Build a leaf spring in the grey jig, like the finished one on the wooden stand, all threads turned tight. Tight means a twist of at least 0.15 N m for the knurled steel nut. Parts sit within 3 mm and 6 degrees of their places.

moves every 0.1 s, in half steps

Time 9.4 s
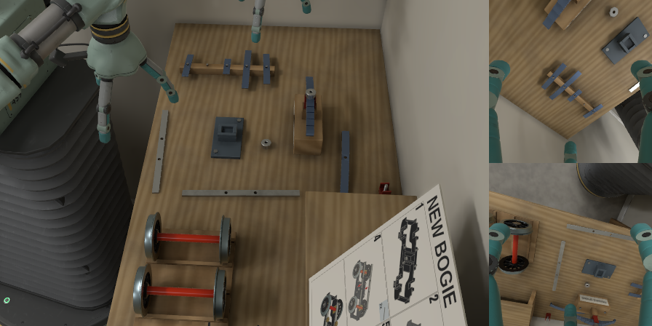C549 R448682442500600500532500595142t500418647i571541647m429541647e397645399 L512685513500600500468500405142t500582647i571459647m429459647e457647553

R498498500 L496498500
R498492500 L496494500
R498480500e504484502 L496482500e504488492
R496462502e504466502 L496464502e504470492
R496444502e504448504 L496442502e502452490
R496430502e502438506 L496428502e500442482
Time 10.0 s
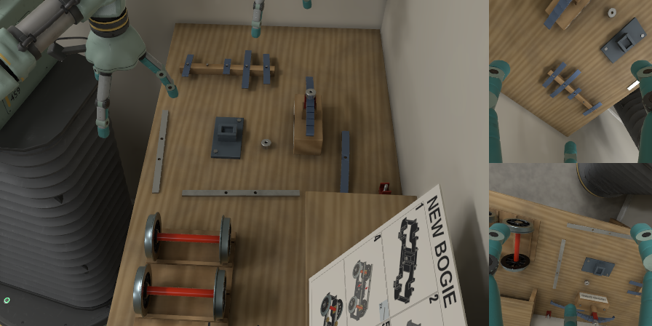C549 R448677442500600500532500595142t500418647i571541647m429541647e397641399 L512681513500600500468500405142t500582647i571459647m429459647e457643553

R496428502e502436506 L496428502e500442482
R498432500e504438506 L496434500e502444486
R498438500e504442502 L496438500e504446490
R498440500e504444502 L496440500e504446492
R498446500e506448500 L496446502e504448496
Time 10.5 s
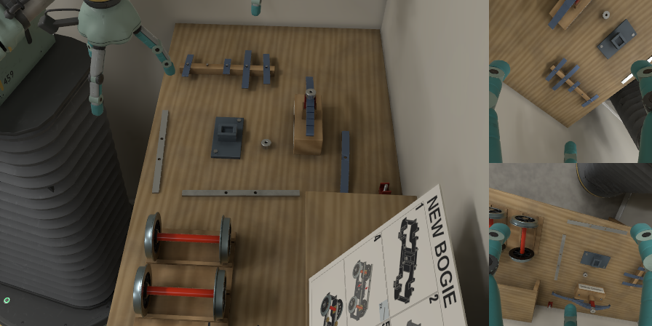C549 R448665442500600500532500595142t500418647i571541647m429541647e397628399 L512668513500600500468500405142t500582647i571459647m429459647e457631552

R498458500e508458496 L496460502e506456502
L496476502e508474502
Le506492498
hold
hold
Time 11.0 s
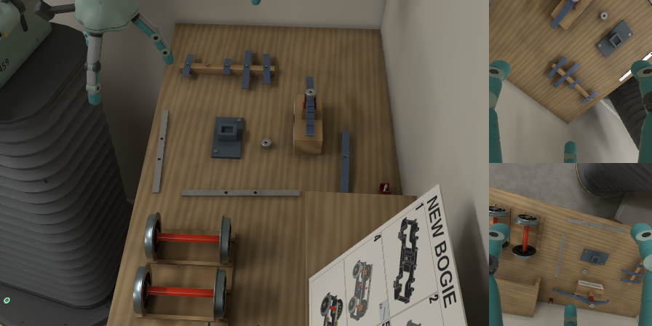C549 R448660442500600500532500595142t500418647i571541647m429541647e397623398 L512664513500600500468500405142t500582647i571459647m429459647e457625553

hold
R496496502
hold
B502498498
B508492493
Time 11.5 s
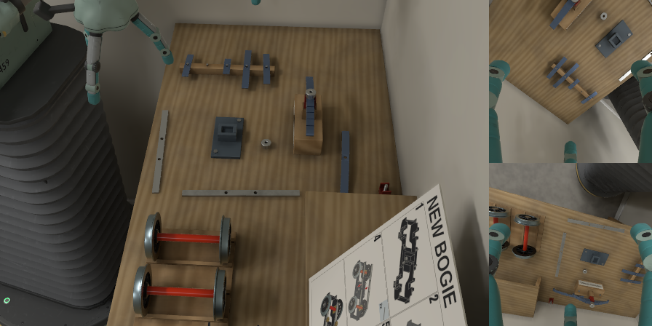C549 R448660442500600500532500595142t500418647i571541647m429541647e397623398 L512663512500600500468500405142t500582647i571459647m429459647e457625553

B517483485
B527473476
B535464469
B541457463
B545453459
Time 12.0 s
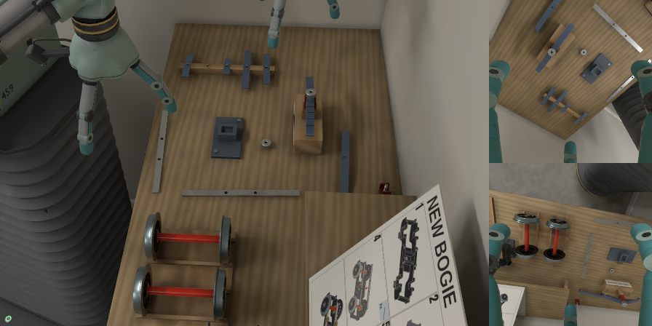C549 R451660411500600500542500591142t500418647i571541647m429541647e396623376 L521664474499600500458500409142t500582647i571459647m429459647e469626524

B546451457
B545452459
B542455461
B537461466
B531468472
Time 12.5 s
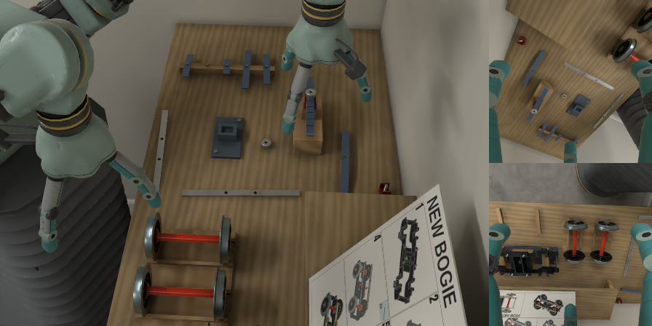C549 R448660370500600500553500584142t500418647i571541647m429541647e389623343 L527663423500600501446500416142t500582647i571459647m429459647e483625480

B523477480
B513487488
hold
hold
hold
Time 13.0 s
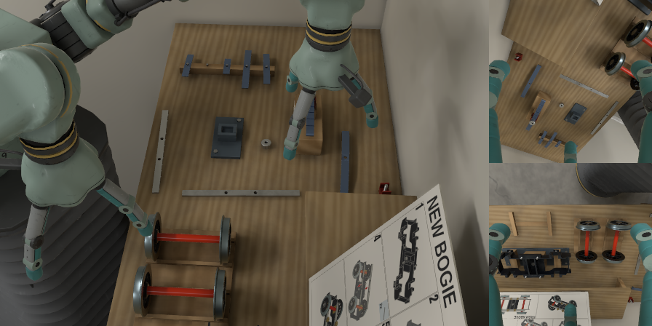C549 R447659363500600500556500583142t500418647i571541647m429541647e387623334 L527663414500600500444500417142t500582647i571459647m429459647e486625468

hold
hold
hold
hold
hold
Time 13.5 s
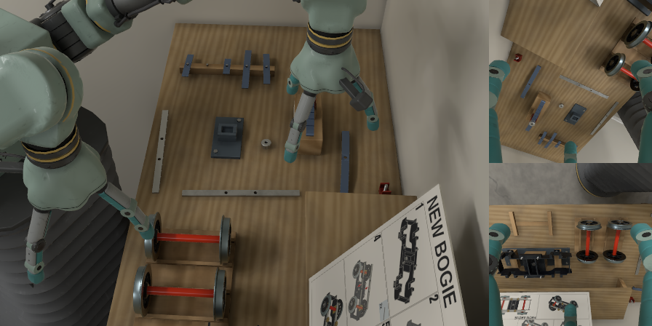C549 R448660362500600500556500583142t500418647i571541647m429541647e387623334 L528664413500600500444500417142t500582647i571459647m429459647e486625466

hold
hold
hold
hold
hold
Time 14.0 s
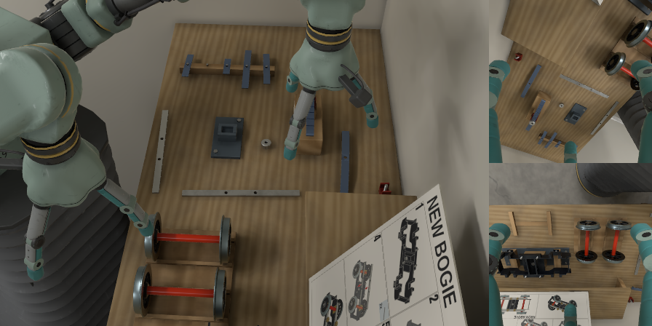C549 R447660362500600500556500583142t500418647i571541647m429541647e387623334 L528663414500600500444500417142t500582647i571459647m429459647e486625467

L506512507500486500500t500496500i496502500m504502500
L515528517499468498500t500488500i489506500m511506500
L530550525499442498500t500488500i490506500m510506500
L540566530499422498500t500490500i491506500m509506500
L545574533499406498500t500494500i491506500m509506500
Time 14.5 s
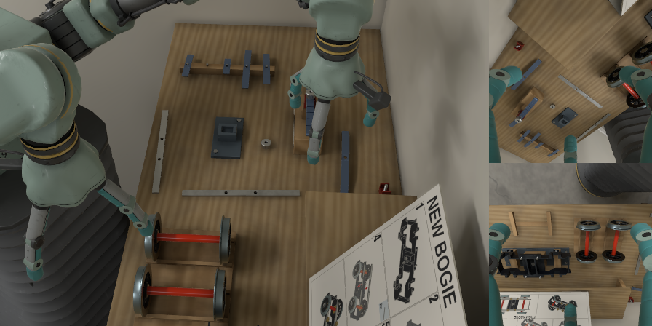C549 R447660363500600500556500583142t500418647i571541647m429541647e387623334 L532671417500600500471500404120t500568647i559466647m441466647e489629470

L545576533499398496500t500495500i490506500m510506500
L542570530497394497500t500495500i490505500m510505500
L539566528497392497500t500494500i490505500m510505500
L537564529497392497500t500493500i490505500m510505500
L535562528497392497500t500492500i490506500m510506500
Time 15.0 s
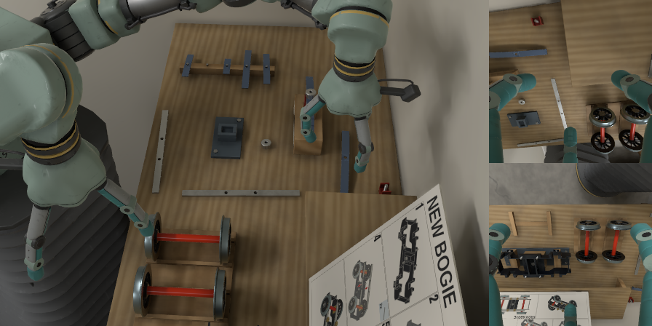C549 R447660363500600500556500583142t500418647i571541647m429541647e387623334 L541685422502600500540499408091t500559647i544474647m456474647e495638476

L535562528497392497500t500491500i490506500m510506500
L534560526497392497500t500491500i490506500m510506500
L534558526495392497500t500491500i489506500m511506500
L534558526495392497500t500491500i489506500m511506500
L534558526495392497500t500488500i495503500m505503500
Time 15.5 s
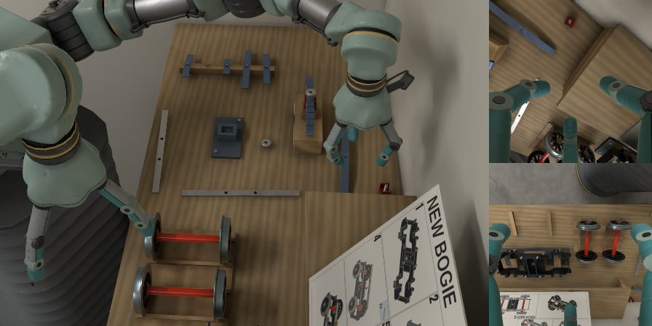C549 R447660362500600500556500583142t500418647i571541647m429541647e387623334 L549697427504600500590496457058t500545647i529483647m471483647e499646480

L536558525495392497500t500488500i496503500m504503500
L536560525495392495500t500487500
L537562527493392496500t500494498i490506497m510506497
L537564527493392496500t500497500i499500500m501500500
L539566528493392498500t500498500m499499500
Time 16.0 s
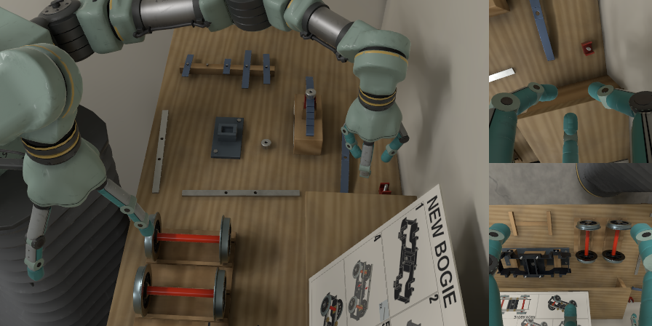C549 R447660363500600500556500583142t500418647i571541647m429541647e387623334 L556709432506600499596494528041t500532646i523487646m477487646e502655482

L542570530493392498500
L544574531493394498500i502499500
L542574530493402496500
L537572527493414496500
L527562521495438497500
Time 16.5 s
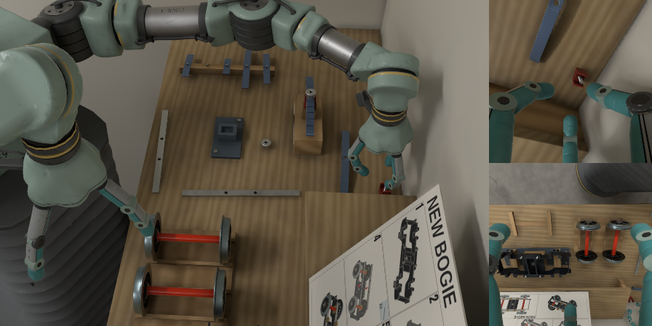C549 R448660363500600500556500583142t500418647i571541647m429541647e387623334 L565724437508600500559496581044t500530647i526485646m474485647e504665481

L516550514496462499500
L506532507498482499500
hold
hold
hold
hold
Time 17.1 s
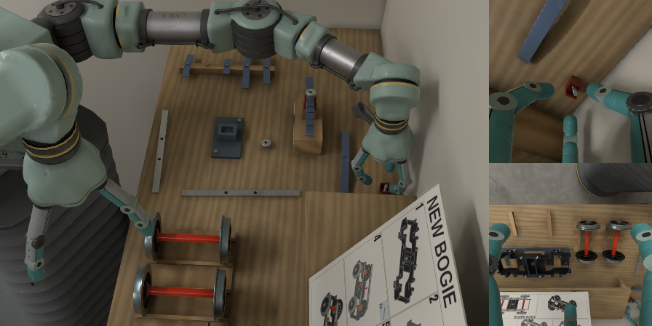C549 R447660363500600500556500583142t500418647i571541647m429541647e387623334 L567729438509600499549497587044t500530647i526485646m474485647e504670481

hold
hold
L492496502
L490494503
L490492503
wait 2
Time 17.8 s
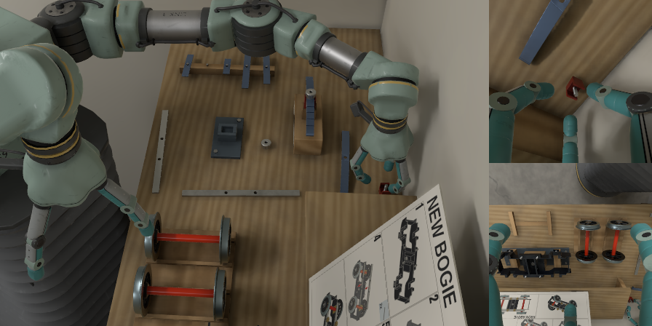C549 R447660363500600500556500583142t500418647i571541647m429541647e387623334 L567729439509600499549497587044t500530647i526485646m474485647e505670482

hold
hold
L496510499
L498524499
L498538501
L498544501500498500500
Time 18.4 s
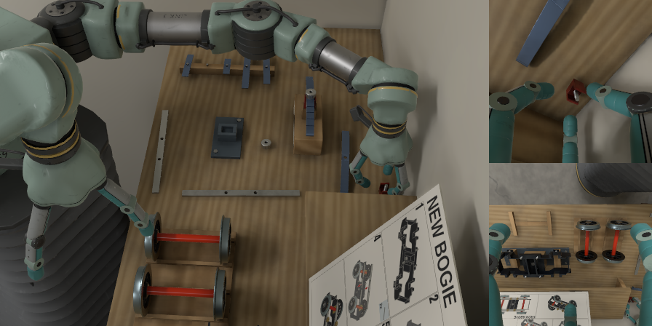C549 R447660363500600500556500583142t500418647i571541647m429541647e387623334 L567732438509600499549497587044t500530647i526485646m474485647e505671481

L496540501
L496530501
L496518501
hold
hold
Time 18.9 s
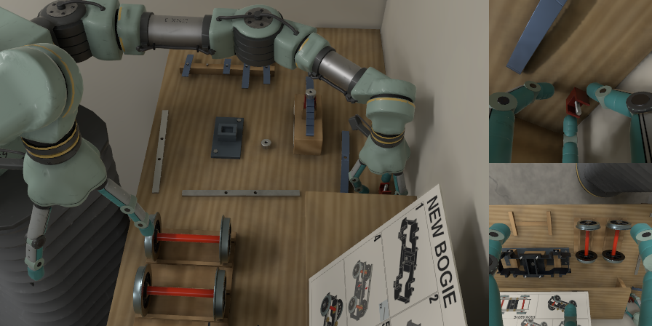C549 R448660363500600500556500583142t500418647i571541647m429541647e387623334 L567738438508600499548497588044t500530647i526485646m474485647e505675481

hold
hold
Lt500489500m508505501
hold
Lm509505500
Lt500496500m507504499
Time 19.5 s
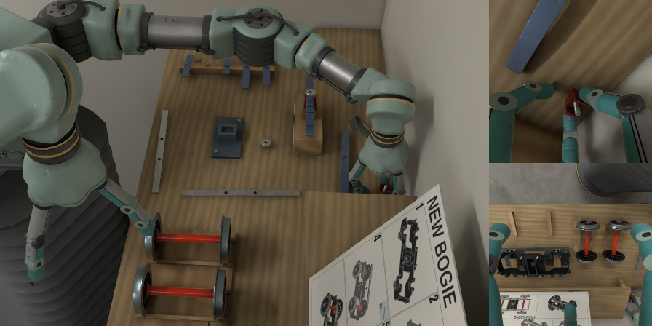C549 R448660363500600500556500583142t500418647i571541647m429541647e387623334 L567738438508600499548497588033t500521647i526485646m481488648e505675481

Lt500497499m509505497
Lt500496499m511508496
Lt500495498m512509495
Lt500493497m511511494
Lt500491496m510513493
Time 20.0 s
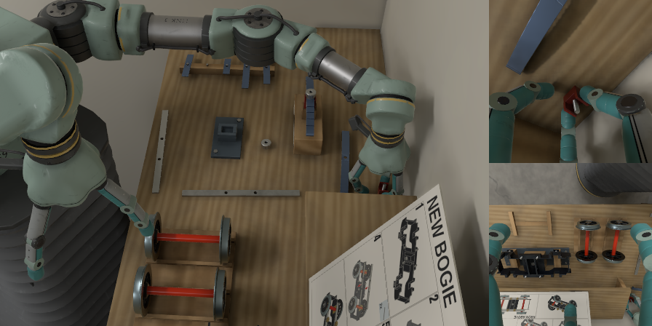C549 R447660363500600500556500583142t500418647i571541647m429541647e387623334 L567738438509600499548497588030t500521647i526485646m487489647e505675481

Lt500489495m508515493
hold
hold
L494488502
L494480502
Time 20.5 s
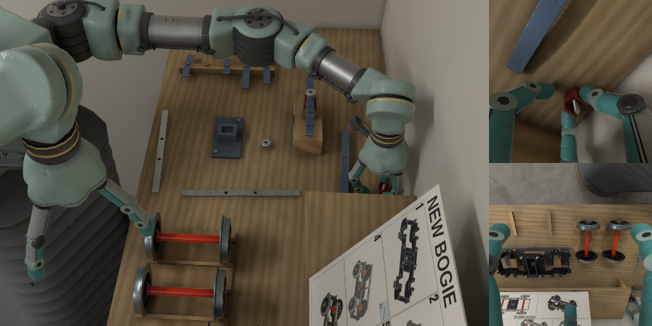C549 R448660363500600500556500583142t500418647i571541647m429541647e387623334 L567738438508600499548497588030t500521647i526485646m486489647e505675481

L494468502
L496460499
L496454499
L496456499
L494466500
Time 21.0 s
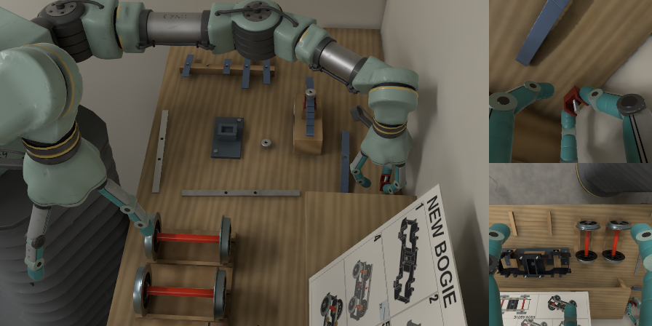C549 R448660363500600500556500583142t500418647i571541647m429541647e387623334 L567731438509600499548497588030t500521647i526485646m486489647e505671481

hold
hold
hold
hold
L496478501
L494456502
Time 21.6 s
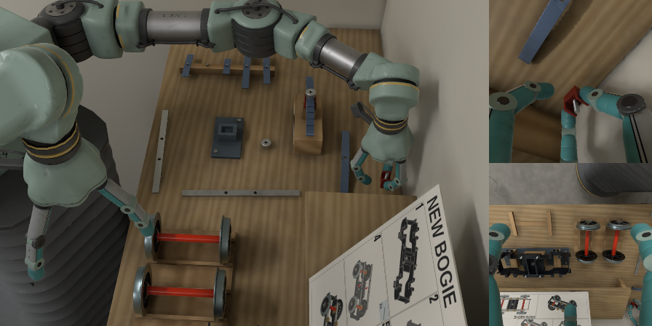C549 R448660363500600500556500583142t500418647i571541647m429541647e387623334 L567730438508600499548497588030t500521647i526485646m486489647e504670481

L490426503
L481402507502504499500
L462390519502516499500
L438390532502532501500
L413418545502546501500e490456605
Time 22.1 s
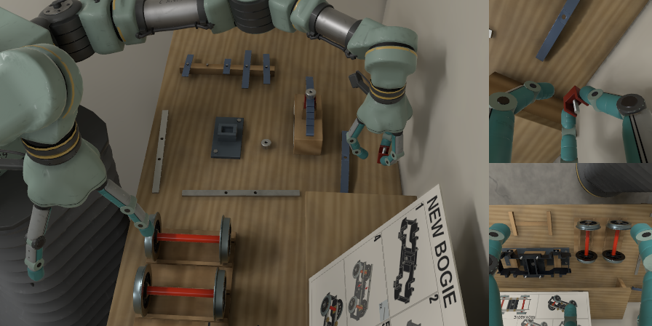C549 R448660362500600500556500583142t500418647i571541647m429541647e387623334 L562711441509600499556496583030t500521647i526485646m486489647e503660486

L392450558502554501500
L377478564501562502500
L368492569501568502500
L364496570501574504500
L360498571503578503500
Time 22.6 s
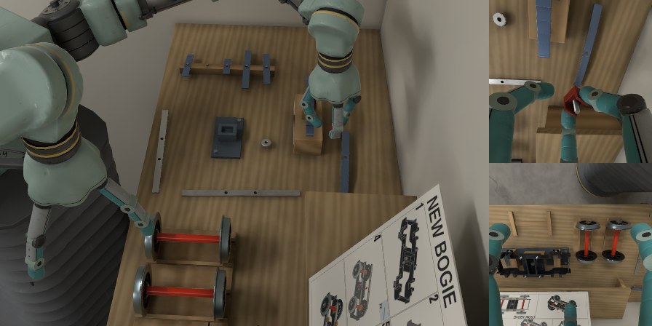C549 R448660363500600500556500583142t500418647i571541647m429541647e387623334 L539707454507600497585495552030t500521647i526485646m486489647e499657514

L360498571502580501500
L360498571501580502500
L360498571501580502500
L360498571501578502500
L360498571500576500500
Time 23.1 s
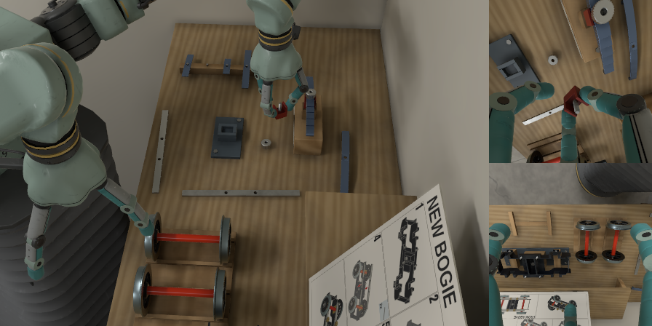C549 R447660363500600500556500583142t500418647i571541647m429541647e387623334 L515707466505600495600495507030t500521647i526485646m486489647e490660535

L362500570500572500500
L373518565500566500500
L389544556500558500500
L418570542500542500500
L445584526501528502500
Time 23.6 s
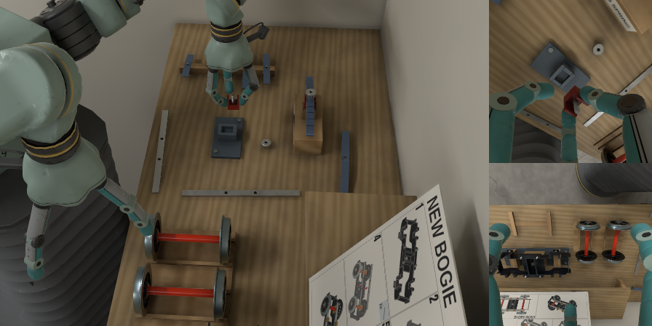C549 R447660363500600500556500583142t500418647i571541647m429541647e387623334 L493712478504600492594494466030t500521647i526485646m486489647e480667551

L469584515
L483576507
L490560503
L494546500
L496528499
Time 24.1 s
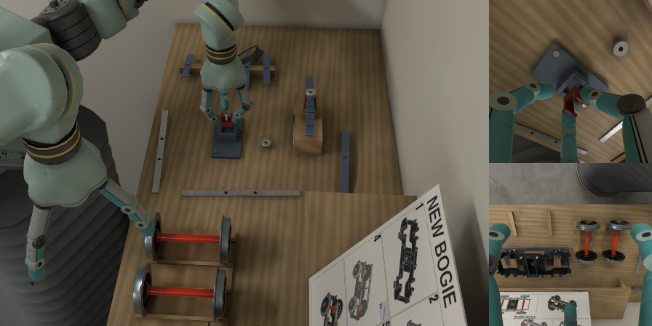C549 R448660363500600500556500583142t500418647i571541647m429541647e387623334 L489728480502600493591495460030t500521647i526485646m486489647e478673554

hold
hold
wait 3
L496496501499500498500
L500496500
hold
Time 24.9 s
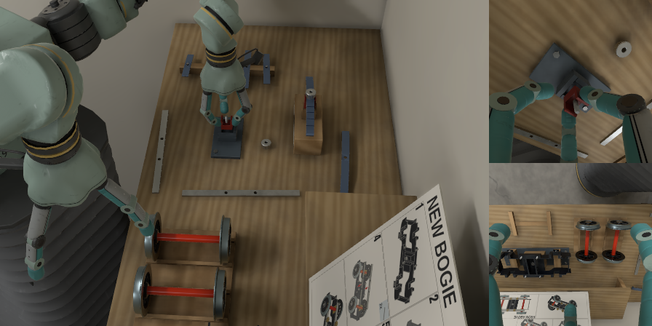C549 R448660363500600500556500583142t500418647i571541647m429541647e387623334 L489729480502600492591495460030t500521647i526485646m486489647e477673554

hold
hold
hold
L496500499499500502500
L496502499497502505500
L496506499
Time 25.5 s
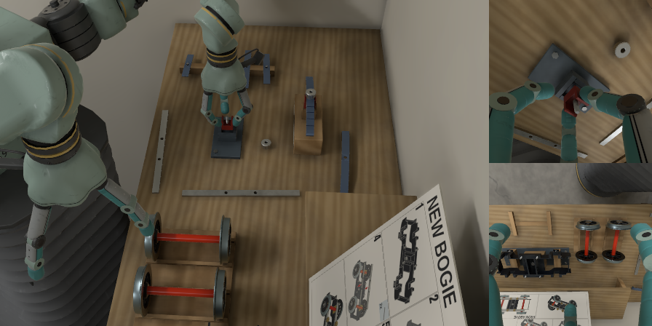C549 R448660363500600500556500583142t500418647i571541647m429541647e387623334 L489729480502600492591495460030t500521647i526485646m486489647e477674554

L496508499
L496510499
L496512499
L496512499
L496512501
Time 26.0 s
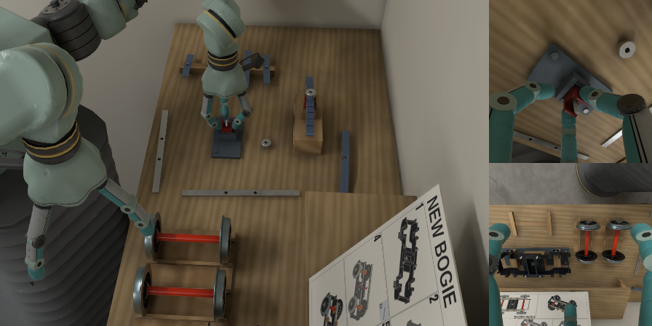C549 R448660363500600500556500583142t500418647i571541647m429541647e387623334 L489732480500600491591496459029t500521647i526485646m486489647e477674555

Lt500498500m498503500
Lt500495499m497504499
L498498499t500493499m496506499
Lt500490497m497508498
Lt500489496m499510498
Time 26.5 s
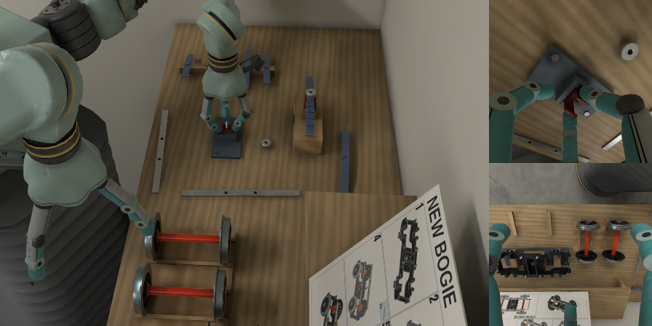C549 R448660363500600500556500583142t500418647i571541647m429541647e387623334 L489733480501600491591496459031t500521648i526485646m483489647e477675555

Lt500488495m502512498
Lt500488495m504510498
Lt500498499i507496502m496506501
Lt500519504i521488504m478491505
Lt500545504i535480503m460479503
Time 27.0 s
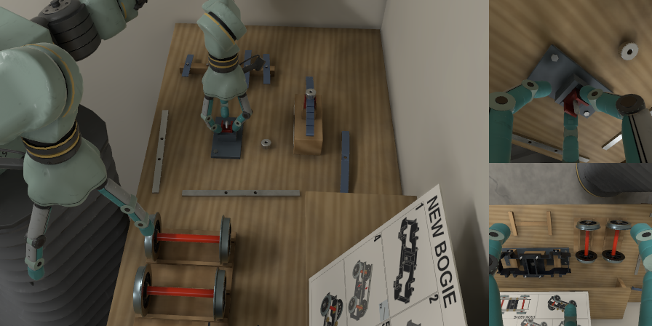C549 R448660363500600500556500583142t500418647i571541647m429541647e387623334 L489733480500600491591496459041t500524648i533481649m479490649e477675555

Lt500550501i536479498m454472499
Lt500542495i527485496m463476495
Li514492496
Lt500511497
hold
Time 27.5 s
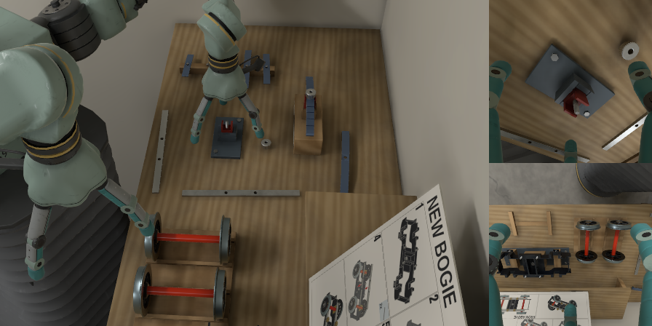C549 R448660363500600500556500583142t500418647i571541647m429541647e387623334 L489733480500600491591496459142t500579647i570460647m430460648e477675555

Lt500502499
L498494499t500495500i497502500m503501500
L498480499t500487500i490506500m510505500
L498458499t500488500i490506500
L500430500t500491499i491505499m508505499
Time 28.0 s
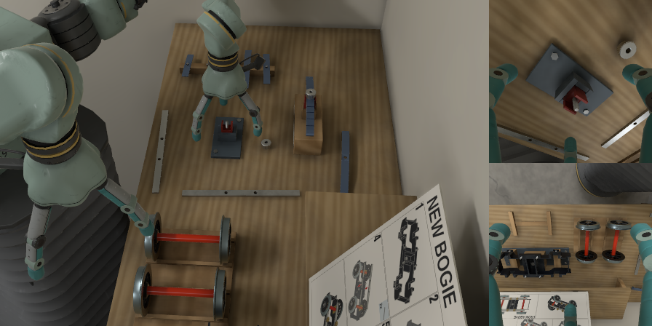C549 R448660363500600500556500583142t500418647i571541647m429541647e387623334 L489732480500600491591496459131t500573647i564463647m436463648e477674555

L504404499t500494499i491505499m508505499
L519384493501496502500t500495500i491505500m508505500e518458476
L537376485501492504500t500495500i490506500m509505500e528446465
L572398475504488507500t500494500i489506500m510505500
L603432467507486509500t500493500i490506500m509505500
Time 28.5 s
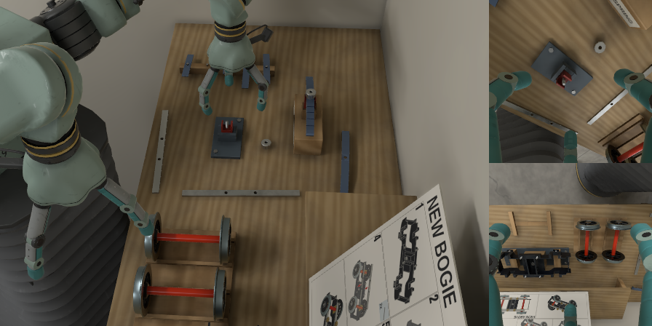C549 R447660363500600500556500583142t500418647i571541647m429541647e387623334 L494711479499600491593497462101t500562647i548472647m450471647e480667551

L625464458507484510500t500492500i490506500m510505500
L637484455507482510500t500492500i490506495m510506499
L641494454510480512500t500492500i490506492m510506495
L643498455509480510500t500492500i489506488m510506491
L643498455509480510500t500491499i489506490m511507487
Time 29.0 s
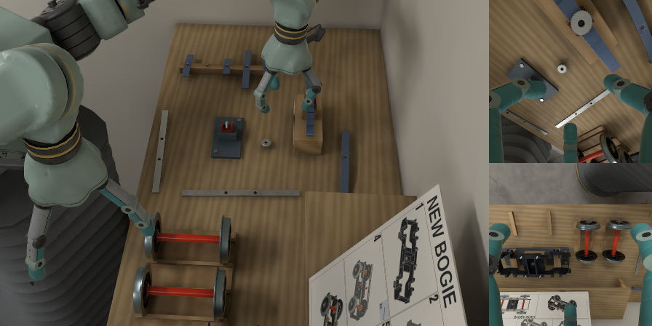C549 R448660363500600500556500583142t500418647i571541647m429541647e387623334 L520707470491600496596507473068t500550647i532482639m465480642e491659534

L641502456508482508500t500488493i491505494m510506490
L635516456510482507500t500488490i497502497m508505494
L625536458510484506500t500487488i497502499m503502498
L597568468507486504500t500489492m503502500
L567594479t500492496m502501500
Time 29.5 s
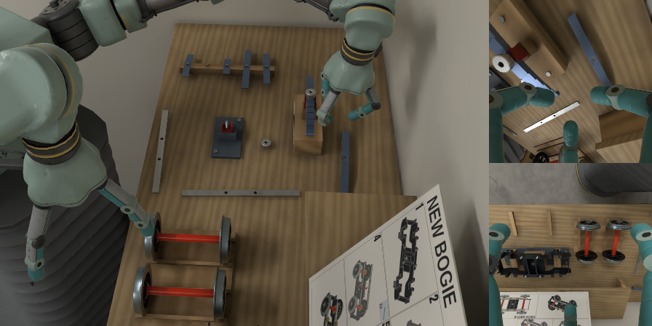C549 R448660363500600500556500583142t500418647i571541647m429541647e387623334 L546711462485599501598515485041t500531634i524487632m476486633e501657508

L537604490t500499502i494503497m506503497
L517598495501498498500t500506503i499500500m501500500
L506578498t500501499
L500558500t500498497
L498534499
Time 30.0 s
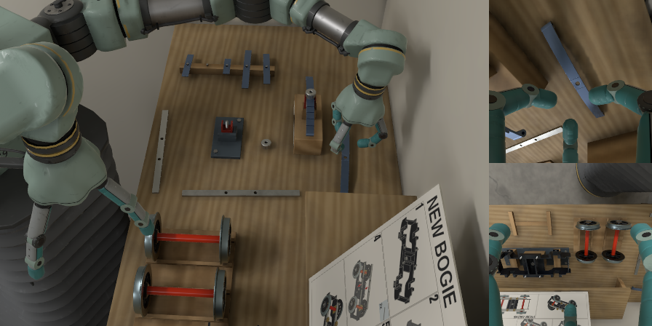C549 R448660363500600500556500583142t500418647i571541647m429541647e387623334 L551729461485599502598515488037t500530633i522487632m478487632e503667503

Lt500496499
Li501500500
hold
hold
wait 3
L494496502
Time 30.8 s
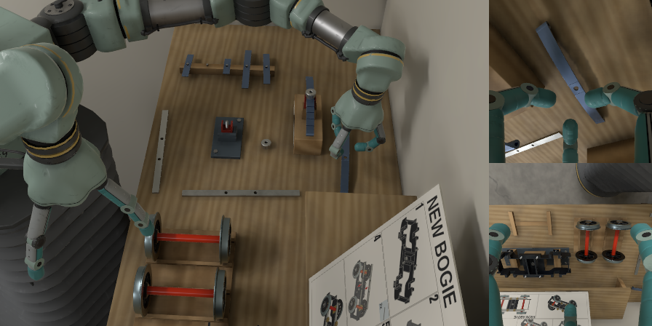C549 R448660363500600500556500583142t500418647i571541647m429541647e387623334 L551732460485599502598515487036t500526632i523487632m478487633e504668503

hold
hold
hold
hold
L498510499
L498524499501500502500
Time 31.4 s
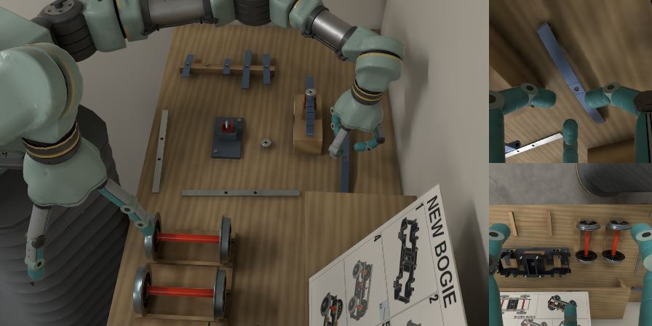C549 R448660363500600500556500583142t500418647i571541647m429541647e387623334 L551732461485599502598515488036t500526632i523487632m478487633e503668503

L498538499
L496542499
L496538499
L496530499
L496516499
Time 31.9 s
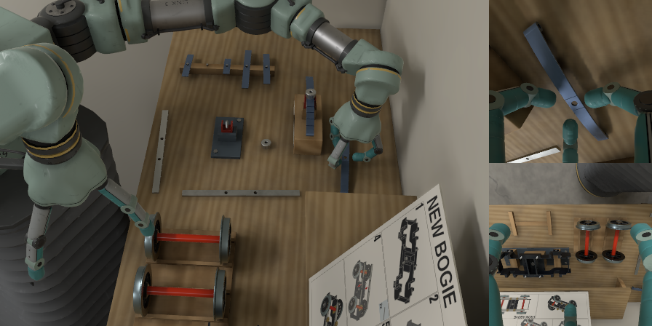C549 R448660363500600500556500583142t500418647i571541647m429541647e387623334 L551739461484599502598516488036t500526632i523487632m478487633e504672502

hold
hold
hold
Lt500496500i497502500m504502500
Li496502500m504503500
Lt500496500m504503500
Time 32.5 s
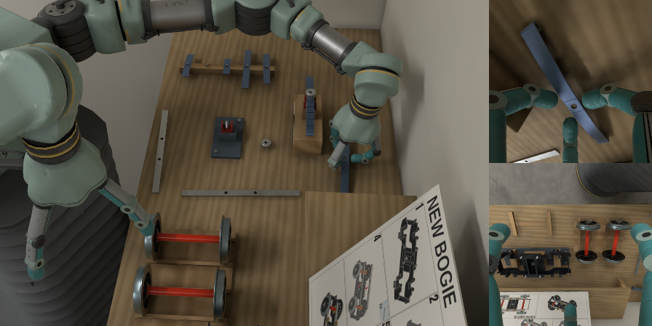C549 R448660363500600500556500583142t500418647i571541647m429541647e387623334 L551741460484599502598516488030t500523632i521488632m480488633e504673502

Lt500497500i496502500m504503500
Lt500497500i496502500m505502500
Lt500497500i496502500m505502500
Lt500496500i496502500m505503500
Lt500501500i496502500m504503500
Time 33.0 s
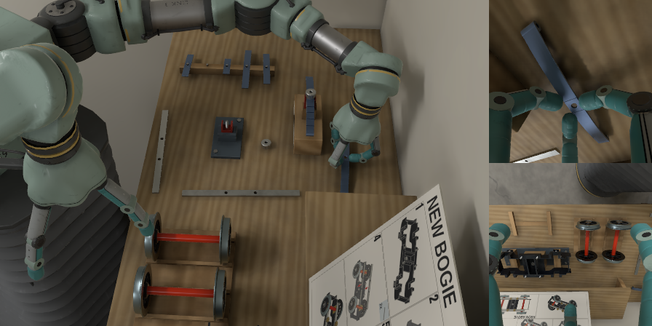C549 R448660363500600500556500583142t500418647i571541647m429541647e387623334 L551741460484599502598516488019t500519633i515491633m486491633e504673502

Li496503500m504504500
Li496503500m505504500
Li496503500m505504500
Li496503500m505504499
Li495503500m505504499
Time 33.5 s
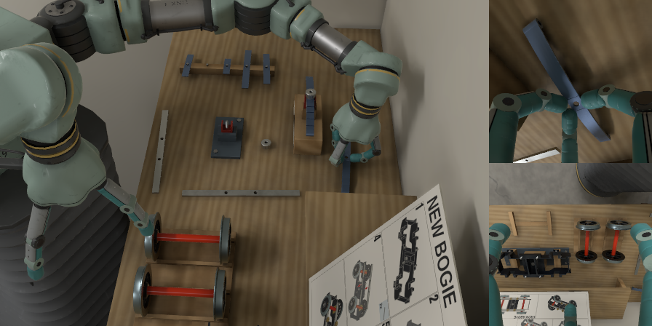C549 R447660363500600500556500583142t500418647i571541647m429541647e387623334 L551740460484599502598516488013t500522633i510494633m492494634e504673502

Li495503500m505504499
Li495503499
Lt500497499i499502498m501502498
Lt500495498i496503496m504504496
Lt500494497i495504495m505504495
hold
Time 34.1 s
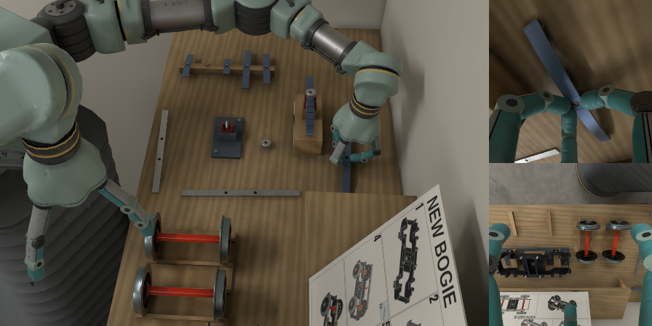C549 R448660363500600500556500583142t500418647i571541647m429541647e387623334 L551740460484599502598516488010t500521633i508494633m494494633e504673502

L498494501
L498486501
L498480499
L496474499
L494468500
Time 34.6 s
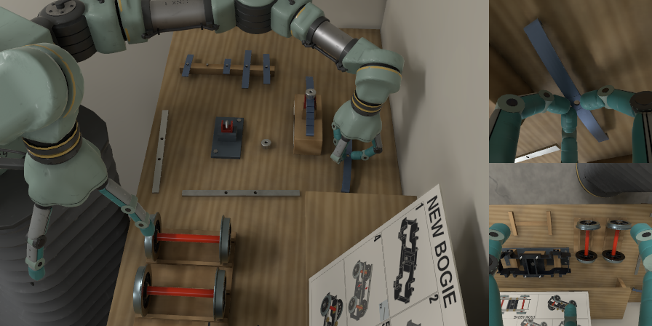C549 R448660363500600500556500583142t500418647i571541647m429541647e387623334 L551738460484599502598516488009t500521632i508495633m494495633e504672502

L494464500
L496464499
L496466499
hold
hold
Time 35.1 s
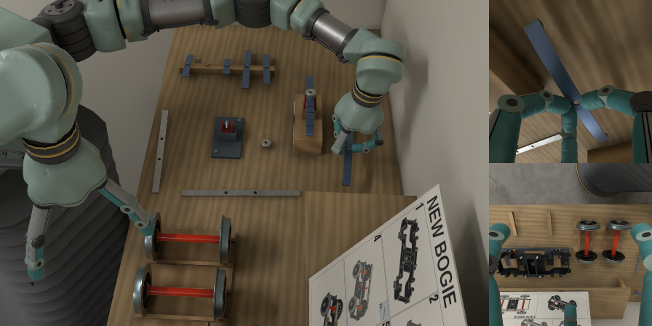C549 R448660363500600500556500583142t500418647i571541647m429541647e387623334 L551733460484599502598516488009t500521632i508495633m494495633e504669503

hold
hold
L496476501
L496456501
L496424499
L492400500
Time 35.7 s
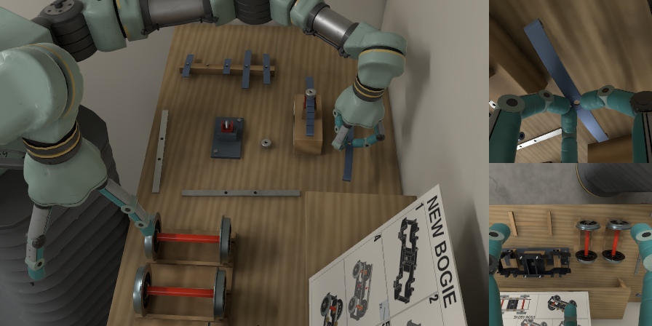C549 R448660363500600500556500583142t500418647i571541647m429541647e387623334 L551728461484599502598516488009t500521632i508495633m494495633e503666503

L486376502
L478362504501500498500
L461360509501498496500
L440370515500498494500
L410404526500496494500
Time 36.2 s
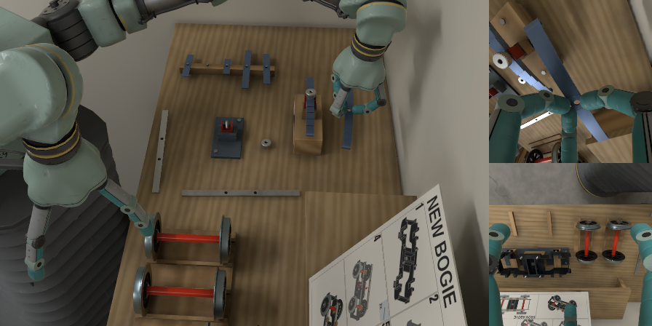C549 R448660363500600500556500583142t500418647i571541647m429541647e387623334 L546704461486599502598514488009t500521633i508495633m494495633e500652506

L385442533500496494500
L365474538500496494500
L355490539500496492500
L351496540500496492500
L349496541500494492500
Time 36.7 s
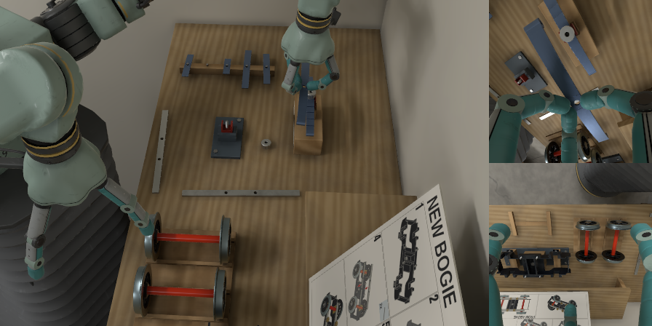C549 R448660363500600500556500583142t500418647i571541647m429541647e387623334 L523697468492600501599508491009t500521633i508495633m494495633e492652527

L349498541500494492500
L349500541498494492500
L361522537498496492500
L376550533498496494500e468540557
L405582525499498496500
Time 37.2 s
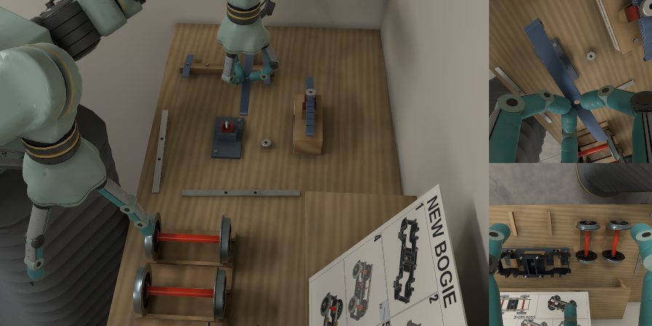C549 R447660363500600500556500583142t500418647i571541647m429541647e387623334 L496699476498600500600502494009t500521633i508495633m494495633e485658543

L434606517499498498500
L459612510
L476608505
L486592502
L490578501
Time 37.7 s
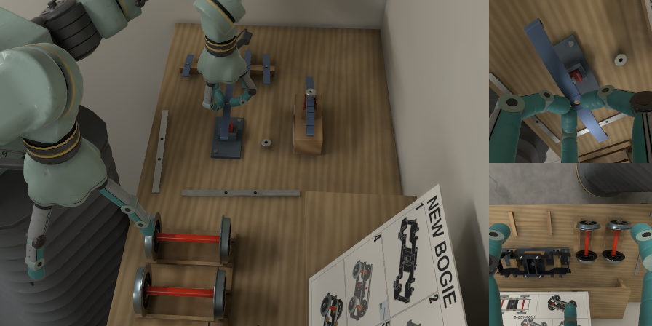C549 R448660363500600500556500583142t500418647i571541647m429541647e387623334 L488720479499600500600501495009t500521633i508495633m494495633e483667548

L492558500499500498500
L494544500
L496526501
hold
hold
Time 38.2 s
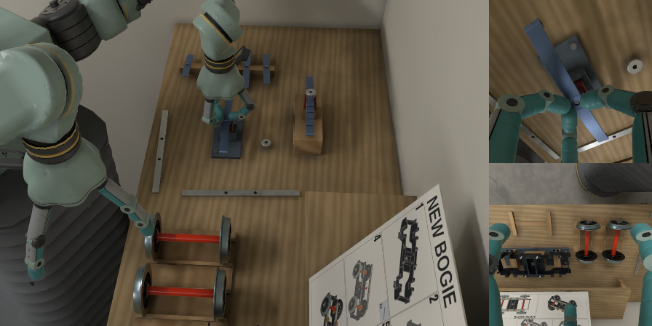C549 R448660363500600500556500583142t500418647i571541647m429541647e387623334 L487729479500600500600500495009t500521633i508495633m494495633e482671549

L498498499
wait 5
L499496498
hold
hold
hold
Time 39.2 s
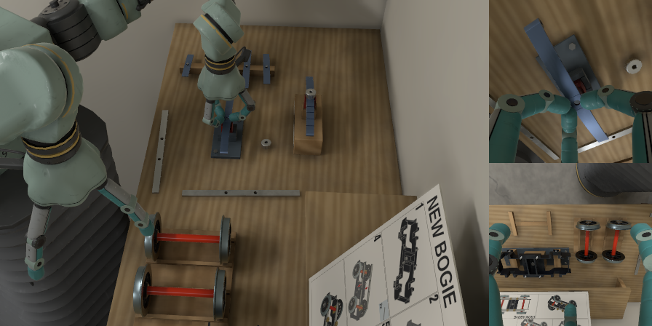C549 R448660363500600500556500583142t500418647i571541647m429541647e387623334 L487729478500600500600500495009t500521633i508495633m494495633e483671549

hold
L496498501
L496500501
L496504501
L496506501
L496508501
L496508499
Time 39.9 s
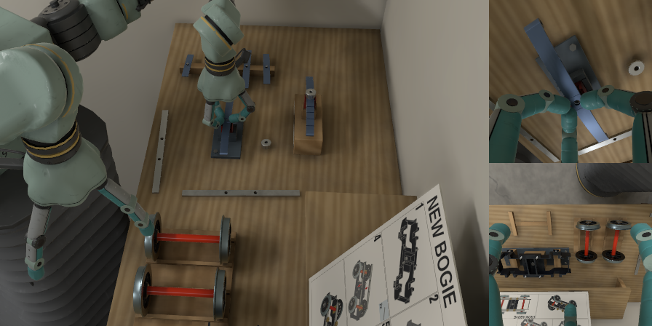C549 R448660363500600500556500583142t500418647i571541647m429541647e387623334 L487730479500600500600500495009t500521633i508495633m494495633e482671549

L496508499
L498508499
hold
hold
hold
hold
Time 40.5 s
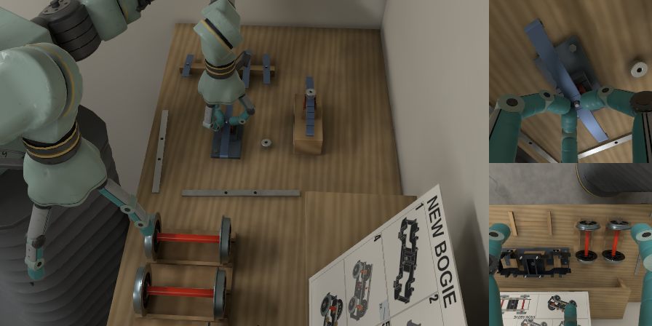C549 R448660363500600500556500583142t500418647i571541647m429541647e387623334 L487732479500600500600500495009t500521633i508495633m494495633e482672549

Lt500496498i497502497m503503497
Lt500500499i504498499m495499499
Lt500504501i512493500m486494500
Lt500506501i515492500m484492500
Lt500506502m486493501
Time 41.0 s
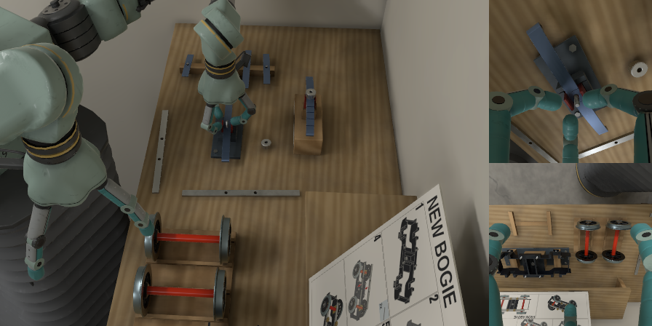C549 R448660363500600500556500583142t500418647i571541647m429541647e387623334 L487732479500600500600500495025t500523633i516490632m484491632e482672549

Lt500504501m493496500
hold
Lt500500499
Lt500499499
hold
L496488499
L496470499
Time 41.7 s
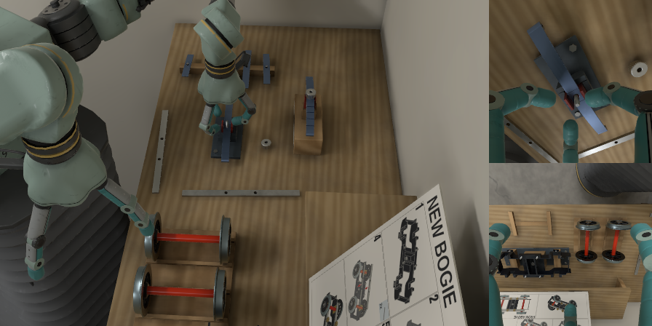C549 R448660363500600500556500583142t500418647i571541647m429541647e387623334 L487732479500600500600500495037t500526633i523487632m477487632e482672549

L504446493500504500500
L517422481500510500500
L535408463500522500500e527446457
L555404443500536500500e540438435
L569408428500544500500e544430421
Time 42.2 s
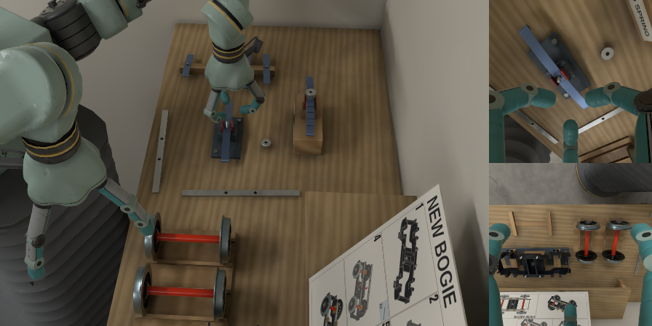C549 R447660363500600500556500583142t500418647i571541647m429541647e387623334 L493717473500600500598500483037t500526633i523487632m477487632e485665544

L577416420500548500500
L570428426500542500500
L557442438499532498500
L540458458499520498500
L520474476
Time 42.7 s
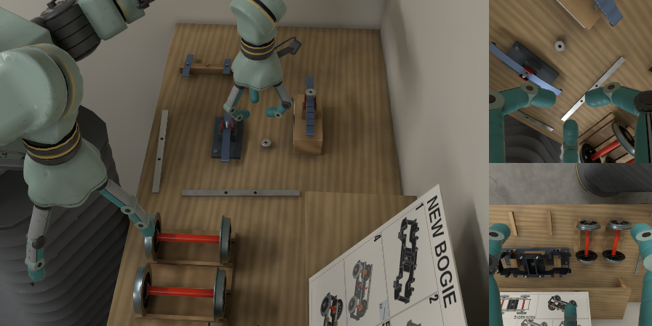C549 R448660362500600500556500583142t500418647i571541647m429541647e387623334 L505706461499600500592501461037t500526633i523487632m477487632e492655530

hold
hold
hold
hold
B500499503
B501496511
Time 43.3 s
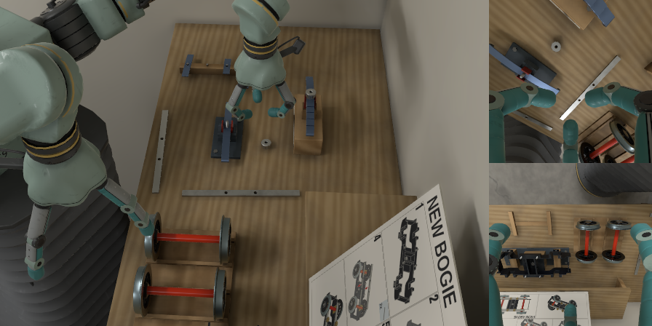C549 R448660363500600500556500583142t500418647i571541647m429541647e387623334 L506704460500600500591500459037t500526633i523487632m477487632e492654529

B502492524
B503487537
B503483549
B504479560
B505476568
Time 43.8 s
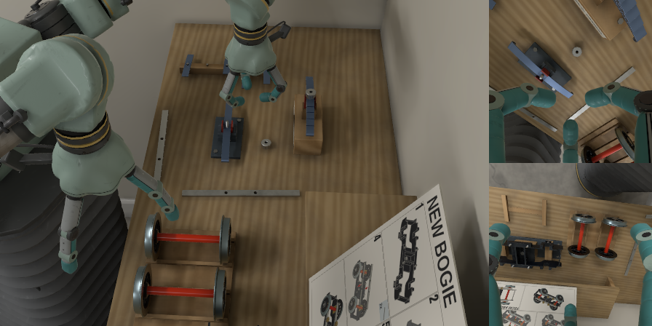C549 R456660367500600500544500590142t500418647i571541647m429541647e401623330 L501705471500600500596500473037t500526633i523487632m477487632e478654537

B507474575
B507472580
B507471583
B507471582
B507473580
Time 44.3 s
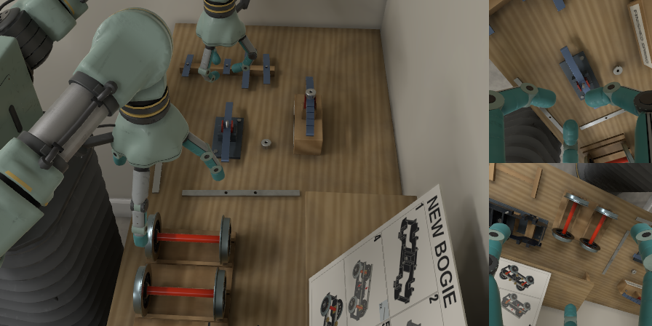C549 R471660377500600500520500598142t500418647i571541647m429541647e429623328 L488705490500600500600500497037t500526633i523487632m477487632e445654549

B506474575
B505476569
B505479560
B504483550
B503487539
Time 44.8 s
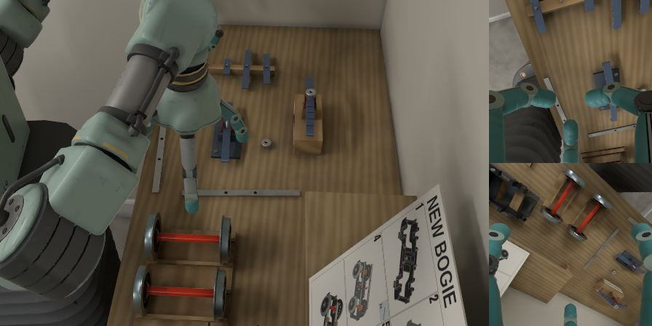C549 R482660392500600500494500600142t500418647i571541647m429541647e452623333 L470704504500600500597500523037t500526633i523487632m477487632e417654551

B502491526
L497498501 B501495513
hold
hold
hold
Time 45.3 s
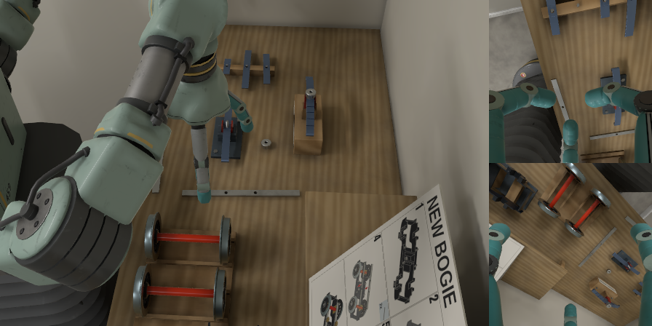C549 R484660395500600500489500599142t500418647i571541647m429541647e456623334 L466705507500600500596500528037t500526633i523487632m477487632e411654551

hold
hold
L508504506500502500500
L521512516500506500500
L541524532500510500500
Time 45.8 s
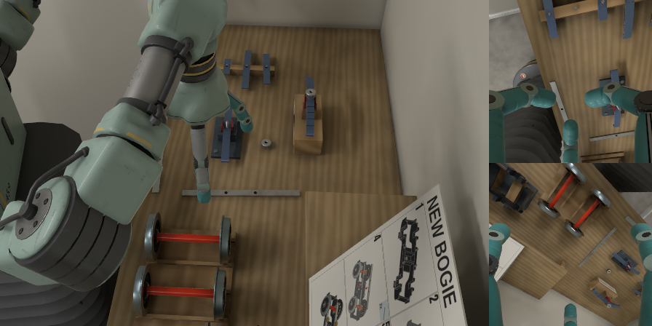C549 R484660395500600500489500599142t500418647i571541647m429541647e456623334 L468706508500600500596500526037t500526633i523487632m477487632e411654551

L555534543500516500500
L572544555501522498500
L583552564501526498500
L589558569501530498500
L590560572503532499500
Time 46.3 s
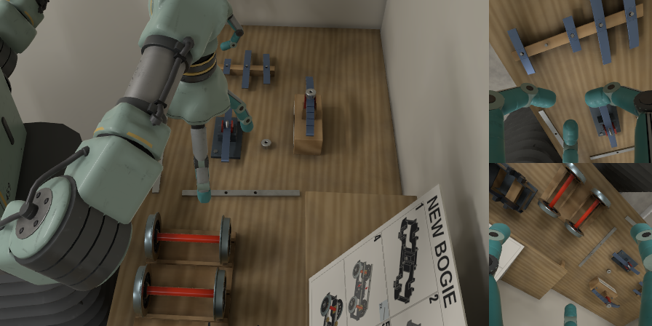C549 R484660395500600500489500599142t500418647i571541647m429541647e456623334 L483715520499600499599501511037t500526633i523487632m477487632e417657549

L587560570503530499500
L580556565503528499500
L567552555501522498500
L554548542501516498500
L536542527502510496500
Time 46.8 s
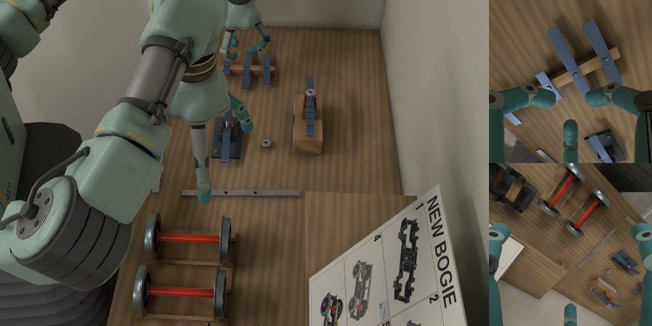C549 R484660395500600500489500599142t500418647i571541647m429541647e456623334 L497727531499600499600501495037t500526633i523487632m477487632e427662544

L519534515
L508522506
hold
hold
L499498497500500500500
hold
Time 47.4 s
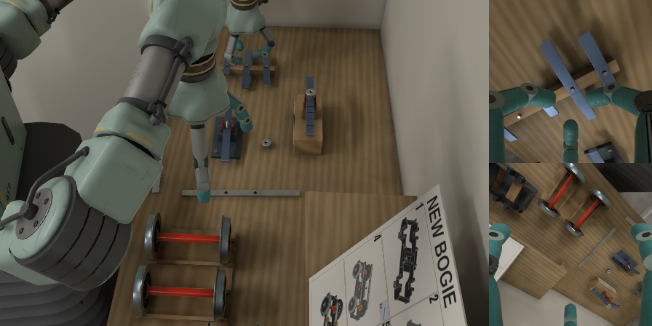C549 R484660395500600500489500599142t500418647i571541647m429541647e456623334 L499731533500600500600500494037t500526633i523487632m477487632e429665543

hold
L496510498
L496522498
L496536498
L496542498
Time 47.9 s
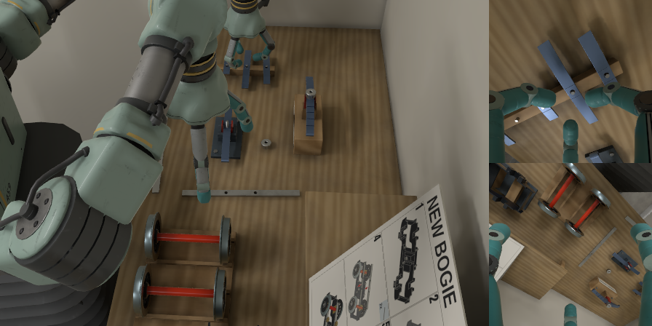C549 R484660395500600500489500599142t500418647i571541647m429541647e456623334 L499733533500600500600500494037t500526633i523487632m477487632e429666543

L496538498
L496530498
L496518498
hold
hold
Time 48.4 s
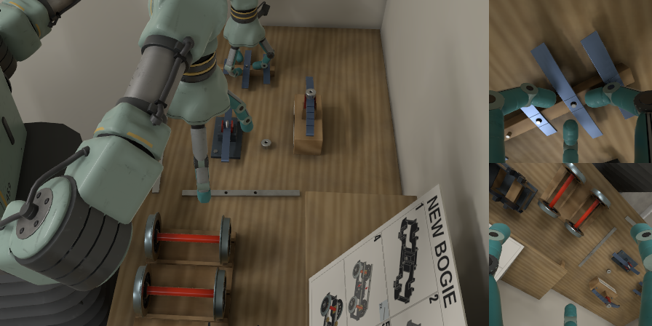C549 R484660395500600500489500599142t500418647i571541647m429541647e456623334 L499739533500600500600500494036t500526633i523487632m477487632e429669544

hold
hold
Lt500496500i497502500m503502500
Lt500495500i496502500m504502500
Li496502500m504502500
Lt500497500i496502500m504502500
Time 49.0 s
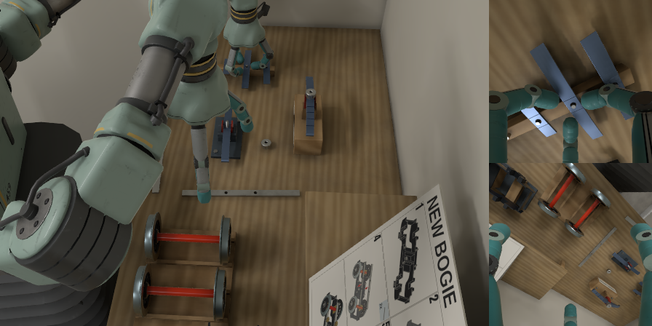C549 R484660395500600500489500599142t500418647i571541647m429541647e456623334 L499740533501600500600499494028t500522632i519489632m481489632e429669544

Li496502500m504502500
Lt500498500i496502500m504502500
Lt500497501i496502500m504502500
Lt500497501i500500501m504503500
Lt500497501m504503500
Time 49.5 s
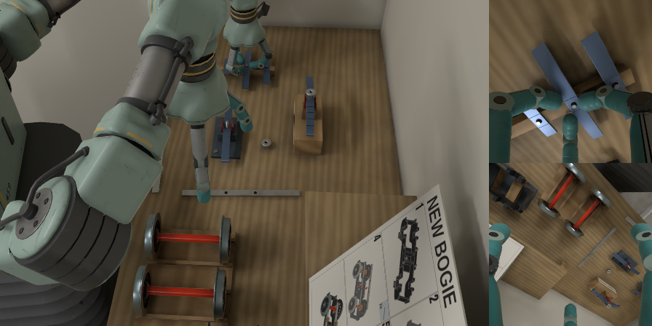C549 R484660395500600500489500599142t500418647i571541647m429541647e456623334 L499739533500600500600500494020t500518632i516491633m485491633e429669544

Lt500500499i497502498m502502498
Lt500499498i494504496m505503496
hold
L499498497i494503497m504502497
L499492497
L499484497
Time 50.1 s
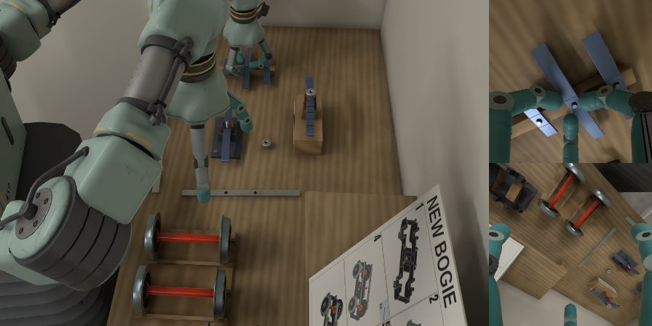C549 R484660395500600500489500599142t500418647i571541647m429541647e456623334 L499740533500600500600500494020t500519631i516491633m485492633e429669544

L499476497
L499470497m505502497
L497466497t500497499m504503498
L497466497
L496466498t500496499i498502499
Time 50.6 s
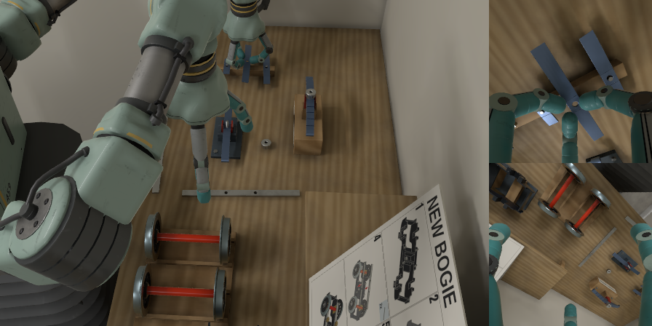C549 R484660395500600500489500599142t500418647i571541647m429541647e456623334 L499735533500600500600500494015t500519632i512492631m489493631e429667544

L498468499i497502499
L498476499m502502499
hold
hold
L497494497
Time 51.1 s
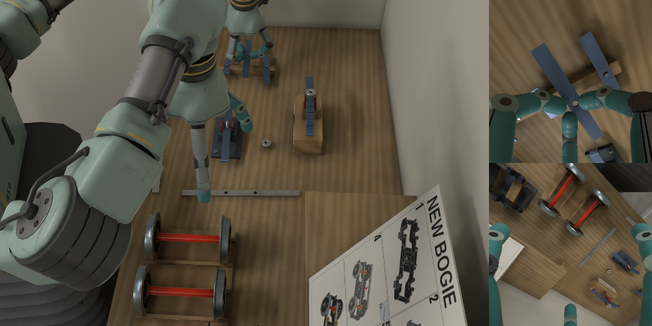C549 R484660395500600500489500599142t500418647i571541647m429541647e456623334 L499731533500600500600500494014t500519633i510493631m489493631e429665543

hold
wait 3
L496482489
L494468475
L488460449500500496500
L482462419500500491500
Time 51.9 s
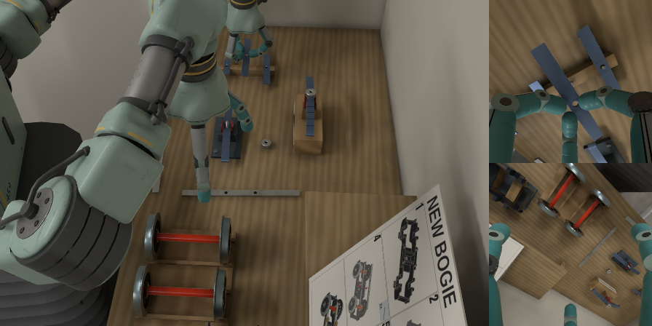C549 R484660395500600500489500599142t500418647i571541647m429541647e456623334 L498728530500600500600500494014t500519633i510493631m489493631e428663543

L476470393500498485500
L470478372500498480500
L469486361499498478500
L467492355500498476500e506500496
L468496358499498478500
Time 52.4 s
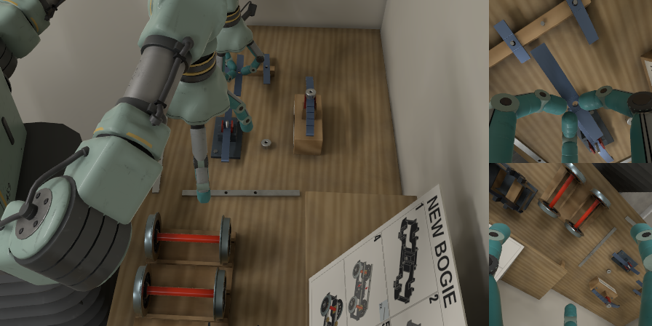C549 R484660395500600500489500599142t500418647i571541647m429541647e456623334 L494725510511599501599489495013t500519633i510493631m489493631e426663545

L469498365499498478500
L472502378497498481500
L474506392498498484500
L479512411497498488500
L482516428
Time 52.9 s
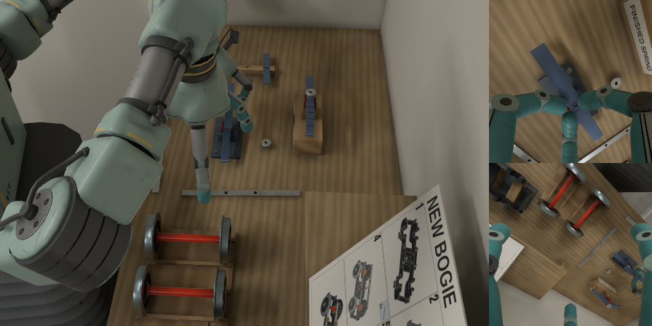C549 R484660395500600500489500599142t500418647i571541647m429541647e456623334 L490725486524597501597476496013t500519633i510493631m489493631e432663540

L488520453498500495500
L493522473
hold
hold
hold
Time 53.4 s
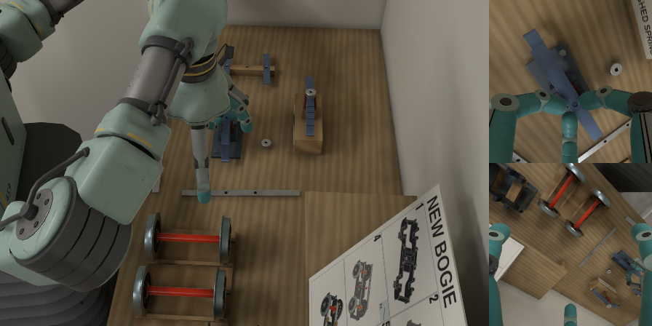C549 R484660395500600500489500599142t500418647i571541647m429541647e456623334 L488729479527596500596473496013t500519633i510493631m489493631e435665538

hold
hold
L498500499
L498502499
L498506499503500499500
L498506499
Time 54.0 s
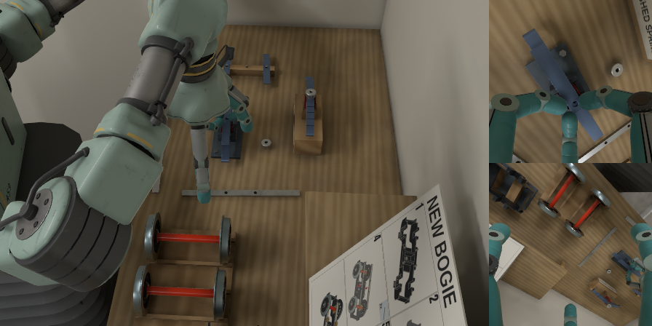C549 R484660395500600500489500599142t500418647i571541647m429541647e456623334 L488730479527596500596473496013t500519633i510493631m489493631e435666538

L499508497
L497508497
L499508497
L498508499
L498504499
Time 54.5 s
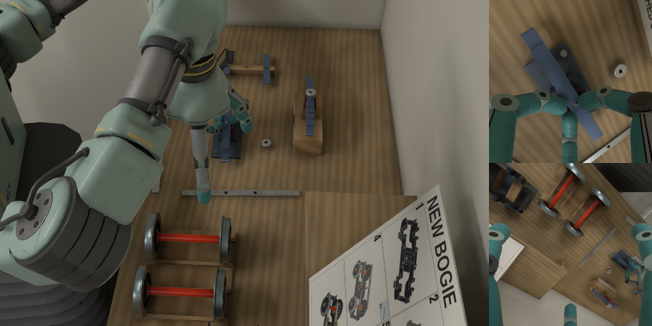C549 R484660395500600500489500599142t500418647i571541647m429541647e456623334 L488732478528596501596473496013t500519633i510493631m489493631e436667538

hold
hold
Lt500497498i500501500m500501500
Lt500501499i505498501m495498501
Lt500505500i511495502m490495502
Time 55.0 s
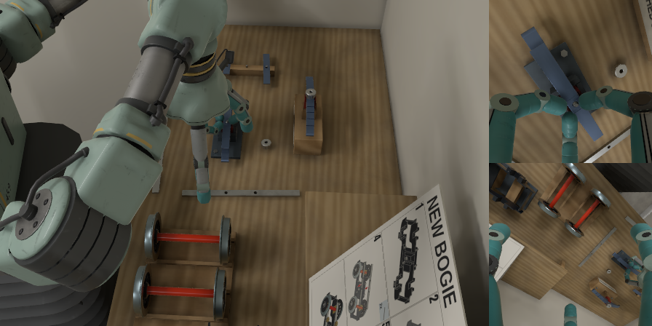C549 R484660395500600500489500599142t500418647i571541647m429541647e456623334 L488732479528596501596472496014t500519633i510493630m489493630e436667538

Lt500507500i512494502m488494502
Li512494502m488494502
Li506497501m494497501
Lm498499501
Li500501500
L498488499i499500500
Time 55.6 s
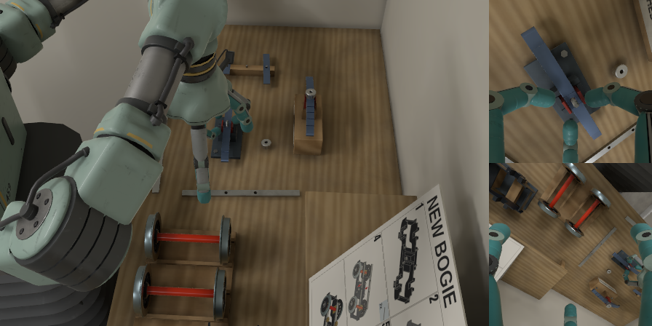C549 R484660395500600500489500599142t500418647i571541647m429541647e456623334 L488733479528596501596472496037t500526633i523487632m477487633e436667538

L497472501
L505462518499498502500
L519462546499498506500
L533472577500498511500
L545480604500498515500
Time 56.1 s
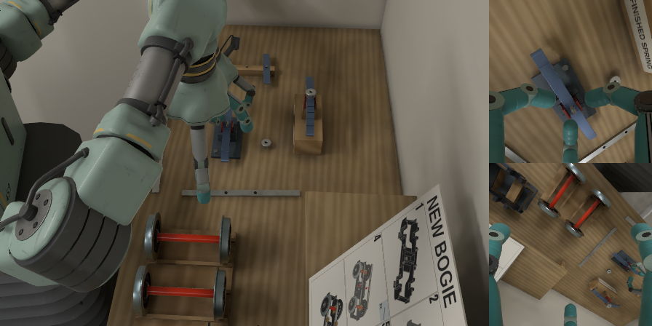C549 R484660395500600500489500599142t500418647i571541647m429541647e456623334 L490728484525597501597475497037t500526633i522487632m477487633e434664540

L550488622499500517500
L553492630499498522500
L554494632499498522500
L555496630499498522500
L552498627500498520500
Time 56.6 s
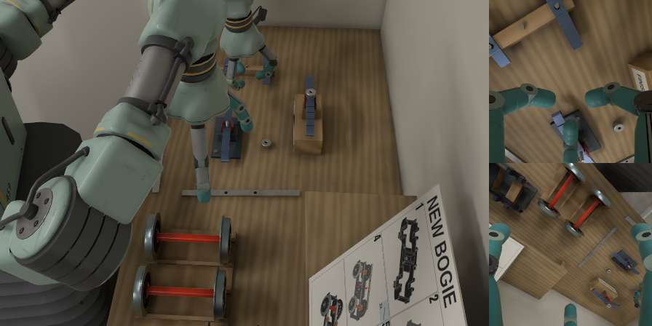C549 R484660395500600500489500599142t500418647i571541647m429541647e456623334 L502727511510599500599490498037t500526633i522487632m477487633e431664541

L550500622501500518500
L544502610500500515500
L539508594501500513500
L529512572
L517520545
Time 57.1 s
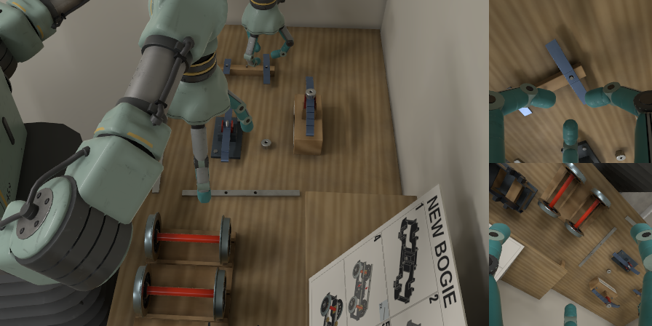C549 R484660395500600500489500599142t500418647i571541647m429541647e456623334 L510728530500600499600500498037t500526633i522487632m477487633e438664535

L509520524
hold
hold
hold
hold
L497510497
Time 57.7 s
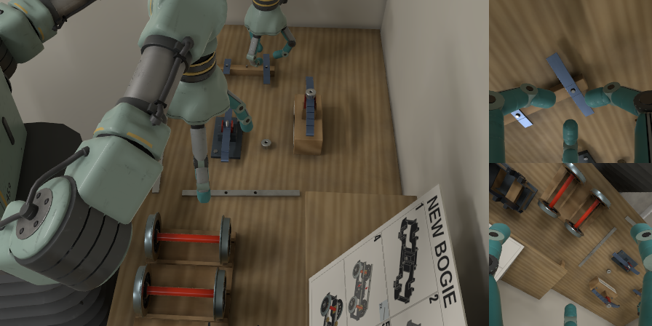C549 R484660395500600500489500599142t500418647i571541647m429541647e456623334 L511731532500600500600500499037t500526633i522487632m477487633e440666534

L497522497502500501500
L495534496
L497538497
L497536497
L497528497
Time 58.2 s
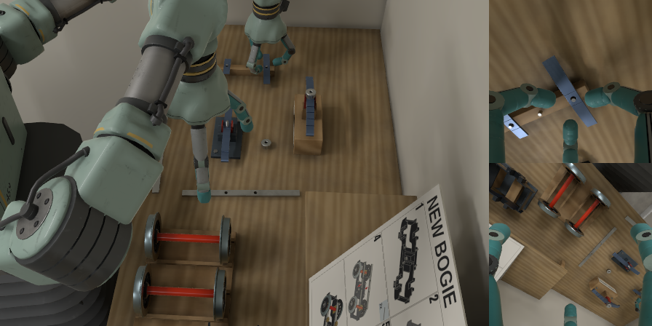C549 R484660395500600500489500599142t500418647i571541647m429541647e456623334 L511736532500600500600500499037t500526633i522486632m477487633e440669534

L497518497
hold
hold
hold
Lt500497500i497502500m504502499
Lt500496500i496503500m505503499
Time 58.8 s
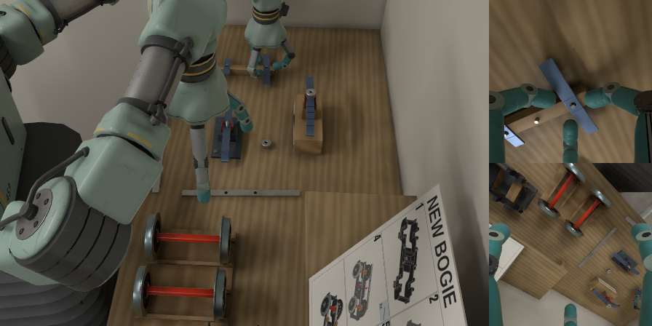C549 R484660395500600500489500599142t500418647i571541647m429541647e456623334 L511740532500600500600500499035t500526632i522487632m477487633e441671534

Lm505503500
Lt500497500i496503500m504503500
Lt500497500i496502500m504502500
Li496502500m504503500
Lt500497501i499500500m504502500
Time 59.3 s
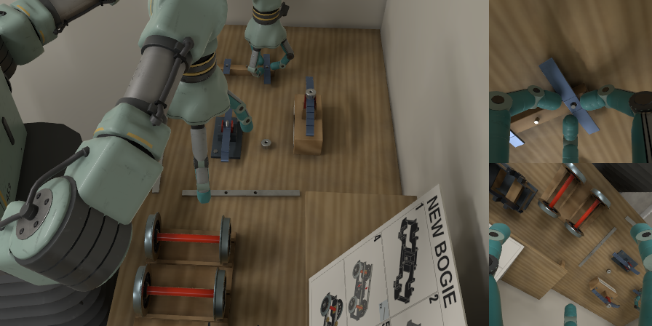C549 R484660395500600500489500599142t500418647i571541647m429541647e456623334 L511740532500600500600500499023t500521632i517490633m484491633e441671534

L496498498t500497501m504503500
Lt500497501i500499500m505503500
Lt500501500i497501499m502501499
Lt500499498i494503497m504503496
Lt500498498m505503495
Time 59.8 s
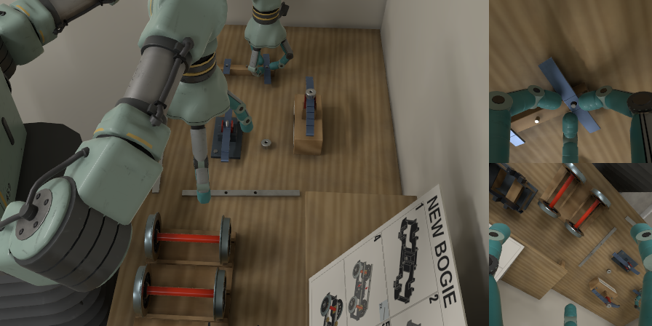C549 R484660395500600500489500599142t500418647i571541647m429541647e456623334 L511739532500600500600500499020t500519632i517491633m486492633e441671534

hold
L497492497t500498499m505502497
L497484497
L497476497
L499470497
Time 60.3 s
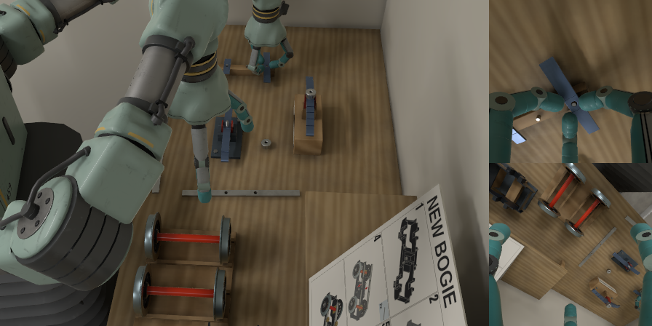C549 R484660395500600500489500599142t500418647i571541647m429541647e456623334 L511738532500600500600500499017t500519632i513492631m488492632e440670534

L496466498t500497499i496502498m504503498
L496466498
L496466498t500496499i498502499
L499468497i498502499
L499474497m503503499
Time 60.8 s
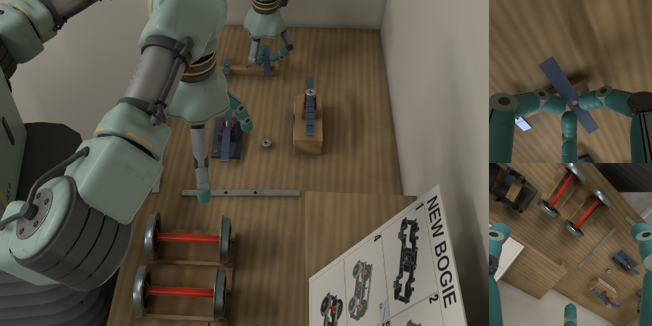C549 R484660395500600500489500599142t500418647i571541647m429541647e456623334 L511732532500600500600500498014t500519633i511493631m490493631e440667534

hold
hold
hold
hold
L492484488
L487470475
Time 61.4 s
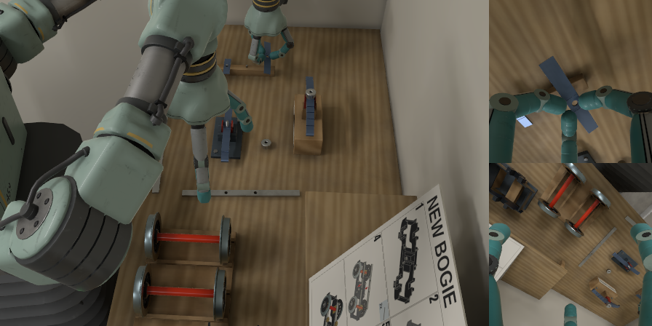C549 R484660395500600500489500599142t500418647i571541647m429541647e456623334 L511731532500600500600500499013t500519633i511493631m491493631e440666534

L476462447500500496500
L463462422498500490500
L451472394497500483500
L442480375496500480500
L438490365496500476500e463500529
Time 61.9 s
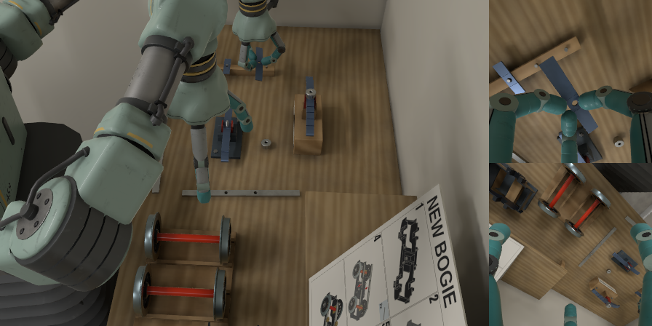C549 R484660395500600500489500599142t500418647i571541647m429541647e456623334 L505726518507600500600493498013t500519633i511493631m491493631e433663540

L436494359494500475500
L439496363494500475500
L439498367493502477500
L444500380494502480500
L451504394494502484500
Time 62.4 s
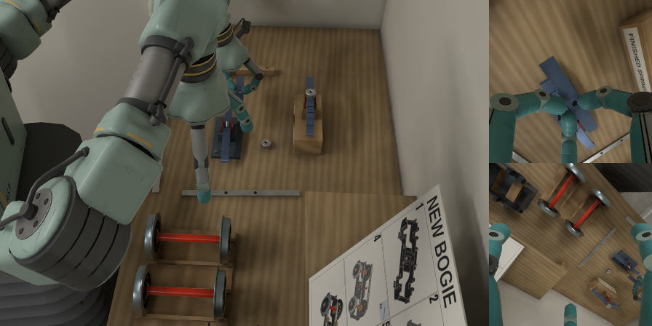C549 R484660395500600500489500599142t500418647i571541647m429541647e456623334 L495725494521598497598479498013t500519633i511493631m491493631e429664543

L459508411497500488500
L467512428497500492500
L477518450498500495500
L485522469
hold
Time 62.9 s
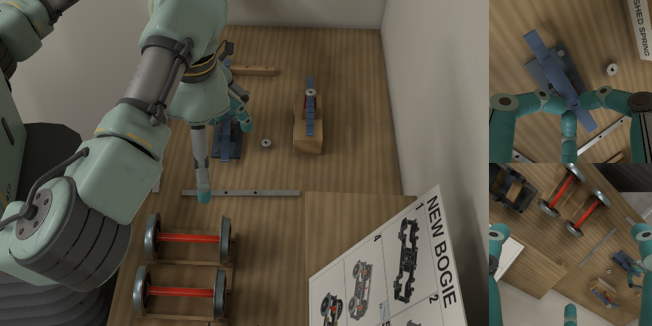C549 R484660395500600500489500599142t500418647i571541647m429541647e456623334 L488728479528596495596471499013t500519633i511493631m491493631e433666541

L496508494
hold
hold
hold
L498500499
L500502500500502500500
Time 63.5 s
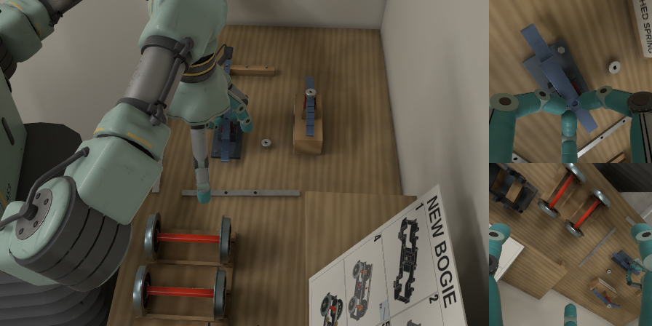C549 R484660395500600500489500599142t500418647i571541647m429541647e456623334 L488730478529596494596471499013t500519633i511493631m491493631e433667540

L500506500
L498508499
L498510499
L498510499
L498508499
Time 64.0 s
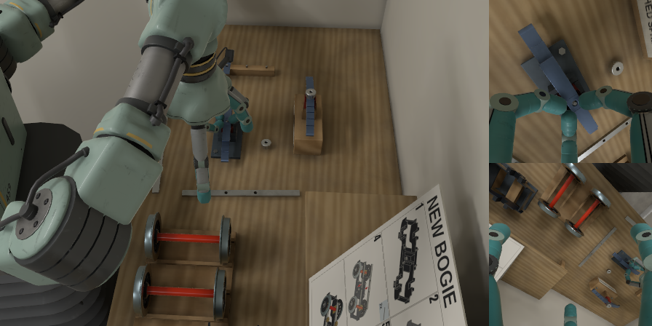C549 R484660395500600500489500599142t500418647i571541647m429541647e456623334 L488732478528596494596471498013t500519633i511493631m491493631e433668540

hold
hold
hold
Li500501500m500502499
Lt500501498i505498501m494499500
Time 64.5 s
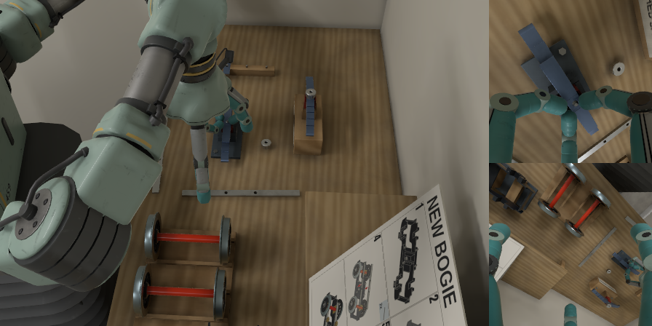C549 R484660395500600500489500599142t500418647i571541647m429541647e456623334 L488732478528596494596471498012t500519633i511493630m491493631e433668540

Lt500506500i510495502m488495501
Lt500507499i512494503m487494502
Lt500506500i511494503m489494502
Li508496502m495497501
Li503499500
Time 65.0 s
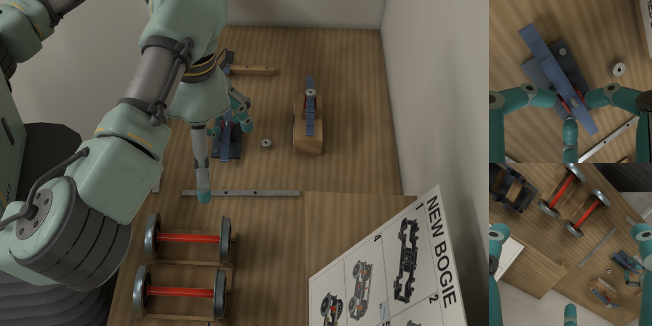C549 R484660395500600500489500599142t500418647i571541647m429541647e456623334 L488733478528596494596471498037t500526632i523487633m477487633e433668540

Li500500501
L496488500i499500500
L495472502i499500500
L489462519501500503500
L476462548502502505500
L463470582504504511500
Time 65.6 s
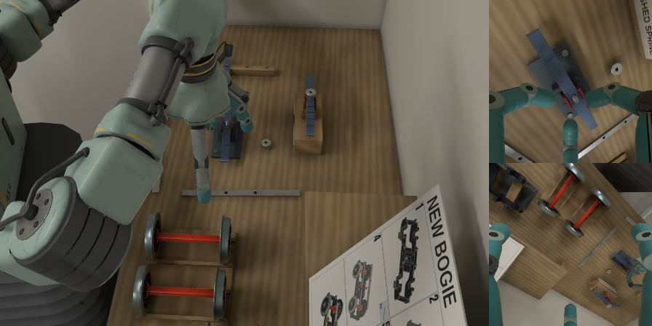C549 R484660395500600500489500599142t500418647i571541647m429541647e456623334 L487729481528596494596472498037t500527632i523487633m477487633e431666542

L450480609504504515500
L443488626505506518500
L440494633505506522500
L439496635507506523500e413498542
L437496634506506525500e422496533
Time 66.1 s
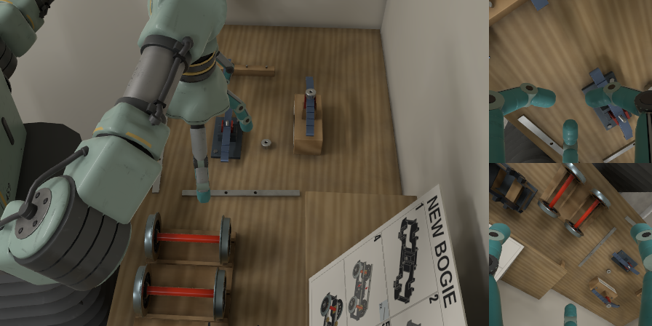C549 R484660395500600500489500599142t500418647i571541647m429541647e456623334 L477727504516599497598484493037t500527632i523487633m477487633e414666552

L441498631507506523500e426496528
L441500625505506522500
L446504614505506518500
L453508599504504515500
L464514576
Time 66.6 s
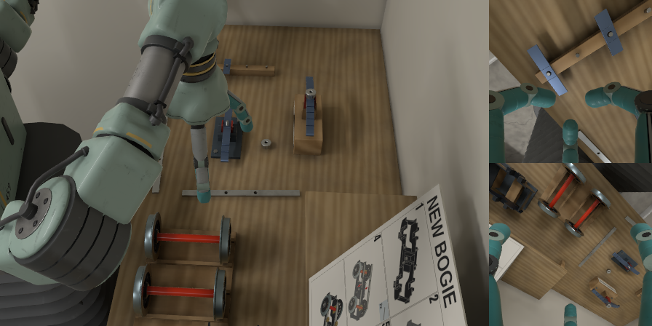C549 R484660395500600500489500599142t500418647i571541647m429541647e456623334 L466727529503600499599497489037t500527632i523487633m477487633e400666557

L475522550502502505500
L486520527
hold
L495506502
hold
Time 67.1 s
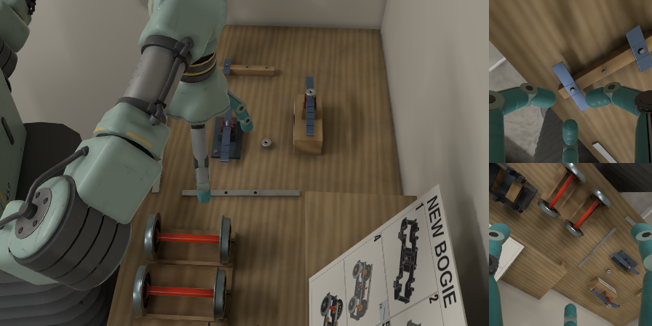C549 R484660395500600500489500599142t500418647i571541647m429541647e456623334 L463731535500600500599500488037t500527632i523487633m477487633e396668558

hold
hold
hold
L499508497
L499520497
L499534497
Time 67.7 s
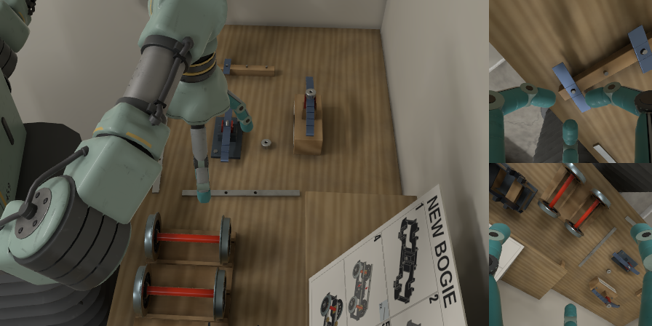C549 R484660395500600500489500599142t500418647i571541647m429541647e456623334 L463732535500600500599500488037t500527632i523487633m477487633e396669558

L499538497
L498536499
L498528499
hold
L499506497500500500500
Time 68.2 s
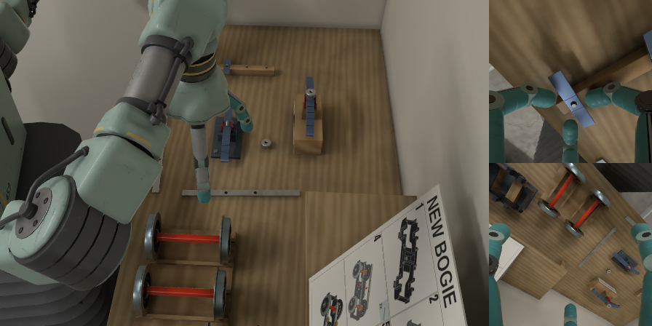C549 R484660395500600500489500599142t500418647i571541647m429541647e456623334 L463739535500600500599500488037t500527632i523487633m477487633e397671558

hold
L497500497
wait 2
Lt500495500i496503500m504503500
hold
Li496503500m504503500
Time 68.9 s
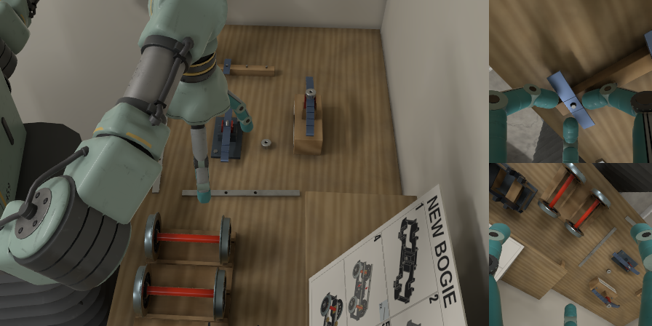C549 R484660395500600500489500599142t500418647i571541647m429541647e456623334 L463740535501600500599499488030t500523632i521489633m480489633e397671558

Lt500497501i495502500m505502500
Li495502500m505502500
Lt500498501i495502500m505502500
Lt500497500i496503500m504503500
Lt500496500i500500499m500500499
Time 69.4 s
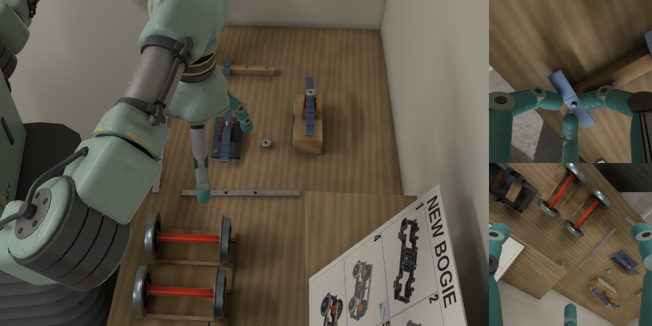C549 R484660395500600500489500599142t500418647i571541647m429541647e456623334 L463739535500600500599500488021t500519633i516491633m485491633e397671558

Lt500496500i500500499m500500499
Lt500499499i496502498m504502498
Lt500499498i494504496m507504496
hold
L498496499i494504497m506503497
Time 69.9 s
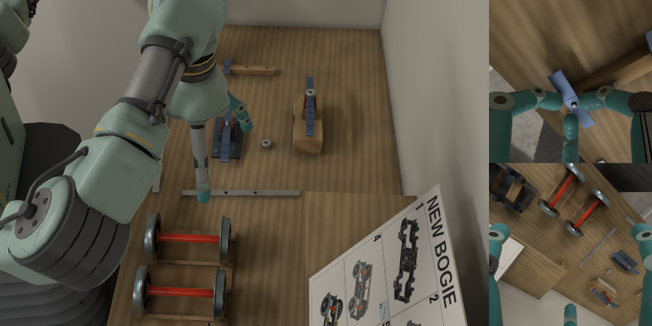C549 R484660395500600500489500599142t500418647i571541647m429541647e456623334 L463739535500600500599500488020t500519632i516491633m485492633e397671558

L500488500i494503497
L500480500
L501474498
L499468497
L497466497t500497499i497503498m503503498
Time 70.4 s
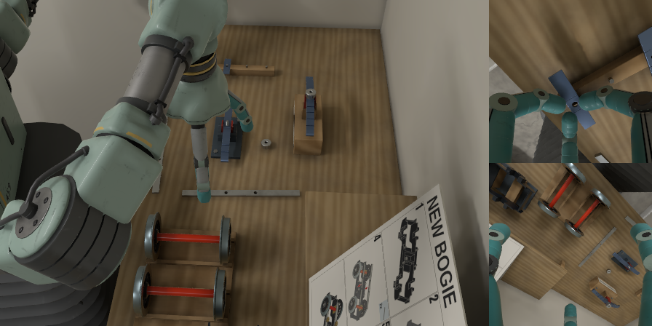C549 R484660395500600500489500599142t500418647i571541647m429541647e456623334 L463736535500600500599500488015t500519632i512492631m489492631e397670558

L497466497
L497466497t500496499
L499472497i497502499m502503499
hold
L498488499
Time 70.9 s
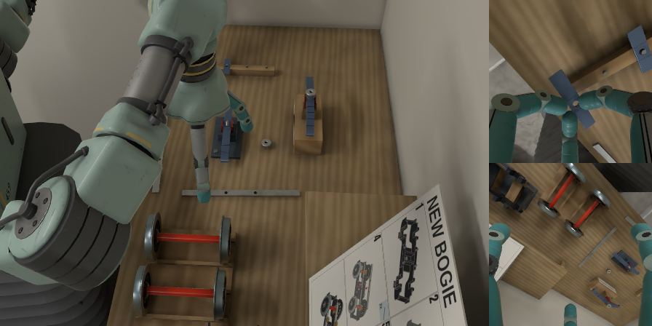C549 R484660395500600500489500599142t500418647i571541647m429541647e456623334 L463731535500600500599500488013t500519633i509493631m490493631e396669558

hold
hold
hold
L502484486
L509472471501498498500
L522464442501498494500
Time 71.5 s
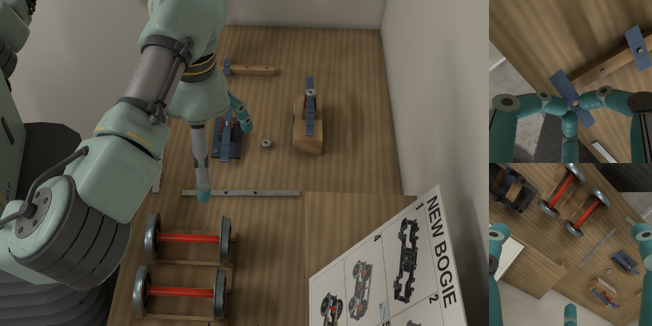C549 R484660395500600500489500599142t500418647i571541647m429541647e456623334 L464730534500600500599500489012t500519634i509493631m490493631e397668558

L534466415500496489500
L547474387498496484500e565478479
L552484370498494479500e572482476
L556492361496494474500e579486470
L556496356495492472500
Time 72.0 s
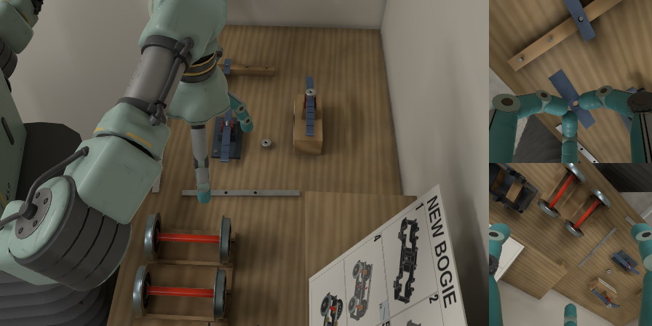C549 R484660395500600500489500599142t500418647i571541647m429541647e456623334 L473726514510599500599490492012t500519634i509493631m490493631e408665554

L555496358495492472500
L554498362495494472500
L549500373496494476500
L545502386496496480500
L537506405496496485500
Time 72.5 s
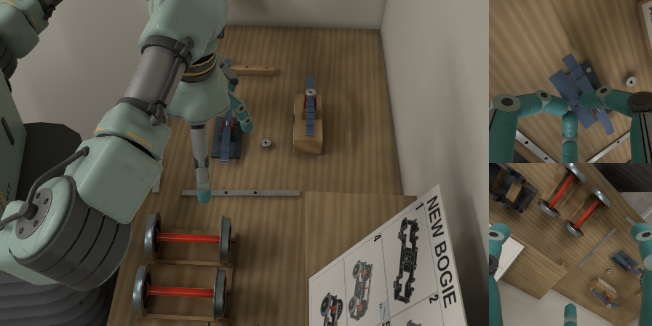C549 R484660395500600500489500599142t500418647i571541647m429541647e456623334 L483726489527596499596473496012t500519634i509493631m490493631e425664546

L531510422499498488500
L519516447499498493500
L510520467
hold
hold
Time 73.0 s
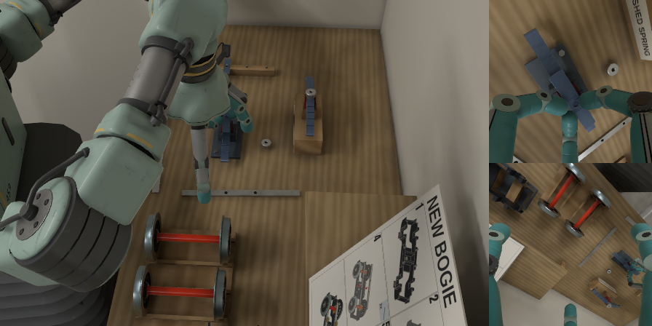C549 R484660395500600500489500599142t500418647i571541647m429541647e456623334 L488729479532595498595468498012t500519634i509493631m490493631e434666540

hold
L496500498
hold
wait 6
L499500502501500498500
L499502502
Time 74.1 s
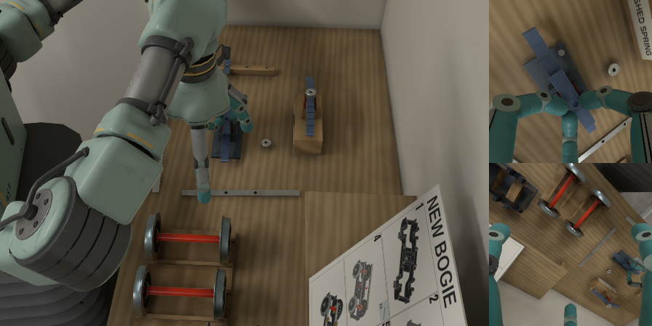C549 R484660395500600500489500599142t500418647i571541647m429541647e456623334 L488730478532595498595468498012t500519634i509493631m490493631e434666540

L499506502501502498500
L498508499
L498510499
L498510499
hold
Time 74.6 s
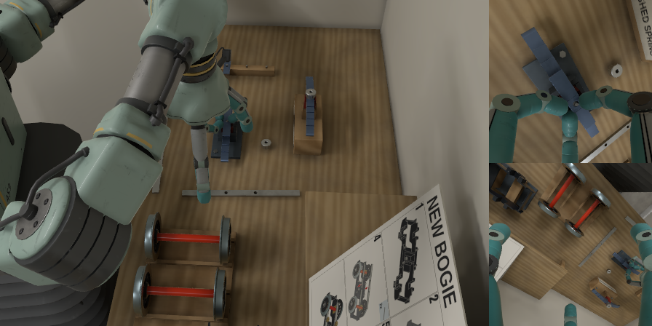C549 R484660395500600500489500599142t500418647i571541647m429541647e456623334 L488732479533595498594467497012t500519634i509493631m490493631e434668540

hold
hold
Lt500495497
Lt500498497i503500500m498500500
Lt500503499i509496502m492496502
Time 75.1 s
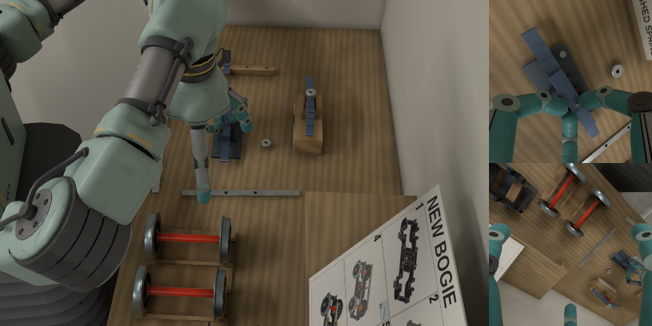C549 R484660395500600500489500599142t500418647i571541647m429541647e456623334 L488732479533595498594467497013t500519633i509493630m490493630e433668540

Lt500507500i513494502m488494502
Lt500507501i513494502m487493502
Lt500504500m489494502
Li504498501m496498501
Li501499500
L497494497m501501500
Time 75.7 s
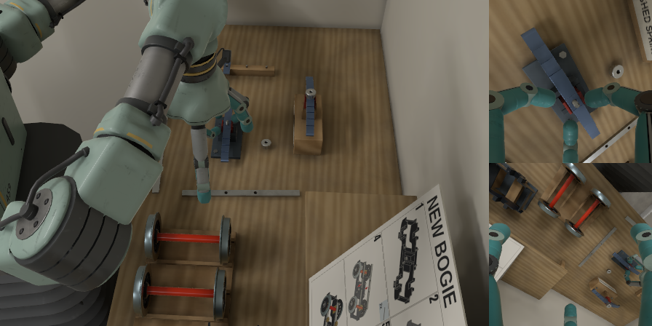C549 R484660395500600500489500599142t500418647i571541647m429541647e456623334 L488732479533595498594467497037t500526633i523487633m476486633e433668540

L497480501
L497464512
L497460545499500506500
L498466582501500512500e454476530
L497478617502500521500e441484539
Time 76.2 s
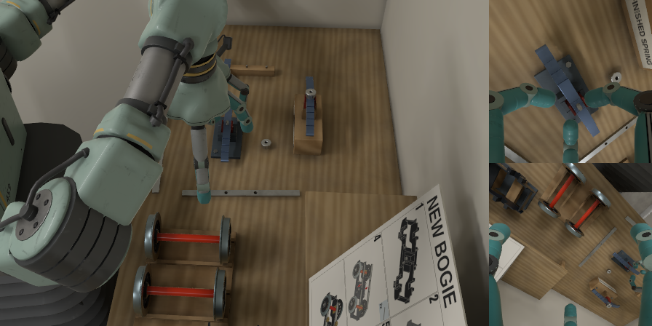C549 R484660395500600500489500599142t500418647i571541647m429541647e456623334 L488727486529596498596471497037t500526633i523487632m477487633e430666543

L496486639502502525500e442486535
L495490651502502529500
L496494654501502531500
L497496652502502529500
L497500643503502528500
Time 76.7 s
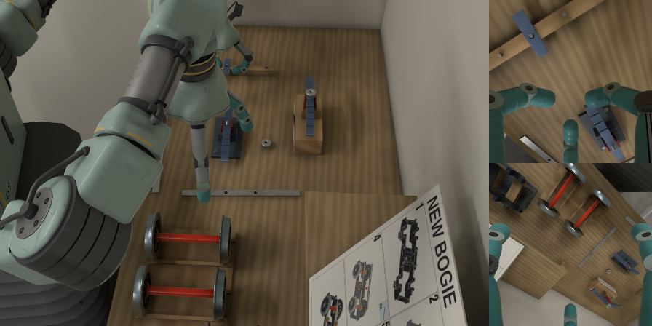C549 R484660395500600500489500599142t500418647i571541647m429541647e456623334 L487727515510599499599490496037t500526633i523487632m477487633e419663549

L494504629503502523500
L495510608503502519500
L496518577
L496524547
L496520523
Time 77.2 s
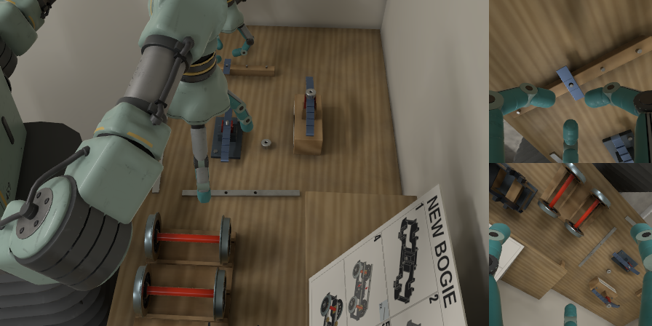C549 R484660395500600500489500599142t500418647i571541647m429541647e456623334 L487730533500600499600500495037t500526633i523487632m477487633e418664550

hold
hold
hold
hold
L499508497
L499520497502502501500
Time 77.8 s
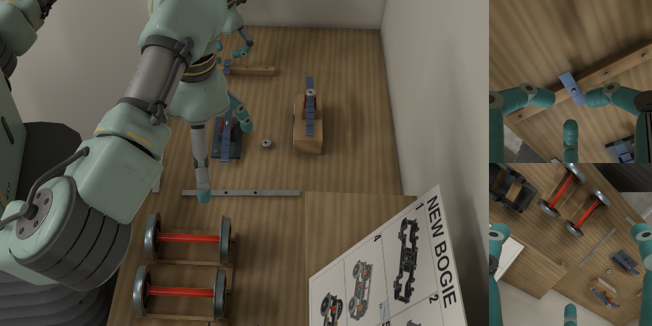C549 R484660395500600500489500599142t500418647i571541647m429541647e456623334 L487731534500600500600500495037t500526633i523487632m477487633e418665550

L502534496
L502540496
L499536497
L499528497
hold
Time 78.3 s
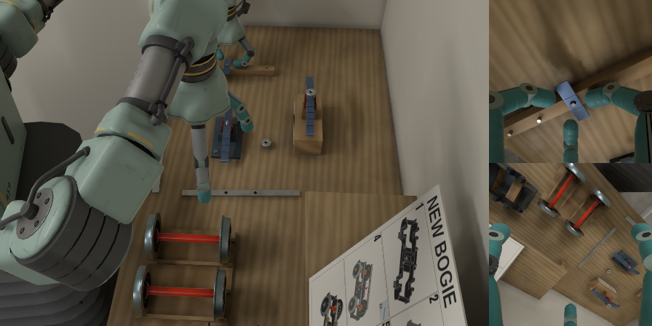C549 R484660395500600500489500599142t500418647i571541647m429541647e456623334 L487739534500600500600500494037t500526633i523487632m477487633e419668550

L497506497
hold
hold
hold
Lt500496500i496502500m505502500
hold
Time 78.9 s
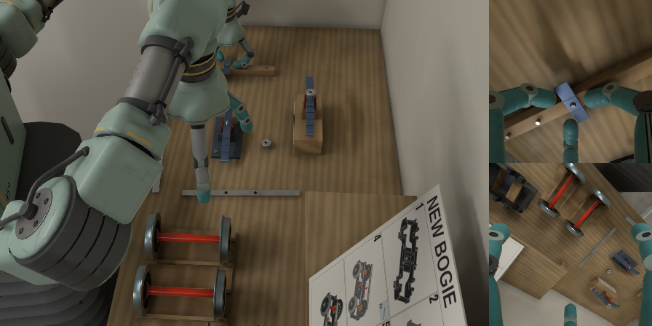C549 R484660395500600500489500599142t500418647i571541647m429541647e456623334 L487739534501600501600499494035t500525632i523487632m478487633e419669550

Lt500496500i496502500m505502500
Lt500497500i496503500m505503500
Li496503500
Lt500497501i496503500m504503500
Lt500497501i496502500m505503500
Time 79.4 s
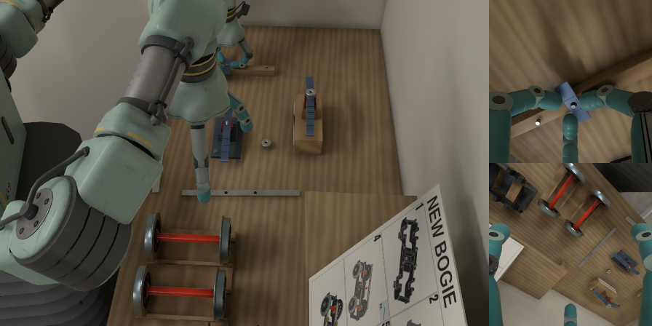C549 R484660395500600500489500599142t500418647i571541647m429541647e456623334 L487739534500600500600500494021t500519632i516491633m485491633e419669550

L498498499t500497501i496502500
Lt500501500i498501499m502501499
Lt500499498i496502497m504503496
Lt500498497i494503495m506503495
Li495502496
L499494497t500498499i495502497
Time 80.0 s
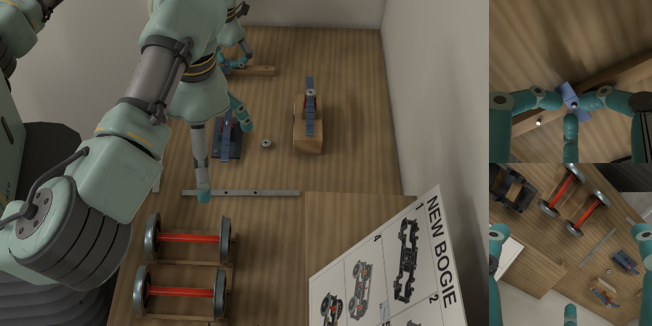C549 R484660395500600500489500599142t500418647i571541647m429541647e456623334 L487740534500600500600500494020t500519632i516491633m485492633e419669550

L499488497
L499480497
L499472497
L498468499t500497499i496503498
L499466497
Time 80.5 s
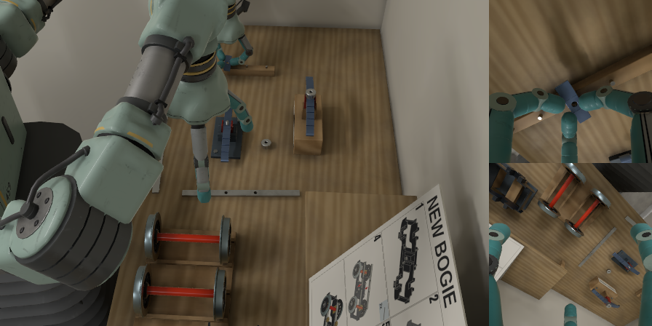C549 R484660395500600500489500599142t500418647i571541647m429541647e456623334 L487737534500600501600500494015t500519632i512492631m489492631e419667550

L498466499i498502499m502503499
L499466497t500496498i498502499m502503499
L496472498
L497480497
hold
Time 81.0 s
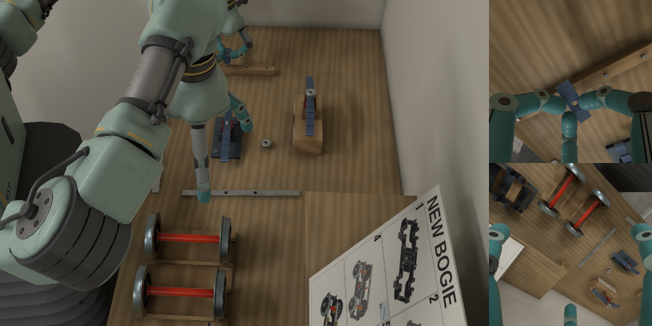C549 R484660395500600500489500599142t500418647i571541647m429541647e456623334 L487731534500600500600500494014t500519633i511493630m490493631e418665550

hold
hold
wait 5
L498484486
L497472472
L499466445500500496500
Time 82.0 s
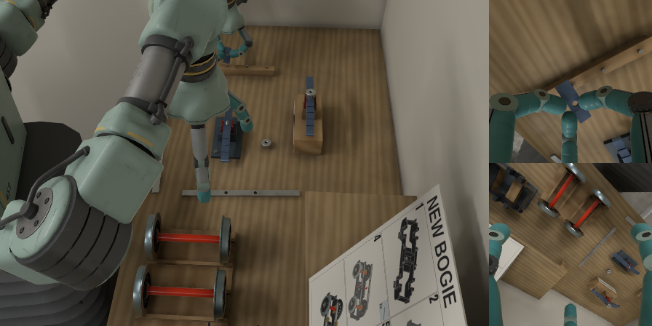C549 R484660395500600500489500599142t500418647i571541647m429541647e456623334 L487730533500600500600500494014t500519633i511493630m490493631e419664550

L500468417500500491500
L499476390500498485500
L500482370500498480500e521496488
L497490360499496478500e531494481
L497494356500496476500e539498476
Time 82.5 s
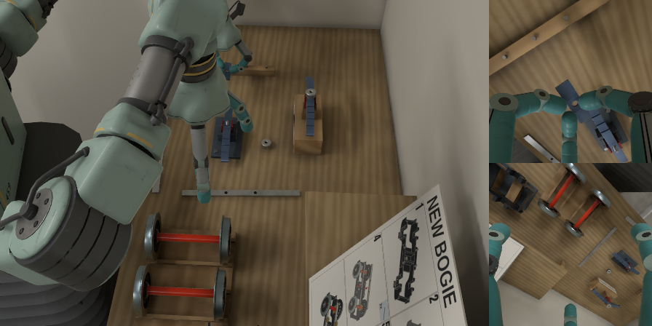C549 R484660395500600500489500599142t500418647i571541647m429541647e456623334 L488726513509600501599491495013t500519633i511493630m490493631e421663548

L498496359498496475500e545500472
L498498365499498478500
L498500378497498481500
L499502392498498484500
L498506411499498488500
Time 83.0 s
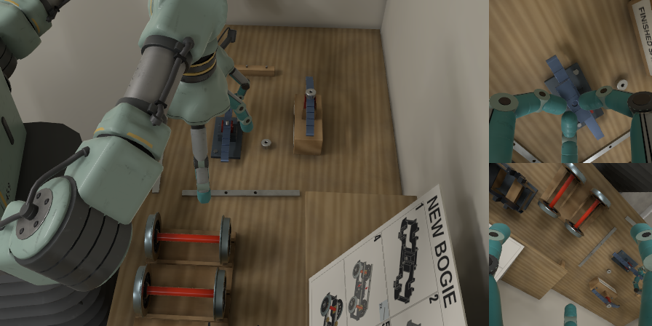C549 R484660395500600500489500599142t500418647i571541647m429541647e456623334 L488726486524597501597476497013t500519633i511493630m490493631e430662542

L498508427498498490500
L498514451
L498518471
L498514486
hold
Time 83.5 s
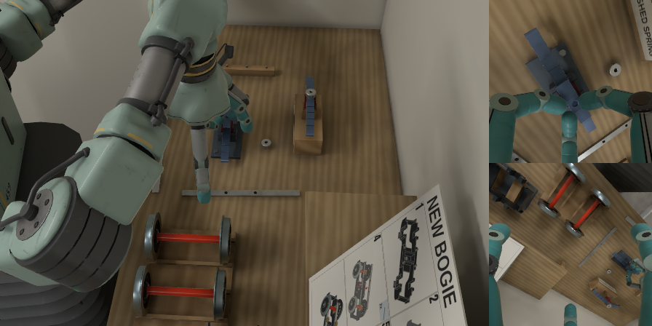C549 R484660395500600500489500599142t500418647i571541647m429541647e456623334 L488729478527596500596473498013t500519633i511493630m490493631e436664538

hold
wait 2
L498500499
L499502502503502499500
L499506502
L499508502
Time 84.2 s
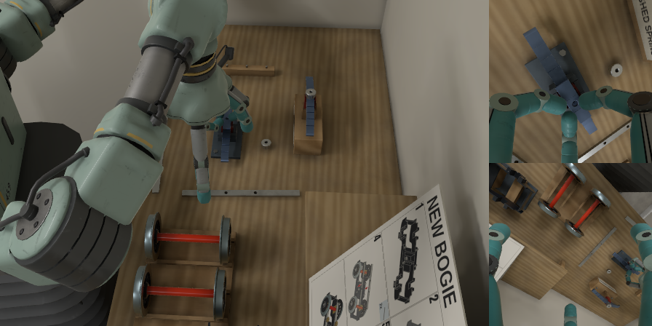C549 R484660395500600500489500599142t500418647i571541647m429541647e456623334 L488730478527596501596473497013t500519633i511493630m490493631e436665538

L498512499
L496512498
hold
hold
L498500499
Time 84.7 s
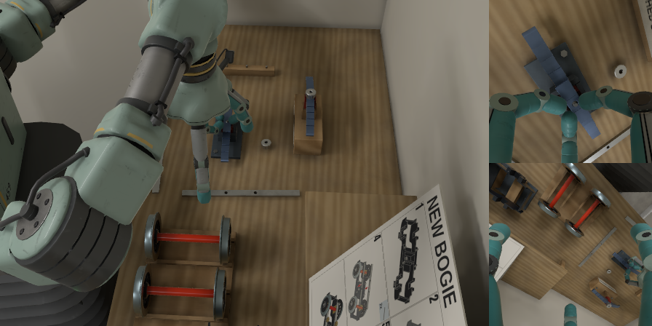C549 R484660395500600500489500599142t500418647i571541647m429541647e456623334 L488732478528596501596472497013t500519633i511493630m490493631e436666538

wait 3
Lt500497498i500501500m500502500
L499500502
hold
hold
Lt500496498m501502500
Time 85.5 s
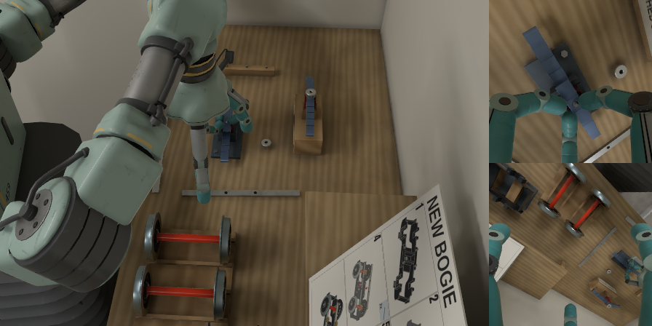C549 R484660395500600500489500599142t500418647i571541647m429541647e456623334 L488732479528596501596472497013t500519633i511493630m490493630e436666538

Li499501500
Li499502499m502502499
hold
hold
Lt500498498i502500500m498500500
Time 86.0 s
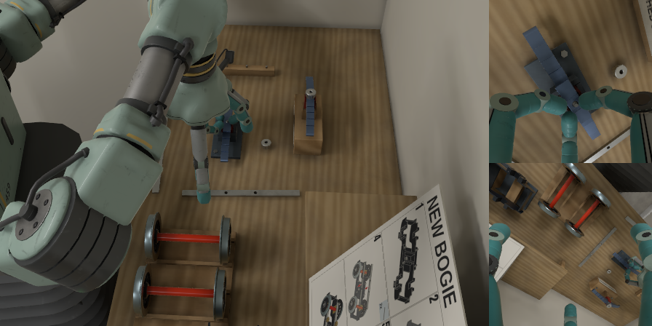C549 R484660395500600500489500599142t500418647i571541647m429541647e456623334 L488732479528596501596472497013t500519633i511493630m490493630e436666538

Lt500503500i507497502m492497502
Lt500507501i511494503m488494503
Lt500508501i511494502m488494503
Lt500504500i509495502m489494503
Lt500501499i503498500m495498501
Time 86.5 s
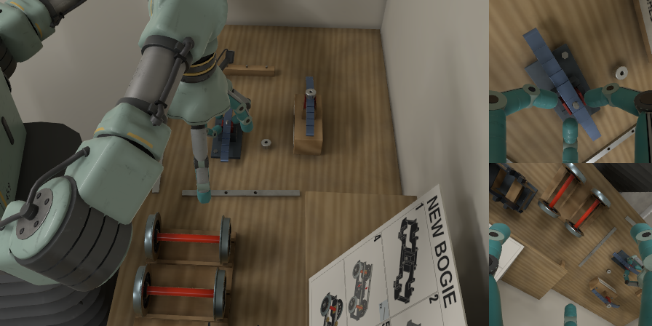C549 R484660395500600500489500599142t500418647i571541647m429541647e456623334 L488733479528596501596473497035t500526634i522487632m479487632e436666538

Li501500500m499500500
L497494497
L499480497500498500500
L502466496497490501500
L519460493493468506500
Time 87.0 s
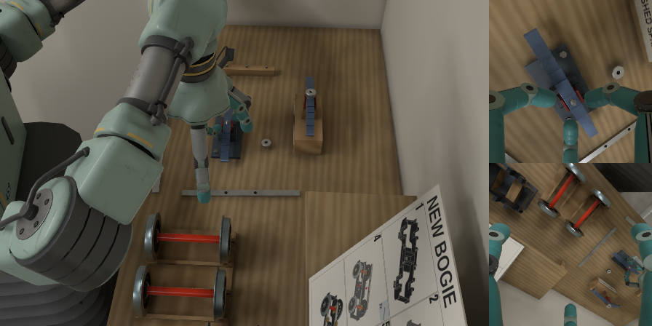C549 R484660395500600500489500599142t500418647i571541647m429541647e456623334 L489730479527596501596473499036t500526633i523487633m477487633e436665538

L534464489489440510500
L546474486485420513500
L549484485484408515500
L549490485487404514500
L546494486487404514500
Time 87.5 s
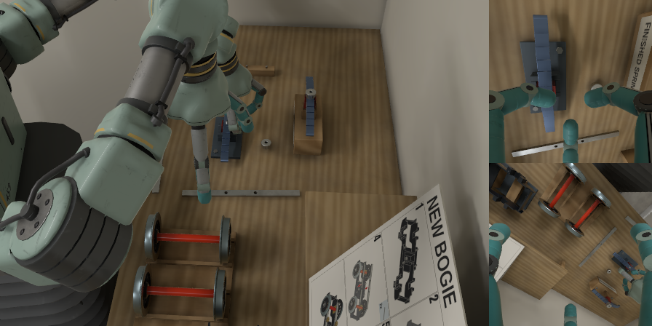C549 R484660395500600500489500599142t500418647i571541647m429541647e456623334 L497726476517598504584483551036t500526633i523487633m477487633e443664531

L544498485490404513500
L544500485492404512500
L546504486497402512500
L547510484500404511500
L546524486501416507500
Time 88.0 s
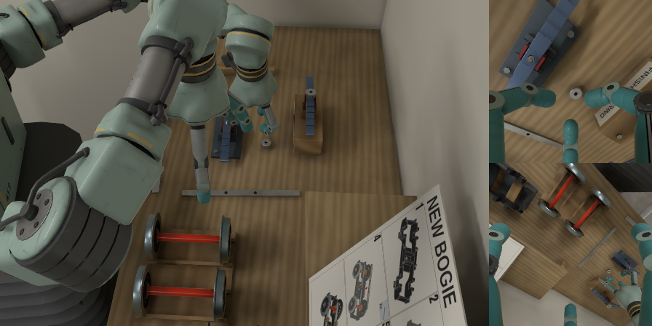C549 R484660395500600500489500599142t500418647i571541647m429541647e456623334 L505727474506600507543491590036t500526633i523487633m477487633e452666520

L539538487502434505500
L526544490501458503500
L515540496
L505526498
hold
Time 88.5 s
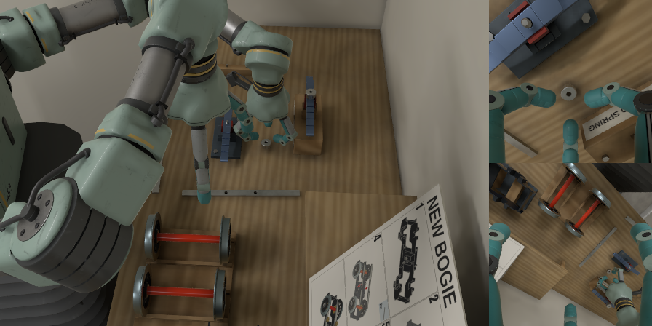C549 R484660395500600500489500599142t500418647i571541647m429541647e456623334 L511735473500600509514491599036t500526633i523487633m477487633e456672513

hold
hold
hold
L496510500
L496522500
L496536500
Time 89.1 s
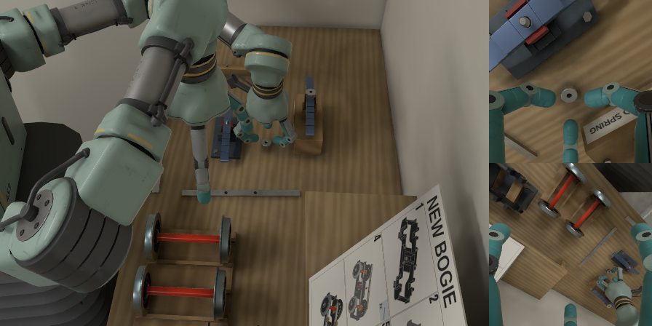C549 R484660395500600500489500599142t500418647i571541647m429541647e456623334 L511737472501600509514491599036t500526633i523487633m477487633e457673514

L496540500
L496538500
L496530500
L498518499
L498508499
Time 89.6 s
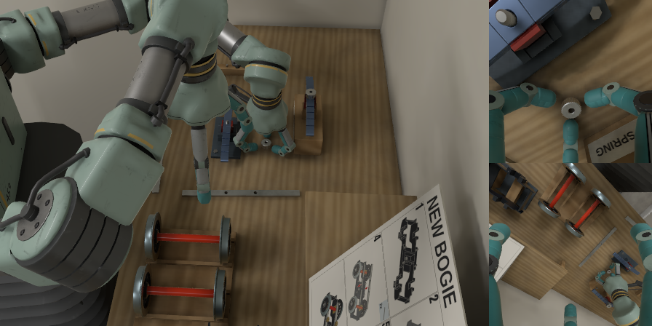C549 R484660395500600500489500599142t500418647i571541647m429541647e456623334 L510744473501600509514491599036t500526633i523487633m477487633e457678514

hold
hold
Lt500496500i496502500m504502500
Lt500489500i490505500m510505500
Lt500496498i495503497m505503497
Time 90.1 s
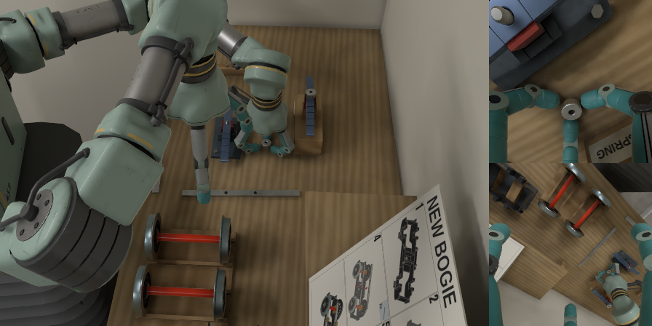C549 R484660395500600500489500599142t500418647i571541647m429541647e456623334 L510744472501600509514491599028t500521633i520489633m481489632e457678514

Lt500491494i488507492m512507492
Lt500486491i482510486m518510486
Lt500485492i482510487m518510487
Lt500487493i484509489m516509489
L498490499
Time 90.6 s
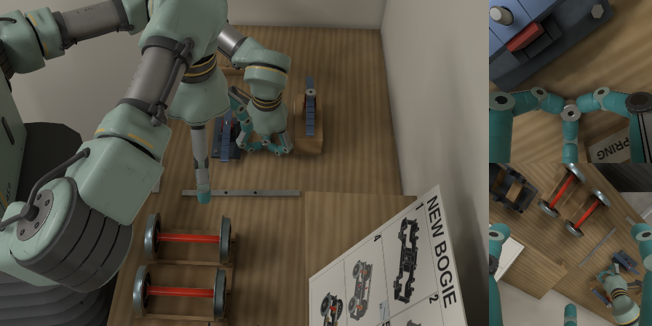C549 R484660395500600500489500599142t500418647i571541647m429541647e456623334 L510744472501600509514491599015t500516631i514492629m487492629e457678514

L498482499
L498476499t500488491i485508489m515509489
L497472501
L497470501t500489492i486508490m514508490
L497466501i486508491
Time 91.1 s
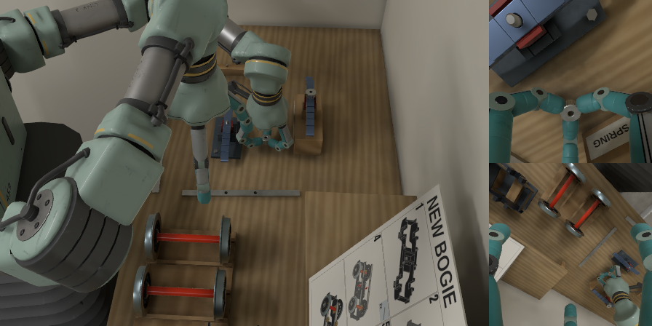C549 R484660395500600500489500599142t500418647i571541647m429541647e456623334 L510740473501600509514491599015t500516631i514492629m487492629e457676514

L496466498m513508491
L496468498t500490493
L496476498
hold
hold
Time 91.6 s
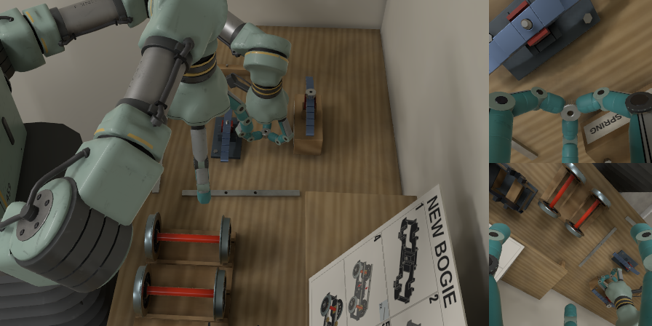C549 R484660395500600500489500599142t500418647i571541647m429541647e456623334 L510736472501600509514491599015t500516631i514492630m487492630e456673514

Li487507491m512508491
hold
Lt500491494
L497494501
L496482500
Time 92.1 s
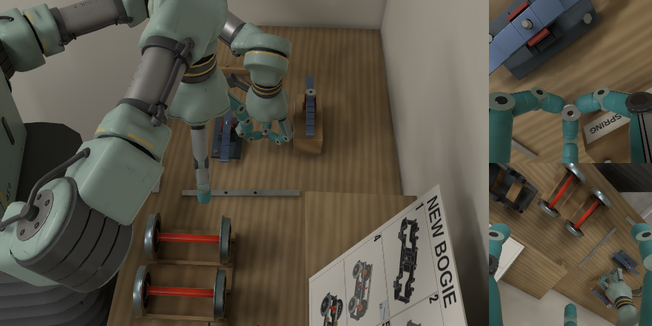C549 R484660395500600500489500599142t500418647i571541647m429541647e456623334 L510736472501600509514491599015t500516631i514492630m487492630e456672514

L490464502500496500500
L478450505498478499500
L465444508497454497500
L455452512495430496500
L450466514494414495500
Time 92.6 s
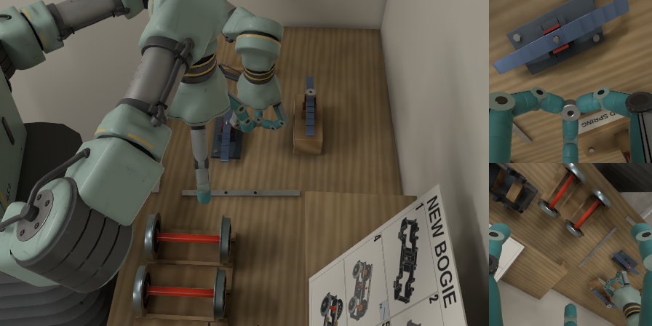C549 R484660395500600500489500599142t500418647i571541647m429541647e456623334 L505727474501600507490493599015t500516631i514492630m487492630e454669517

L447480515493406497500
L447490515493402497500
L447496515493400497500
L444498516493400497500
L444502516494406499500
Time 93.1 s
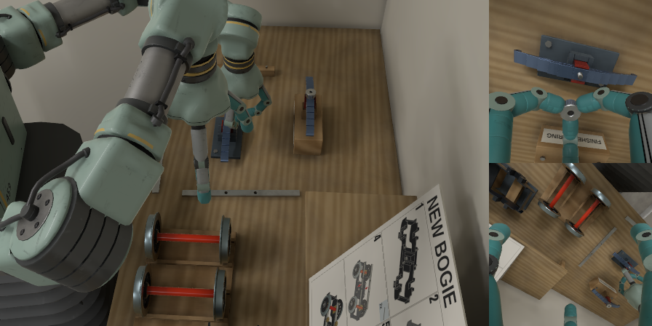C549 R484660395500600500489500599142t500418647i571541647m429541647e456623334 L495726477500600502432498573015t500516631i514492630m487492630e448673526

L445506515494418499500
L457512511496442500500
L473516505
L486514502
L494508499
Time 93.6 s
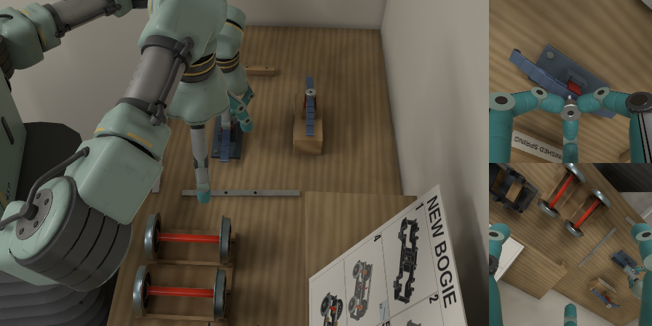C549 R484660395500600500489500599142t500418647i571541647m429541647e456623334 L489728479500600500413500549015t500516631i514492630m487492630e444678531

hold
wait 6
L497498497
L497500497
L497504497
L497506497
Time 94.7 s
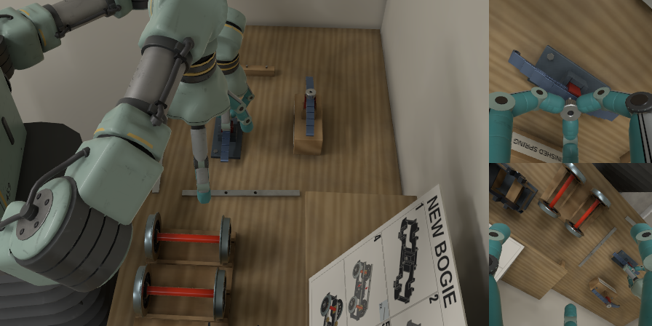C549 R484660395500600500489500599142t500418647i571541647m429541647e456623334 L489729479500600500413500548015t500516631i514492630m487492630e444679532

L498508499
L498508499
hold
hold
hold
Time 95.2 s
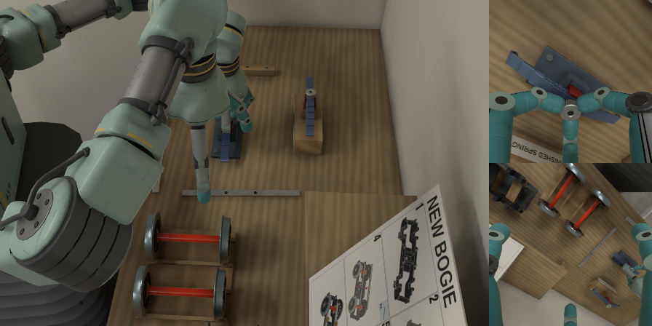C549 R484660395500600500489500599142t500418647i571541647m429541647e456623334 L489731479500600500413500548015t500516631i514492630m487492630e444680532

L496498498500546500500
L496498498500592500500
L496498498500630500500
L498498499500646500500
L498498499500652500500
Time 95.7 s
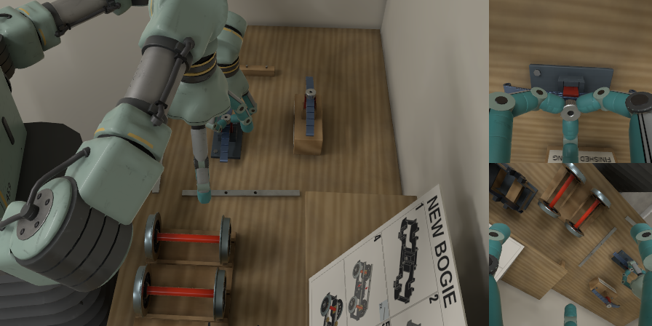C549 R484660395500600500489500599142t500418647i571541647m429541647e456623334 L489731479500600500460500591015t500516631i514492630m487492630e443677532

L498496499500654500500
L496498498500654500500
L497496497500654500500
L497496497500654500500
L497496497500656500500
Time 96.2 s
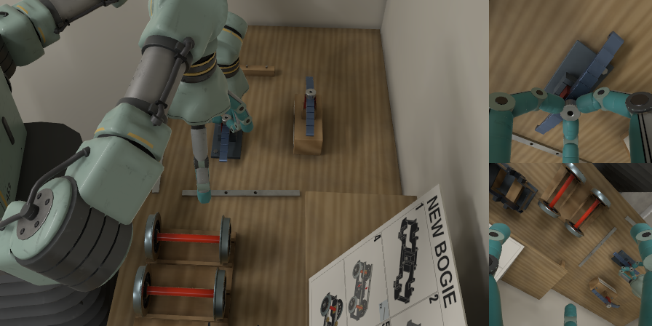C549 R484660395500600500489500599142t500418647i571541647m429541647e456623334 L489731479500600500557500582015t500516630i513492630m486493630e443671532

L498496499500656500500
L496496498500656500500
L496496498500654500500
L496496498500654500500
L496496498498654499500
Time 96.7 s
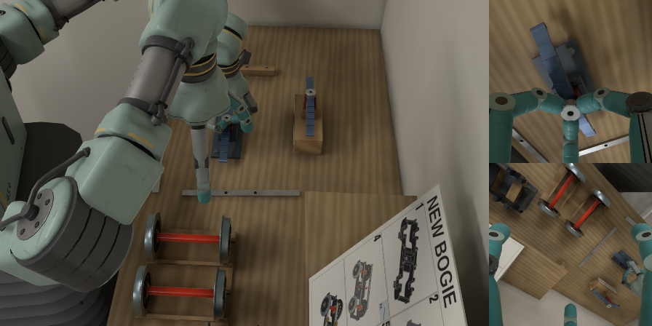C549 R484660395500600500489500599142t500418647i571541647m429541647e456623334 L489731479500600500600500503015t500516630i513492630m486493630e443666531

L496496498500654500500
L496496498500654500500
L496496498500656500500
L496496498500656500500i487509490m514506491
L498496499500656500500
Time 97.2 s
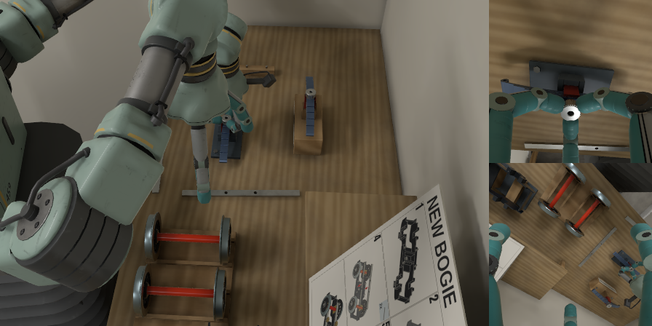C549 R484660395500600500489500599142t500418647i571541647m429541647e456623334 L489731478500600500546500411015t500516630i513492630m487492630e443661530

L497496501500654500500
L498496499500654500500
L498496499500654500500
L498496499500656500500
L498496499500656500500
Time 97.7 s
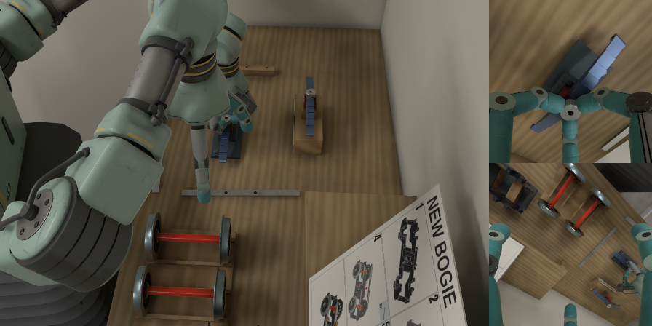C549 R484660395500600500489500599142t500418647i571541647m429541647e456623334 L489731479500600500457500410015t500516630i514492630m487492630e442658530

L498496499500656500500
L498496499500654500500i487507490m512508490
L498496499500646500500
L498496499500608500500
L496496498500564500500
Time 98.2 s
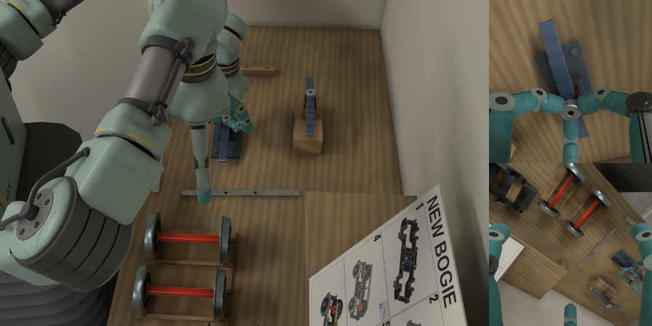C549 R484660395500600500489500599142t500418647i571541647m429541647e456623334 L489731479500600500401500486015t500516631i513492630m486492630e442655529

L496496498500528500500
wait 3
Lt500493496i491506493m510505493
Lt500498499i497502498m504502498
Lt500501500i501500500m499500500
Lt500502500i501499500m499499500
Lt500503500i502499500m498499500
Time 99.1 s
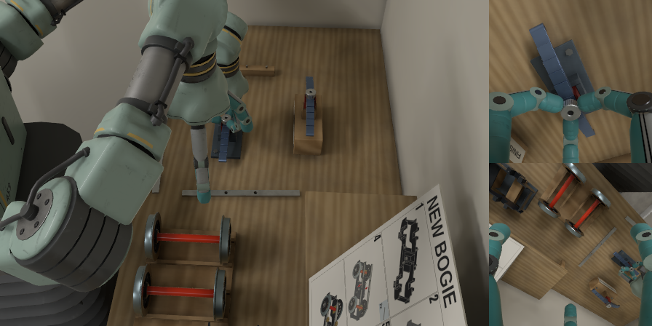C549 R484660395500600500489500599142t500418647i571541647m429541647e456623334 L489731479500600500400500498019t500518631i515491631m485491631e442654528

L498498499t500503500i502499500m498499500
Li502499500
Lm498499499
Lt500501500m499499500
Lt500502501i502499501m498499501
L498498499500492500500t500502501i502499501
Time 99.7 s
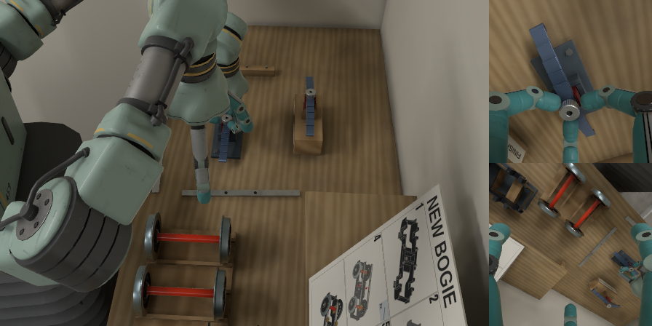C549 R484660395500600500489500599142t500418647i571541647m429541647e456623334 L489731479500600500400500498026t500521632i518489631m482490631e442654528

L498498499500454500500t500502501i502499501m498499501
L498498499500410500500i502500501
L498496499500372500500m499499501e503508499
L498496499500354500500i501500501
L496496498501348498500
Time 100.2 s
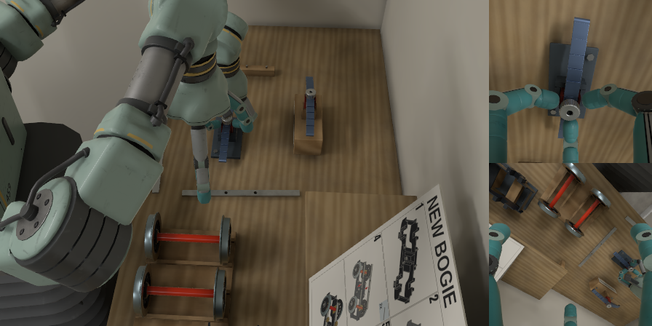C549 R484660395500600500489500599142t500418647i571541647m429541647e456623334 L489731479499600500422499438030t500523632i520489632m480488633e442655529

L496496498501346498500
L496496498500344500500
L498496499500344500500
L498498499500344500500
L498498499500344500500
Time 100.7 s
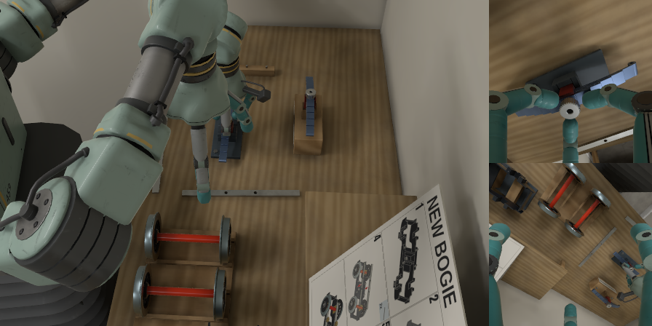C549 R484660395500600500489500599142t500418647i571541647m429541647e456623334 L489731479500600500513500401030t500523632i520489633m480488633e442658530

L498498499500344500500
L496498498500344500500
L498496499500344500500
L498496499500344500500
L498496499500344500500
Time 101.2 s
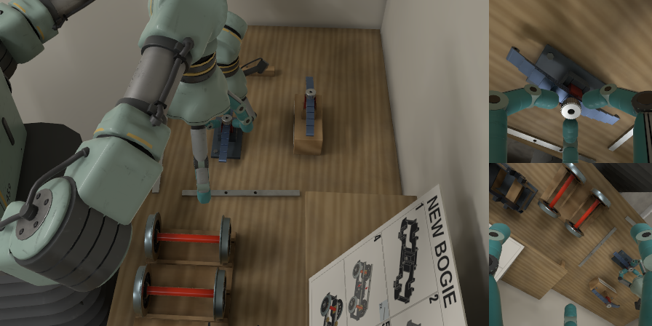C549 R484660395500600500489500599142t500418647i571541647m429541647e456623334 L489731479500600500592500461030t500523632i520489633m480488633e442663531

L498496499500344500500
L496498498500344500500
L496498498502344501500
L496498498502346501500
L499496497502346501500
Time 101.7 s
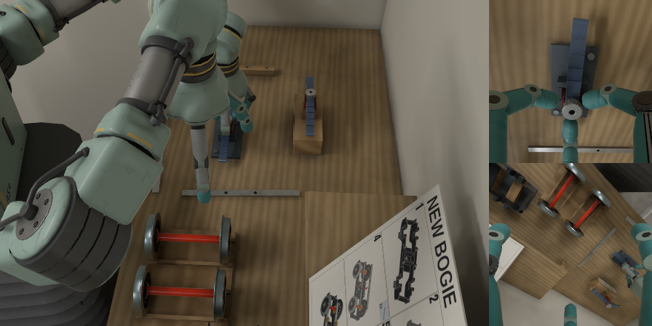C549 R484660395500600500489500599142t500418647i571541647m429541647e456623334 L489731479500600500581500559030t500523632i520489633m480488633e443667532

L499496497500344500500
L499496497500344500500
L498498499500344500500
L498498499500344500500
L498498499500344500500
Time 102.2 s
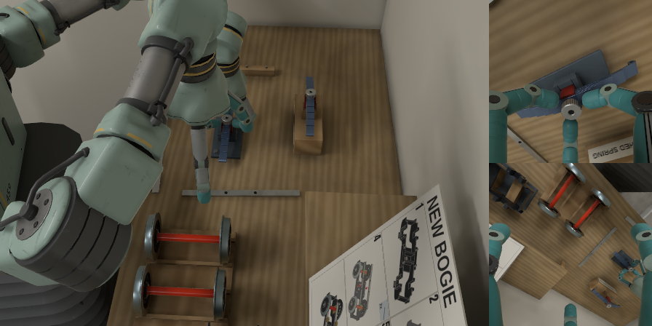C549 R484660395500600500489500599142t500418647i571541647m429541647e456623334 L489731479500600500501500600030t500523632i520489633m480488633e443673532

L498498499500344500500
L498496499500344500500
L498496499500352500500
L496496498500390500500
hold
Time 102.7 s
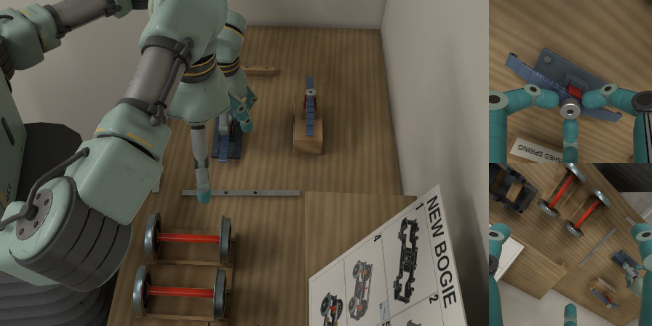C549 R484660395500600500489500599142t500418647i571541647m429541647e456623334 L489731479499600500414500551030t500523632i520489633m480488633e443679532

L496498498
hold
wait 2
Lt500496500i496502500m504502500
Lt500495500m504503500
Li496502500m504503500
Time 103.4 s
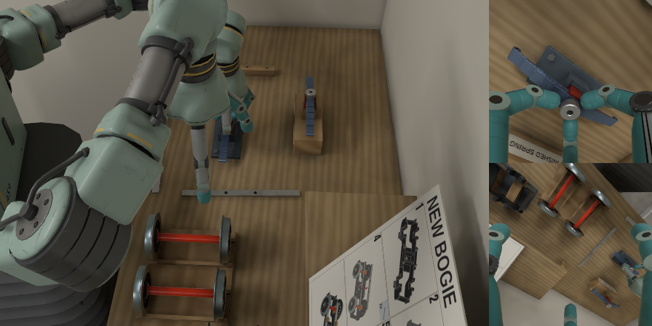C549 R484660395500600500489500599142t500418647i571541647m429541647e456623334 L489731479500600500411500545024t500520632i518490633m482490633e443680532

Lt500496500i496503500m505503500
Li496502500m501500500
Lt500501500i499500499m501500499
Lt500498498i494503496m507504496
Lt500494495i490506492m512507492
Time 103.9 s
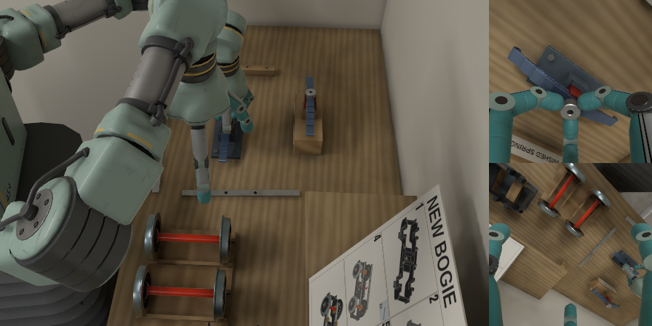C549 R484660395500600500489500599142t500418647i571541647m429541647e456623334 L489731478500600500411500546019t500518632i515491632m484491633e444680532

L498498499500506500500t500496497i493504495m509505494
L498496499500544500500t500495497i492504495m509504494
L498496499500590500500i491504494m509505494
L498496499501628498500t500494497i491505494m510505494
L498496499501646498500
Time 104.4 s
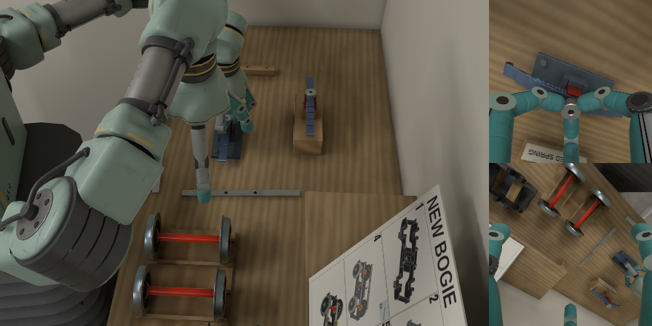C549 R484660395500600500489500599142t500418647i571541647m429541647e456623334 L489731479499600500425500567016t500517631i514492631m486493632e443678532

L496496498501652498500t500494496i490506493m511505493
L496496498500654500500t500493495i489506492m512506491
L496496498500654500500t500492495i488507491m513506491
L498496499500654500500i488506492
L498496499500654500500t500493496
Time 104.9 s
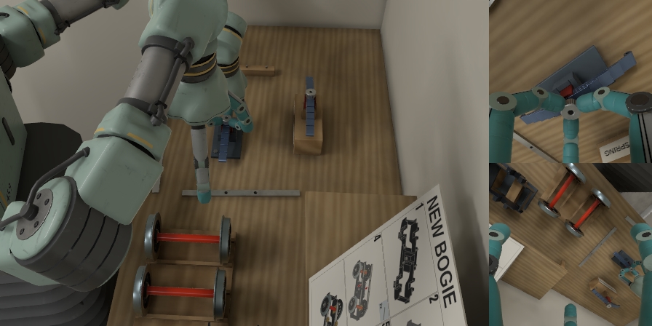C549 R484660395500600500489500599142t500418647i571541647m429541647e456623334 L489731479500600500516500599016t500516631i513493631m486493632e443672532

L498496499500654500500
L496496498500656500500
L496496498500656500500
L496496498500656500500
L496496498500654500500e501468492
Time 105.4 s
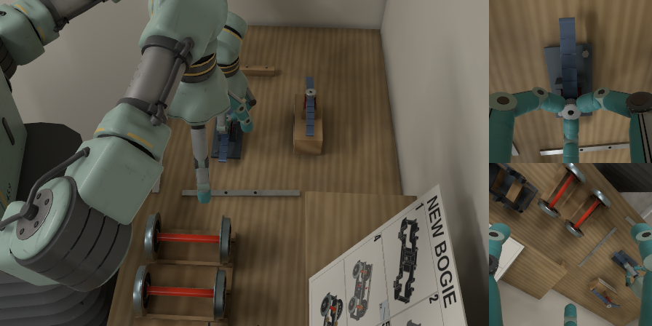C549 R484660395500600500489500599142t500418647i571541647m429541647e456623334 L489731479500600500596500527016t500516631i513492631m486493632e443666531

L498496499501654498500
L496496498500654500500
L496496498500654500500
L496496498500654500500
L498496499500656500500
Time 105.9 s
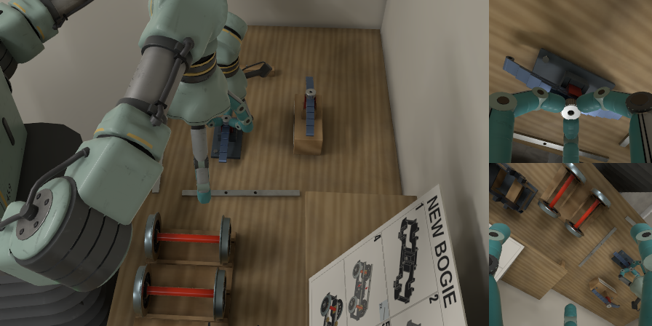C549 R484660395500600500489500599142t500418647i571541647m429541647e456623334 L489731479500600500573500432016t500516631i513492631m486493632e443661530

L498496499500656500500
L496496498500656500500
L496496498500654500500
L496496498500654500500
L496496498500654500500i489507492m512505492
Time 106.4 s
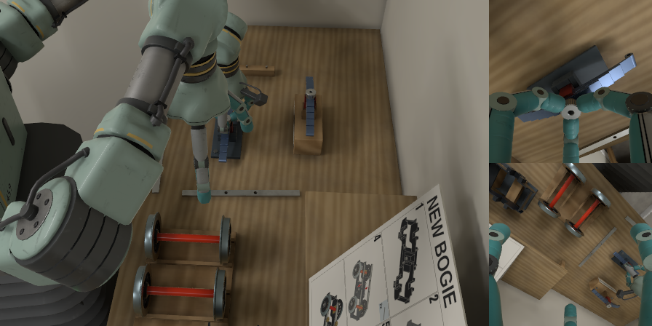C549 R484660395500600500489500599142t500418647i571541647m429541647e456623334 L489731479500600500479500402016t500516631i513492631m486493632e442657530

L498496499500656500500
L498496499500656500500
L498496499500656500500
L498496499500648500500
L496496498500608500500i490506493
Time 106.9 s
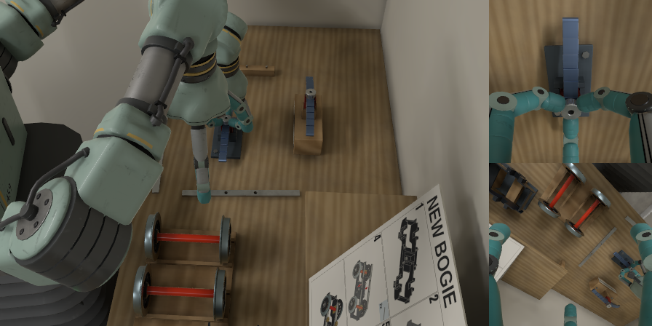C549 R484660395500600500489500599142t500418647i571541647m429541647e456623334 L489731479500600500406500467016t500516631i514493631m486492632e442655529

L498496499500564500500
hold
Lt500496498i493503496m508503495
hold
hold
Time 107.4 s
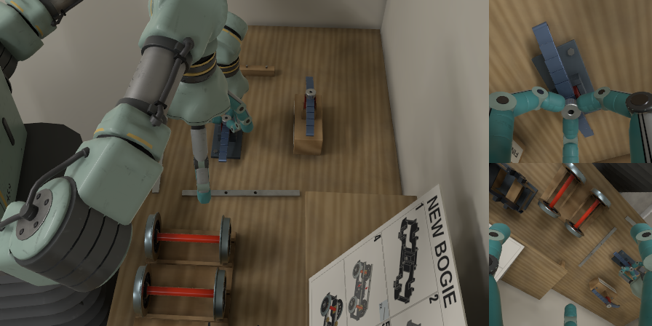C549 R484660395500600500489500599142t500418647i571541647m429541647e456623334 L489731479500600500400500495016t500517632i514492632m486492632e442654528

Lt500497498i494503497m506503497
Lt500499499i498501499m502501499
Lt500501500i501500500m499500500
Lt500502500i502499500m498499500
Lt500503500i502499500m498498500
Lt500504499i503498499m497498499
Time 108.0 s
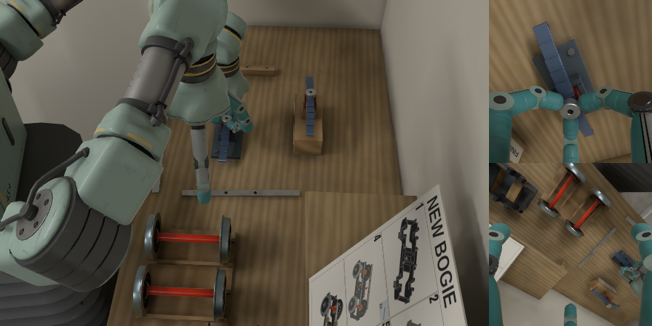C549 R484660395500600500489500599142t500418647i571541647m429541647e456623334 L489731479500600500400500495021t500519632i516491632m484491633e442654528

Lt500503500i503498499
Lt500502500m498499500
Lt500501501i502499501m498499501
Lt500501501i501499501
L496498498500492500500t500501501i501499501
L496498498500454500500
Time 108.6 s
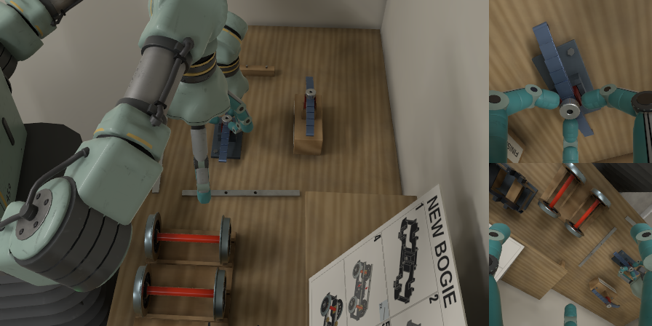C549 R484660395500600500489500599142t500418647i571541647m429541647e456623334 L489731479500600500400500495029t500523632i519489632m481489633e442654528

L496498498500410500500
L498498499500372500500
L498498499500354500500
L498498499500348500500
L498496499500346500500
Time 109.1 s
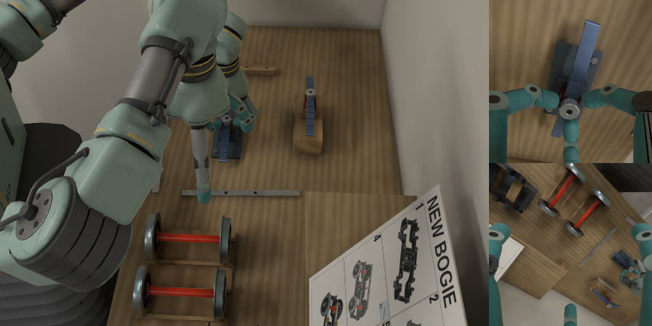C549 R484660395500600500489500599142t500418647i571541647m429541647e456623334 L489731478500600500424500435029t500523633i520489632m480489633e442656529

L498496499500344500500
L498496499500344500500
L496498498500344500500
L498498499500344500500
L496498498500344500500e504516500
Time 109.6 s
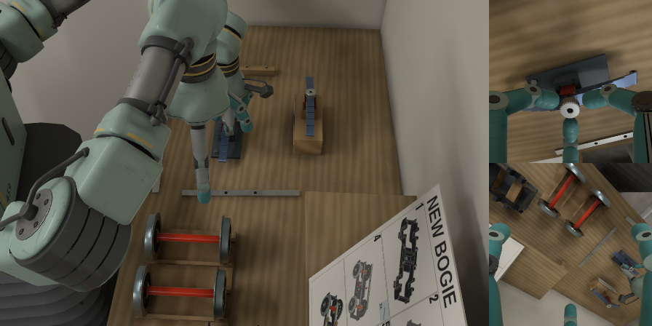C549 R484660395500600500489500599142t500418647i571541647m429541647e456623334 L489731478500600500527500404029t500523633i520489632m480489633e442660530

L498498499500344500500
L498496499500344500500
L498498499500344500500
L498498499502344501500
L498498499500344500500
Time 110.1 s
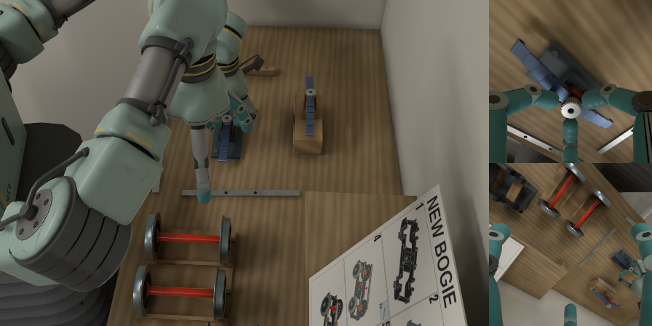C549 R484660395500600500489500599142t500418647i571541647m429541647e456623334 L489731479500600500593500464029t500523633i520489632m480489633e442663531

L496498498500344500500
L496496498500344500500
L496496498500344500500
L498496499500346500500
L498498499500346500500
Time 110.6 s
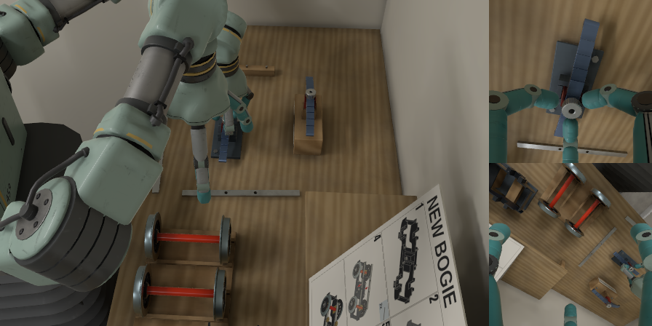C549 R484660395500600500489500599142t500418647i571541647m429541647e456623334 L489731479500600500571500570029t500523633i520489632m480489633e443668532

L498498499500344500500
L498498499500344500500
L498498499500344500500
L498498499500344500500
L498498499500344500500
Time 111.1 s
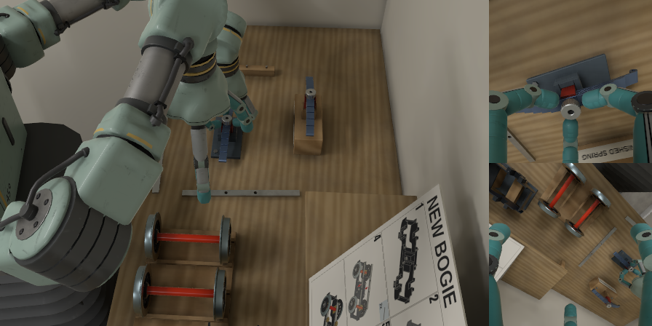C549 R484660395500600500489500599142t500418647i571541647m429541647e456623334 L489731479500600500477500597029t500523633i520489632m480489633e443674532

L496498498500344500500
L497498497500352500500
L497496497500390500500
hold
L498498499
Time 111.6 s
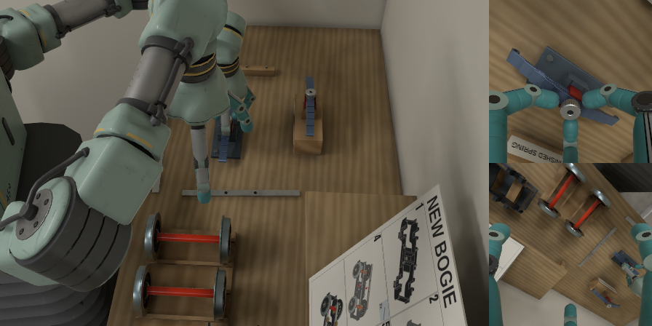C549 R484660395500600500489500599142t500418647i571541647m429541647e456623334 L489731478500600500412500548029t500523633i520489632m480489633e444679532

hold
L498498499500498500500
hold
Lt500495500i497502500m504502500
Li496502500
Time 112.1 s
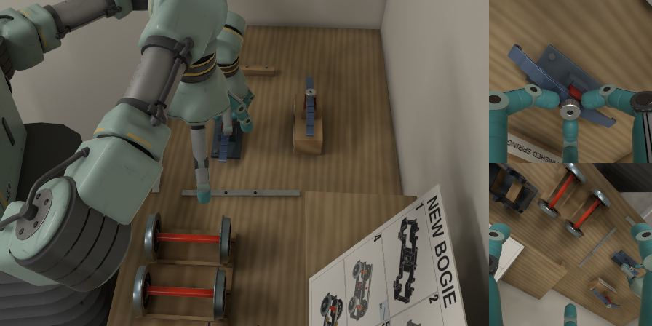C549 R484660395500600500489500599142t500418647i571541647m429541647e456623334 L489731479500600500409500542026t500521633i519489632m482489633e444680532

Lt500495500i496502500m505503500
Lt500496500i496502500m504503500
Lt500501500i499500500m501501499
Lt500498498i495503497m506503496
Lt500494495i490506493m511506492
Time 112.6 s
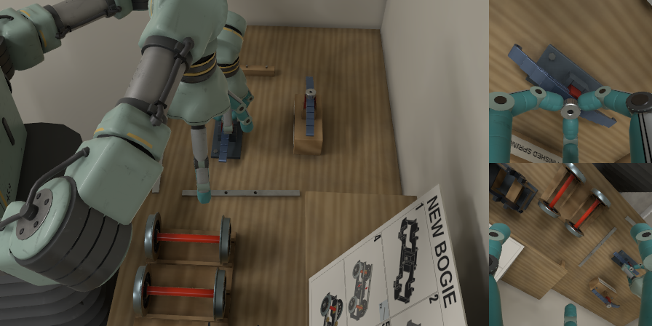C549 R484660395500600500489500599142t500418647i571541647m429541647e456623334 L489731479500600500409500542018t500517632i515492632m485492632e444680532

Lt500492494i488507491m513507490
L498496499500508500500i490505493m511506492
L498496499500546500500t500494496m510506493
L498494499500590500500t500494497i491505494
L498494499500626500500m510505494
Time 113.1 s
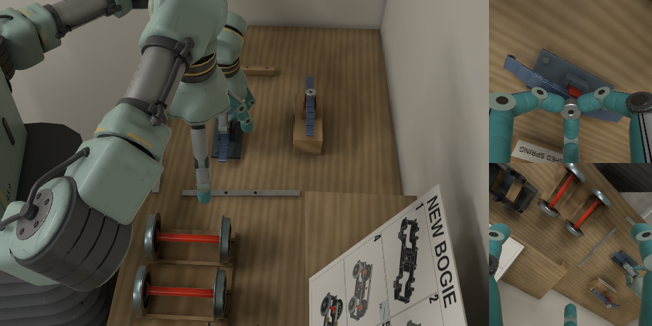C549 R484660395500600500489500599142t500418647i571541647m429541647e456623334 L489731479500600500423500564016t500516631i514492631m486493631e444679532

L496496498500644500500
L496496498500652500500t500493496m511505493
L496496498500654500500t500492495i490506492m512506491
L496496498500656500500i489507492m513507491
L498496499500654500500
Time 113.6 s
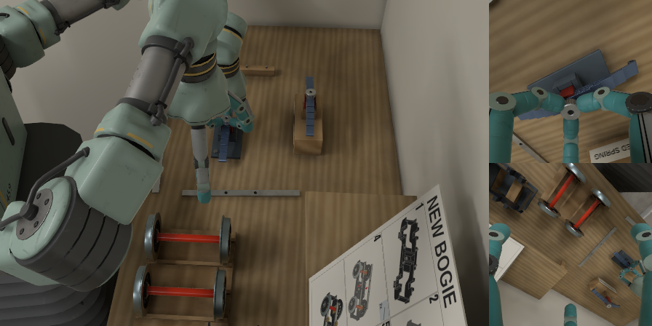C549 R484660395500600500489500599142t500418647i571541647m429541647e456623334 L489731479500600500503500600016t500516631i514492631m486493631e443673532

L498496499500654500500i489506492m513506491
L498494499500654500500
L496496498500656500500
L496496498500656500500
L496496498500656500500
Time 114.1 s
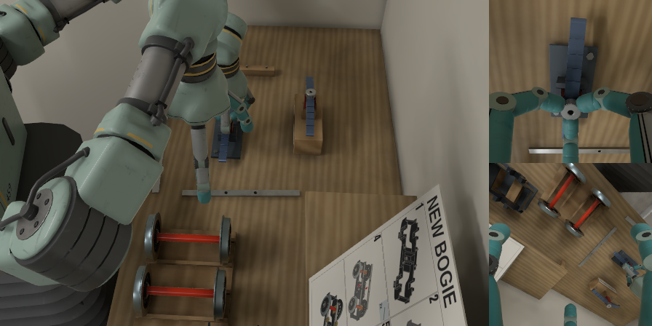C549 R484660395500600500489500599142t500418647i571541647m429541647e456623334 L489731479500600500592500540016t500516631i514492631m486492631e443667531

L496494498500654500500
L496494498500654500500
L496496498500654500500
L498496499500654500500
L498496499500656500500
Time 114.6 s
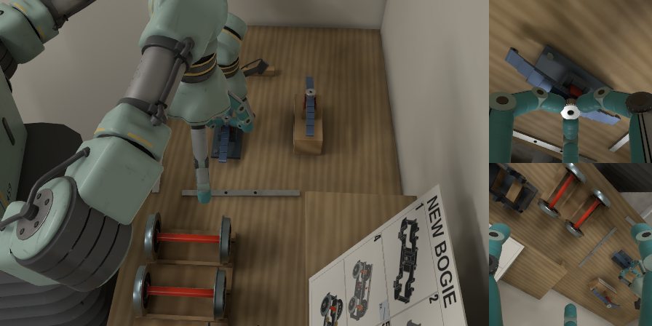C549 R484660395500600500489500599142t500418647i571541647m429541647e456623334 L489731479500600500582500442016t500516631i514492631m486492631e443663531

L498496499500656500500
L496494498500656500500
L496496498500654500500
L496496498500654500500e502476490
L498496499500654500500
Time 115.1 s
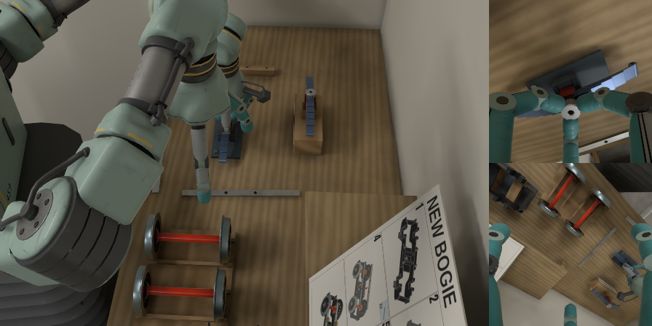C549 R484660395500600500489500599142t500418647i571541647m429541647e456623334 L489731479500600500493500400016t500516631i514492631m486492631e442659530

L498496499500654500500
L498496499500656500500
L496496498500656500500
L498496499500656500500
L496496498500648500500
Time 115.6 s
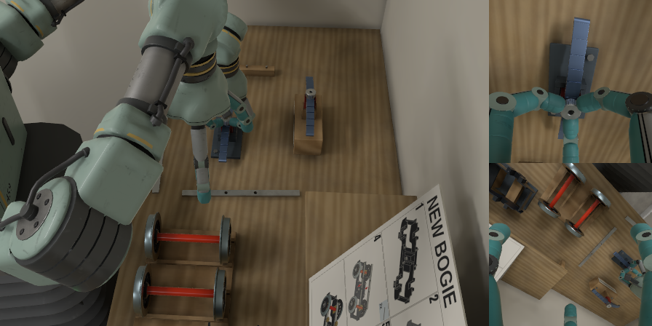C549 R484660395500600500489500599142t500418647i571541647m429541647e456623334 L489732479500600500411500455016t500516631i513492631m486492631e442655529

L498496499500608500500
L498496499500564500500
hold
Lt500496497i494504496m508504495
hold
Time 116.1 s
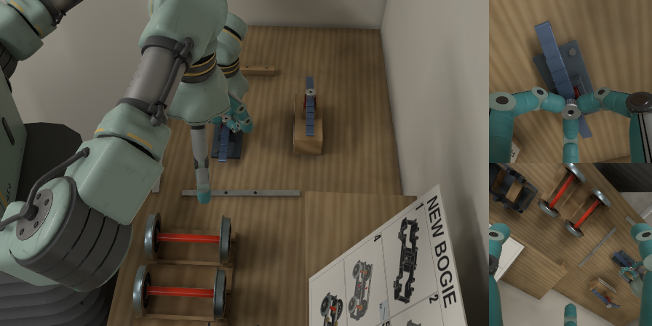C549 R484660395500600500489500599142t500418647i571541647m429541647e456623334 L489732479500600500400500491016t500517631i514492631m486492631e442654528

hold
Lt500496498i495503497m506503497
L496496498t500499499i498501499m502501499
Lt500501500i500499500m499500500
L496496498t500502500i502499500m498499500
Lt500503500i503499500m498499500
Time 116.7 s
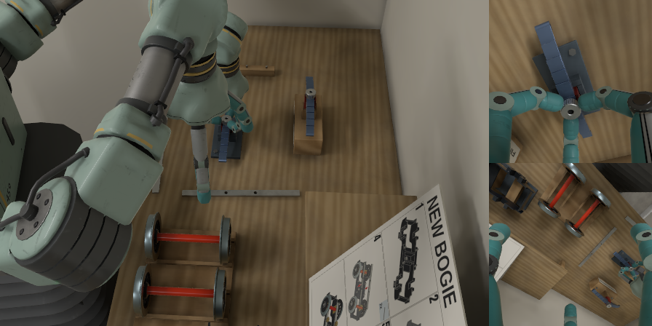C549 R484660395500600500489500599142t500418647i571541647m429541647e456623334 L489731479500600500400500491020t500518632i516491631m484491632e442654528

Lt500504500i503498500m497498500
Lm498498499
Lm498499499
Li502499500m498499500
Lt500501501i502499501
L498498499500492500500m499499501
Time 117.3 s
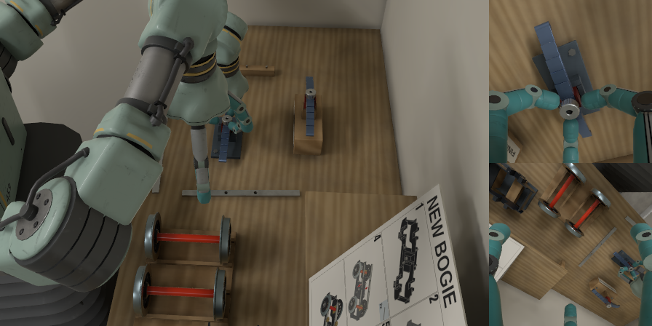C549 R484660395500600500489500599142t500418647i571541647m429541647e456623334 L489731479500600500400500491028t500523632i519489632m481489632e442654528

L498498499500454500500
L498496499500410500500
L498496499500372500500
L498496499500354500500
L498498499500348500500
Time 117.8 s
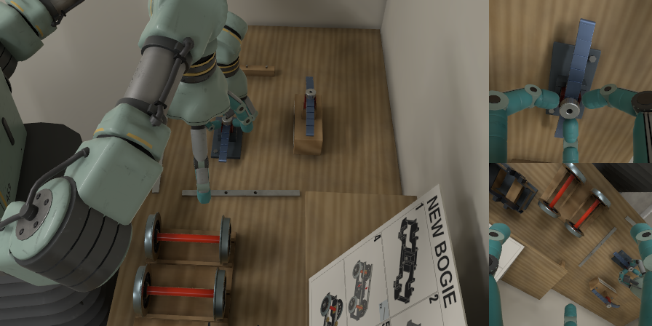C549 R484660395500600500489500599142t500418647i571541647m429541647e456623334 L489731479500600500426500432029t500523633i520489632m480489632e442655529

L496498498500346500500
L496498498500344500500
L496498498500344500500
L498498499500344500500
L498496499500344500500
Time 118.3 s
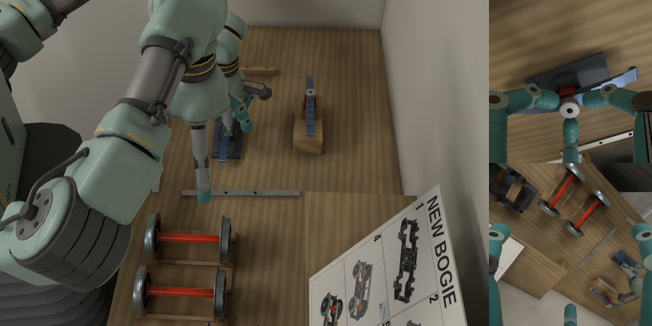C549 R484660395500600500489500599142t500418647i571541647m429541647e456623334 L489731478500600500520500402029t500523633i520489632m480489632e442659530

L498498499500344500500
L498496499500344500500
L496498498500344500500
L498498499500344500500e505514498
L496498498500344500500
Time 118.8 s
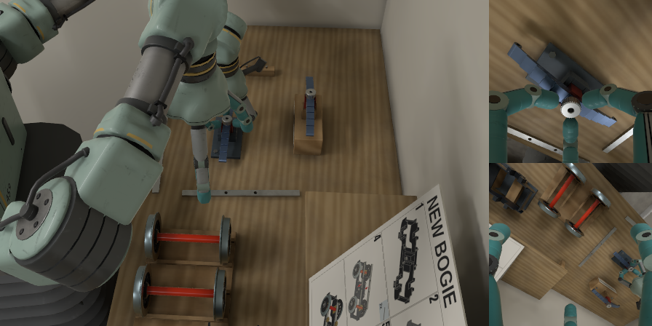C549 R484660395500600500489500599142t500418647i571541647m429541647e456623334 L489731479500600500595500468029t500523633i520489632m480489632e442663531

L498498499500344500500
L498496499500344500500
L498496499500344500500
L498496499500344500500
L496498498500346500500
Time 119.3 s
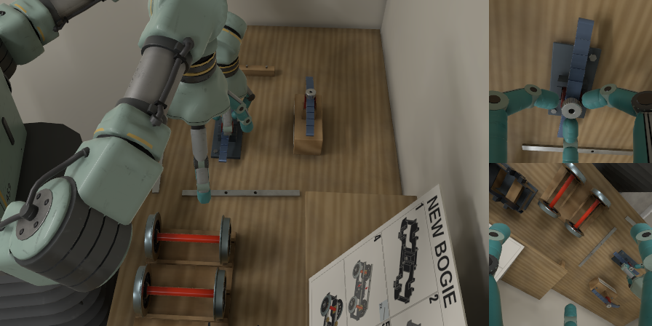C549 R484660395500600500489500599142t500418647i571541647m429541647e456623334 L489731479500600500576500565029t500523633i520489632m480489632e443666532

L498498499500346500500
L496498498500346500500
L498498499500344500500
L498498499500344500500
L498498499500344500500
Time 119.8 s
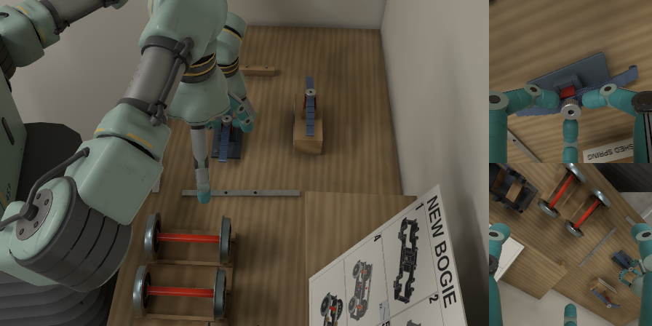C549 R484660395500600500489500599142t500418647i571541647m429541647e456623334 L489731479500600500484500599029t500523633i520489632m480489632e443672532

L498496499500344500500
L498496499500344500500
L499496497500352500500
L499498497500390500500
hold
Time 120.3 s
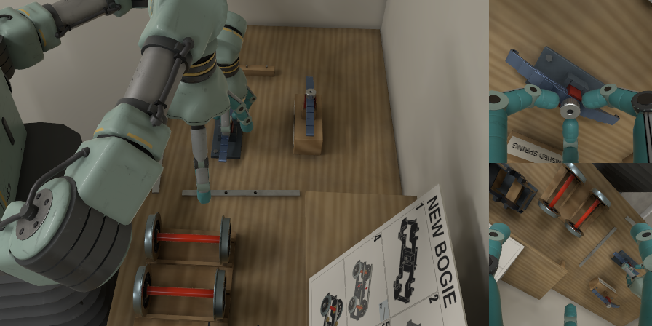C549 R484660395500600500489500599142t500418647i571541647m429541647e456623334 L489731479500600500413499550029t500523633i520489632m480489632e444678532

L498498499500472500500
hold
hold
hold
Lt500495500i497502500m503502500
Lt500494500i496502500m504502500
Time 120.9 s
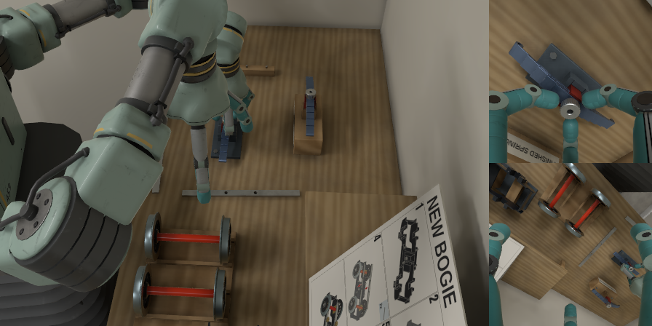C549 R484660395500600500489500599142t500418647i571541647m429541647e456623334 L489731479499600500408499539028t500522633i519489632m481489632e444679531

Li496502500m504502500
Lt500496500i496502500m504502500
L496496498t500500499i498501499m502501499
Lt500495496i491505494m509505494
Lt500490492i485509488m515509488
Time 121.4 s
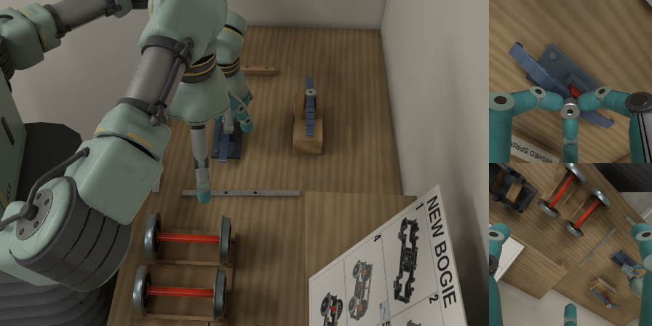C549 R484660395500600500489500599142t500418647i571541647m429541647e456623334 L489731479499600500408499539019t500517632i515491632m485491633e444679532

Lt500489493i485509488m516509488
L498496499500508500500i486508490m514508490
L498496499500546500500t500492495i489507492m512506492
L498496499500590500500t500494497i491506494m509505494
L498496499500628500500i491505494
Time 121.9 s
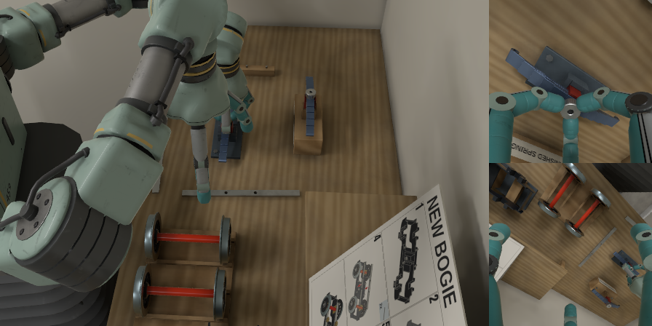C549 R484660395500600500489500599142t500418647i571541647m429541647e456623334 L489731479499600500416499554016t500516631i514492631m486492631e444678532

L498496499500646500500
L498496499498652499500t500493496i491506494
L496496498498654499500i490506493m511506493
L496496498500654500500t500492495i489507492m512506492
L496496498501654498500
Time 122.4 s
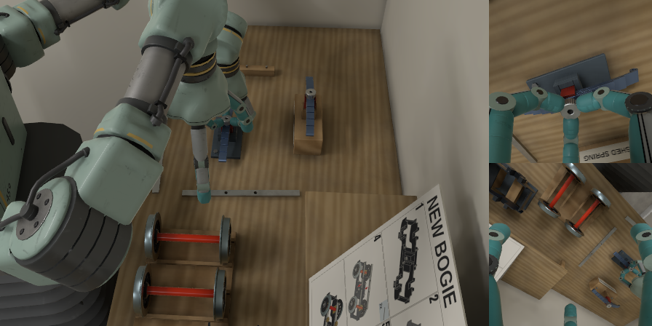C549 R484660395500600500489500599142t500418647i571541647m429541647e456623334 L489731479500600500499500600016t500516631i514492631m486492631e443672532

L496496498500654500500m511506492
L497496497500656500500
L497496497500656500500
L497496497500656500500
L498496499500654500500
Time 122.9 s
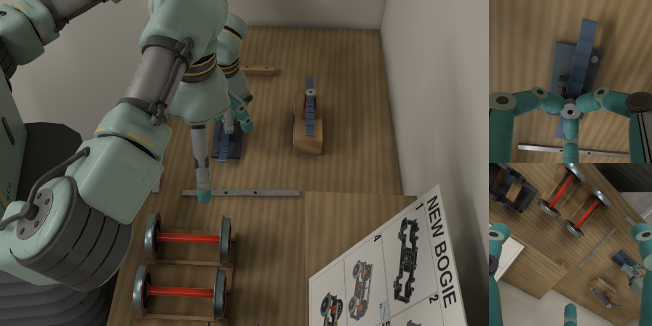C549 R484660395500600500489500599142t500418647i571541647m429541647e456623334 L489731479500600500585500552016t500516631i514492631m486493631e443667531

L498496499500654500500
L498496499500654500500
L496496498500654500500
L496496498500656500500
L496496498500656500500
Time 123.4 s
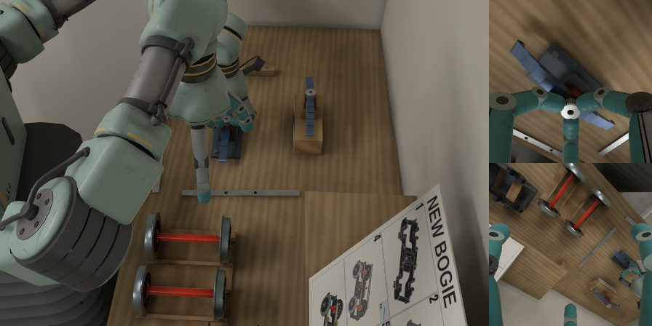C549 R484660395500600500489500599142t500418647i571541647m429541647e456623334 L489731479500600500593500464016t500516631i514492631m486493631e443662531

L496496498500656500500
L496496498500654500500
L496496498500654500500
L496496498500654500500
L496496498500656500500
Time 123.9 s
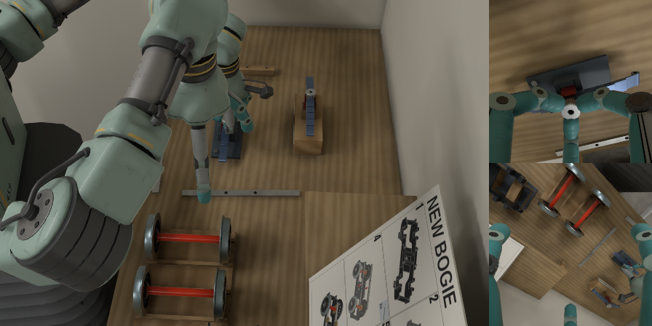C549 R484660395500600500489500599142t500418647i571541647m429541647e456623334 L489732479500600500507500400016t500516631i514492631m486493631e442658530

L496496498500656500500
L496496498499656502500t500493496i490507493
L496496498500654500500
L496496498500654500500
L496496498500646500500
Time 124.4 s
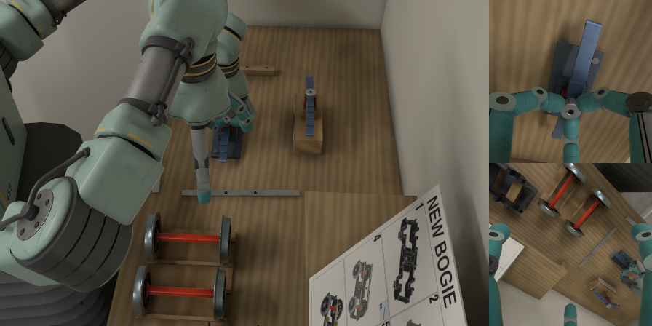C549 R484660395500600500489500599142t500418647i571541647m429541647e456623334 L489732479500600500418500443016t500516631i514492631m486492631e442655529

L496496498500610500500
hold
hold
Lt500496497i495505496m507503496
hold
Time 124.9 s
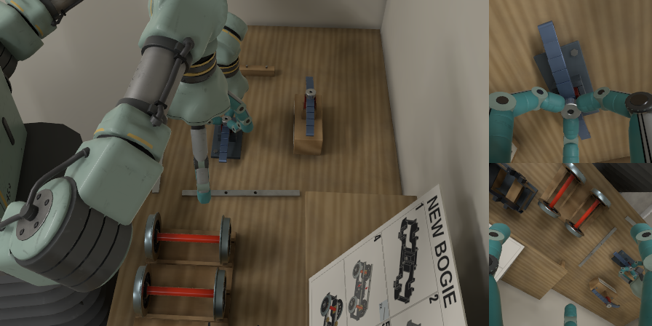C549 R484660395500600500489500599142t500418647i571541647m429541647e456623334 L489732478500600499401500487016t500516632i514492631m486492631e442654529

hold
Lt500497498i495503497m505503497
Lt500499499i498501499m502501499
Lt500501500i500499500m499500500
Lt500502500i502499500m498499500
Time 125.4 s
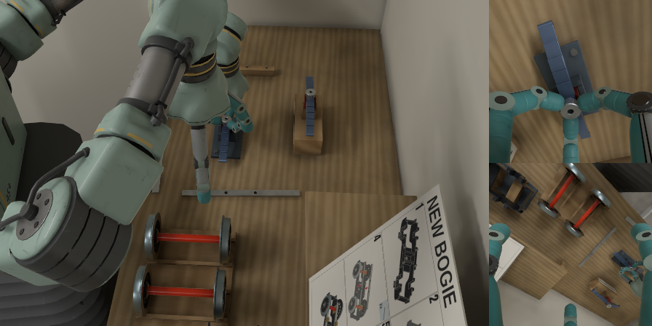C549 R484660395500600500489500599142t500418647i571541647m429541647e456623334 L489731479500600499401500487019t500518632i515492632m485491632e442654529

Lt500503500i503498500m497499500
Lt500504500i504498500m497498500
hold
Lm498499500
Lt500502500i501499500m498499500
Lt500501501
L498496499500494500500t500501501
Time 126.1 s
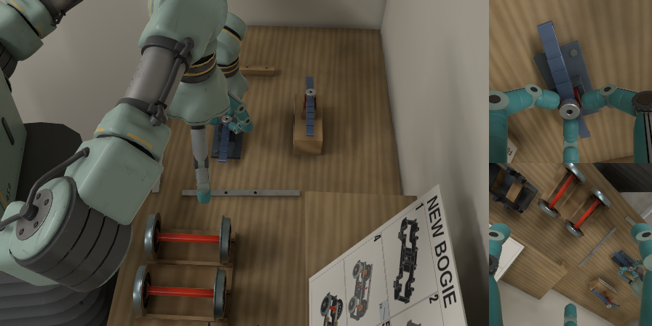C549 R484660395500600500489500599142t500418647i571541647m429541647e456623334 L489731478500600499401500487029t500523632i519489632m481489632e442654529

L498496499500456500500i501499501
L498496499500412500500
L498498499500374500500
L497498501500356500500
L498498499500350500500
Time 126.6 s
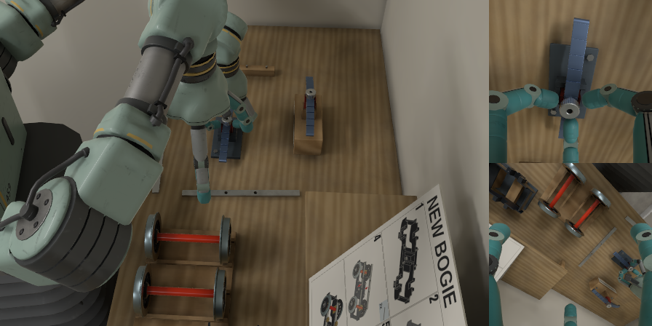C549 R484660395500600500489500599142t500418647i571541647m429541647e456623334 L489731478500600500421500438030t500523633i520488633m480489632e442656529

L496498498500346500500
L496498498500346500500
L496498498500346500500e504514500
L498496499500346500500
L498498499500348500500
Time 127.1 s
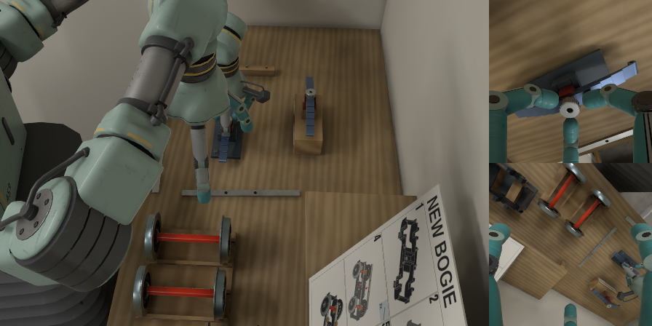C549 R484660395500600500489500599142t500418647i571541647m429541647e456623334 L489731479500600500511500401030t500523633i520488633m480489632e442659530

L498498499500346500500
L498498499500346500500
L498496499500346500500
L496498498500346500500
L498498499500348500500
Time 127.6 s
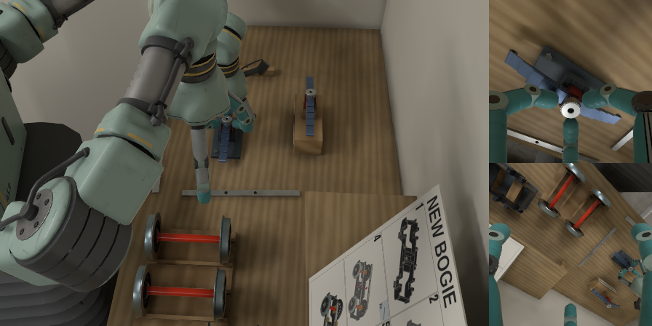C549 R484660395500600500489500599142t500418647i571541647m429541647e456623334 L489731479500600500591500458030t500523633i520488633m480489632e443663531

L498498499500348500500
L498498499500348500500
L498498499500346500500
L496498498500346500500
L496496498500346500500
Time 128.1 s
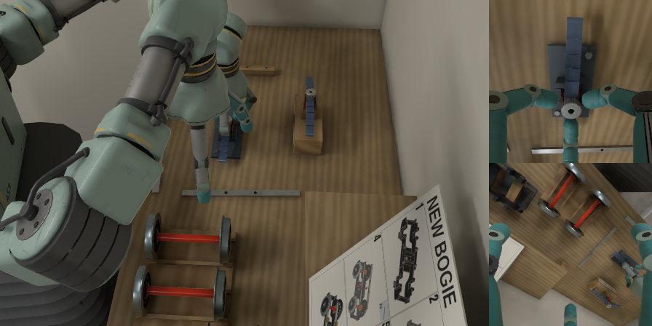C549 R484660395500600500489500599142t500418647i571541647m429541647e456623334 L489731479500600500589500546030t500523633i520488633m480489632e443667532

L496498498500346500500
L498498499500354500500
L498498499500392500500
L499498497500436500500
hold
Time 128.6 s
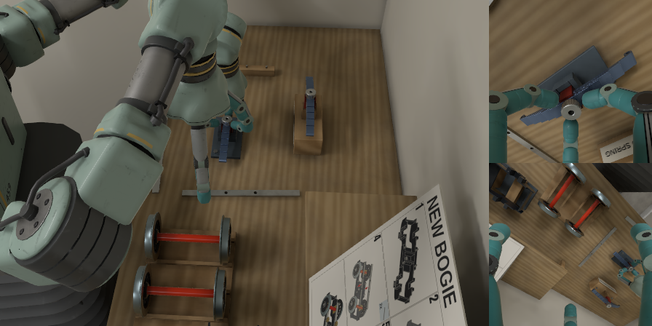C549 R484660395500600500489500599142t500418647i571541647m429541647e456623334 L489732479500600500514500599030t500523633i520488633m480489632e443672532

hold
hold
hold
Lt500495500i496502500m503501501
Li495503500m504502501
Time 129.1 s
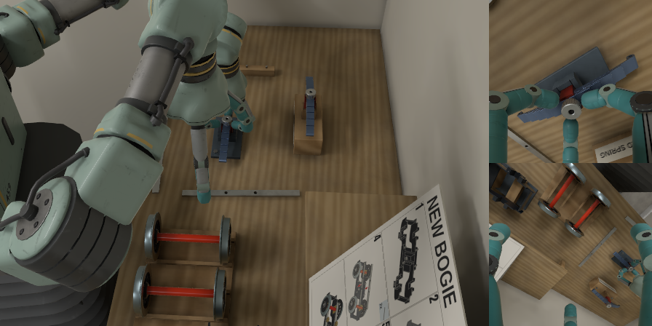C549 R484660395500600500489500599142t500418647i571541647m429541647e456623334 L489732478500600500510500599027t500521633i519489633m481489633e443672532

Lt500495500
Lt500496500i495503500m505503500
Lt500500499i498501498m502501498
Lt500495496i491505493m510506493
L498496499500508500500t500489492i485509487m516509487
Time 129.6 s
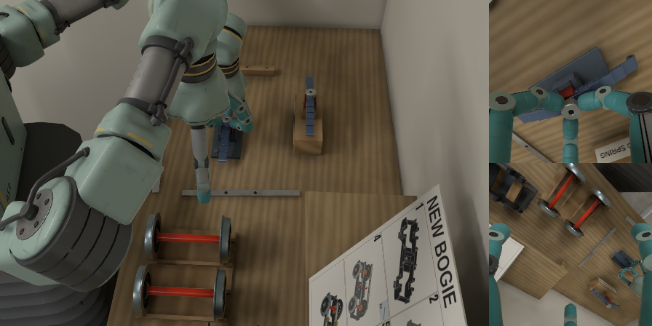C549 R484660395500600500489500599142t500418647i571541647m429541647e456623334 L489732478500600500510500599018t500518632i514492632m485491632e443672532

L498496499500544500500t500487491i483510487m517510486
L498494499500586500500t500488492i486508489m516509488
L496494498500620500500i487508491m514509489
L498494499500638500500t500489493i489508491
L496494498500644500500t500490493i489507492m513509490
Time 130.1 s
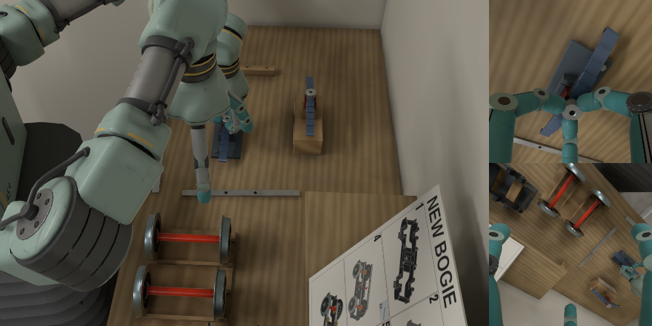C549 R484660395500600500489500599142t500418647i571541647m429541647e456623334 L489732479500600500566500575015t500517631i512493630m486491631e443670532

L498494499501648498500t500491494i490507492m512509491
L498496499501648498500i490507493
L496496498500648500500m511508491
L496496498500648500500i491506493
L497496497500648500500m511508492
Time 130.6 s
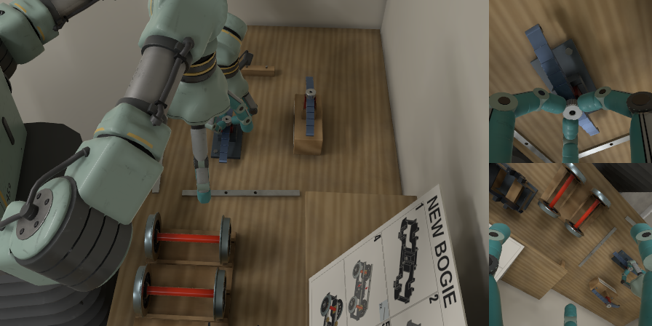C549 R484660395500600500489500599142t500418647i571541647m429541647e456623334 L489732479500600500600500497016t500517631i512493631m486492631e443665531

L498496499500646500500
L498496499500646500500
L498494499500646500500
L496494498500648500500t500491494i492507494
L496496498500648500500
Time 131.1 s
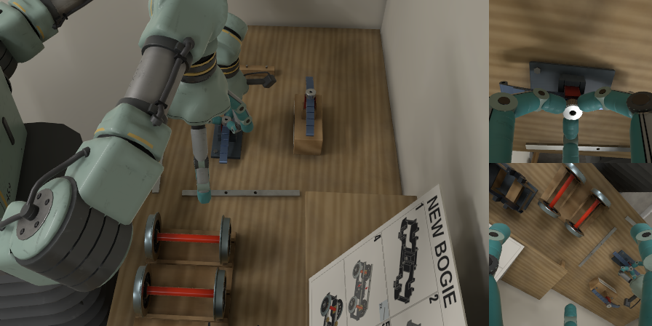C549 R484660395500600500489500599142t500418647i571541647m429541647e456623334 L489732479500600500545500411016t500517632i512493631m486492632e443661530

L496496498500648500500
L496496498500648500500
L496496498500640500500
L496496498500604500500
L496496498500562500500t500494496i497504498m506506495
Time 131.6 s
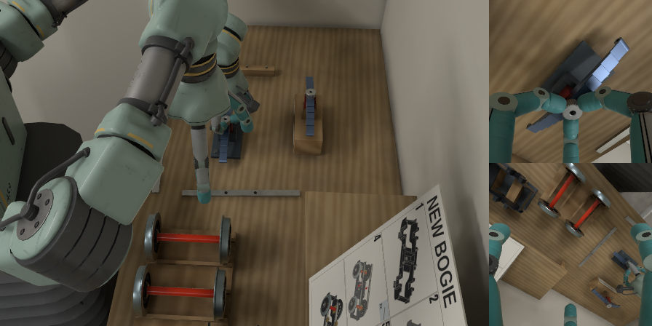C549 R484660395500600500489500599142t500418647i571541647m429541647e456623334 L489732479500600500464500407016t500517632i512493631m486492632e442658530

Li496505497m507506494
Li496504498m507506495
Li495505497
Lt500493495m508506494
Lt500495496i496504497m506504495
Lt500498499i498501499m502501499
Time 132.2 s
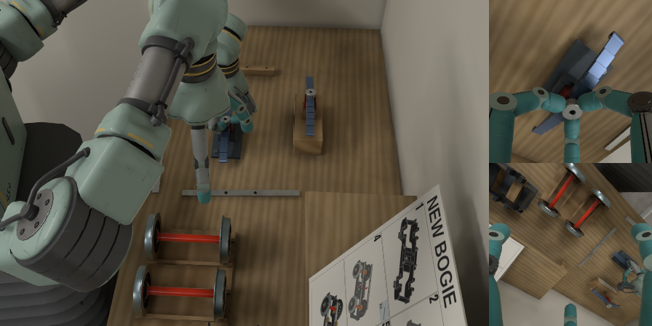C549 R484660395500600500489500599142t500418647i571541647m429541647e456623334 L489732479500600500453500412017t500518632i513493631m485493632e442657529

Lt500501500i501500500m499500500
Lt500502500i502499500m498499500
Lt500503500i503499500m498499500
Lt500504500i504498500m497498500
Lt500505500i507497500m495496500
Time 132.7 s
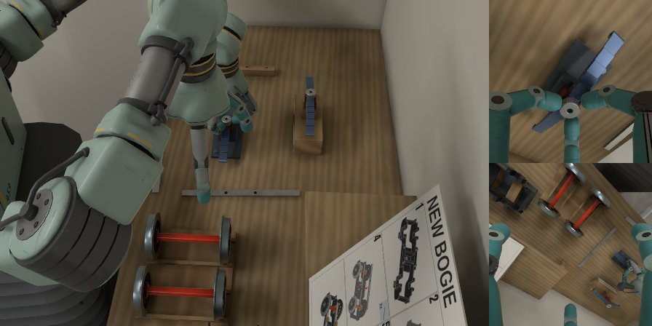C549 R484660395500600500489500599142t500418647i571541647m429541647e456623334 L489732479500600500453500412026t500522632i517490632m482491632e442657529

Li507496500
Li505497501
Li501499501
L498498499500494500500t500500501
L498496499500468500500e505498494
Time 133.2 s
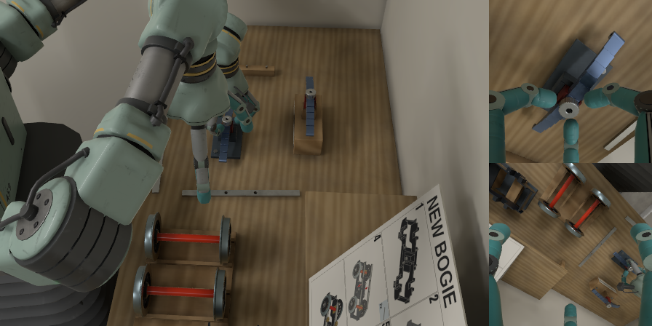C549 R484660395500600500489500599142t500418647i571541647m429541647e456623334 L489732479500600500454500411034t500525632i522487632m478488632e442657529

L498496499500436500500
L499494497500410500500
L499494497500398500500
L498494499500392500500
L498494499500396500500
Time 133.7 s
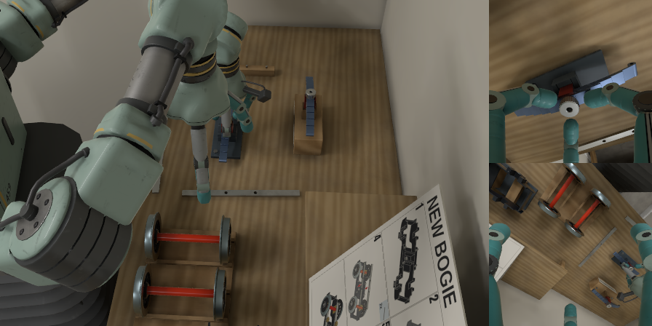C549 R484660395500600500489500599142t500418647i571541647m429541647e456623334 L489731478500600500512500401034t500525633i522487632m478488632e442658530

L498494499501424498500
L498496499501456498500
hold
L498498499500494500500
hold
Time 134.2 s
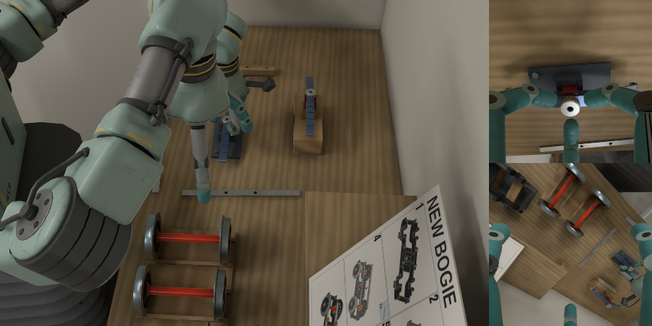C549 R484660395500600500489500599142t500418647i571541647m429541647e456623334 L489731479500600500538500407034t500525633i522487632m478488632e442659530

hold
L496496498t500496499i497502500m503501500
Lt500488499i490506500m510505500
Lt500496498i495503498m505502498
Lt500500501i498501500m502501500
Lm504502501
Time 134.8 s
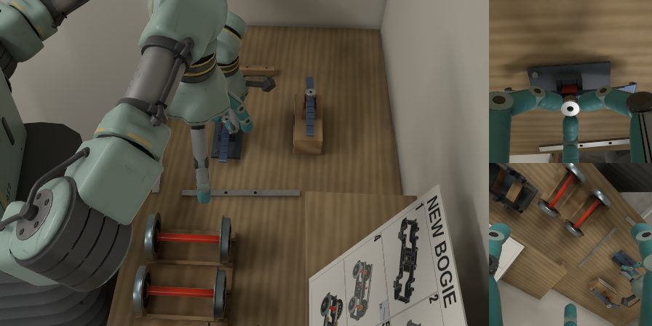C549 R484660395500600500489500599142t500418647i571541647m429541647e456623334 L489731479500600500538500407022t500519632i516491632m484491631e442659530

Lt500502501m503502502
Lm504502500
Lt500495497i494503497m505503496
Lt500488493i486508490m512507489
Lt500484490i480512484m519511483
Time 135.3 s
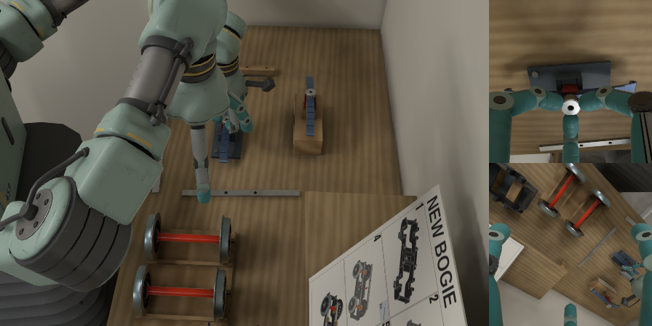C549 R484660395500600500489500599142t500418647i571541647m429541647e456623334 L489731479500600500538500407017t500517631i515492631m487493631e442659530

Lt500489494i485509489m514508489
L498500499t500491495i486508490m513507490
L498504499500504500500
L498504499500524500500t500490494m514507489
L498504499500548500500i485509488m515508488
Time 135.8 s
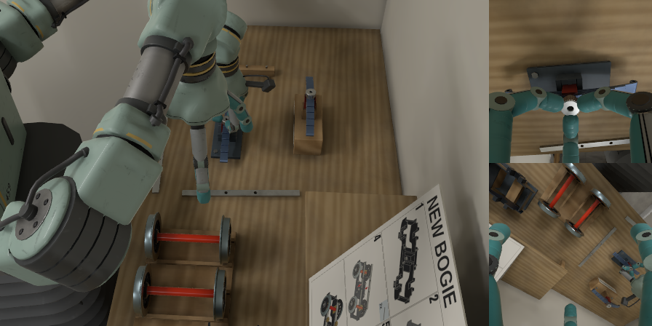C549 R484660395500600500489500599142t500418647i571541647m429541647e456623334 L489731479500600500535500406016t500517631i514491631m487493631e442659530

L498504499500568500500t500488493i483510486m517509486
L498504499500578500500t500487491i481511484m519510484
L498504499500582500500
L498504499502582501500t500487492
L497502497502582501500
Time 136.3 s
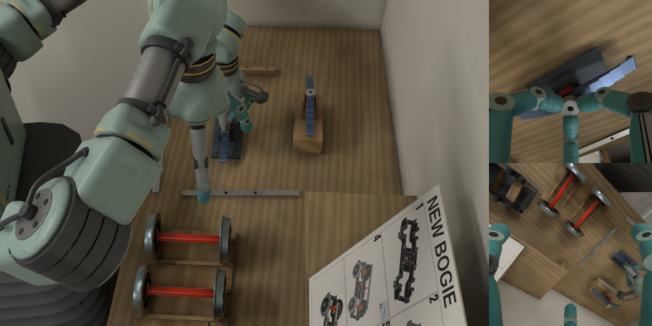C549 R484660395500600500489500599142t500418647i571541647m429541647e456623334 L489731479500600499488499401016t500517631i514491631m487493631e442658530

L497502497502580501500
L497502497500560500500
hold
hold
hold
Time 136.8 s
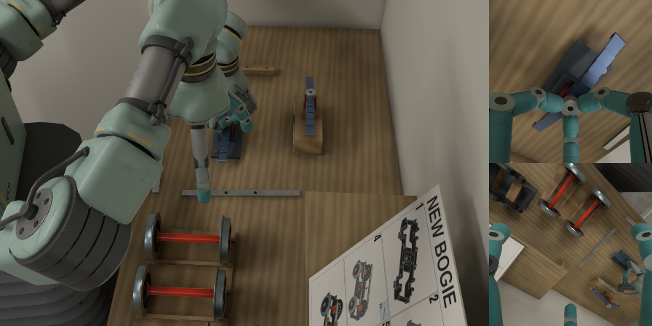C549 R484660395500600500489500599142t500418647i571541647m429541647e456623334 L489731479500600500454500411016t500516631i514491631m487493631e442656529

hold
hold
Lt500493496i490507493m511505493
Lt500501500i499500500m501500500
Lt500502500i501499500m499499500
Lt500503500i503499500m498499500
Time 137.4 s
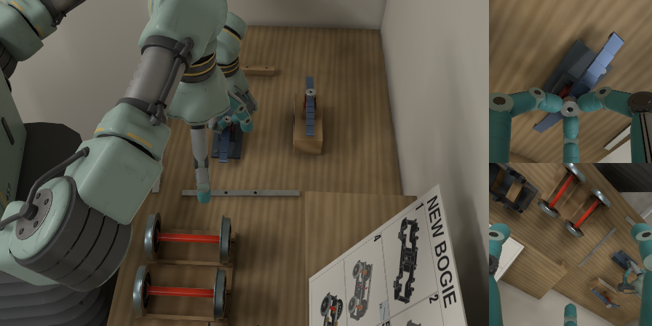C549 R484660395500600500489500599142t500418647i571541647m429541647e456623334 L489731479500600500454500411019t500518631i515489632m486492632e442656529

L496502498t500504500i503499500m497498500
Lt500506500i506498500m493496500
Lt500505501i505498501m492495501
Lm495497501
hold
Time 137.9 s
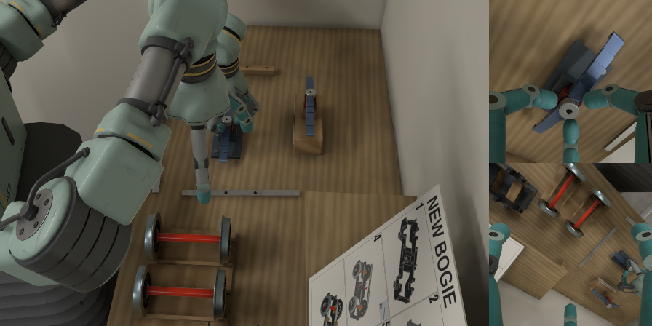C549 R484660395500600500489500599142t500418647i571541647m429541647e456623334 L489732478500600500453500412033t500524632i521487632m478488632e442657529

Lt500501501
L498496499500492500500
L498496499500476500500
L498494499500462500500
L498494499500452500500
L498494499500448500500
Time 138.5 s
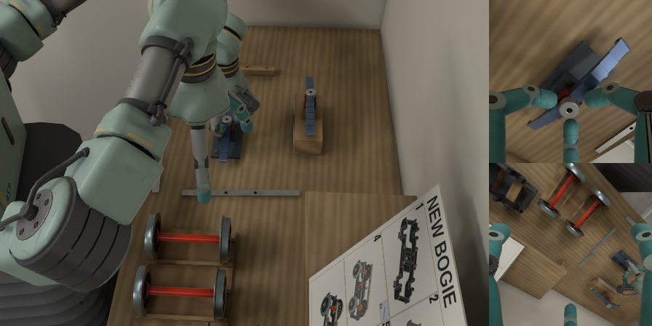C549 R484660395500600500489500599142t500418647i571541647m429541647e456623334 L489731479500600500468500405034t500525633i521487632m478488633e442657530

L498496499500446500500
L498496499500444500500
L498496499500444500500
L498494499500446500500
L498494499500446500500
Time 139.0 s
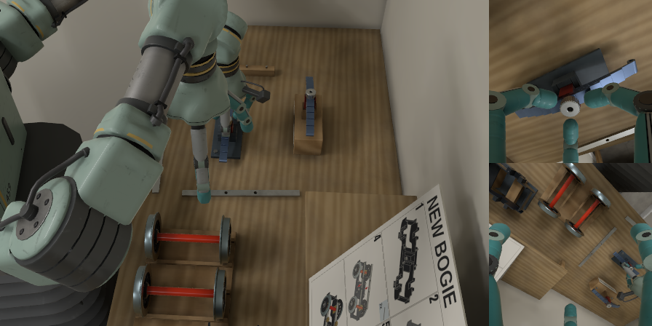C549 R484660395500600500489500599142t500418647i571541647m429541647e456623334 L489731479500600500500500400034t500525633i521487632m478488633e442658530

L498494499500446500500
L496496498500446500500
L496496498500454500500
hold
hold
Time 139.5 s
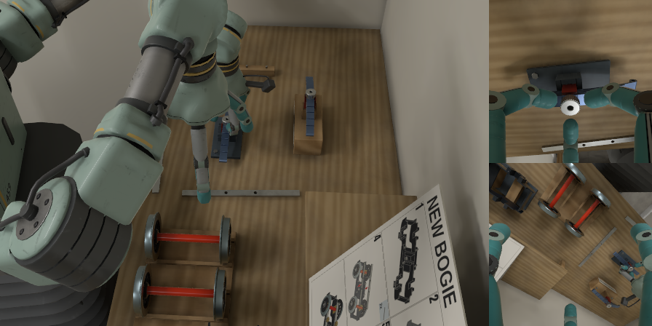C549 R484660395500600500489500599142t500418647i571541647m429541647e456623334 L489731479500600499536500407034t500525633i521487632m478488633e442659530

hold
hold
hold
Lt500495500i497502500m504502500
Lt500488500i490506500m510506500
Lt500496498i495503497m506503497
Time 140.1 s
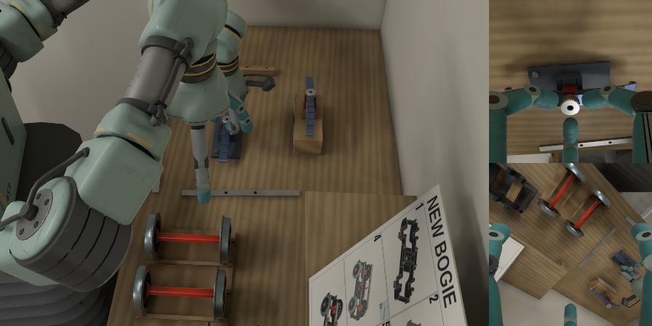C549 R484660395500600500489500599142t500418647i571541647m429541647e456623334 L489731479500600499537500407026t500520633i518489633m481489633e442659530

Lt500499500i498501500m502501500
Lt500501499i499501499m501501499
Lt500494497i490506495m509505495
Lt500488492i482511487m517510487
Lt500485490i480512483m519511484
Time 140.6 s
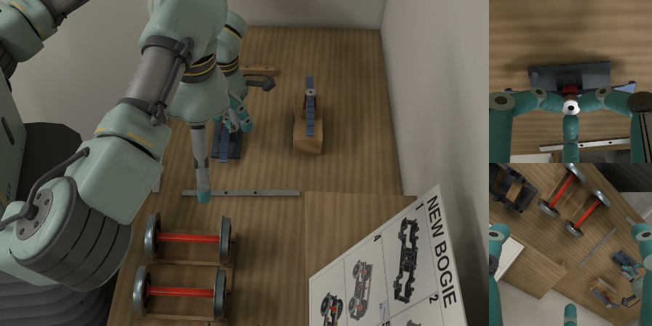C549 R484660395500600500489500599142t500418647i571541647m429541647e456623334 L489731479500600499537500407017t500518631i514491631m487493631e442659530

Lt500489493i484509488m514508490
L498500499t500491495i486508490m513507492
L498504499500504500500
L498506499500524500500t500491494
L499506497500548500500t500489493i484510487m515508489
L499506497502568501500t500488492i482511485m517509487
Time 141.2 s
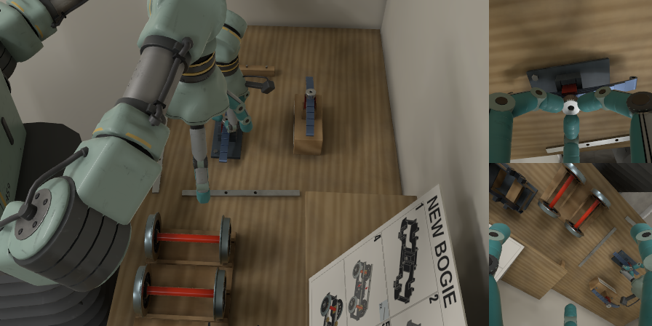C549 R484660395500600500489500599142t500418647i571541647m429541647e456623334 L489731479500600499525499403017t500517631i513490631m486494631e442659530

L497504497502578501500t500486491i481513484m519509486
L497504497500582500500i482514484m520508485
L496504498500582500500i484515484
L496504498500584500500m521506485
L495504498500580500500
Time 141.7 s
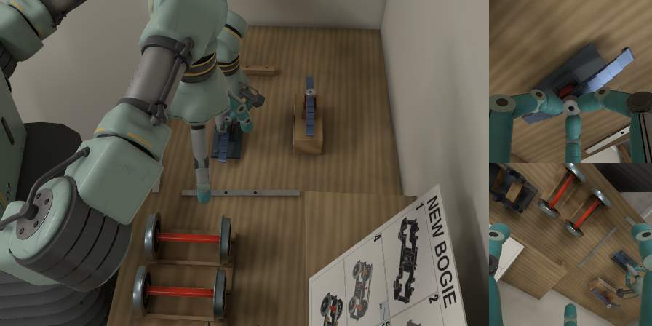C549 R484660395500600500489500599142t500418647i571541647m429541647e456623334 L489731479500600500473500404016t500517631i512489631m485495631e442657530

L495504496500560500500
L495504496500536500500
Lt500487491i484517484
hold
Li485517484m522505485
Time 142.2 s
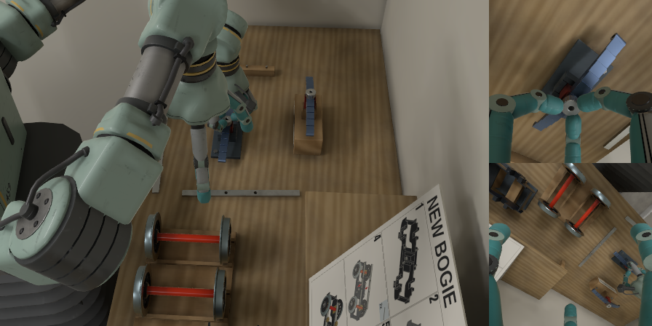C549 R484660395500600500489500599142t500418647i571541647m429541647e456623334 L489731479500600499454500411016t500517631i512489631m485495631e442657529

hold
Lt500490493i486511488m517504489
Lt500496498i495505497m506501497
Lt500501500i501500500m499500500
Lt500503500i502499500m498499500
Lt500504500i503499500m497499500
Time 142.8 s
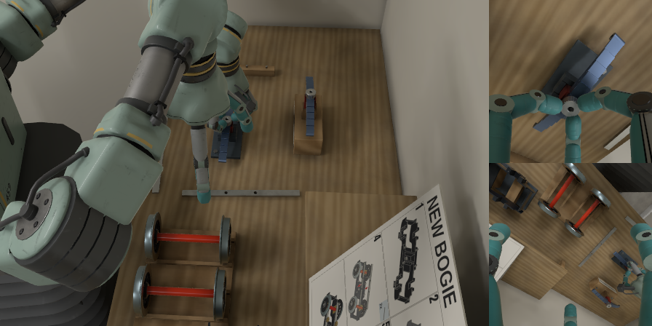C549 R484660395500600500489500599142t500418647i571541647m429541647e456623334 L489731479500600499454500411019t500518631i513488632m484495631e442657529

L496502498t500505500i504498500m497498500
Lt500505501i507498501m494495501
Lt500504501i507499501m496495502
Li505501501m497495502
hold
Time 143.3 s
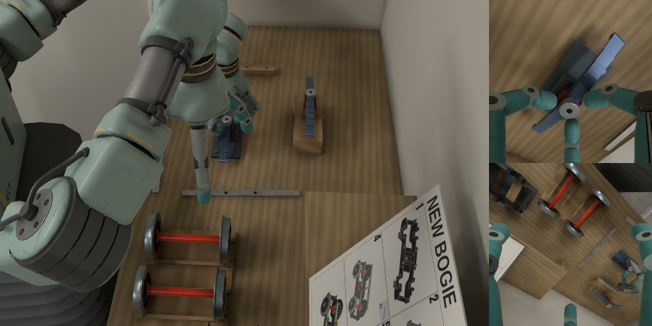C549 R484660395500600500489500599142t500418647i571541647m429541647e456623334 L489732478500600499453499412033t500524632i521487632m479489632e442657529

L498498499500496500500
L498496499500468500500
L498496499500436500500
L498494499500410500500
L496494498500398500500
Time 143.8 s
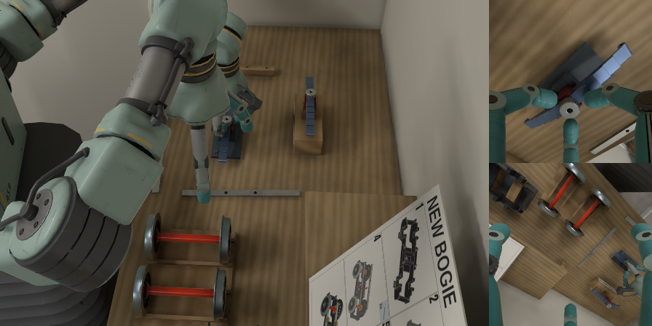C549 R484660395500600500489500599142t500418647i571541647m429541647e456623334 L489731479500600499476499403034t500525632i521487633m478488633e442658530

L496494498500392500500
L498494499500396500500e503504497
L498494499502422501500
hold
hold
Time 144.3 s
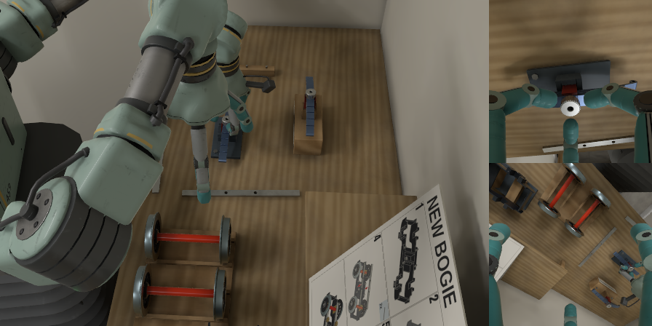C549 R484660395500600500489500599142t500418647i571541647m429541647e456623334 L489731479500600500535500406034t500525632i521487633m478488633e442658530

L496498498
hold
hold
Lt500495500i496502500m504502500
Lt500489500i490506500m510506500
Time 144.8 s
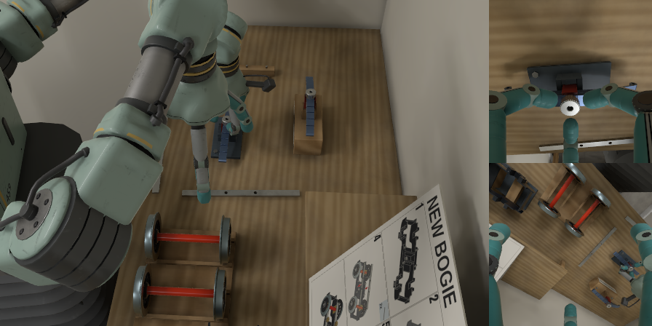C549 R484660395500600500489500599142t500418647i571541647m429541647e456623334 L489731479500600500538500407032t500524632i521488633m479488633e442658530

Lt500496498i495503497m506503497
Lt500500501i498501500m502501500
Lt500502500i498501499m502501499
L498496499t500494497i489506494m510505495
Lt500487492i482511487m518510487
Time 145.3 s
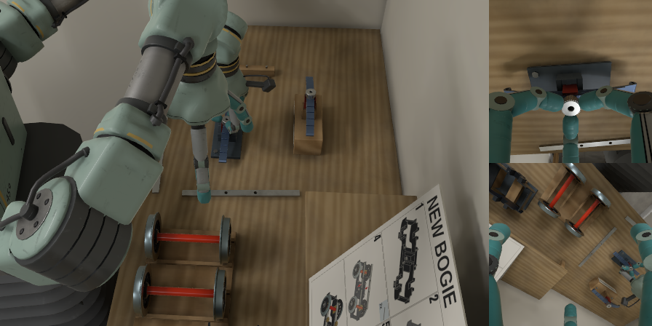C549 R484660395500600500489500599142t500418647i571541647m429541647e456623334 L489731479500600500538500407017t500518632i514492632m487493631e442658530

Lt500486491i481511485m518510486
Lt500491494i486508489m513507490
L498500499
L498504499500504500500
L498504499500524500500
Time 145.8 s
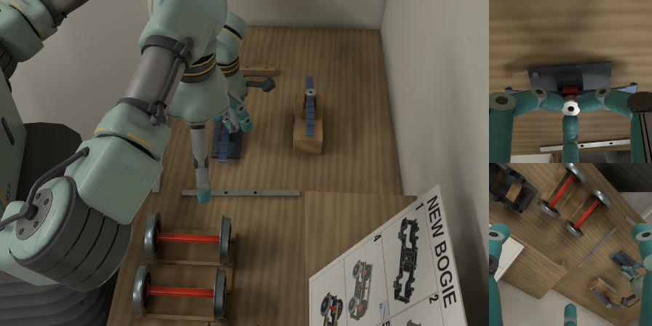C549 R484660395500600500489500599142t500418647i571541647m429541647e456623334 L489731479500600500537500407017t500517631i514491632m487492631e442658530

L497504497500548500500t500491494i485509488m514508489
L497502497500568500500t500489493i483511486m516509487
L497502497500578500500t500487492i482512485m518509486
L497502497500582500500i482514484m520509485
L497502497500584500500m521507485
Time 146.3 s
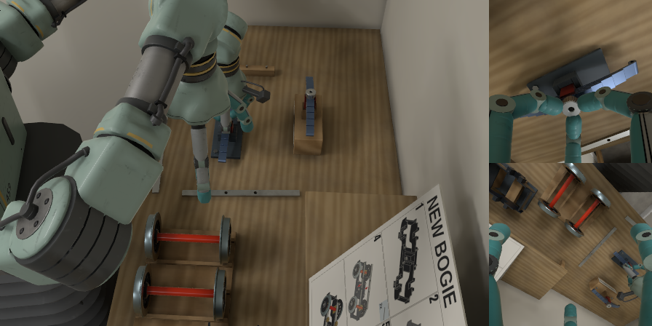C549 R484660395500600500489500599142t500418647i571541647m429541647e456623334 L489731479500600500500500400017t500517631i512489631m485496631e442657529

L497502497500584500500i484516484
L497502497500580500500
L497502497500560500500i485519484m523503485
hold
Li487522484m523500485
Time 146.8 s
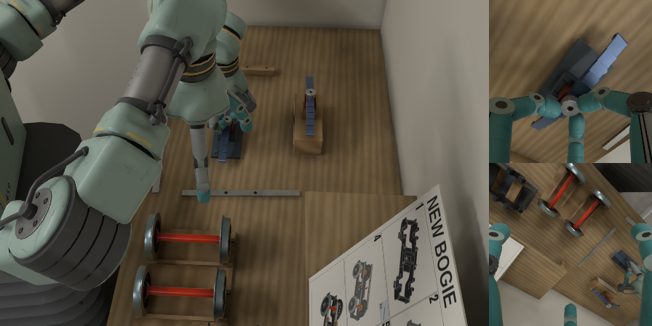C549 R484660395500600500489500599142t500418647i571541647m429541647e456623334 L489731479500600500455500411017t500517631i510485631m485499630e442656529

hold
Li489523484m523498486
hold
Lt500491494i489518488m518500489
Lt500497498i496506497m506500497
Lt500501500i501500500m499500500
Lt500502500i502499500m498499500
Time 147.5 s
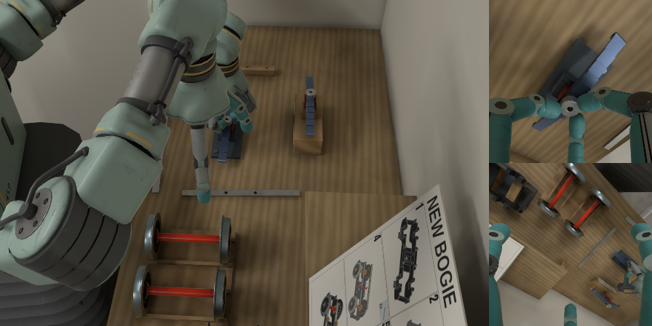C549 R484660395500600500489500599142t500418647i571541647m429541647e456623334 L489731479500600500454500411018t500517631i509485631m484499630e442656529

Lt500504500i504499500m497498500
Lt500505500i504498500m496497500
Lt500507501i509499501m492492501
Li509501501m495491502
Li508503501m497492502
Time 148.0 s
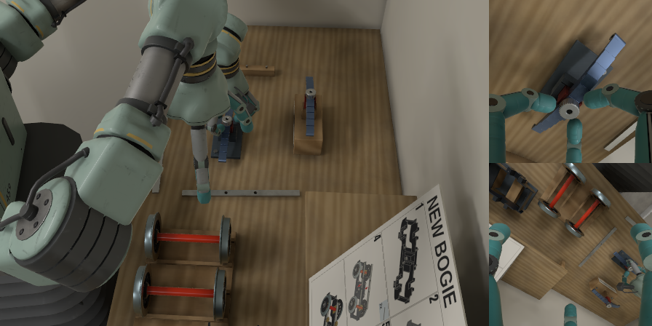C549 R484660395500600500489500599142t500418647i571541647m429541647e456623334 L489732478500600500453500412034t500525632i519484632m477491632e442656529

Li504503501m500495501
L498496499
L498486499
L498474499i501501500
L498462499
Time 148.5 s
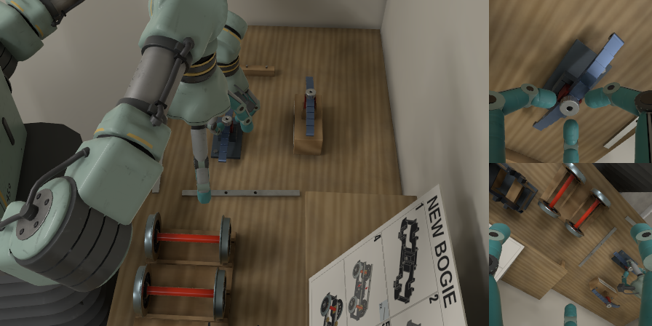C549 R484660395500600500489500599142t500418647i571541647m429541647e456623334 L489730479500600500453500411036t500526632i522487633m477488632e442655529

L496458498
L496466498
hold
hold
hold
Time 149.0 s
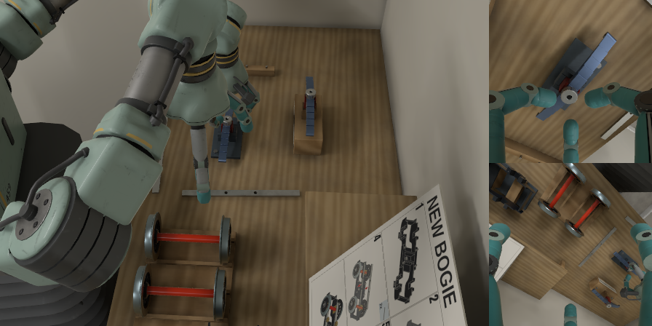C549 R484660395500600500489500599142t500418647i571541647m429541647e456623334 L489725479500600500454500411036t500526632i523487632m477488632e441652529

hold
L496480500500498500500
L493460501500496500500
L480432504500490500500
L465414508500484500500
L442406516500478500500
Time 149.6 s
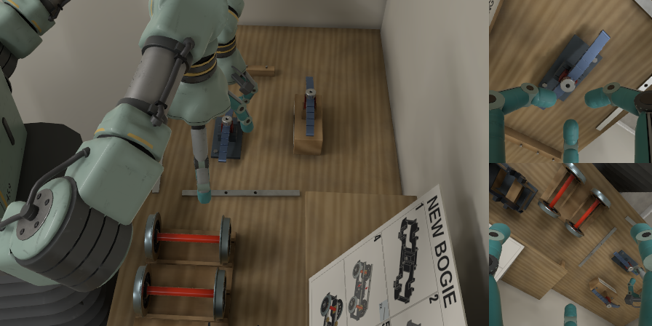C549 R484660395500600500489500599142t500418647i571541647m429541647e456623334 L487718479500600500457500410036t500526632i523487632m477488632e439648530

L423408520500474500500
L414420525500474500500
L414432525500476500500
L424444523500482500500
L437454518499486502500
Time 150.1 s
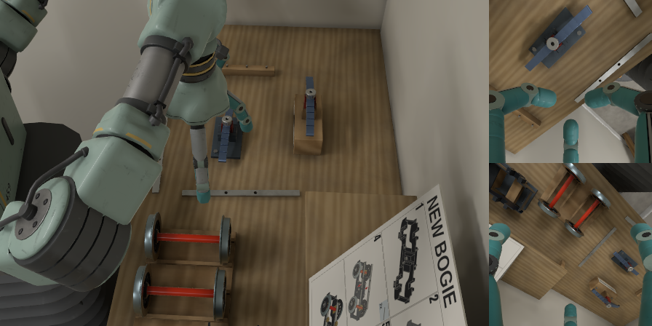C549 R484660395500600500489500599142t500418647i571541647m429541647e456623334 L473703484501600500472500404036t500526632i523487632m477488632e426641537

L450464513499490502500
L463474509
L476484504502496501500
L486490502
hold
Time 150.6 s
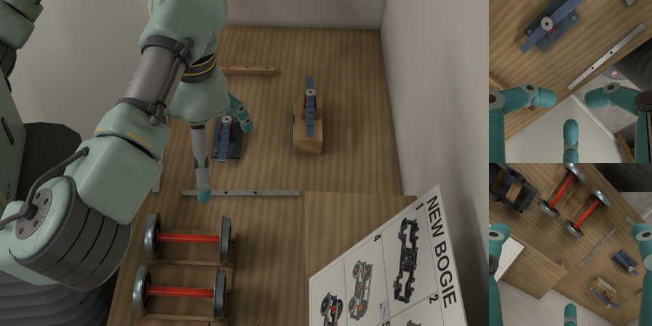C549 R484660395500600500489500599142t500418647i571541647m429541647e456623334 L466698486500600500477500403036t500526632i523487632m477488632e420640540

hold
hold
hold
hold
hold
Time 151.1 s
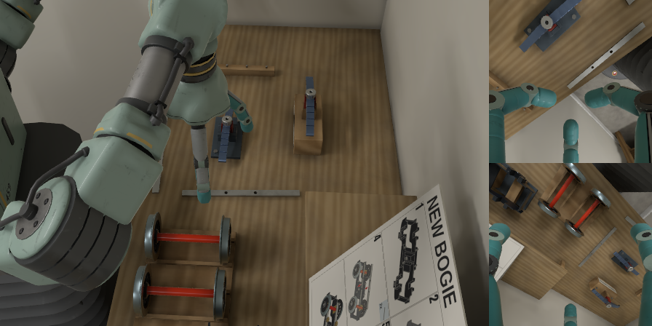C549 R484660395500600500489500599142t500418647i571541647m429541647e456623334 L466698486500600500477500403036t500526632i523487632m477488632e420640540

hold
hold
hold
hold
hold
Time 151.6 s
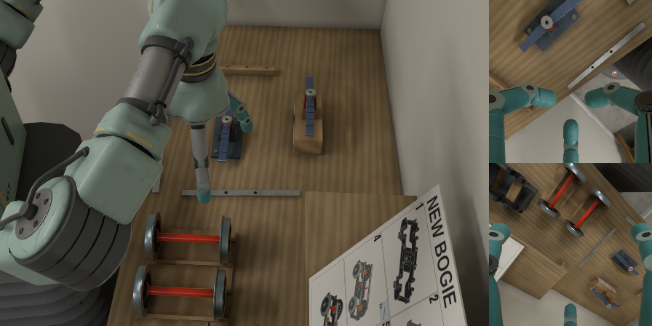C549 R484660395500600500489500599142t500418647i571541647m429541647e456623334 L466698486500600500477500403036t500526632i523487632m477488632e420640540

done
